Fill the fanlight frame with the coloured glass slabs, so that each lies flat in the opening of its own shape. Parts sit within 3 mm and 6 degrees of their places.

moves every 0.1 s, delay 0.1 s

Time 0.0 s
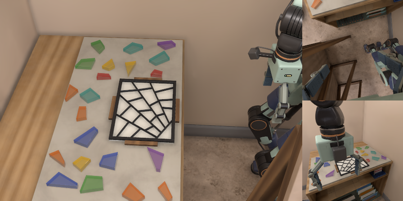C547 R584697431500600499506501600138e630593498

hold
B504500500
B514500500
B528500500
B541500500
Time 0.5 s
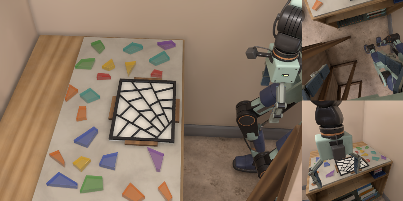C547 R578697432499600499506501600138e624593499

B551500500
B557500500
B561500500
B561500501
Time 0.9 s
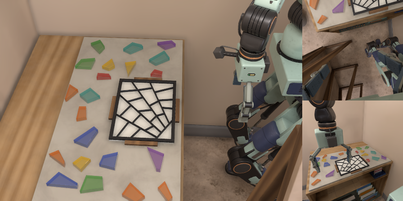C547 R554697433500600499506501600138e600593500

B556500501
B549500500
B540500500
B527500500
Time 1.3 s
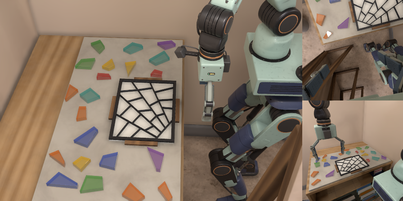C547 R531697434500600499506501600138e578593501

B514500500
hold
hold
hold
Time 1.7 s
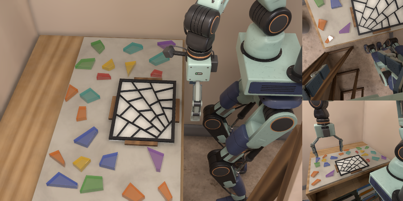C547 R528697434500600499506501600138e574593502

hold
hold
hold
R494521489500493500460
R487543477500484500460
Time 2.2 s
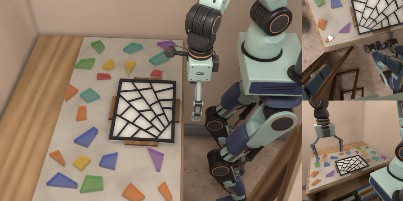C547 R528698434499600499505501600138e571595500

R478552462500474500460
R473552452500466500460
R471563447500463500460
R470576447499463501464
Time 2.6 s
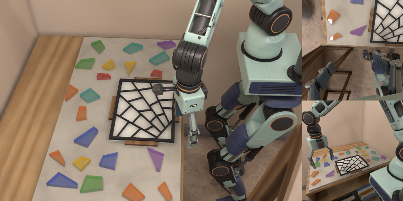C547 R518721417501600500463500593099e547613483

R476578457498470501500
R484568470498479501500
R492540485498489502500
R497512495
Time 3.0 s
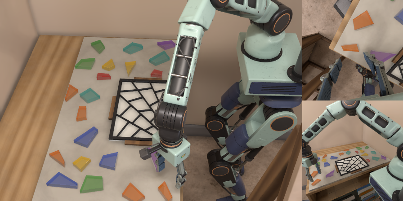C547 R509752401501600501431500572071e535635469

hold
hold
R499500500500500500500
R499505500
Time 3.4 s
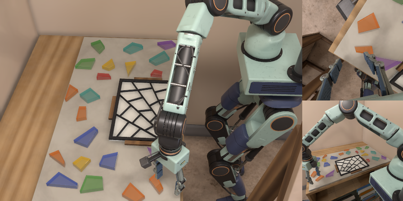C547 R508752400499600499430500571071e535635469

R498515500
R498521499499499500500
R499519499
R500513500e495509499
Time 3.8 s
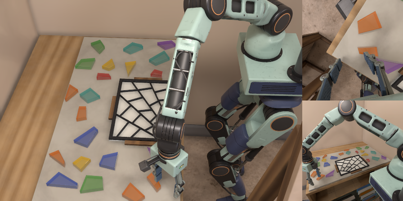C547 R508759400500600499429501571071e534639468

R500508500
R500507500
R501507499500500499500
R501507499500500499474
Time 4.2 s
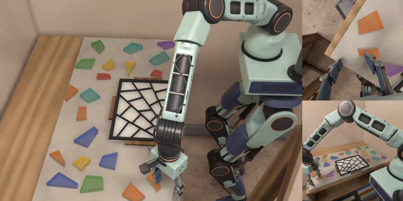C547 R507760400498600499429499571071e533640467

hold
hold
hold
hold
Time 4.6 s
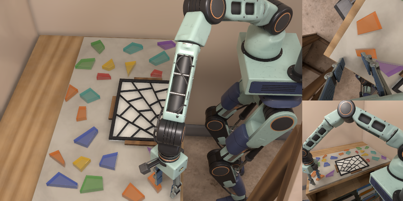C547 R507760400498600500429498571045e534640467

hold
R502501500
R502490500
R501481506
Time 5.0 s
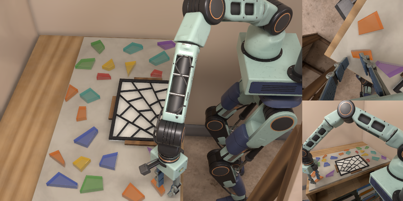C547 R508760400499600500429499571044e534639468

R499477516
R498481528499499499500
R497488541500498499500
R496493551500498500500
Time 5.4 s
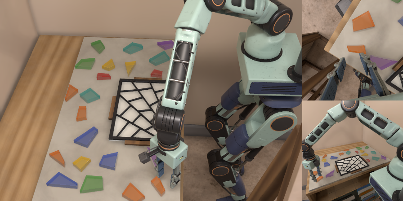C547 R507751409499600499429500570046e534629478

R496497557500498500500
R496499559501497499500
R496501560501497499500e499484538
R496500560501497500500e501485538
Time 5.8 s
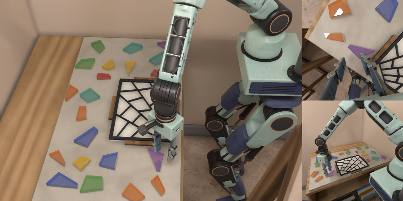C547 R506750434499600499426500567046e535620494

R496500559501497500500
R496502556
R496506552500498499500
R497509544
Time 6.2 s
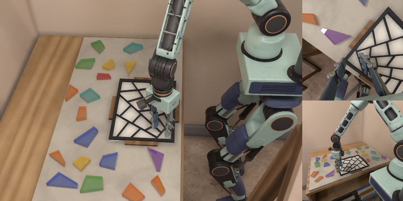C547 R504751459499600499424500564046e537614509

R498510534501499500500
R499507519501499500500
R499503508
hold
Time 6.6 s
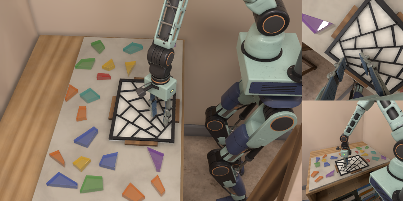C547 R503755472499600499422500563046e536614514

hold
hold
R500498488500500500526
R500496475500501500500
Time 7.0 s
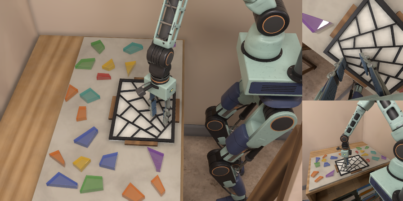C547 R503755472499600499422500563046e536615513

R500495460501502500500
R499495448500502500500
R499496439500502500500
R499497435500503500500e493517464
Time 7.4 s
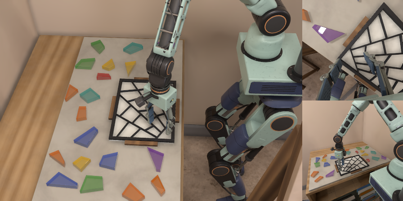C547 R503752452500600499424500565072e534618500

R500498433500503500500e494521462
R500500434500503501500e496523461
R500501438499503501500e498523462
R499501444e499523465
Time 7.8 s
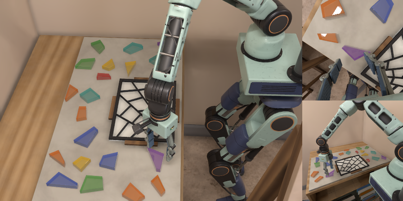C547 R503752423500600500427500568072e532628483

R499501457499501501500e500519473
R500501470499502501500
R500501485
hold
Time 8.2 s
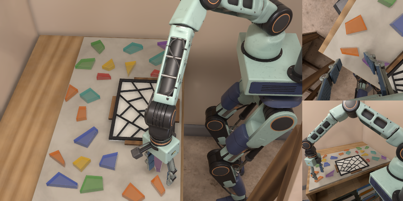C547 R503752406499600500429500570072e532635474

hold
R499499500
hold
R500502500
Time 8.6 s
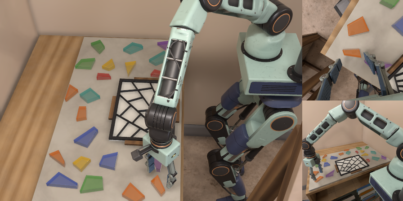C547 R502752406499600499429500570072e532635474

R500512500
R500521500500501499500
R500521500
R500516500
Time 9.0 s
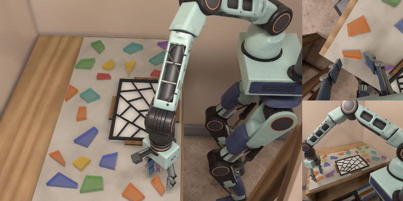C547 R502758406500600499430501571072e531639472

R501510500
R500506500
hold
R500501500500500500475
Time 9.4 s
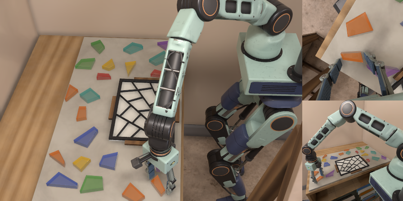C547 R502762406500600499429501571072e530641472

hold
hold
hold
hold
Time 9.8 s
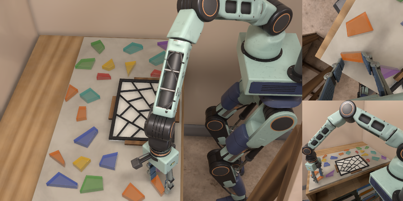C547 R502762406500600499429501571057e530641472

hold
R500498500
R500490500
R500480502
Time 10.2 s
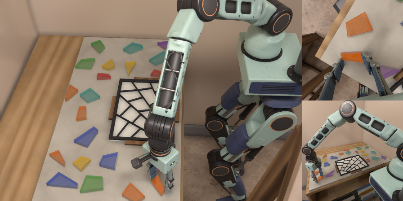C547 R502761406500600499430501571056e530640472

R500476511
R500479523500499500500
R500485539500498500500
R500491552501497500500
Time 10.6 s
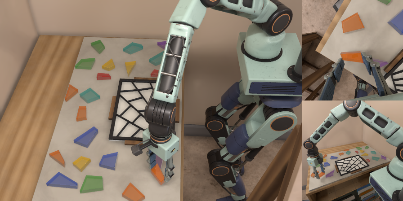C547 R502752416499600499428500570056e532629480

R500495562501497500500
R500498566501497499500e502478542
R500500567501497499500e502481543
R500500565
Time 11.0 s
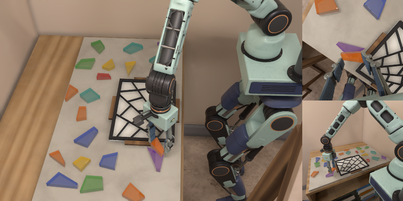C547 R502751444499600499425500566056e534619498

R501503561500498500500
R501507555501497500500
R500509545
R500509530501499499500
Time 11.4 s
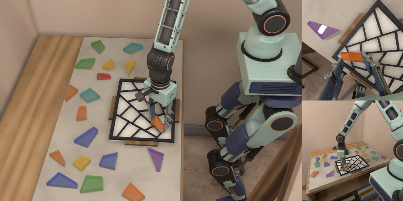C547 R503753468499600499423500564056e536614511

R500506516
hold
hold
hold
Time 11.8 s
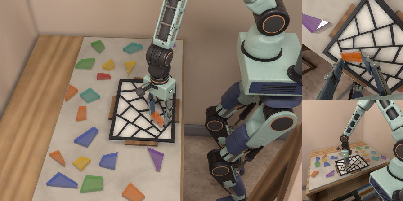C547 R503755472500600500423500563056e536615513

R500505499
R500511499
R500513499
R499510499
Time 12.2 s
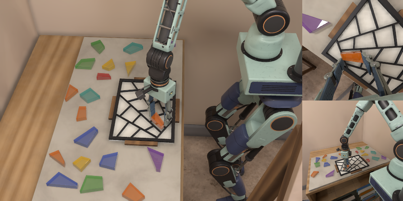C547 R503759472500600500423500564056e534617511

R500506500
R500505500
hold
R500501500500500500510
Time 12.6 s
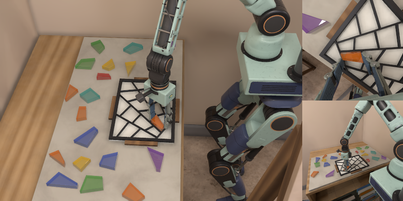C547 R503761472500600500423500563056e533618510

R500501500500500500506
hold
hold
R500498500
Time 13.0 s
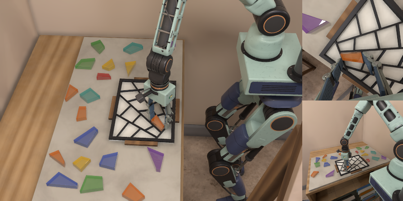C547 R503761472500600500423500563063e532618510

R500490500
R498482499500499500500
R492480494500497500500
R484484486500494500503
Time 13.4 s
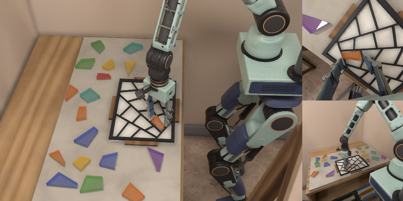C547 R502755471499600500421500562063e535615512

R473489476500491500500
R465494469500488500500
R459498463500485500500e477529490
R457500462500484501500e475534487
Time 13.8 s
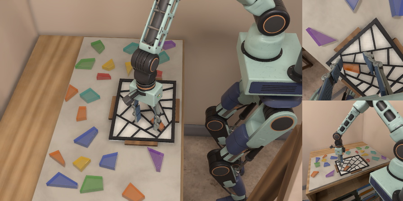C547 R487751458500600500412500547066e528624510

R456500461500485501500e477536482
R455500460500485501500e480539477
R457501462499485501500e484539474
R461502465499486501500e488538472
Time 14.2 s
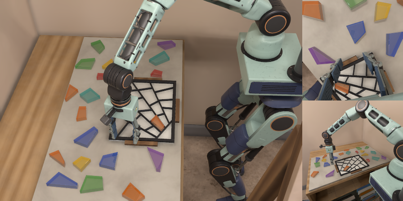C547 R468751441500600500403500525066e519641500

R469501473500489501500e493532476
R478501482500493502500
R489501491499497502500
hold
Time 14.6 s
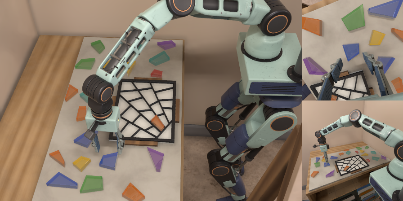C547 R458752433500600500401500514066e516652492

R499499499
R499499500
R500502500
R500511500
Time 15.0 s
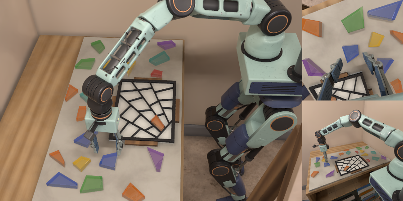C547 R458752433499600499401499514066e516652492

R500520500
R500521499500499500500
R500517499
R500510500
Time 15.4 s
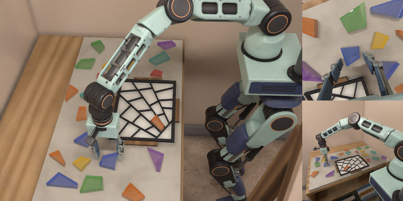C547 R458760433499600499401499513066e515656491

R500505501
R500502500
R500501500500500500475
hold
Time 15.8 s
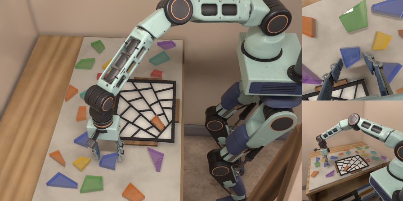C547 R458762433499600499401499513066e515657491

R500500500
hold
hold
hold
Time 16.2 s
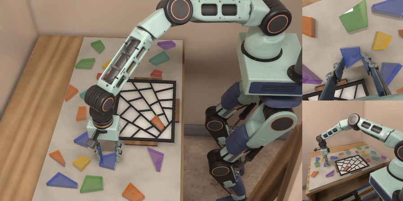C547 R458762433499600499401499513051e515657491

R500498500
R500489500
R500480502500501500500
R502476511500505500500
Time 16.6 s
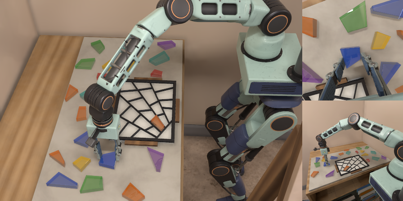C547 R458757433499600499401499514051e516654491

R504479523500510500500
R506484538500516500500
R508490550500521499500
R509495558500524499500e507472540
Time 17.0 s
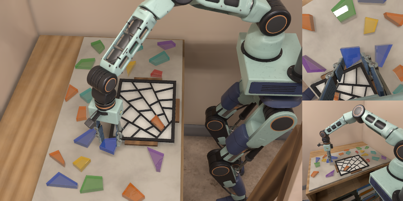C547 R461751448498600499407499536051e518641503

R510498562500526499500
R510499563500527499500
R510500564500527499500
R510500564500527499500
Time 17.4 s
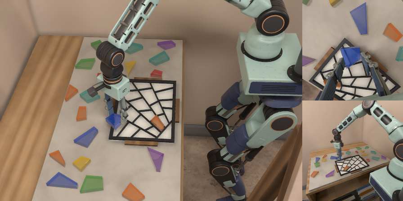C547 R466750476499600499428500570051e524629519

R511499563500527499500
R511499563501527500500
R510500563501526500500
R509503559500525499500e512493525
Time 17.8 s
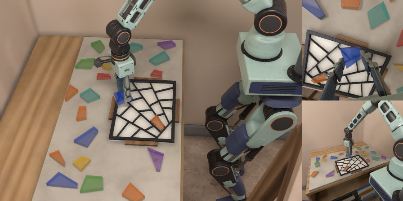C547 R470750504498600500462500593051e531622530

R509507554500523499500e509497523
R507509542500518500500e505500516
R505509529501512500500e502501510
R502506515501506500500
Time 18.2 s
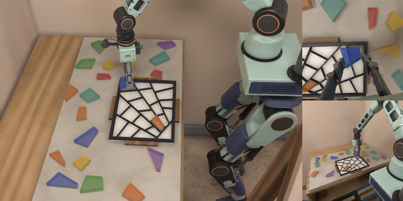C547 R474754523499600499489501599051e534621538

hold
hold
hold
hold
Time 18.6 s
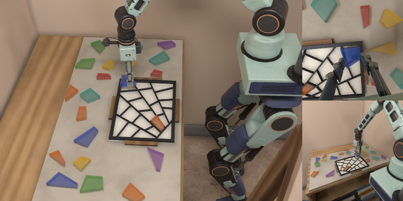C547 R474755524499600500491500600051e534622538

R500505500
R500510500
R500512499
R500510499
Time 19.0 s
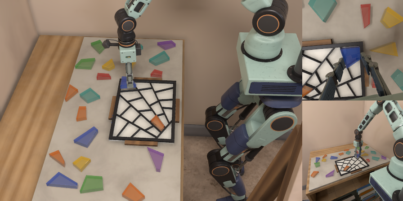C547 R474758524499600500491500600051e532624538

R500506500
R500504500
R500503500
R500501500500499500510
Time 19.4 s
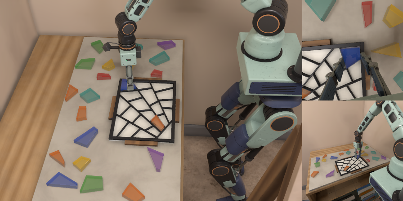C547 R474760524499600500491500600051e531625538

R500501500500499500506
R500501500500500500500
hold
R500498500
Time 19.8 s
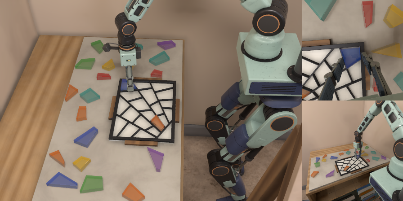C547 R474761524499600500491500600057e530625538

R500490500
R499482502500499500500
R492481510500493500500
R483484519500486500495
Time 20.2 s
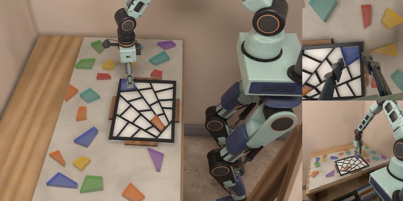C547 R472754526499600500486500599057e533622539

R473490531500476500500
R464494541500468500500
R460498547500465500500
R462501545500466500500
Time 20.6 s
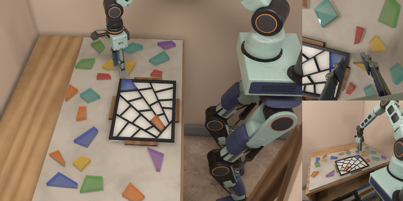C547 R458751542499600500446500584052e531632551

R469502536501473500500
R479502524501481501500
R489501511500490501500
R497500504500497501500
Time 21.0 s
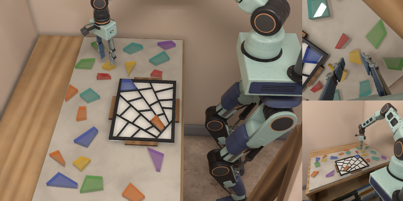C547 R449752554500600499423500564052e527643556

hold
hold
hold
R500512499
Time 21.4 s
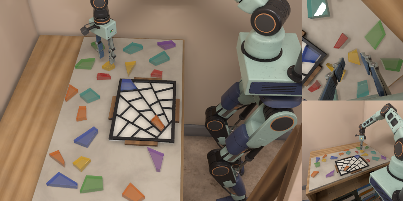C547 R449752554499600500423499564052e528642557

R500522499500501500500
R500522499
R499516500
R500510500
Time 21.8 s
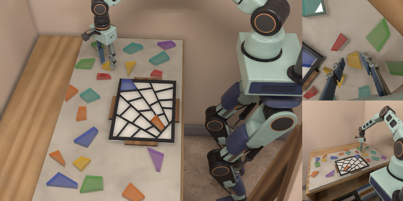C547 R449760554499600500424500565052e525647557

R500506500
hold
R500501500500500500475
hold
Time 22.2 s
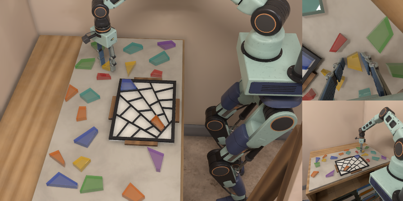C547 R449762554499600500424500565051e525648557

hold
hold
hold
hold
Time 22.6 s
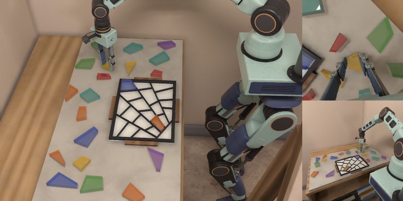C547 R449762554499600500424500565038e525648557

R500498499
R500489499
R501479499501499500500e506489502
R506476492500495500500e508483501
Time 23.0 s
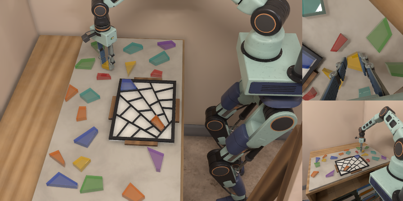C547 R449757553499600500423499564037e526645557

R512480483500490500500e509479498
R519485470500484500500
R525491461500479499500
R529495455500475499500
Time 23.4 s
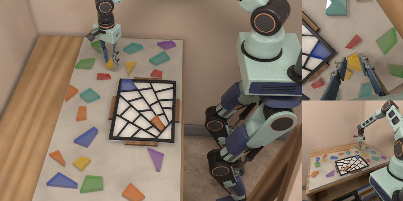C547 R457751541499600500411499545037e531635555

R532498451500473499500
R533499450500473500500
R534500449499472499500
R534499449499472499500e503490489
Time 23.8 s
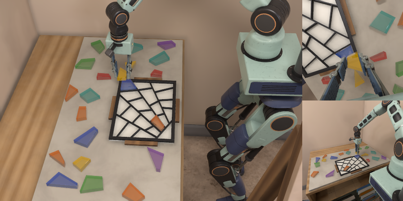C547 R471750519499600500400499505037e534627549

R533500450500472499500e501492488
R533499450500473500500
R533500449500472500500
R531503453500474499500
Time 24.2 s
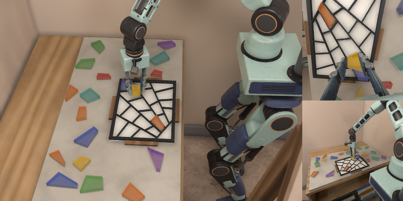C547 R485750497498600500407499463037e534622542

R528508458500477499500
R522510467499482499500
R515509477499487500500
R508506488
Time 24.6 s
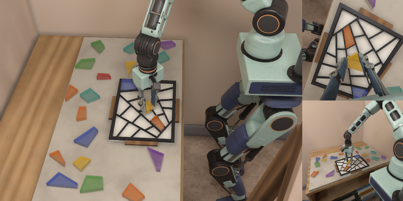C547 R495754482499600500421499438037e531624534

R503502497500498500500
hold
hold
R499505500500501500500
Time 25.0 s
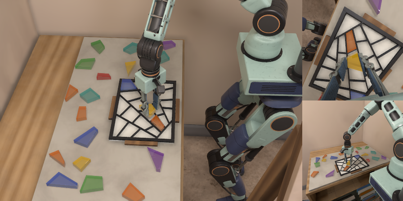C547 R495755481499600500423499437037e530624534

R500510500
R500512500
R500510500
R500507500
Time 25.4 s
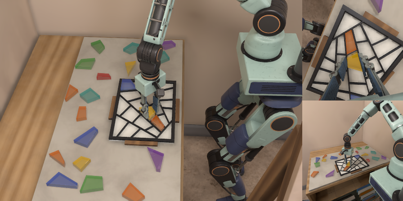C547 R495759481499600500422499437037e528626533

R500504500
R500502500
R500501500500500500510
R500501500500500500506
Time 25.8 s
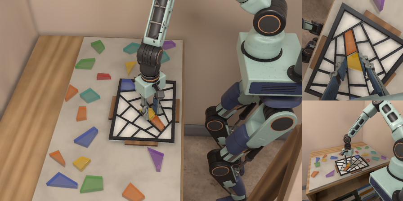C547 R495761481499600500422499437041e527627532

hold
hold
R500498500e500502505
R500490500e503497506
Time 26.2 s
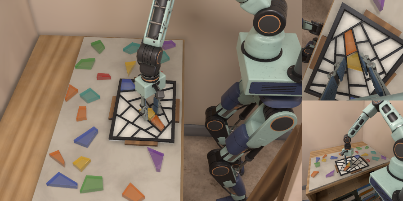C547 R495761481499600500422499437044e527627533

R500482499
R495480492501497500500
R489484481501494501521
R481490469502491501500
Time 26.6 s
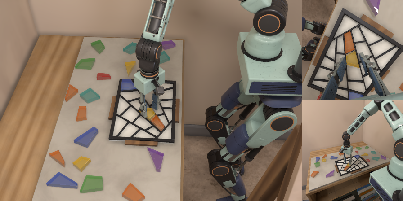C547 R493753477498600501425499434044e529625532

R475494460502488502500
R471497452502486503500
R470500449503484504500
R469501448503484504500
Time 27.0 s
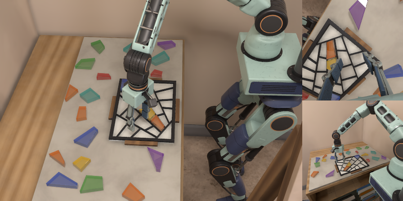C547 R481751457495600504440500420065e521633518

R469501449502484504500e487528462
R468500448501484505500e490529462
R468500449501484505500e494529460
R468500447501484505500e498530457
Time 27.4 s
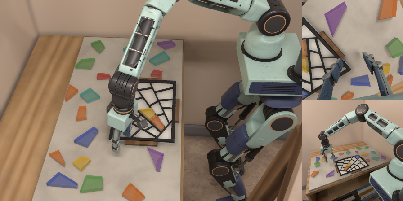C547 R467751435489599505462500408065e516647500

R469501449501485506500e501532456
R469500451500485506500
R472500455500486505500
R478500465500489504500
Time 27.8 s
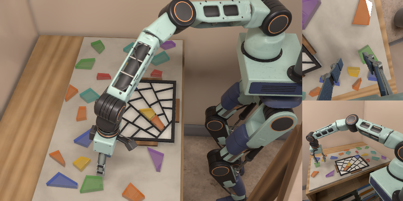C547 R454751414482598503483500402065e518662480

R485501475499492504500
R490500488499496503500
R496500496
hold
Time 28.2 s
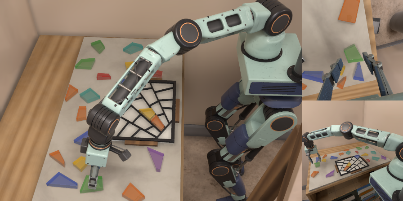C547 R450752408479598502490500401065e521668472

hold
R500511500
R500522500
R500524500
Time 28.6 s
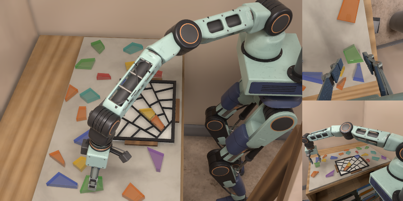C547 R450756407479598502490499401065e521671472

R500517500
R500510500
R500506500
hold
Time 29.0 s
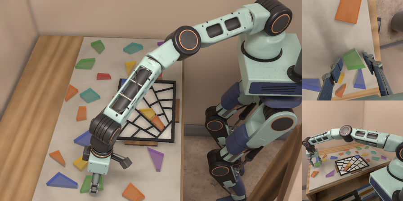C547 R450762407479598502490499401065e521674471

R500500500500500500475
hold
hold
hold
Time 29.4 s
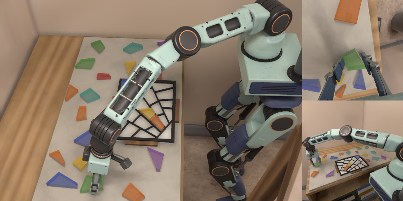C547 R450762408479598502490499401051e521674471

hold
hold
R500498500
R500490500
R500479501500501500500
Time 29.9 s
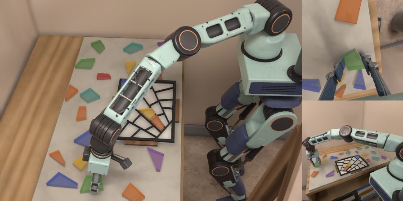C547 R450761407479598502490500401051e521673471

R505475509500508500500
R511478519500517500500
R517484533500527500500e492466528
R524490543500535499500
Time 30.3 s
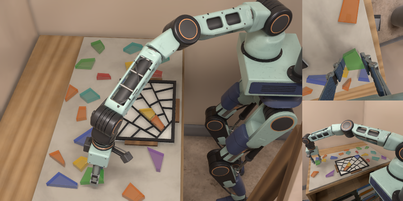C547 R453752413479598505472499404051e519660479

R527496549500541499500
R529498553500546499500
R530499555500547499500
R530499556501547499500e503474529
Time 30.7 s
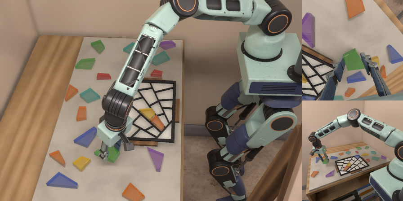C547 R465750434486598515421498439051e519644493

R530500555501546498500
R530500555500547499500
R529499554500546499500
R529499556500547499500
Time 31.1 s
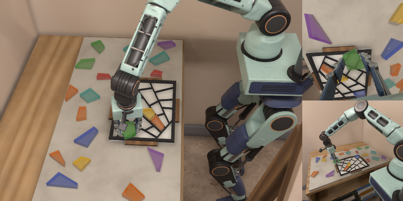C547 R479750458499598520400498504051e522633506

R529500556500547499500
R530500556500546499500
R530499556501546499500e518478534
R529499556501546499500
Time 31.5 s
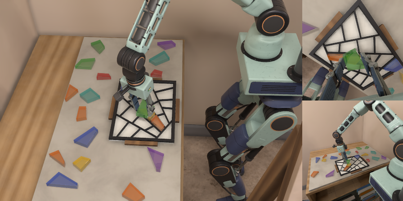C547 R492751483513598515426499568051e530622520

R528503553500544499500
R525506547500539499500
R520508536500530499500
R514509526501521500500
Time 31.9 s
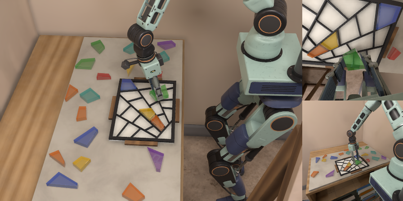C547 R503752505520598504481500598051e537616532

R507506513501510500500
hold
hold
R500499500
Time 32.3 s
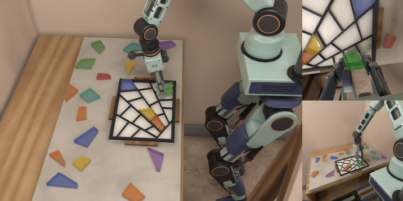C547 R506755509520598501494500600051e538615533

R500500500500500500500
R500500500
R500503500
R501508500
R501511500
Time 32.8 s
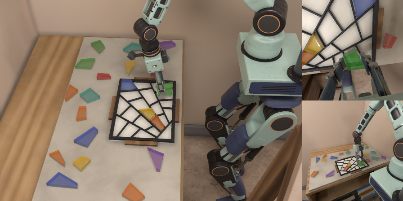C547 R506756509520598501494500600051e537616533

R501511500
R500508501
R500505501
R500503500
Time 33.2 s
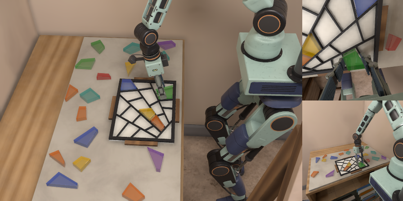C547 R506760510520598501494500600051e534619533

hold
R500501500500500500510
R500501500500500500506
hold
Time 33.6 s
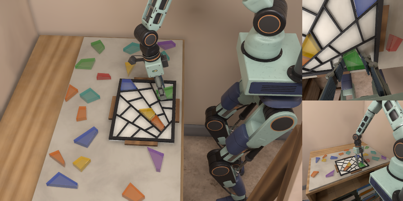C547 R507761510520598501494500600056e534619533

hold
hold
hold
hold
hold
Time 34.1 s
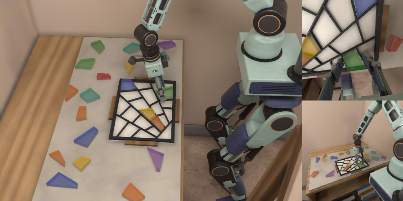C547 R506761510520598501494500600057e534619533

R500494500
R500485500
R498481505500501500500
R494483514500503501500
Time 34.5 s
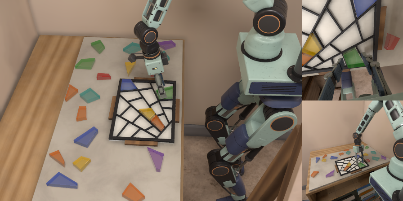C547 R506756510520598501495500600057e537616533

R488487526500507502522e511494517
R483492537500510503500
R479496547500512503500
R476499553500513504500
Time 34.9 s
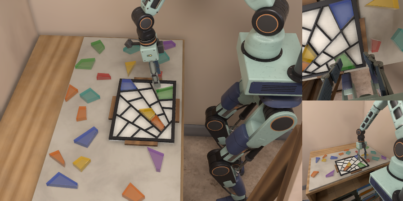C547 R500752526516599499508500600079e542614541

R475500554500513504500
R476500553501514504500
R476500555502514505500
R476500554502514505500
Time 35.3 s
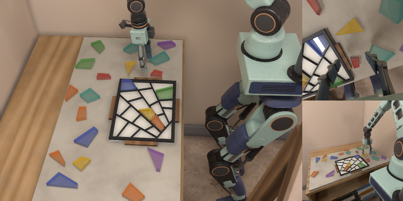C547 R489751550509600497529500596079e543618551

R476501554502514504500e500514521
R475501554502514504500e499516521
R476501552502513504500e497516518
R478501548503512504500e496516514
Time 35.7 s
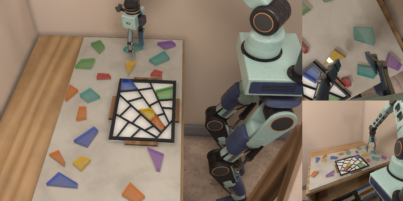C547 R479751573503600497548501588079e542625560

R482502541503510503500
R486502530502508503500
R491501518501505502500
hold
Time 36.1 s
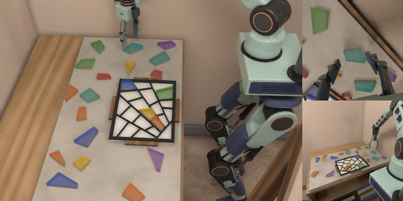C547 R473752587500600499559501581079e540631564

R499500501
hold
hold
R500511500
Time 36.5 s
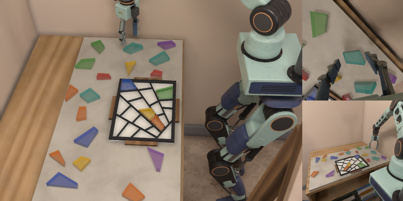C547 R472752588499600500559501581079e540631564

R500521500
R500523500
R500517500
R501510500
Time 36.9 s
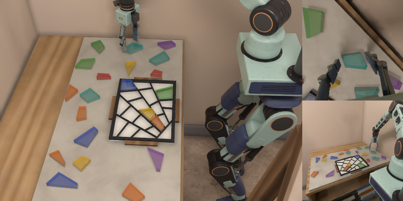C547 R472761588499600500559501581079e538636566

R500505500
hold
R500501500501500500475
hold
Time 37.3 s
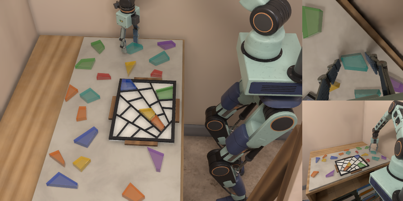C547 R472762588499600500559500581078e537637565

hold
hold
hold
hold
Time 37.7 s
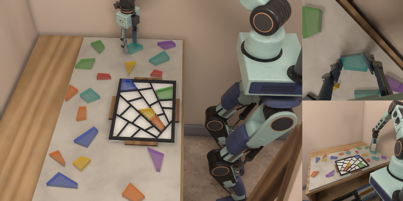C547 R473762588499600501559500581065e537637565

R500498500
R500489500
R500480498500499500500
R501476491500491500500
R501478481499481500500
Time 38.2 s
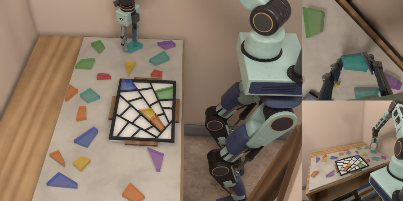C547 R473757587499600501557500582064e539632564

R502484467499469500500
R503490456500459500500
R504495448500451499500e504490494
R503498445499447499500e502495496
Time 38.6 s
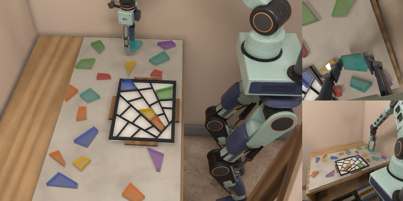C547 R474751571499600501508500600064e542626561

R503500444499446499500e499496495
R504500444499447500500e497497493
R504499444499447500500e495499493
R504499444500447500500e494502493
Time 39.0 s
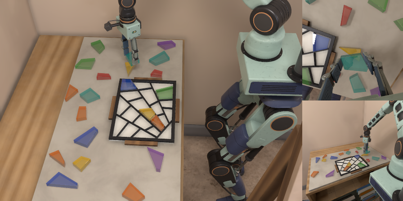C547 R475751547499600500433500574064e541624557

R504500444500446500500
R504501444499447500500
R504503448499450500500
R503506454500455500500
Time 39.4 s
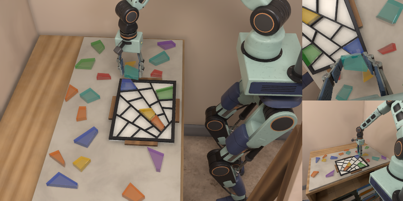C547 R476751522499600500400499503064e536627553

R503509462500464500500
R502509473500475500500
R501505487499488500500e494508500
R501501497499497500500e498504503
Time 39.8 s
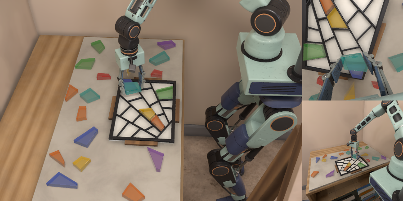C547 R477755507500600500410500456064e531631550

Re500501502
hold
hold
hold
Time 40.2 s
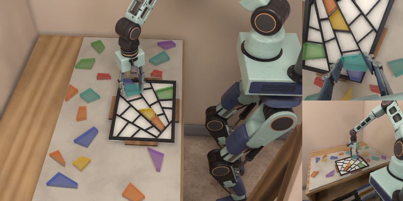C547 R477755507500600500411500455064e531631551

R500505500
R500511499
R500513499
R500510500
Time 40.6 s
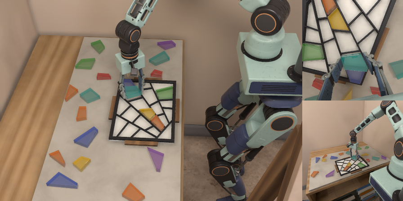C547 R477759507500600500411500455064e530633551

R500506501
R500504500
hold
R500501500500501500510
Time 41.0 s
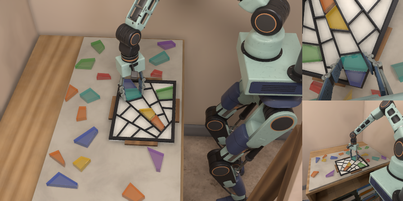C547 R477761507499600499411499455064e529634550

R500501500500501500505
hold
hold
R500498500
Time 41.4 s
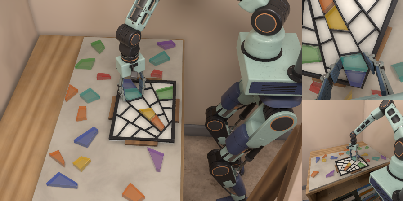C547 R477761507499600499410499456070e529634550

R500490500
R499482500500501500500
R493481501500508500500
R486484501499517499513
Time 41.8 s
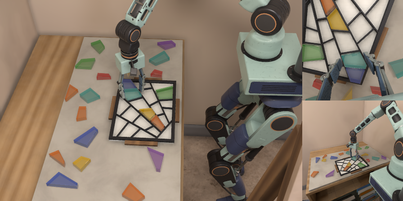C547 R476755507499600499408499461070e531631550

R477489502499527499500
R470493503498537499500e492508493
R465497502497544500500e490511492
R463500503497547500500e488511489
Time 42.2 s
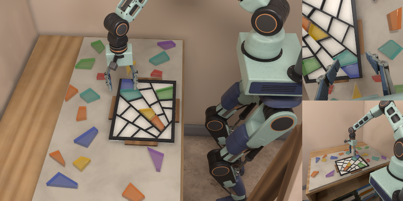C547 R464751509500600496401500513083e528634547

R462500502497546501500e488510486
R462501502498548502500e489509484
R462501502498548503500
R462500502499547503500
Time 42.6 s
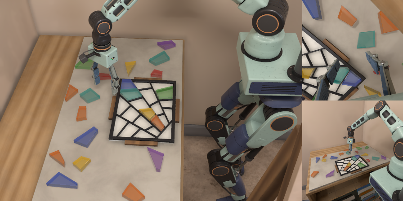C547 R447752510494600494434501575083e522638540

R463500502499547503500
R463500502499547504500
R462500502500548504500
R462500502501547504500
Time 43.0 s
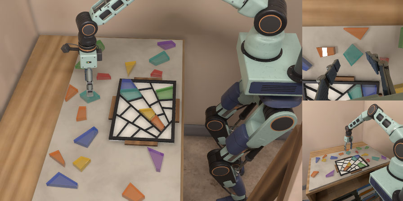C547 R431751511488599499500501600083e517645529

R463501501502545504500
R467501501502541504500
R475501501502532503500
R482501501501522502500
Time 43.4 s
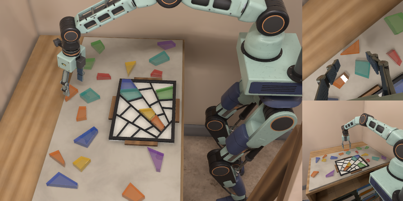C547 R417752511486599509557500582083e511661515

R490500501501511502500
R496500500
R499499500500500501500
hold
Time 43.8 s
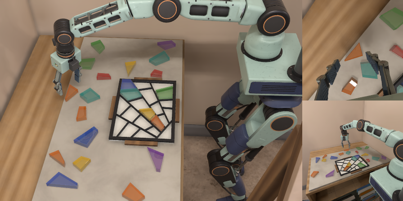C547 R414752511486598511565501576083e510666513

R500502500
R500512499
R500522499
R500523500
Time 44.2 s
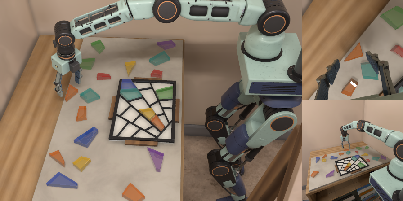C547 R414757511486598511565501576083e509669513

R500516500
R500509500
R500506500
hold
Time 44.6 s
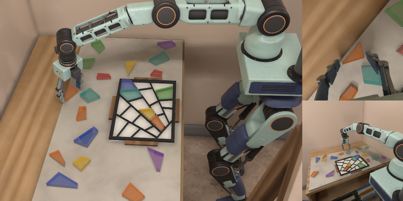C547 R414762511486598511565501576083e509672513

R500501500500500500474
hold
hold
hold
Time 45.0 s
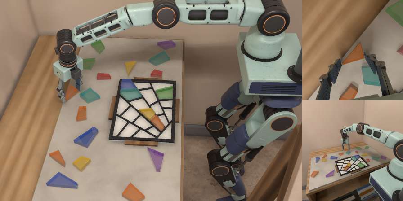C547 R414762511486598511565501576068e509672513

hold
hold
R499498500
R499489500
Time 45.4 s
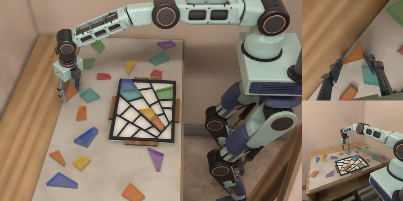C547 R414762511486598511565501576068e509673513

R501480499
R510476495500495500500e504463509
R520478488500489500500
R531483480500482500500
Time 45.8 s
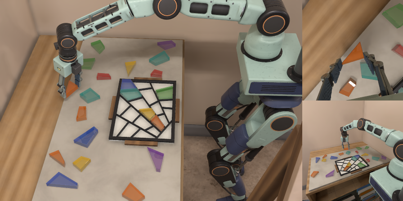C547 R418753509484598510558501581068e511657516

R540490474500477499500
R548496469500473498500
R553499466500471498500
R557500465500469499500
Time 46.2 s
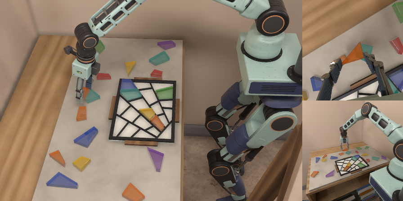C547 R438750495481598504523501597068e520635518

R556500465500468499500
R556501465500468498500
R556501464500468498500e514481504
R556500464500468498500e513484503
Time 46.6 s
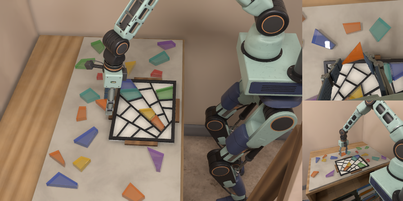C547 R462750479482598495475500597068e529623518

R555500464500469499500e512486500
R552503466500470499500
R549507468500472499500
R538509475500478499500
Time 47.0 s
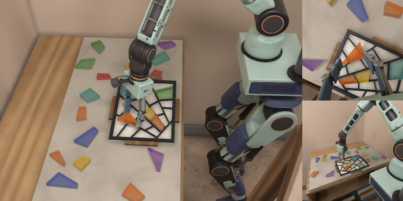C547 R484752464486598488435499576068e533618516

R527510482500484499500
R515507491500491499500
R505503497
hold
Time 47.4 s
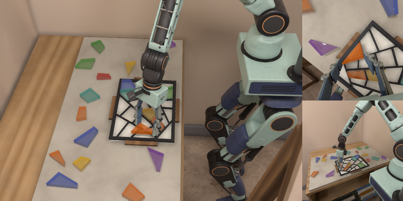C547 R492755459488598487424500564068e532618514

hold
R500506500
R500512500
R500513500
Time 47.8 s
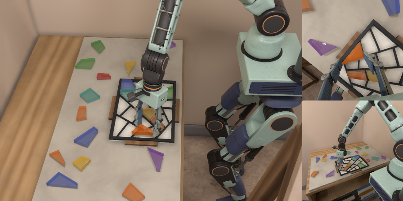C547 R492757459489598487424500565068e531620513

R500510500
R500506501
R500504500
R500502500
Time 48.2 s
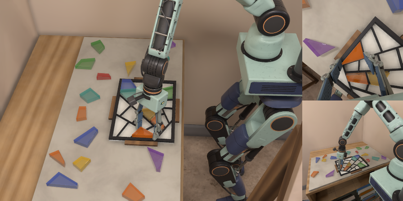C547 R492761459488598487424500565068e530621511

R500501500500499500510
R500501500500499500506
hold
hold
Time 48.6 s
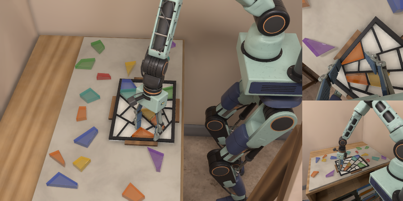C547 R492761459488598486423500564074e530622511

R500499500
R500491500
R499482498
R498480489500500499500
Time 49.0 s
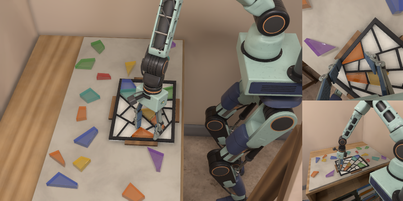C547 R492757459488598486423500564074e531619512

R495483477501499499503
R492489461503498498500
R490494449504497497500e485521474
R488497440504496497500
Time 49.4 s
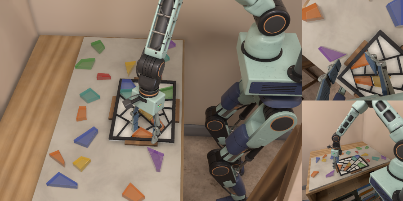C547 R488752443492599490421500562077e528624506

R487499436504496498500
R488500433503495498500
R487501434503495498500
R487501438503496498500
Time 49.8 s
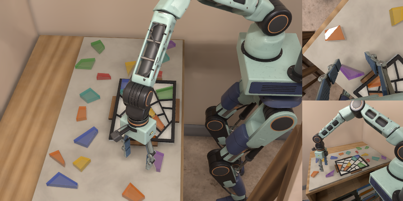C547 R483751415498600495417501556077e523640485

R488502444503497499500
R490502456502498500500
R493502470501499500500
R495500485500499501500
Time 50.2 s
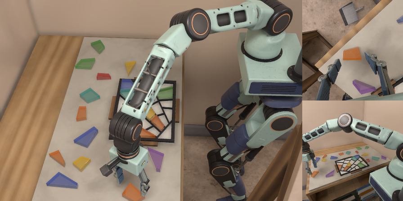C547 R479752396501600500415501553077e526659466

hold
hold
hold
R499511500
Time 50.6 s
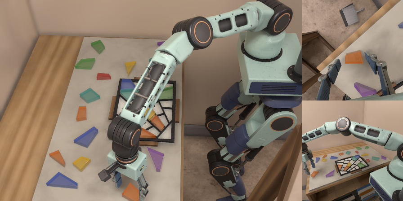C547 R479752394500600499415500552077e527660465

R499521501
R499522501
R500516500
R500510500
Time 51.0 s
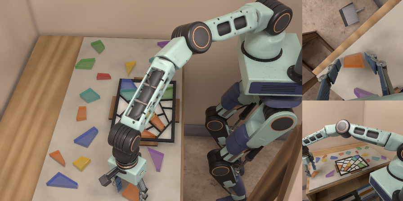C547 R478760395500600499415500553077e526664464

R500506500
hold
R500501499500500500474
hold
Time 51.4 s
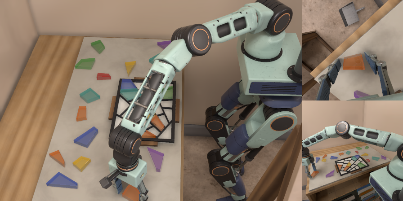C547 R478762394500600499415500553076e526666464

R500500500
hold
hold
hold
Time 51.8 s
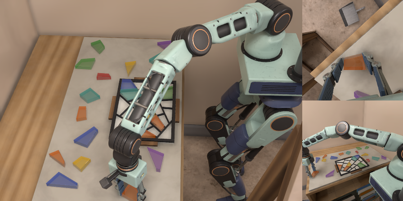C547 R478762394500600499415500553061e526666464

R500498500
R500489500
R500479502e498488506
R501476511
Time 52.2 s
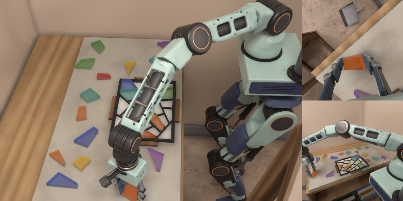C547 R478758395499600499415500552061e526663465

R502478522
R503484537500501499500
R504491548500502499500
R505495557501502499500
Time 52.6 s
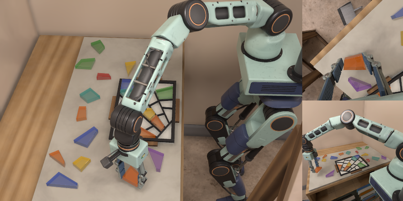C547 R480751409499600499416500554061e523647479

R506497562501502499500e496468546
R506499562e499472546
R506500562501502499500e502474543
R506500561
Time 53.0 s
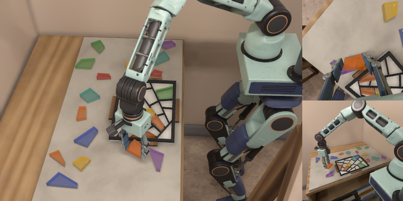C547 R482750437499600499417500556061e523633499

R506500561501502499500
R505503559
R505506552500501499500
R504509541
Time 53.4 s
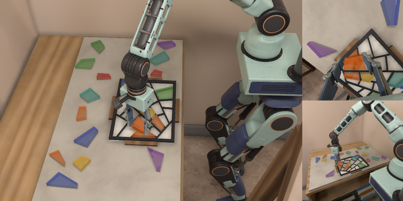C547 R485752462499600499419500558061e527625515

R503509528501501500500
R501506513
R500502504
hold
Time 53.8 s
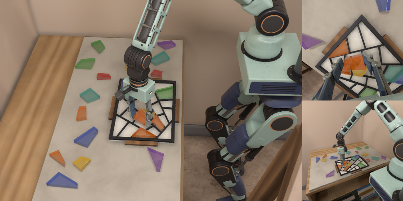C547 R486755470499600500419500559061e527624518

hold
R499506500
R499511500
R499512499e494510500
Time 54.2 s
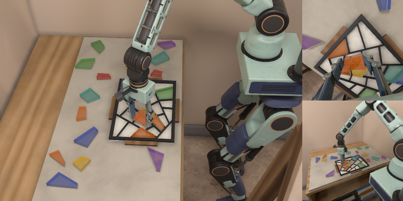C547 R485757470500600500419500559061e526626517

R500510499
R500507500
R500504500
R500503500
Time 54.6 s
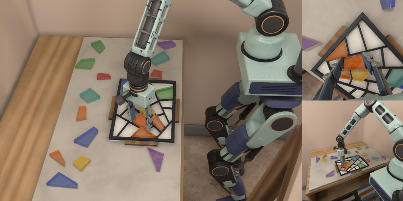C547 R485761470499600500419500559061e525628517

R500502500500500500510
R500501500500500500506
hold
hold
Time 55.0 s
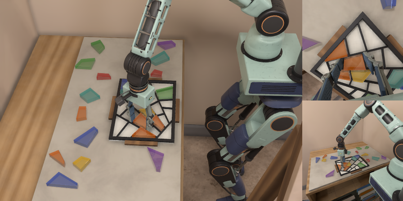C547 R485761470500600500419500559067e524629517

R500498500
R500490500
R498482499500499500500
R491480493501491499500
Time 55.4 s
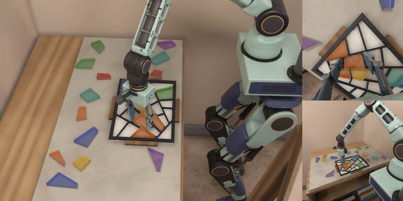C547 R485757469499600500419500558067e526626518

R481482485503481499497
R470489474504469498500
R460493465505459498500
R453498459507451499500
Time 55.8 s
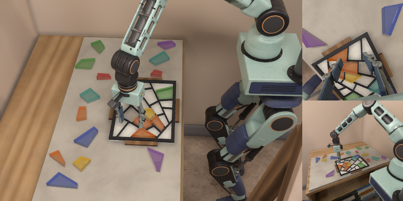C547 R473751459501600505402500518064e520636512

R451500457507448501500
R451501455506446503500
R451501456506447505500
R453501458505449506500
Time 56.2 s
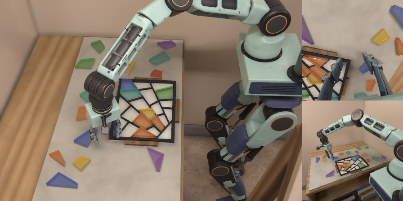C547 R451751440492599513419501442064e515656492

R458502463504454507500
R465501471502463506500
R475501479501474505500
R486500489500486504500
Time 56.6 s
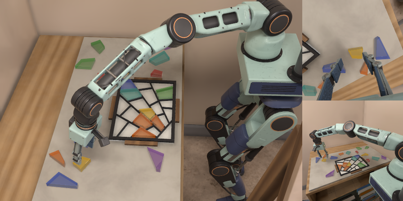C547 R437752428479597509462501408064e518670478

hold
R498499499
hold
hold
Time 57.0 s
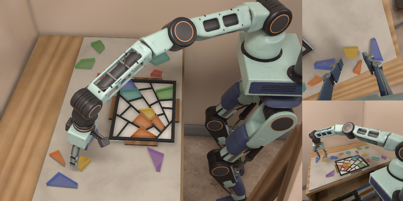C547 R436752427477597508465500406064e518670478

R499511500500499500500
R499522500
R500523499
R501516499
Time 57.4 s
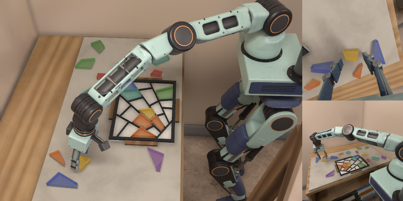C547 R435759427477597508466500406064e518674477

R500509499
R500506499
R500503500
R500501500500500500476
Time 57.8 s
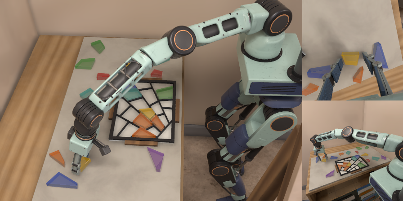C547 R435762427477597508466500406064e518676476

hold
hold
hold
hold
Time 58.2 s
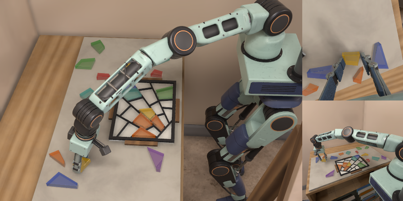C547 R435762427477597508466500406050e518676476

hold
R500498500
R500490500
R501480501500501500500
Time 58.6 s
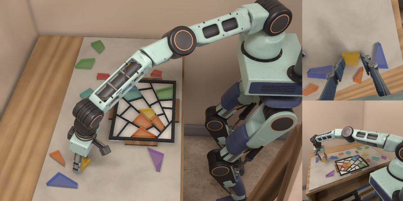C547 R435760427477597508466500406049e518675476

R506476506500509500500e497481512
R511478511500518500500e497478512
R518485517500529500500e498478512
R525491523500539499500e500478512
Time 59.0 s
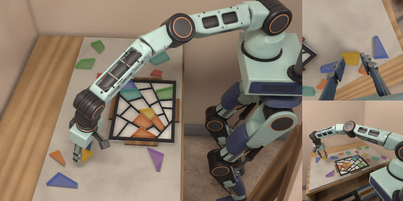C547 R440751431479597514442499418049e517665481

R529496527500545499500e500480511
R531498530500550499500e499483513
R532500531501552499500
R532500532501552499500
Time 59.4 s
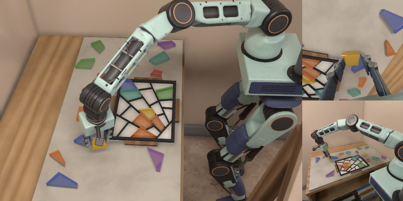C547 R454750443494597523403499477049e516657488

R532499531500551500500
R533499532500552500500
R531499532500551499500e499481530
R531500532500552499500e501479535
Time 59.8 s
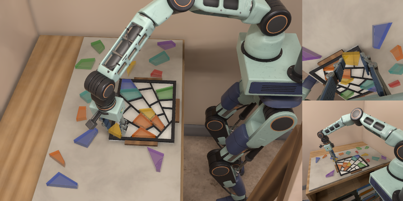C547 R468750457511597521414498552049e516647499

R532500532499551499500
R533500532499551499500
R533500533500551499500
R533499533500551499500
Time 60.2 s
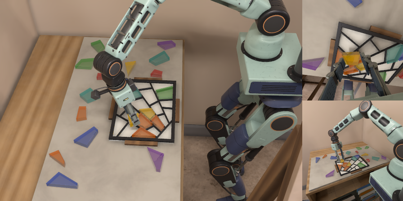C547 R482751471522597506475499597049e521634515

R533499532500551499500
R534499533500552499500e526468531
R534499532500551499500e530469528
R534500532500550500500e532470522
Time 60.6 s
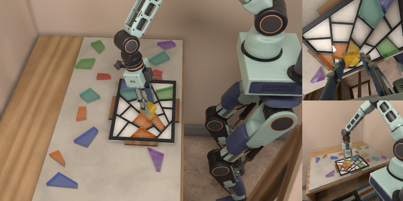C547 R497750485520597488551500586049e533619528

R532503530500547500500
R530507527500543499500
R523509520500533499500
R515509514501522499500
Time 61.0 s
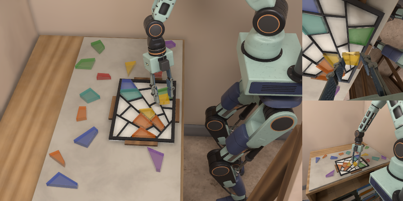C547 R509753497509597477592501539049e543610534

R508506507501511499500
hold
hold
R500500500500500500500
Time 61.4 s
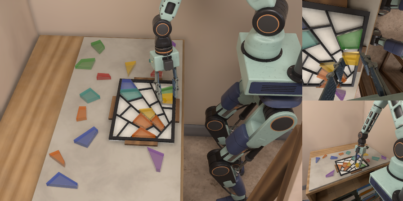C547 R511755499507597477596500530049e544610534

hold
R500501500
R499505499
R498510498500501501500
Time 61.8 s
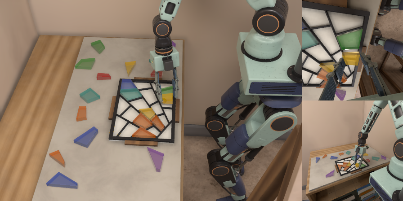C547 R511756499507597477596500529049e543611534

R499511498
R500510499
R500507500
R500504500
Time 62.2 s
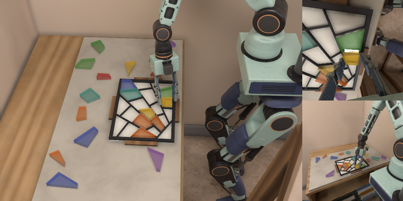C547 R511760498506597477596500528049e540613534

R500502500
R500501500500500500510
R499501500500500500506
hold
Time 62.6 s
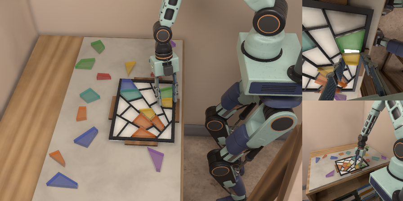C547 R511761498506597477596501528055e539614533

hold
R501498500
R501490500
R499482501
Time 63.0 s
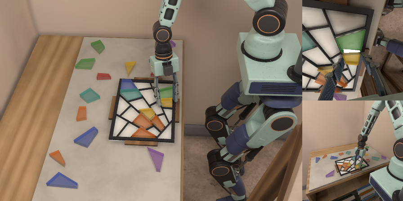C547 R511759498506597477596501528055e541613533

R494480508501502500500
R489484517502506500500
R482490529503510501500
R474494539504512501500e504499509
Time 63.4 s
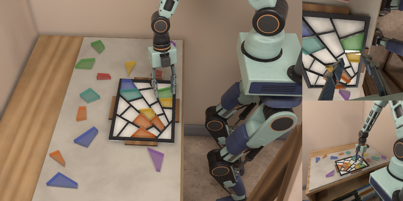C547 R506752506503598480598501520055e546608534

R470497545505514501500e499503510
R469500547506515500500
R468500549506516500500
R468500549506516500500
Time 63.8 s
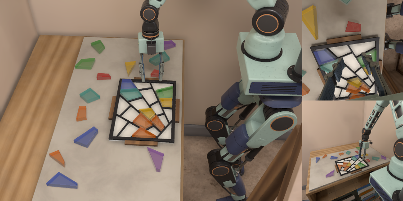C547 R493751526500599487600500498055e544611538

R467500550507516500500
R467501549507516500500
R469501545506515500500
R472502542505513500500
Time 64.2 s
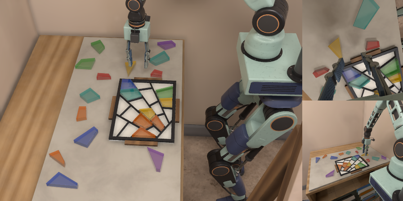C547 R479751548499600495597500474055e538617539

R478502531504510499500
R485502521504507499500
R492502511
R498501504501501501500
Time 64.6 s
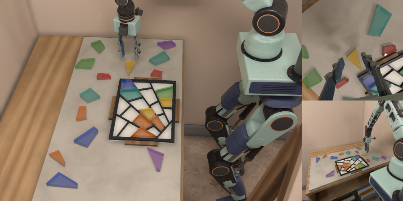C547 R473752558500600500593500464055e534622540

hold
hold
R500511500e497506504
R500521500e493511506
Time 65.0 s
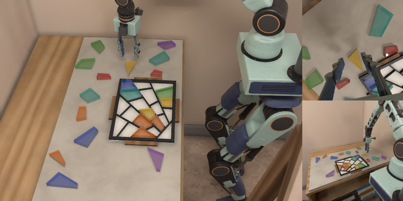C547 R473754558499600500593501463055e533623540

R501521500
R500515499
R500510499
R500506500
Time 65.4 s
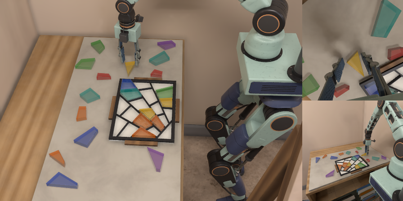C547 R473761558499600500593501463055e530627542

hold
R500501500500501500476
hold
R500500500500500500500
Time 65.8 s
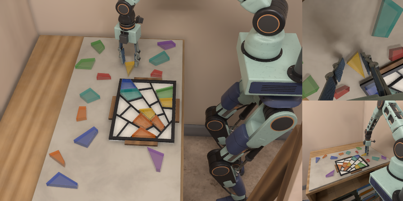C547 R473762558499600500593501462043e530627542

hold
hold
hold
R500499500
R500490500
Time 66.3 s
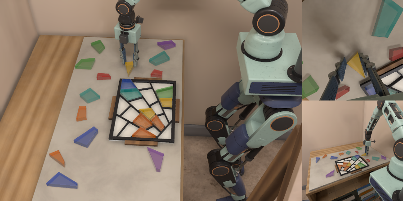C547 R473762558499600500593501463041e530627542

R501480498500499500500
R504476490500491500500
R507478478500482500500
R512485463500471500500
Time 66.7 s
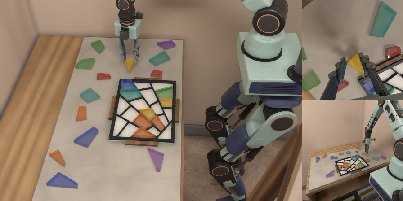C547 R474754555499600500596501472041e535620539

R517491451500461499500
R520496442500454499500
R521498438499451499500e509489489
R522499438499450499500e506492490
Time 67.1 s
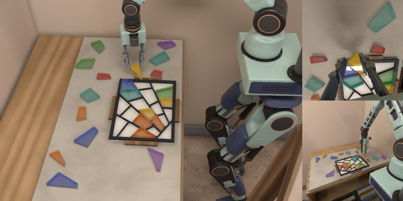C547 R481751533499600501595501531041e539614533

R522499437499450499500e504494487
R521500437499450499500e501496485
R522500437499450499500e499498484
R522500437499450500500e497500483
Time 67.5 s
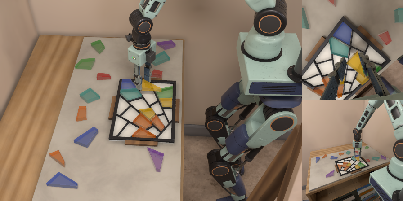C547 R490751505500600500546500589041e540611525

R522500438500451500500e495502483
R522500438500451500500e493505482
R521500439499451499500
R520503442499453499500
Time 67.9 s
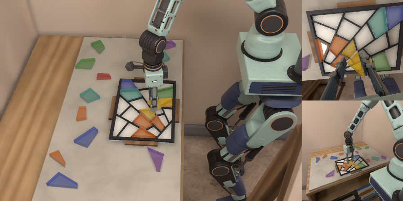C547 R500751477499600501472499596041e537613517

R517507447499458500500
R514509458499467500500
R510509472500478500500
R506506486499488500500
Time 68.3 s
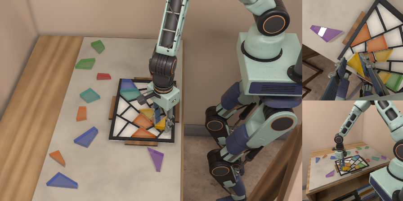C547 R507754457500600500424500566041e532619508

hold
hold
hold
R499506500501501500500
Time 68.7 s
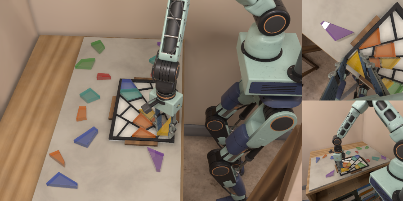C547 R508755454499600499420500560041e532619508

R499511501501502500500
R500512501
R500510500
R500507500
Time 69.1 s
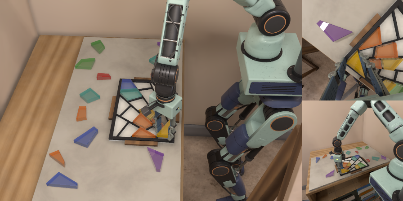C547 R507759455499600500421500561041e530622506

R499505500
hold
R500501501499500500510
R500502500500500500506
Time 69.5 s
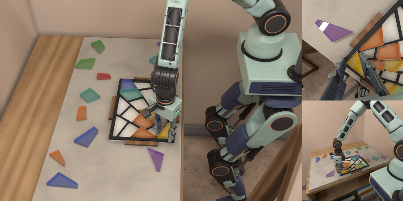C547 R508761454500600500421500561041e529623506

R500501500
hold
R500498500
R499490500
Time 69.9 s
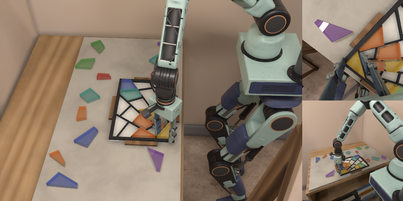C547 R508761455500600500421500561047e529623505

R499482499500499500500
R498480495500491500500
R495483488500482500513e498501509
R492489480500471500500
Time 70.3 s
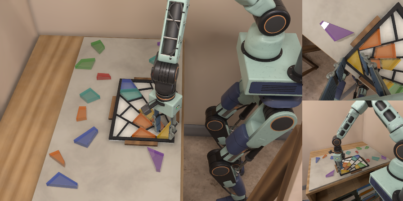C547 R507754453499600500416500554047e531620508

R490494474500461500500
R489498470500457500500
R489501471500458500500
R491504477500466500500
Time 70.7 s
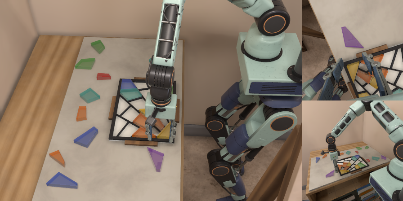C547 R502751441500600500400500499060e524629506

R494504484500476500500
R497502492500488500500
hold
hold
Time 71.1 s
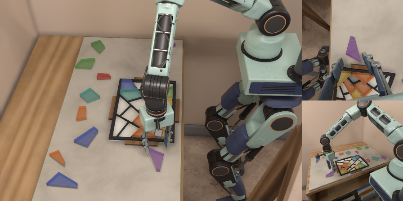C547 R500753436500600501405500469060e522633504

hold
hold
R500511500e496507500
R500521500e493513498
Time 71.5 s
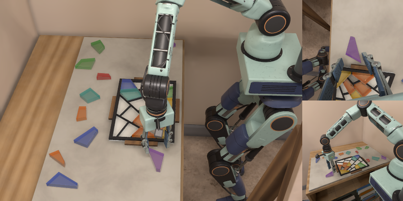C547 R500754436500600500405500469060e521634504

R500522500
R500515500
R500510500
R500506500
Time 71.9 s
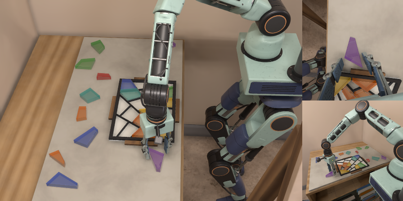C547 R500762436500600500405500469060e519639502

hold
R500501500500500501475
hold
hold
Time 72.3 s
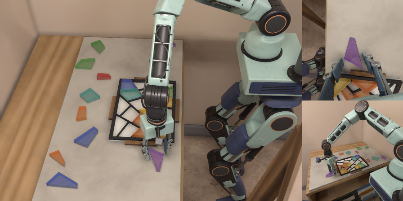C547 R500762436499600500405499469055e519639502

hold
hold
hold
R500498500
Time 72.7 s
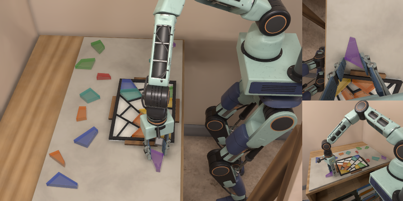C547 R500762436499600500405499469046e519639502

R500489500
R500479502
R496476509500502500500
R490478519500504499500
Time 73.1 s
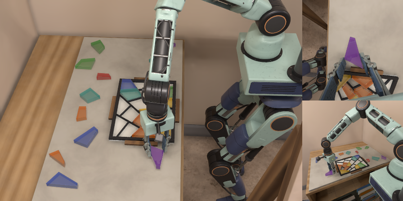C547 R499755437499600500404499470046e522634505

R484485530499505499500
R479491541500507500500e503492533
R477496548500509500500
R474498551500510500500
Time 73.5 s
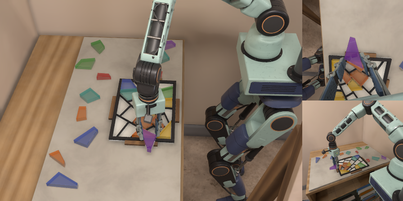C547 R491751454499600500402499480046e523630518

R474500552500509500500
R473500552501509500500
R474500552501510500500
R474500552500510500500e504504530
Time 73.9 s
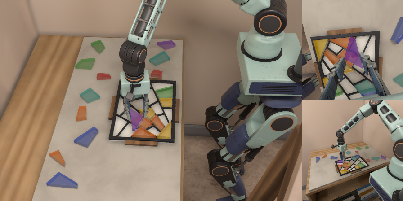C547 R480751477500600500400500495046e525629531

R475503549500509500500e502507529
R478507543500508500500e501509522
R483508533501506501500e500508515
R489508524501504501500e499507510
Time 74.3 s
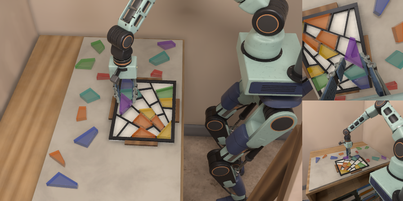C547 R471753496500600500400500507046e526633542

R494504512e499503504
R498501503e500500500
hold
hold
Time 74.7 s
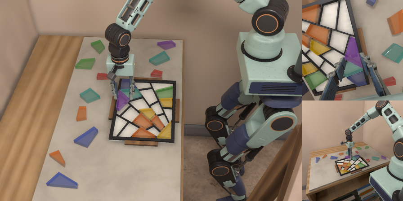C547 R469755499499600500400499508046e526634543

hold
R500506500500501500500
R501511500
R501512500
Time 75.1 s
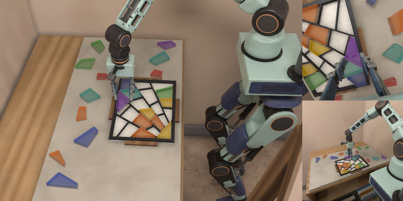C547 R469757499499600500400499509046e525635543

R500510500499500500500
R500507500
R500504500
R500502500
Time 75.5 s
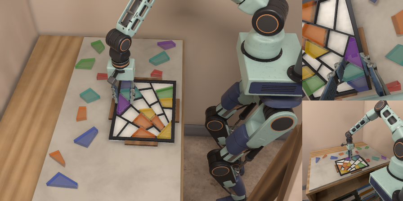C547 R469760499499600500400499509046e524637543

R500501500500500500510
R500501500500500500506
R500500500
hold
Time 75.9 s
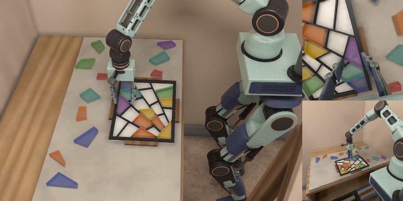C547 R469761499499600500400499509052e524637543

R500498501
R500490501
R499482500500501500500
R492481497500508500500
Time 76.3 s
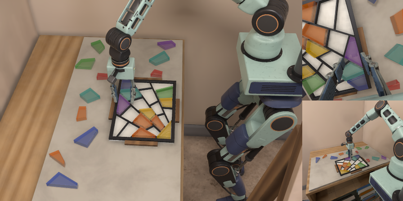C547 R469757499499600500400499510052e525635543

R482484493500517499521
R470490490500527499500
R461494487500536500500
R455497485501542500500e481523471
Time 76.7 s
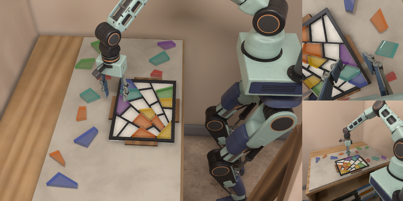C547 R457751495500600499412500548073e521638535

R453500484501544500500
R454502485500543501500
R457502486500540502500
R467502489500530502500
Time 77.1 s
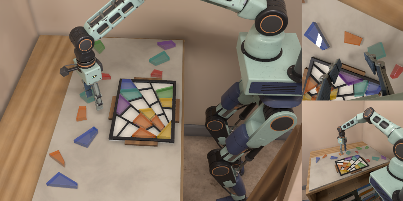C547 R437752489501600499458501591073e513652520

R476502492500521501500
R487501497500511501500
hold
hold
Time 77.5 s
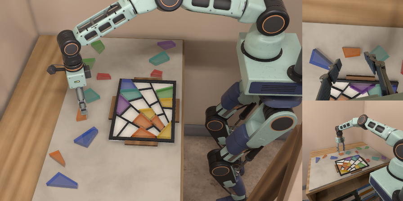C547 R431752487500600499477501597073e511659514

hold
R500511500
R500521500
R500523500
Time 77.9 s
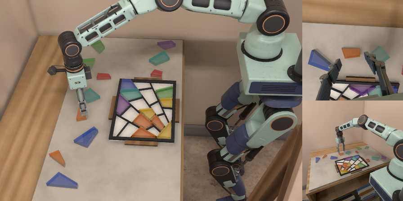C547 R431757487500600499477501597073e511662514

R499516501
R500510500
R500505500
R500502500
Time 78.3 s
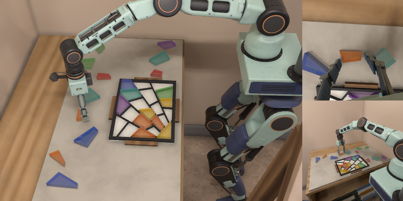C547 R431762487499600499477501597073e510664514

R500501500500501500475
hold
hold
hold
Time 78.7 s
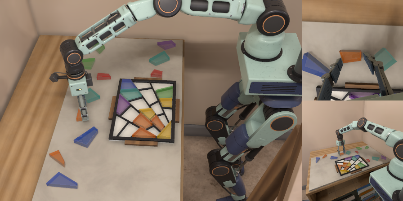C547 R431762487499600499478501597059e510665514

hold
hold
R500499500
R500490500
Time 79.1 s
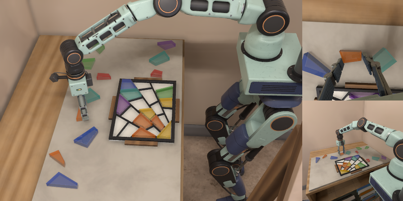C547 R431762487499600499478501597058e510664514

R501479500500501500500
R507475500500508500500
R515479501500517500500
R524485501500528500500e510464511
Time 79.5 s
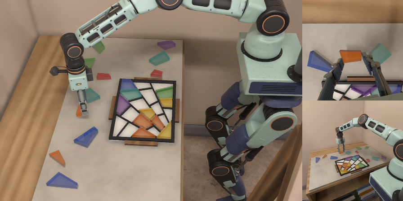C547 R434753487499600499490500599058e512654516

R532490502500538500500e514460510
R539495501500544499500e517460505
R541497501500547499500e518462500
R542499501500549499500
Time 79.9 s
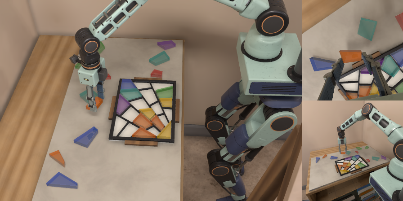C547 R449751487499600500551501586058e520637518

R542499502500549499500
R543500502500550499500
R542500501500549499500
R541499501500548499500
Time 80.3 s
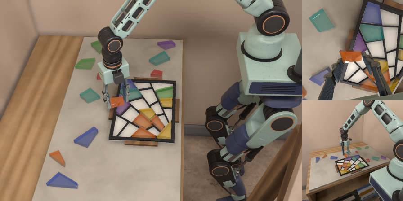C547 R468751488499600500596501529058e529622513

R542499502500549499500
R542499502500549499500e522478486
R541500502501548499500e521481486
R539504502501546499500
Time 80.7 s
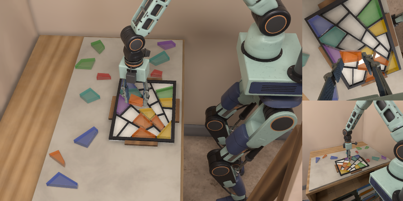C547 R486751488499600499590500456058e539612506

R535507501500540500500
R528509501500532500500e512494481
R519508501501522499500e507499480
R509505500501512499500e503501487
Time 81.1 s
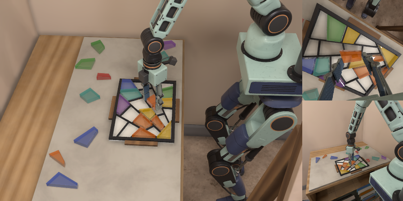C547 R498754489499600500558500419058e544610499

Re501501495
hold
R500500500
hold
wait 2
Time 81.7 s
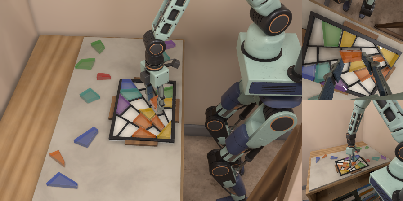C547 R499755489500600500556500417058e544610497

R501500500
hold
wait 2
R501505500e497503495
R501511500e495506492
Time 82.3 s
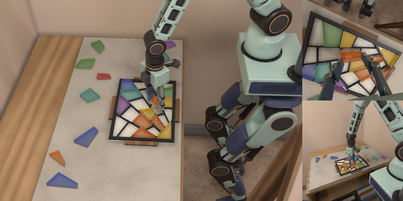C547 R499755489499600500556500417058e544610497

R501513500e493508493
R500511500
R500507500
R500504500
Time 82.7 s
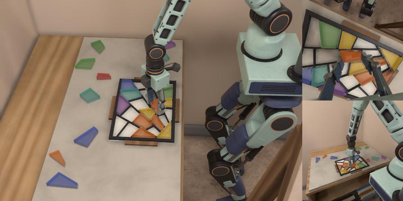C547 R500760489500600500556500417058e541613494

R500502500
R500501500500501500510
R500501500500501500506
hold
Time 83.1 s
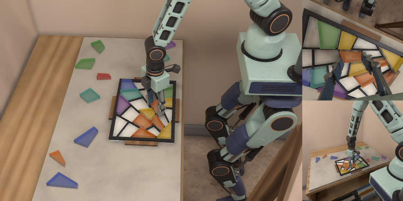C547 R500761489499600500555500416063e541614494

hold
R500499500
R500491500
R500482501500498500500
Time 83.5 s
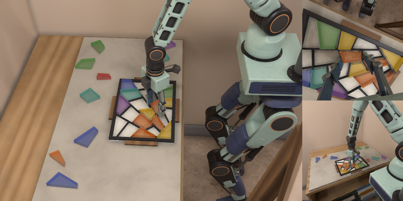C547 R500761489500600500555500416064e542613495

R501479507500491500500
R502483515500482500477
R503488526500471499500
R503493534500461499500
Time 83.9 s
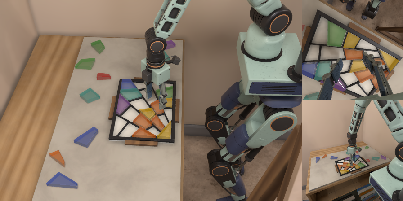C547 R500753493499600500570501429060e546607502

R503497538499454499500
R504499541499451500500
R504500543500449500500
R504500542500449500500e503500541
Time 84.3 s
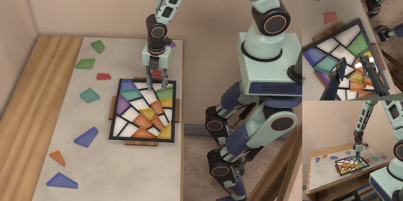C547 R502751511500600500600500491041e547606518

R503500541500450500500e505501542
R504500542500451500500
R504500540500452500500
R504501536500457500500
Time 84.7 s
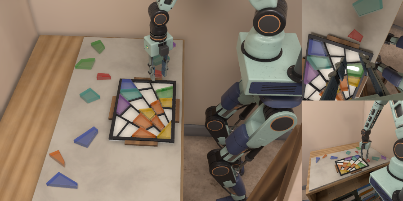C547 R504751529499600500578501562041e550606536

R503501528501466500500
R502501519501477500500
R500500510500488500500
R500500503500496500500
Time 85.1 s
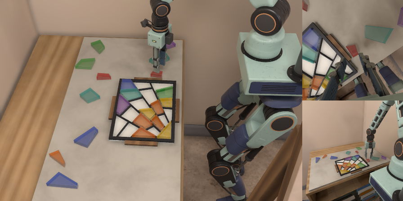C547 R505752540499600500543500590041e552607544

R500500500
hold
R500502500
R500511500
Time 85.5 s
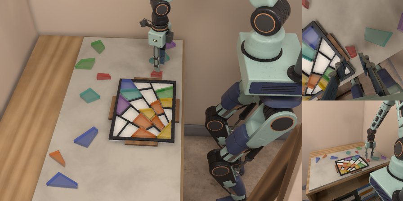C547 R505752540499600500542500591041e552608544

R501520499
R500521500
R500517500
R500510500
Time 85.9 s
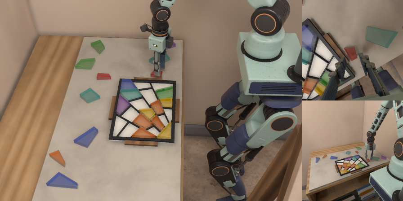C547 R505759540499600500542500591041e546612544

R500505499
R500502500
R501501501500500500475
hold
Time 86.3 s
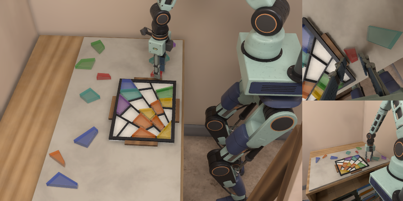C547 R505761540499600500542500591041e545613544

R500500500
hold
hold
hold
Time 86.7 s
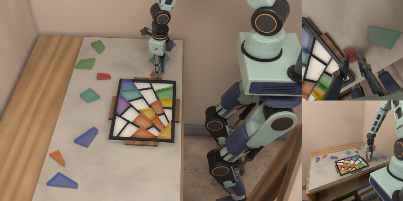C547 R505762540499600500542500591026e544613544

R500498500
R500489500
R500480498
R500477489500502500500e515487496
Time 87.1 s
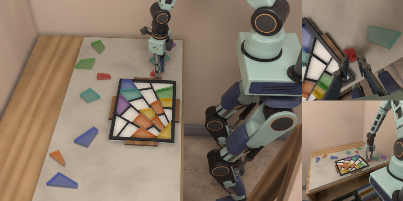C547 R505758540499600500542500591026e548610543

R499479477500504500500
R497485461500506500500
R497492448500508499500
R496497440500510499500
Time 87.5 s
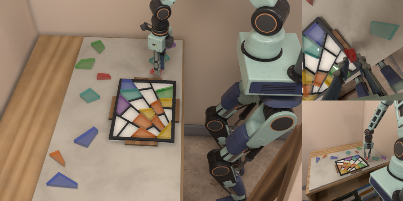C547 R504751527499600501548500588026e550606534

R496499435499511500500
R496500434499511500500
R496500435499511500500e491505465
R496500435500511501500e492506465
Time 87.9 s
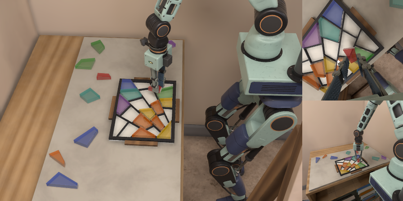C547 R502750499500600500562500578026e545607517

R496501435500510501500e493508464
R496503438499510501500e492510464
R497506444499510500500
R497508456499507500500
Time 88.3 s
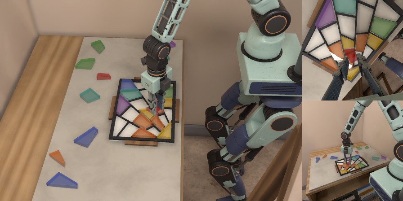C547 R500751471500600500574500567026e541611501

R498508470499505501500
R500505486
R500501496
hold
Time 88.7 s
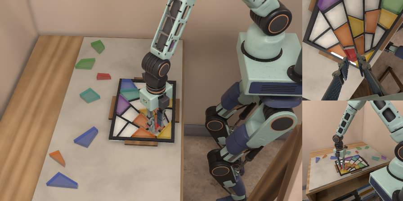C547 R500754460499600500578501563026e540614495

hold
hold
R501505500
R501510500
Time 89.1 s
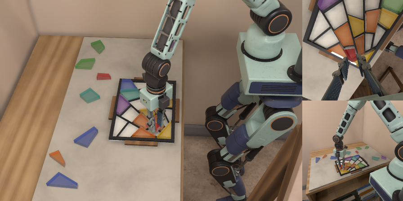C547 R500754460499600499578501563026e539614495

R501511500
R500508500
R500505500
R500502500500500500510
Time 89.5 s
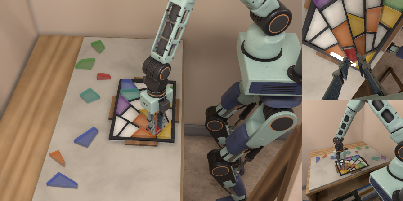C547 R500758460499600500578501563026e538616494

R500501500500500500509
hold
hold
R501499500
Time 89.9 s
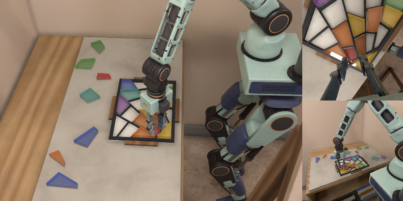C547 R500758459499600500578501563035e538617494

R501491500
R498483499500499500500
R491485494501494501500
R481491488503487502540
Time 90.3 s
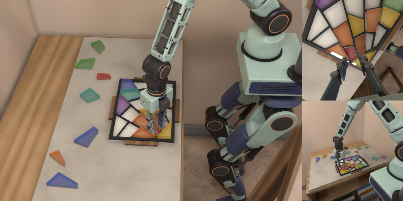C547 R499753459499600500577501564035e540614495

R469497479504479504540
R458498472505472506540
R452500467505468508540
R450500465504466509540e484525487
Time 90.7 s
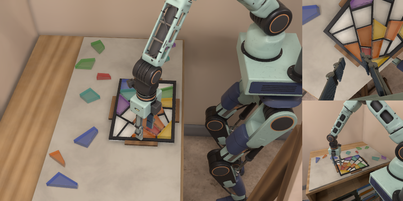C547 R485752449492600505550500586063e535622488

R448500464502464510531
R447501466501464511500
R447501465499464511500
R448501465498465510500
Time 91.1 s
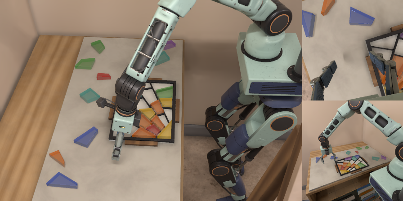C547 R462752434476597500499500600101e527634485

R446501466496464511500
R447501465495464510500
R449500467494466509500
R453500471494469508500
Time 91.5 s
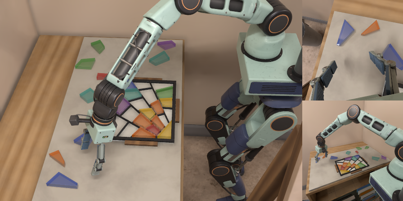C547 R439752420468593480448500585101e517653489

R462500478494476507500
R474500485495484505500
R486500492497491503500
hold
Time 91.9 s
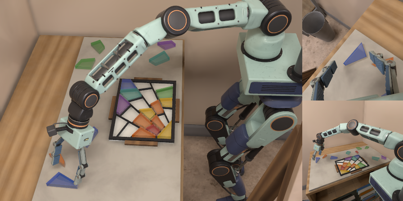C547 R425752412470589465424500565101e514670488

hold
hold
R500511500
R501522500
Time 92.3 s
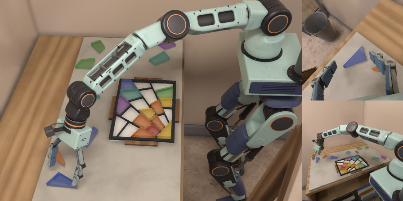C547 R424753411470588464423500564101e514671488

R501523499
R500516499
R500510500
R500506500
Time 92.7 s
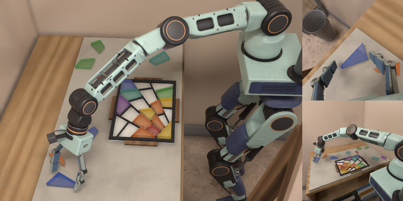C547 R425761411470588464423500564101e514676487

hold
R500500500499500500475
R500500500
R500500500500500500500
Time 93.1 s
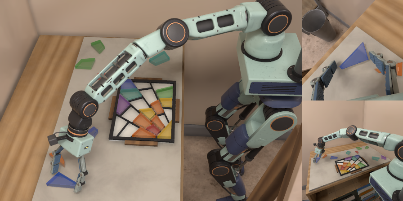C547 R425762411470588463423500564096e513676487

hold
hold
hold
R500499500
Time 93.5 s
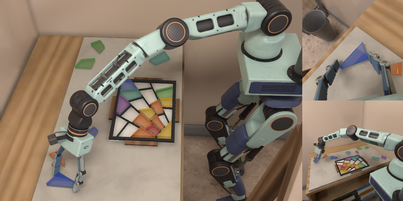C547 R425762411470588463423500564087e513676487

R500490500
R500479501500501500500
R505474508500506500500
R512478516500512500500e501454519
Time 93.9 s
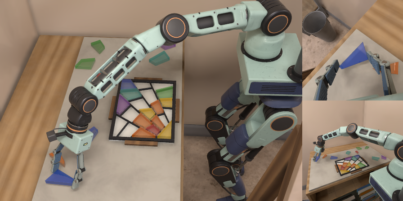C547 R426755412468588465426500567087e513668489

R521484527500521500500e508441516
R528491536500528499500
R533497543501533499500
R535500546501535499500
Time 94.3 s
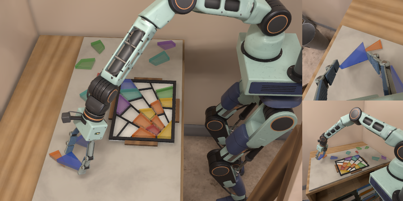C547 R437751427457588479457501590087e521641490

R534500546501536499500
R534499547501538499500
R534499547501538499500
R534500546501537499500
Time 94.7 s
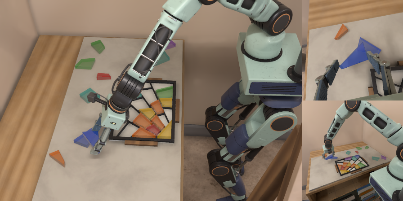C547 R452750447453588503511502599087e537626476

R531504542501535499500
R528508538501532500500
R523510530501525500500e506503489
R516509519501516499500e500504494
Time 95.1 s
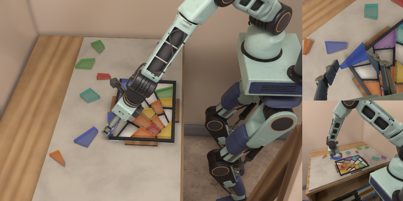C547 R464753463459588524554502584087e544624470

R509507511501509499500e498504497
hold
hold
hold
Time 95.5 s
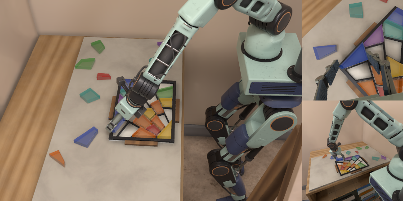C547 R466755466462588528560501580087e543625469

hold
R500506499
R500511499
R500512500
R500510500
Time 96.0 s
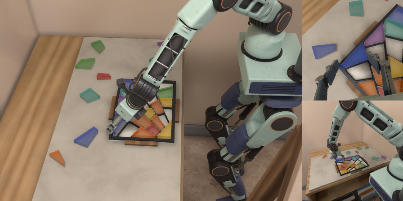C547 R466758466462588528560501580087e542628467

R500507500
R500504500
R500502500
R500501500500500500510
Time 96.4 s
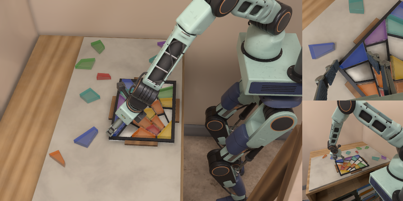C547 R466761466462588527560501580087e542629466

R500501500500500500506
hold
hold
R501498500
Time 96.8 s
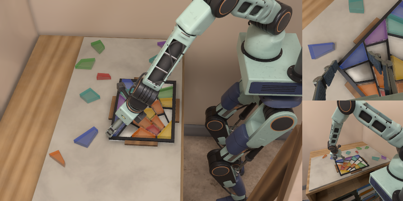C547 R466761466462588527560501580093e542630466

R501490500
R497483499499499498500
R480483493495496491500e479495533
R461488487490492483500e459511549
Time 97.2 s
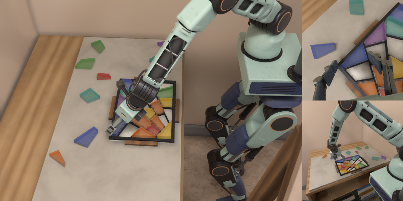C547 R465756465464590526559501581093e539627473

R456492485487491480507e453525550
R464496487489492483500e460532538
R471498489491494487500
R472500490492494488500
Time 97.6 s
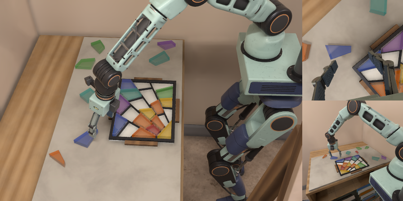C547 R448753460486599508549499587100e522640489

R474501491493495489500
R484501495496497493500
hold
hold
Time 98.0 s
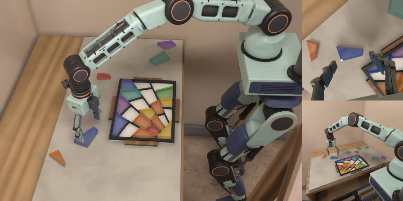C547 R439753457500600500543500590100e515655491

hold
R500511500
R500521500499500500500
R500523499
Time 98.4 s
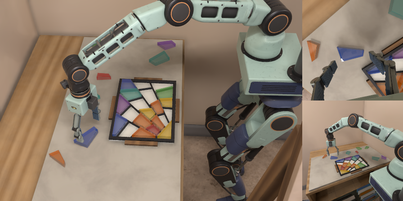C547 R440756457500600500543500590100e515657491

R499516500
R500510500
R500505500
hold
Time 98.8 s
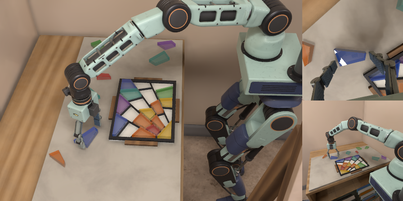C547 R439762457500600499543501590100e514660491

R500501500500500500475
R500501500
hold
hold
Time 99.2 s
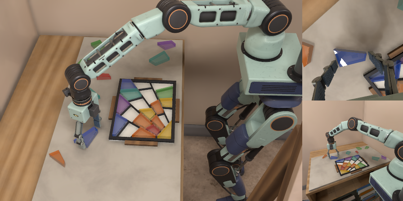C547 R439763457500600499543501590086e514661491

hold
hold
R500498500
R500489500
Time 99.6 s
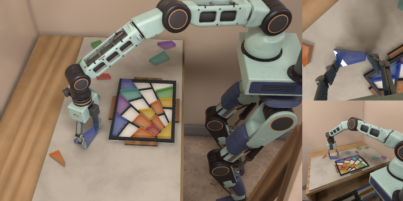C547 R440763457500600499543501590086e514661491

R501479501
R508476508500503500500
R517478516500506500500
R528484526500509500500
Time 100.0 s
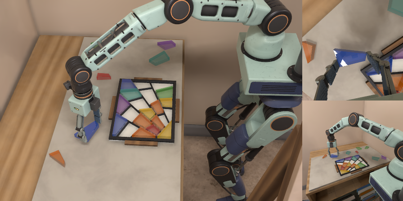C547 R443754460499600499547501588086e517648494

R538489535500513500500
R545494542500515499500
R549498545500516499500
R549500545501517498500
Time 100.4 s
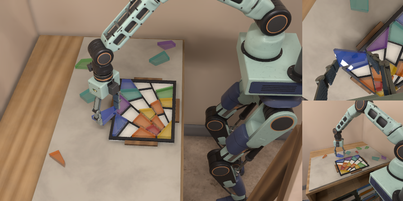C547 R461751477498600499565503576086e527627503

R550500545501517498500
R549500545500516499500e524472520
R549500546501516499500e524475520
R549499545501516498500e523477517
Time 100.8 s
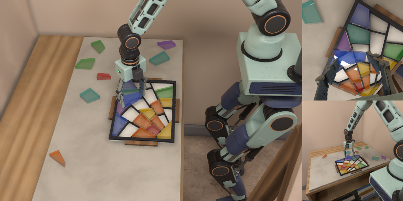C547 R483751497498600499582502557086e538613512

R549500544500516498500
R547503542500516499500
R541507538501514499500
R532509529501511499500
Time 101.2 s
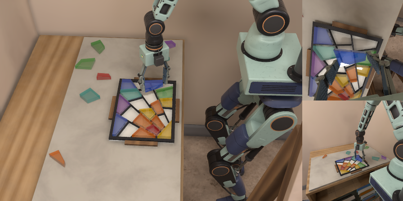C547 R503753515499600500593501536086e546606518

R521509519500507499500
R511506511500504499500
hold
R500499500
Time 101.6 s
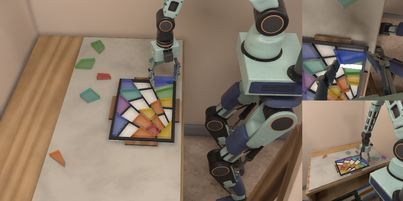C547 R509756521499600499596501529086e546606521

hold
hold
hold
R500506500
R500511500
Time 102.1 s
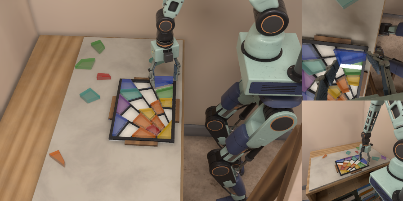C547 R509756521499600500596501529086e545607521

R499512500
R500510500
R500507500
R500504500
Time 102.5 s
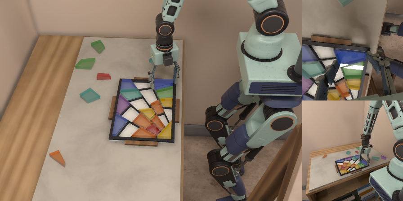C547 R509761521500600500596501529086e541610521

R500502500
R501501500500500500510
R501501500500500500506
hold
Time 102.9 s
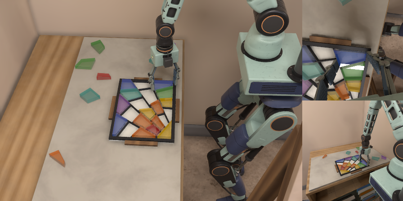C547 R509762521499600500596501529092e541610521

R500500499
R500498499
R500490500
R500482502500499500500
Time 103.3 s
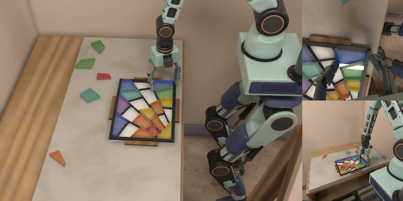C547 R509761521499600500596501529092e542609521

R501478510500494500500
R502480521500488500461
R504486535500480500500
R505492545500473500500
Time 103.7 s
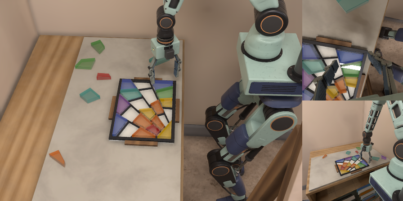C547 R510753527499600500591501542086e550604527

R506496553500469500500
R507499558500467499500
R507501558500466499500
R507501559500465500500e517508544
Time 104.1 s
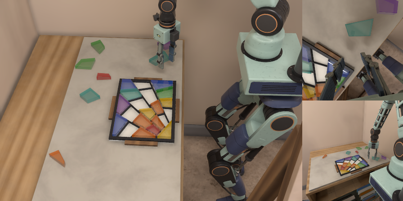C547 R513751551500600500562500579053e556605545

R508500559500465500500e520509543
R507500559501465500500e521510539
R506501554501468501500e519512535
R506502550501470501500
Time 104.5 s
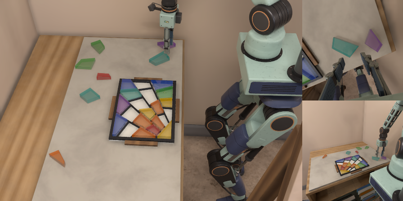C547 R516751576500600500514500599053e565610563

R506503539500477500500
R503503526501484500500
R501501514501491500500
hold
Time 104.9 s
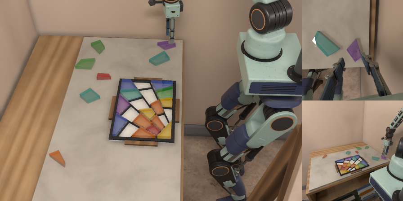C547 R519752591499600500483500598053e570614571

hold
hold
R500512500
R501522501
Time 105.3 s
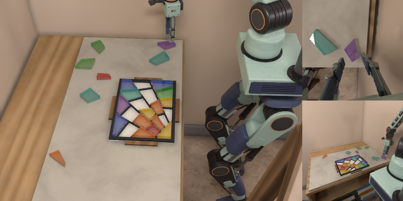C547 R519752592499600501482499598053e569615571

R500522501
R500515500
R500510499
R500506500
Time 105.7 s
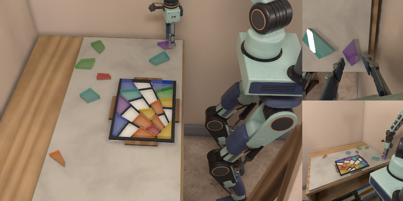C547 R519761592500600500482500598053e565619574

R500502500
R500501500500500500475
hold
R500500500
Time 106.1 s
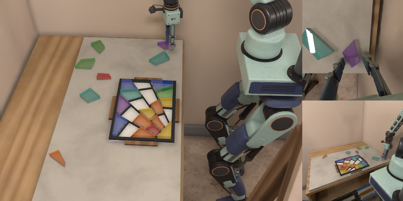C547 R519762592500600500482500598051e565620574

hold
hold
hold
R500498500
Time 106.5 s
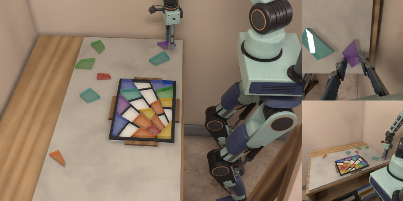C547 R519762592500600500482500598039e565620574

R500489500
R500479498
R496476491
R491479480500502500500
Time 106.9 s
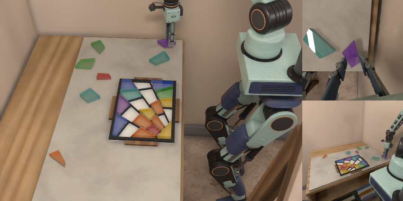C547 R519756591500600501482499598038e567615571

R486485467500504500500
R482491455500505500500
R479496449500506500500
R477499444499506500500
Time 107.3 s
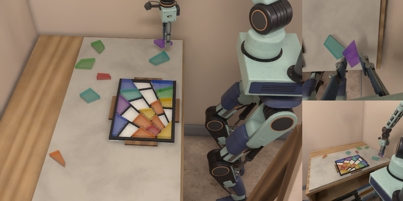C547 R512751575499600501488499599038e561610560

R478500444499506500500e479498477
R477500444499506500500e480499476
R477499444499506500500e479501473
R477500445500506500500e480502472
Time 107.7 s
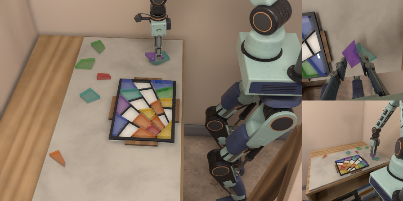C547 R501751550500600500498500600038e551610548

R478503447500506501500e479504474
R481506452499506501500
R485508464499505501500
R489508474
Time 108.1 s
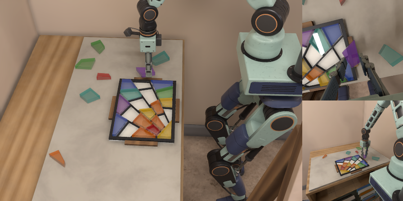C547 R492752528499600500507500600038e542612537

R495505487500501500500
R498501497
hold
hold
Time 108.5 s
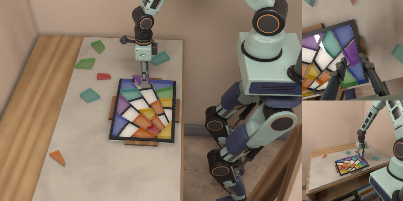C547 R490754523500600500509500600038e540614535

R501506500
R501512501499499500500
R500513501
R499509501
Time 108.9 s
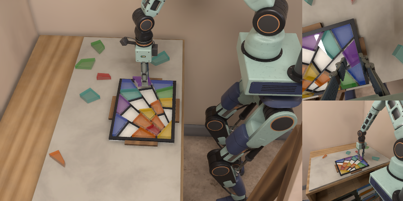C547 R490758524500600499508501600038e538616536

R500507499
R500504499
R500502500
R500501501500500501510
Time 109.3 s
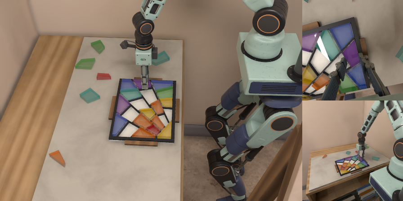C547 R490761524500600499508501600038e536617536

R500500501500500500506
R500500500
hold
R500499500
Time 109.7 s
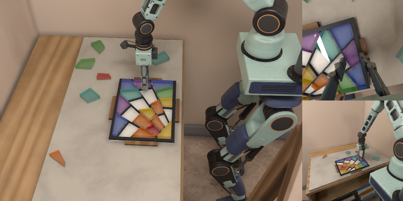C547 R490761524500600499508501600045e536617536

R500490500
R499482501
R491480505500500501500
R480484510500500501521
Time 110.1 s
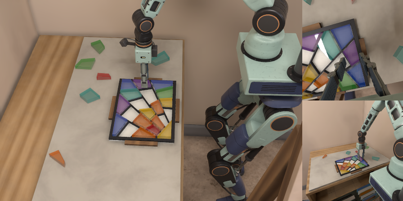C547 R489756524499600499508501600045e540614537

R466489518501500502500
R456494522500501503500
R449497526500501503500
R445500529501501503500
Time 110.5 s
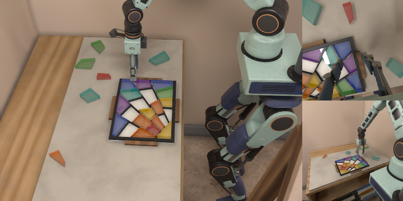C547 R473751532496600500509501600066e536620541

R443501529501501504500e480531515
R443501529501500504500
R444500530501500504500
R444501529501501505500
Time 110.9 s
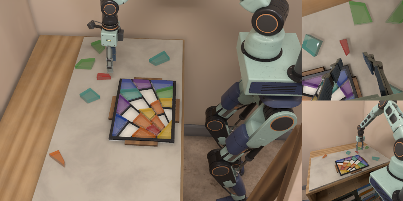C547 R449751546492600500509500600066e527635547

R446501527500501505500
R451502524501501504500
R462502518501501503500
R473502513501500503500
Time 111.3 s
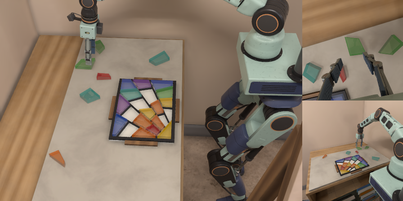C547 R427751557487599501511501599066e518656547

R485501507
hold
hold
hold
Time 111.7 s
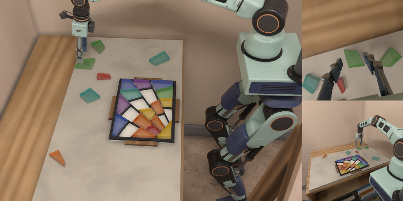C547 R422752560486599501510500599066e516661546

R500511500
R500522500
R500523499
R500516500
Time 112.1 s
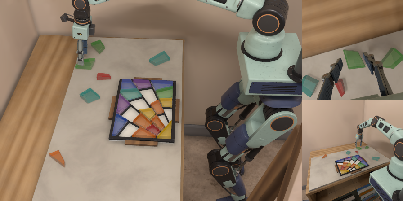C547 R422758560485599501511500599066e515664546

R500509500
R500506500
hold
R500501500500500500475
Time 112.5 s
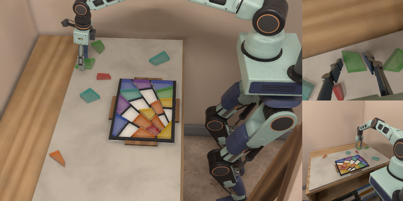C547 R422762560485599501511500599066e515666546

hold
hold
hold
hold
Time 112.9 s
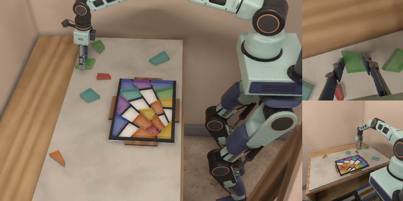C547 R422762560485599501511500599052e515666546

hold
R500498500
R500490500
R502479499500499500500
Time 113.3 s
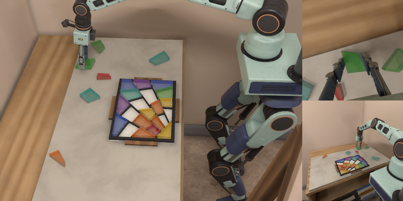C547 R422760560485599501511500599051e515665546

R509476492500493500500
R516478484500485500500
R526484475500475499500
R535489466499467499500e521461514
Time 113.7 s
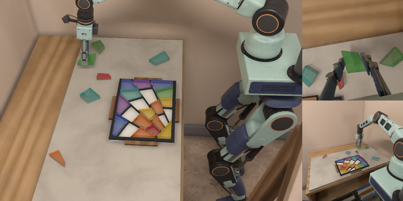C547 R429751553485599499488499599051e520649548

R541495460499461499500e523466515
R544497456499458499500e520472512
R546499454499456499500e517478509
R545499455500457499500e514483507
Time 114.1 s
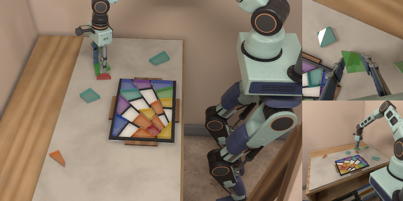C547 R447750534488599491432499574051e529636553

R545500455500457499500
R545500455500457499500
R545500455499457498500
R543500456499458499500
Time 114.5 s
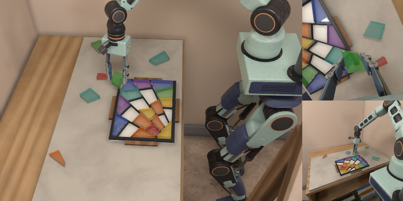C547 R467750514497599486401499517051e534630554

R541503458500460499500
R538507461500463499500
R529509470500471499500
R520509479499480500500
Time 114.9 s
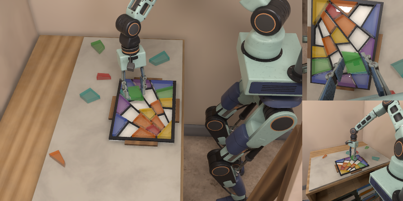C547 R483753498505599488407500463051e532630551

R511506489499490500500
hold
hold
hold
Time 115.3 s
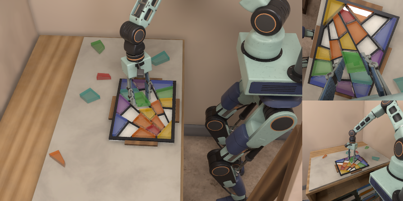C547 R485755495506599487411499455051e531630550

hold
R500505500
R500511500
R500513500e494510501
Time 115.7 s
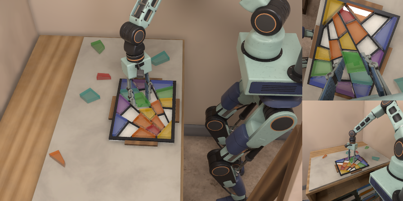C547 R485757495506599487411499455051e530632550

R500510500
R500506500
R500504500
hold
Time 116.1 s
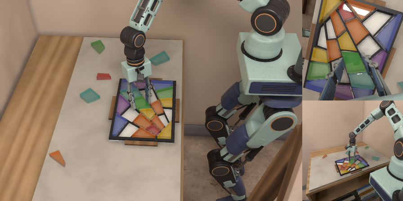C547 R485760495506599487411499455051e529634550

R500501500500500500510
R500501500500500500506
hold
hold
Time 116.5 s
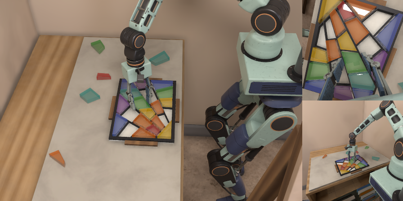C547 R485761495506599487411499455058e529635550

R500498500
R500490500
R499482502500501500500
R495480509501508500500
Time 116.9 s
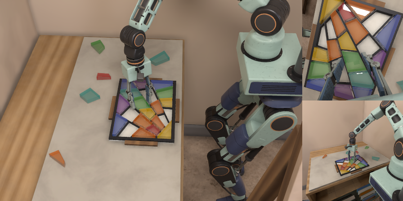C547 R485757495505599487410499456058e531632551

R490483520501518500500
R483488533501531500500
R478493544501541500500
R474497550501547500500
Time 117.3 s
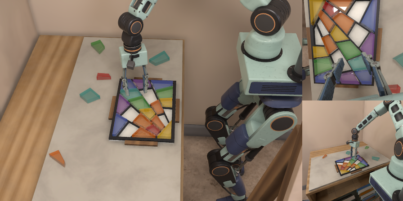C547 R479751508500599488400500497058e536626553

R472499555502551499500
R471500555502552499500e501500501
R470501556502553499500e497504500
R470501556502553499500e493507498
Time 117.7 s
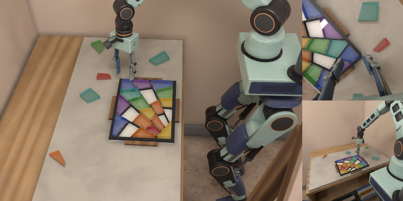C547 R466751533494599492428501569058e537626554

R470500554502552499500
R470500556502553498500
R470500556501553498500
R470501556501553499500
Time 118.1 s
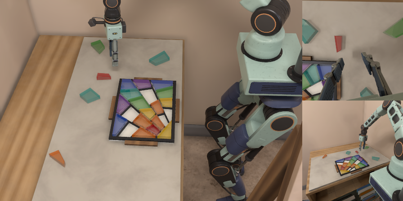C547 R454751557494600499499501600058e531633553

R470501555501552499500
R471500552501549499500
R474500547501544499500
R479500537500535500500
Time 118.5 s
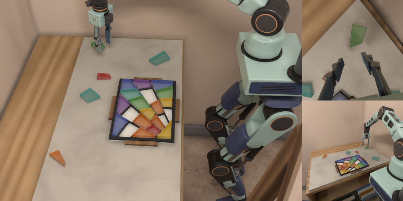C547 R442751580497600502567500574058e522651553

R485500526500524501500
R491500514501513501500
hold
hold
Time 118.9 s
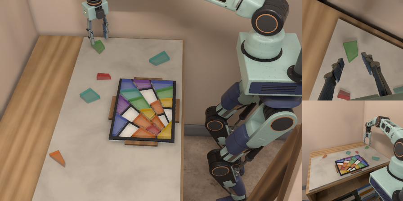C547 R438751587497600502582501557058e519662554

hold
hold
hold
R500511501
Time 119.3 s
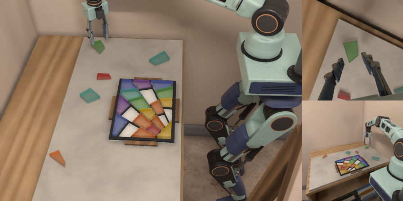C547 R438751587497600503582501557058e519661554

R500521501
R500522501
R500516500
R500510500
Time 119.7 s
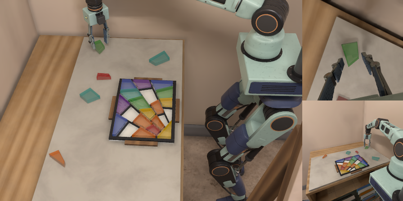C547 R438759587497600503582501557058e518666554

R500506500
hold
R500501500500500500475
hold
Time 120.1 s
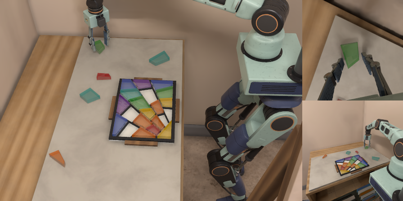C547 R438761587497600503582501557058e518667554

hold
hold
hold
hold
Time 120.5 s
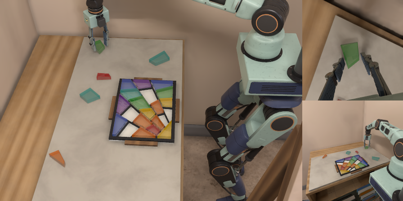C547 R438761587497600503582501557043e518667554

hold
hold
R500498500
R500489500
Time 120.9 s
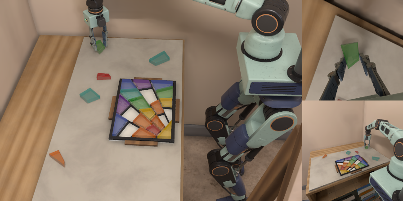C547 R438761587497600503582501557043e518667554

R500479498
R503476490500503500500
R506478478500506500500
R510483463500509500500e507456487
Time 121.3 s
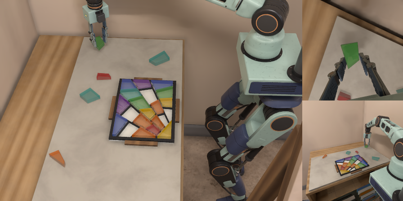C547 R439752583497600503584501553043e520656552

R514490453500512500500e508457483
R516495444500514499500
R517498441500515499500
R518499440500516499500
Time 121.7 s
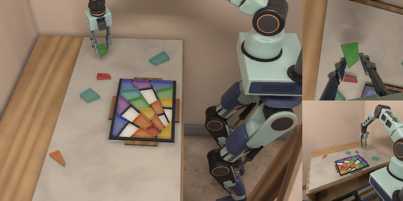C547 R445749559498600504594501535043e523639541

R519499439500516499500
R517499440499516500500
R517500440499516500500
R518500440500516499500
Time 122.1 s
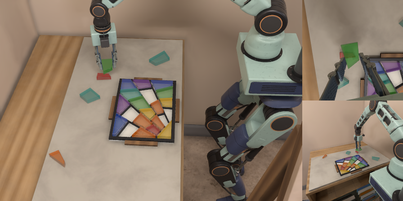C547 R453749533498600503599501511043e525629526

R518499439500516499500
R517499440500515500500
R517499440500516500500e507492468
R517500440500516500500
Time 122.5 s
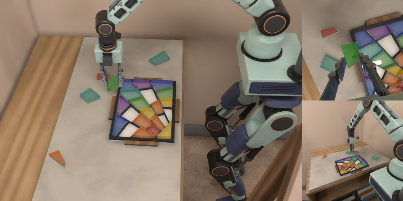C547 R460749505500600504599501487043e528624510

R517500439499515500500
R518499439499516500500
R517499441500516500500
R516503443500515500500
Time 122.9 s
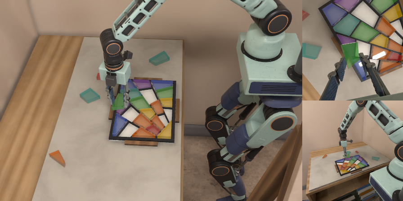C547 R467749478500600503593501463043e532623494

R514507449500513500500
R511509460499510500500
R508509473499507500500
R504506487500504500500
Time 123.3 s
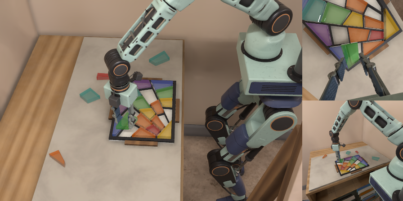C547 R472753460501600502586500449043e534626483

hold
R500499500
hold
R500500500
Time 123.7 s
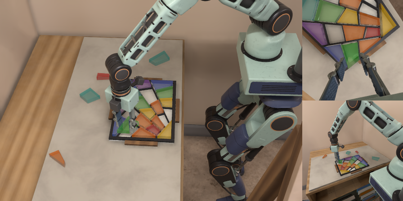C547 R473753459501600502585500448043e534626482

R500504500
R500508501
R500509501
R500508500
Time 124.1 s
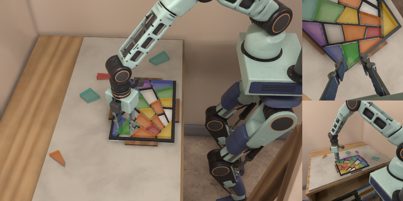C547 R473756460501600503585500448043e533628481

hold
R500502499500500500510
R500501500500500500509
hold
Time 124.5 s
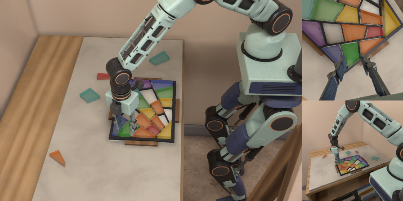C547 R473758459501600502585500448052e532629481

hold
R500498500
R500490500
R499482500500498500500
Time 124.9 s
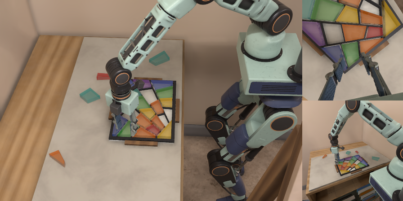C547 R472756459501600503585500448052e533628481

R493481497501491499500
R485485493502482498460
R475492488505471498460e487519498
R467496484506461499460
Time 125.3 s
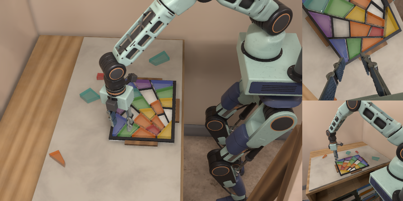C547 R466749457502600507596500473038e531630482

R461498482507455500462
R458500481508451501500
R459501480507450503500
R459501480506450504500
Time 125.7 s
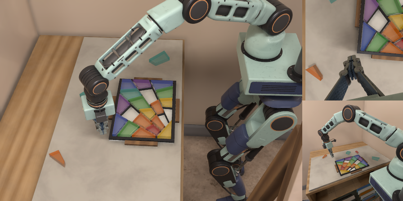C547 R449749449492598516590500543000e524646477

R459500480506449506500
R459501481505448507500
R458500481503448508500
R459500482501450508500
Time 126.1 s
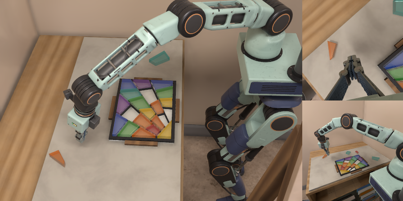C547 R431749441472595511534500594000e521655477

R461500484499452508500
R464500485498456507500
R471500489498466506500
R480500492498477505500
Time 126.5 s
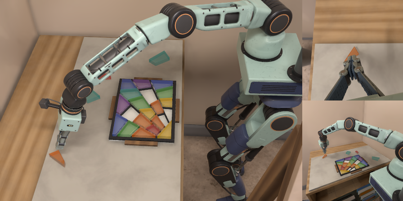C547 R416749435463592489472500596000e516663484

R489499495498487503500
hold
R499500499
hold
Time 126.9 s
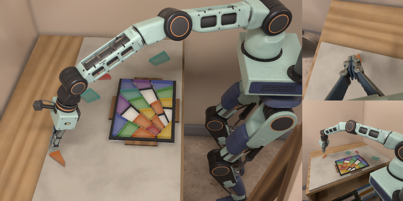C547 R413749434462591483461501592000e515666486

hold
R500512500
R500523500
R501525500
R500516500
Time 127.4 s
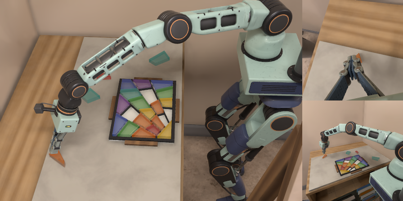C547 R413756434462591484461501592000e514670485

R500509500
R501507500
R506504502
R513502506
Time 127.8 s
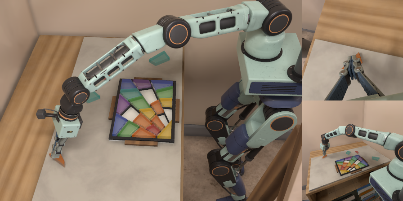C547 R413759434462591483461501592000e514670486

R521502510
R527502513e503461516
R530502513
R530502513
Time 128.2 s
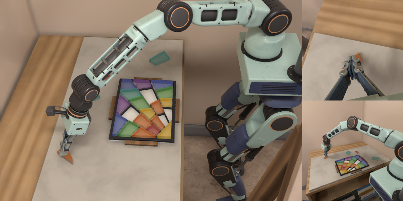C547 R423759438461591483462501592000e516653492

R530502513
R529502514
R524502512
R517501508
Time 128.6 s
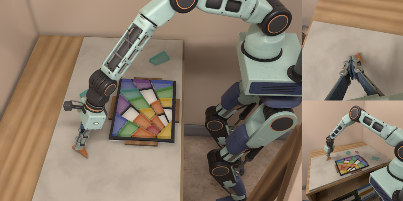C547 R435759444461591483462501592000e520641493

R509493504
R503484501501501499538
R501481499502509496500
R501486497502519492500
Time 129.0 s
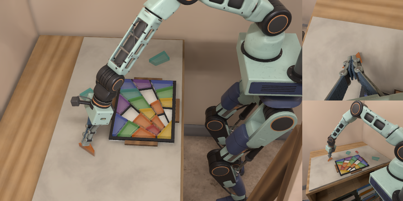C547 R438755445462591485464500593006e523637493

R502492496502532488500
R503495496501543485500
R504497495499548483500
R504501497497546484500
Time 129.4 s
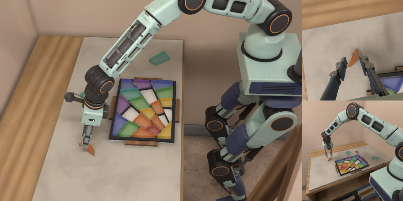C547 R439751443478598502516502599038e522647482

R503503499496536488500
R502502499496526492500
R501501500497514496500
hold
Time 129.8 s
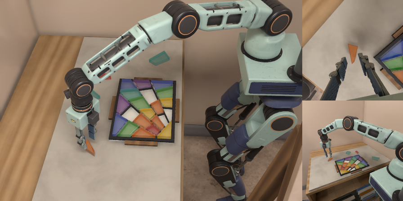C547 R441752443496600502561501579038e519659480

hold
hold
R499500500500500500500
hold
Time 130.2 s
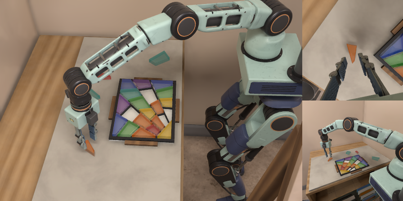C547 R441752443496600502562501578038e518659480

R501506500
R502516501
R502522501
R500519501
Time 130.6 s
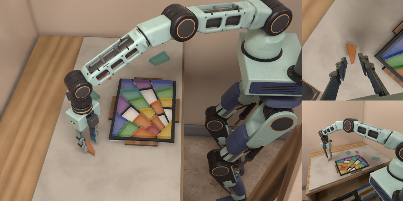C547 R441758443497600502562501578038e518662480

R500514500
R500508500
R500504500
hold
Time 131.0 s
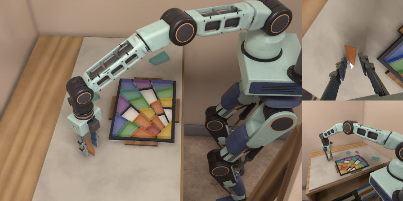C547 R441762443496600502562501578038e518664480

R500500500500500500475
hold
R500500500
hold
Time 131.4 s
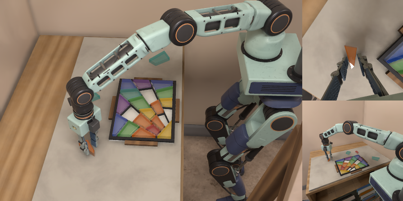C547 R441762443496600502562501578024e518664480

hold
hold
R500495500
R500484500
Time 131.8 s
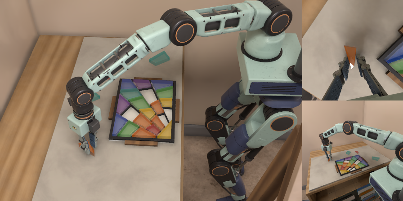C547 R441761443497600502562501578023e518664480

R505477503500501500500
R515476508500504500500
R528481515500507499500e512449514
R541487522500509499500e517443517
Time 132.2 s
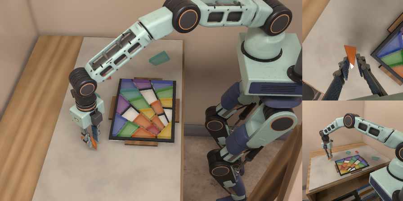C547 R447752446496600502566501575023e521647483

R551493527500512499500e523443516
R559497531500514499500e528447513
R561500532501514499500e529455511
R562500532501514499500
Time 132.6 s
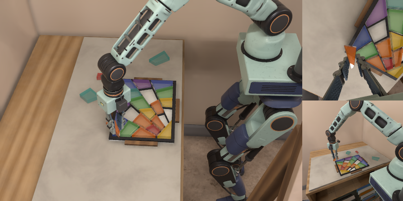C547 R471750459496600501580502560023e533624489

R561500532501515498500
R561500532501515498500
R558503530501514498500
R556506529501513498500
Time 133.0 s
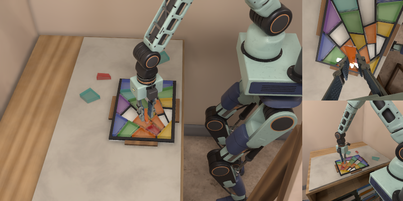C547 R497751472497600502591502541023e546610493

R547509525500511499500
R534510518500508499500
R521508511501505499500
R508504504
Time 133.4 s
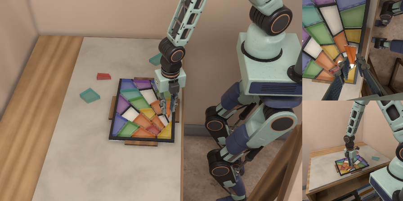C547 R513755480498600503596501529023e551606493

hold
hold
hold
R500506500
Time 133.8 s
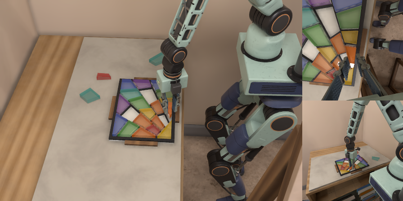C547 R513755480498600503596501529023e551606493

R500511500
R500513500
R500510500
R500507500
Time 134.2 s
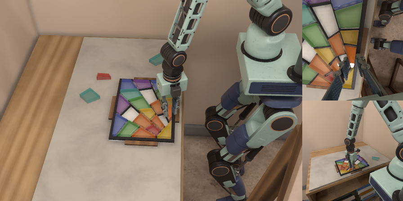C547 R513760480498600503596501529023e547610491

R499504500
R499503500
R499501500500500500510
R500501499500500500506
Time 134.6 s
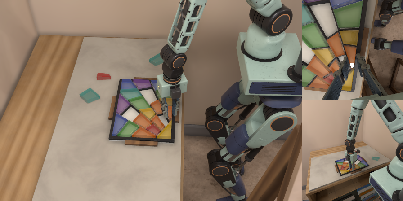C547 R513761480498600503596501529024e546610491

hold
hold
R500498501
R500490501
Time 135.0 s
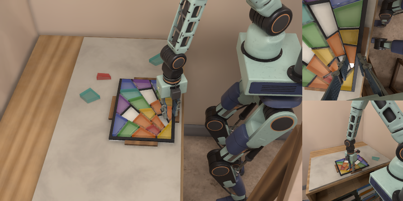C547 R513761480498600503596501529029e546610491

R500482502500501500500
R499480511500505500500
R497482525500510500531
R494487541499516500500
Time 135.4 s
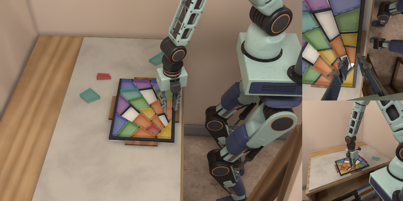C547 R513753486498600503598501522031e552605496

R493493554499521499500
R492497563499525499500e495497534
R492499567499527500500e494499535
R492500569500528501500e494501533
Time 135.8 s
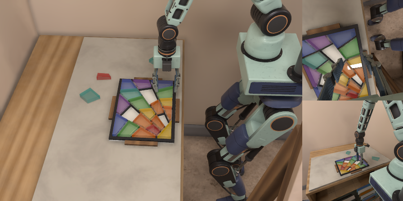C547 R510751512500600501599500485060e550603511

R491500568500527500500
R491500568500527500500
R492501569500528500500
R493501564500526501500
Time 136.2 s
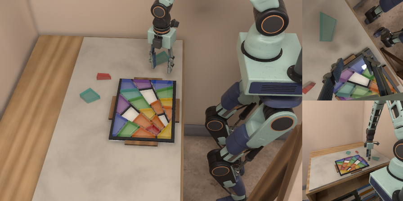C547 R506751543500600500584500446060e547606525

R493501559501523501500
R494500545501518500500
R496500531501513500500
R498501515501506501500
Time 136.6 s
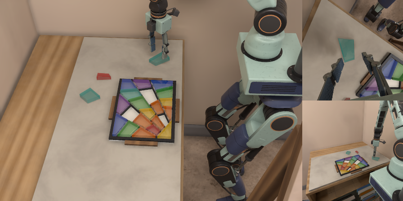C547 R504751563500600500565500424060e544609533

R499500505
hold
hold
R500511500500500500500
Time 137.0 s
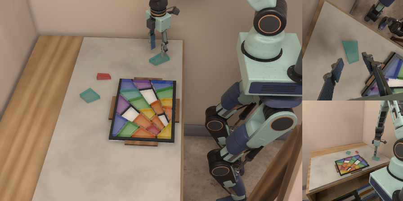C547 R504751565499600500564501423060e545609534

R500521500
R500522500
R500516500
R500510500
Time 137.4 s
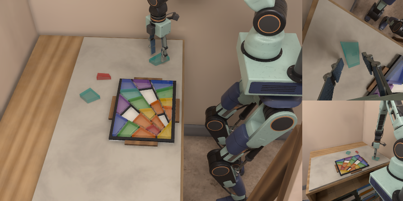C547 R504760565499600500564501423060e540614536

R500506499
R500502500
R500501500500500500475
hold
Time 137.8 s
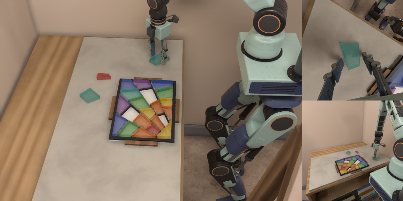C547 R504761565499600500564501423060e539615537

hold
hold
hold
hold
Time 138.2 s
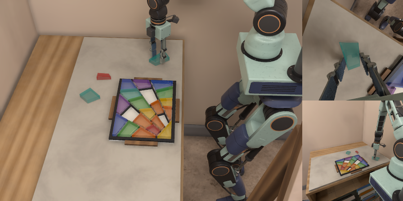C547 R504761565499600500564501423046e539615537

R500498500
R500489500
R500479498500499500500
R499476490500494500500
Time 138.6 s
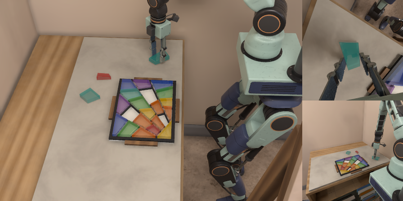C547 R504757564499600500565501424046e541613535

R497479480500486500500e514486488
R495485466500477499500e511488486
R494490454500470499500
R492496446500465500500
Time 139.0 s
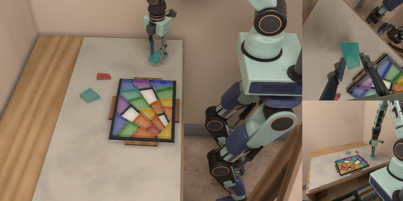C547 R502750550499600500586501448046e546607529

R491499442500462500500
R492500441500461500500
R492500442499462500500
R492502445499464500500
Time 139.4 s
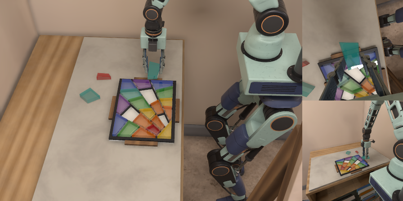C547 R498750525499600501600501505046e546606519

R493506450499467500500
R495508461499474500500
R497508474500483500500
R498505487500492500500
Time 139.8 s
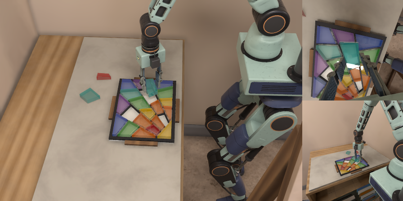C547 R495753507499600500590501543046e542609513

hold
R499499500499500500500
hold
hold
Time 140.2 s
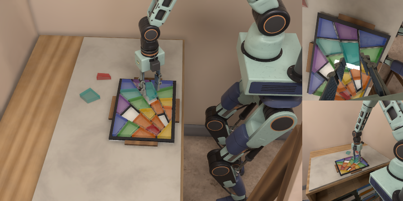C547 R495754506499600499589501545046e542609513

R501504500
R501509500
R500510500
R499508500
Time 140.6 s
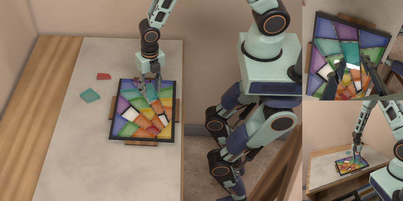C547 R495757506500600500589501545046e539611513

R500504500
R500502500500500500510
R500501500500500500509
R500500500
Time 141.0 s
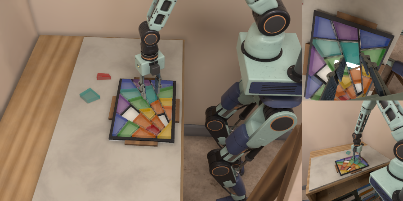C547 R495758506500600499589501545055e538612513

hold
R501498500
R500490500
R498483500e511491506
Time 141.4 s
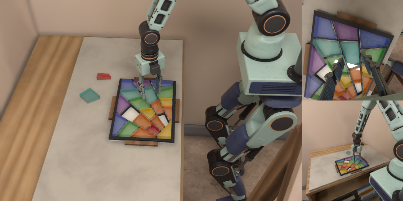C547 R495756506499600500589501545055e540611513

R490484500500499500500
R478490501500497500513
R464495500500495500500
R452498501500493500500
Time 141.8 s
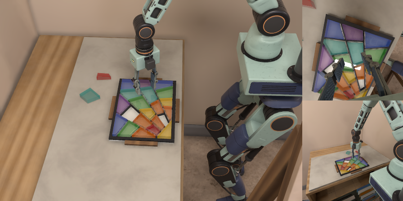C547 R486751506499600500587501549062e539612515

R444500502500492500500
R441501502500492500500
R438500501500492501500
R439500500500492501500
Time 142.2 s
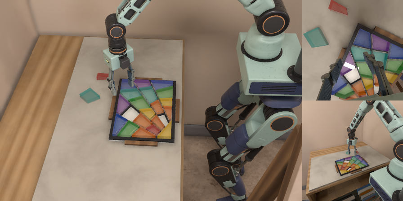C547 R461751507500600500581500559068e527625517

R443500500500492501500
R447500501500493502500
R458500501500495502500
R472500500500496502500
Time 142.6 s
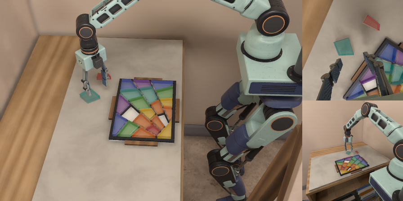C547 R439751508500600500574500567068e517642517

R484500499
hold
hold
hold
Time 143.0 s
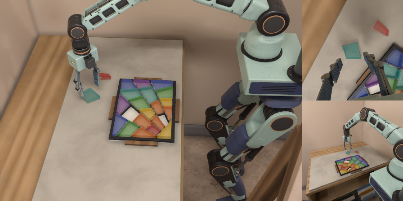C547 R435751507499600500573501569068e515646516

hold
R500511500
R500521500
R500523500
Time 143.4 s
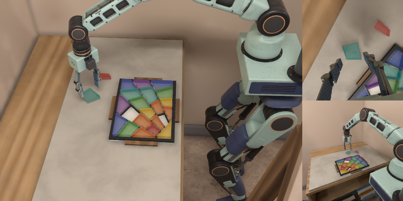C547 R435755507499600500573501569068e514648516

R500517501
R499510500
R500506500
hold
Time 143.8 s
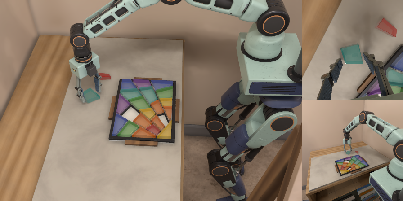C547 R435761507499600500573501569068e513651516

R500500501500500500475
hold
R500500500
hold
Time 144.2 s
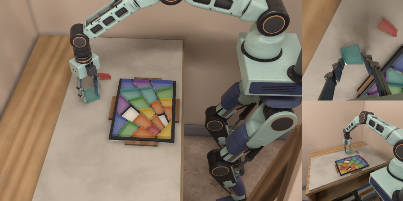C547 R435761508499600500573501569053e513651516

hold
hold
R500499500
R500490500
R501479499500499500500
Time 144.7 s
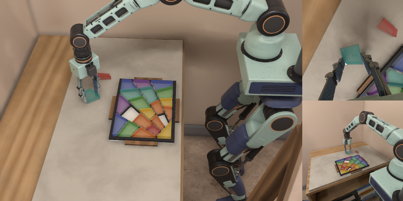C547 R435761508499600500573501569053e514650516

R507475496500492500500
R516479493500482499500e510475506
R525484488500470499500e513471508
R534489483500460499500e516469507
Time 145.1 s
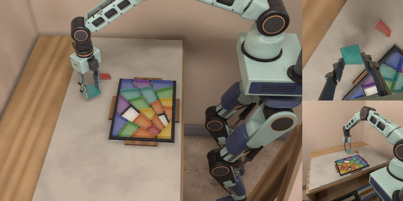C547 R439751505499600500558501581053e518640518

R540495480500454500500
R543498479500450500500
R543499479500450499500
R543500478500449499500
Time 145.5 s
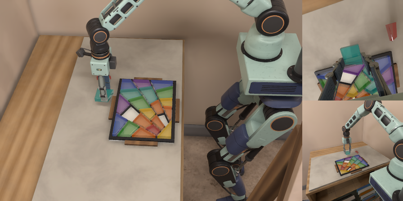C547 R457749496498600500491500600053e526627520

R540503481500452499500
R537506483500457499500
R529509486500466499500
R519508490500477499500e500501504
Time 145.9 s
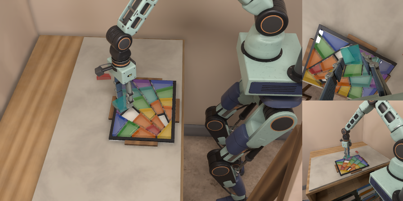C547 R474751488499600500429499571053e529622522

R510506495500488499500e498502504
Re499501502
hold
R500499500
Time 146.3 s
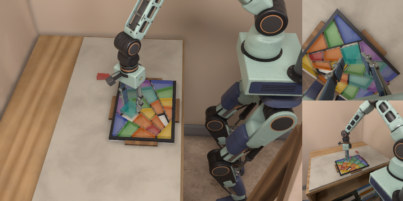C547 R477754486500600500419500559053e529623523

hold
hold
R499505499
R499510499500499500500
R500510500
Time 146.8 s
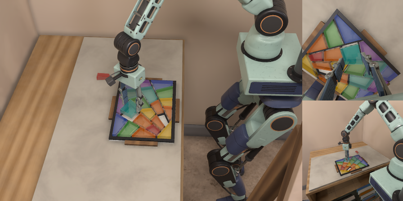C547 R477755486500600500419500559053e528624522

R500507500
R500504500
R500503500500500501510
R500501500500500501509
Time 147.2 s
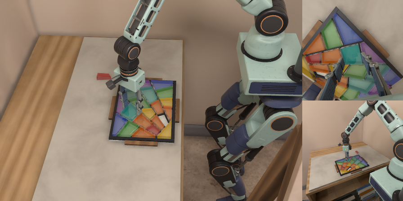C547 R477758486500600500419500558053e527625522

hold
hold
R500498500
R500490500
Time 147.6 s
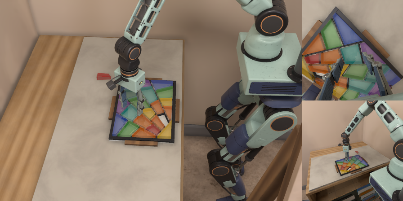C547 R477758486499600500419499558062e527625522

R500483501500501500500
R495484509500506499500
R489491519500511499473
R482496531499518500500
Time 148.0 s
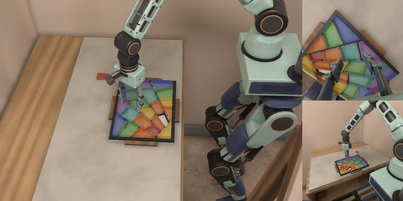C547 R476752488499600500423500563062e529622524

R477497541500524500500
R472499548500529500500
R470500551500531500500
R469501553500532500500
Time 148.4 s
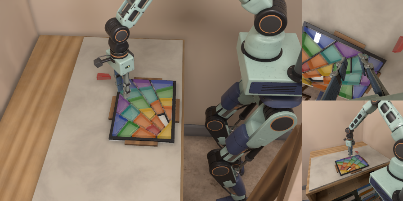C547 R465751507500600500452500588035e528625531

R470500551500531500500
R471501550501530501500e492517516
R474500545501526501500
R480500535500520501500
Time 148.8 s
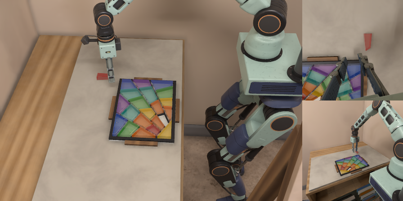C547 R453751529500600500496500600035e525633538

R486500524500515501500
R493501512501508500500
hold
hold
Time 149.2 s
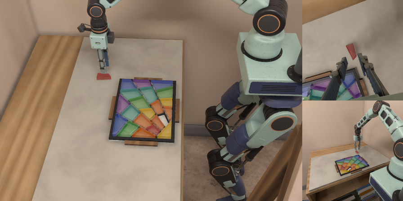C547 R448751538500600499514501599035e523636539

hold
R500511500
R500521500500499500500
R500523500
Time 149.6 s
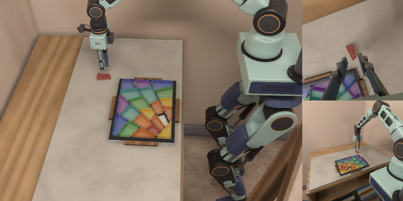C547 R448754538500600500514500599035e522639539

R500516500
R500510500
R500505500
R501503500
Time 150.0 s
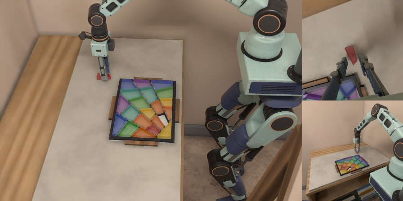C547 R448761538499600500513500599035e520642539

R501501500500500500465
hold
hold
hold
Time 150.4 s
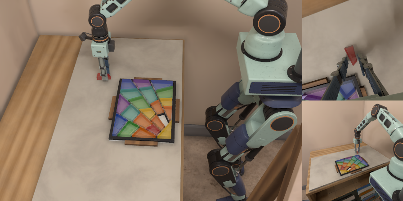C547 R448761538499600500513500599022e520642539

hold
hold
R500498500
R500489500
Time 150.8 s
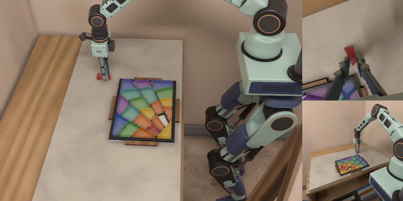C547 R448761538500600500513500599021e520641539

R501480499
R507477492500504500500
R515479484500508500500
R525485474500513500500
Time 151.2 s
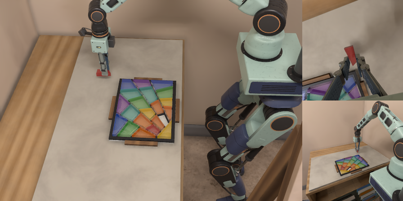C547 R450753536499600500517500598021e524633537

R533490465500518500500
R539495458500521499500
R542498455500522499500
R543500455500523499500
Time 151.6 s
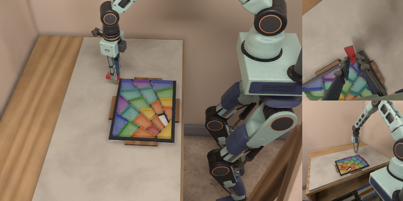C547 R465750520499600500544501590021e531620525

R543499456500523499500
R542499456500523499500
R542500456500523499500
R542500456499523500500
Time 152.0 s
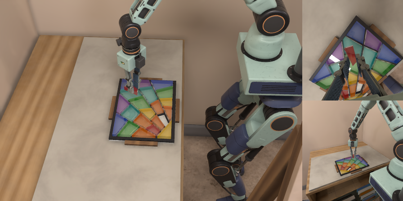C547 R483750500499600500572501569021e539612511

R543500455499523500500
R540503459500521499500
R536507462500519499500e513497474
R528509470500515500500e508500480
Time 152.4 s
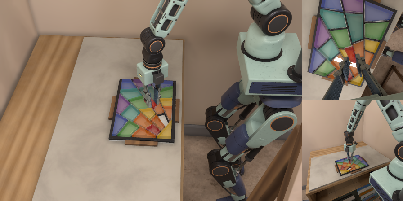C547 R501751481499600500591501542021e547608497

R519508479500511500500e504501484
R509505490e501502492
R503502498499502499500e500501498
Re500500501
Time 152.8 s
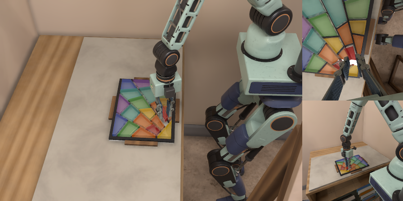C547 R508754473499600500595501530021e548608493

hold
R500501500
R500505500
R501510500
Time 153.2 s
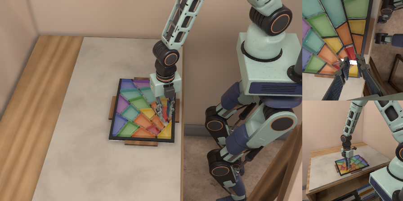C547 R508754473500600499596501529021e548609492

R501511500
R500508500
R500504500
R500502500500500500510
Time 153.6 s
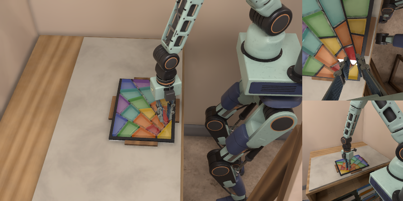C547 R508758473500600499596500529021e545611491

R500501500500500500509
hold
hold
R500499500
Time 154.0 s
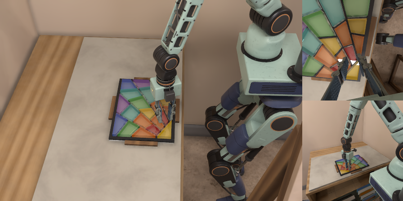C547 R508758473500600499596501529030e545611491

R500491500
R500482500
R499478502
R497478504500500500540
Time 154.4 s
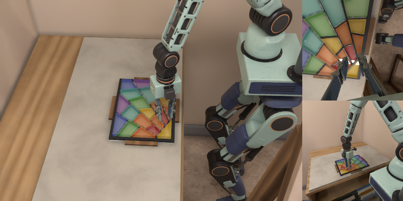C547 R508753473499600499596501529030e550607493

R493474508501500500540
R490470512501500500540
R489471514500500499540
R490478513500500499540
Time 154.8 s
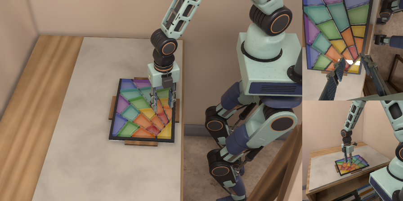C547 R505741477499600500596501529062e556602499

R492485509500500500531
R495490506
R498495503
hold
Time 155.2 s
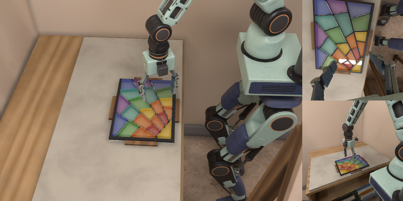C547 R502735481500600499596500529100e558600501

hold
hold
hold
hold
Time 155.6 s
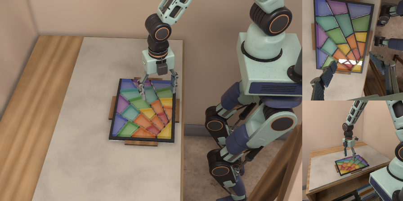C547 R502735481500600500596500529100e558600501

hold
hold
hold
hold
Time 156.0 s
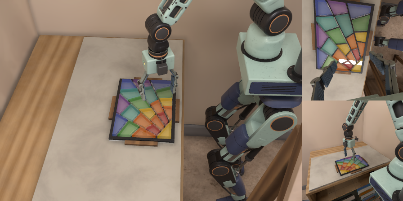C547 R502735481500600500596500529100e558600501

done
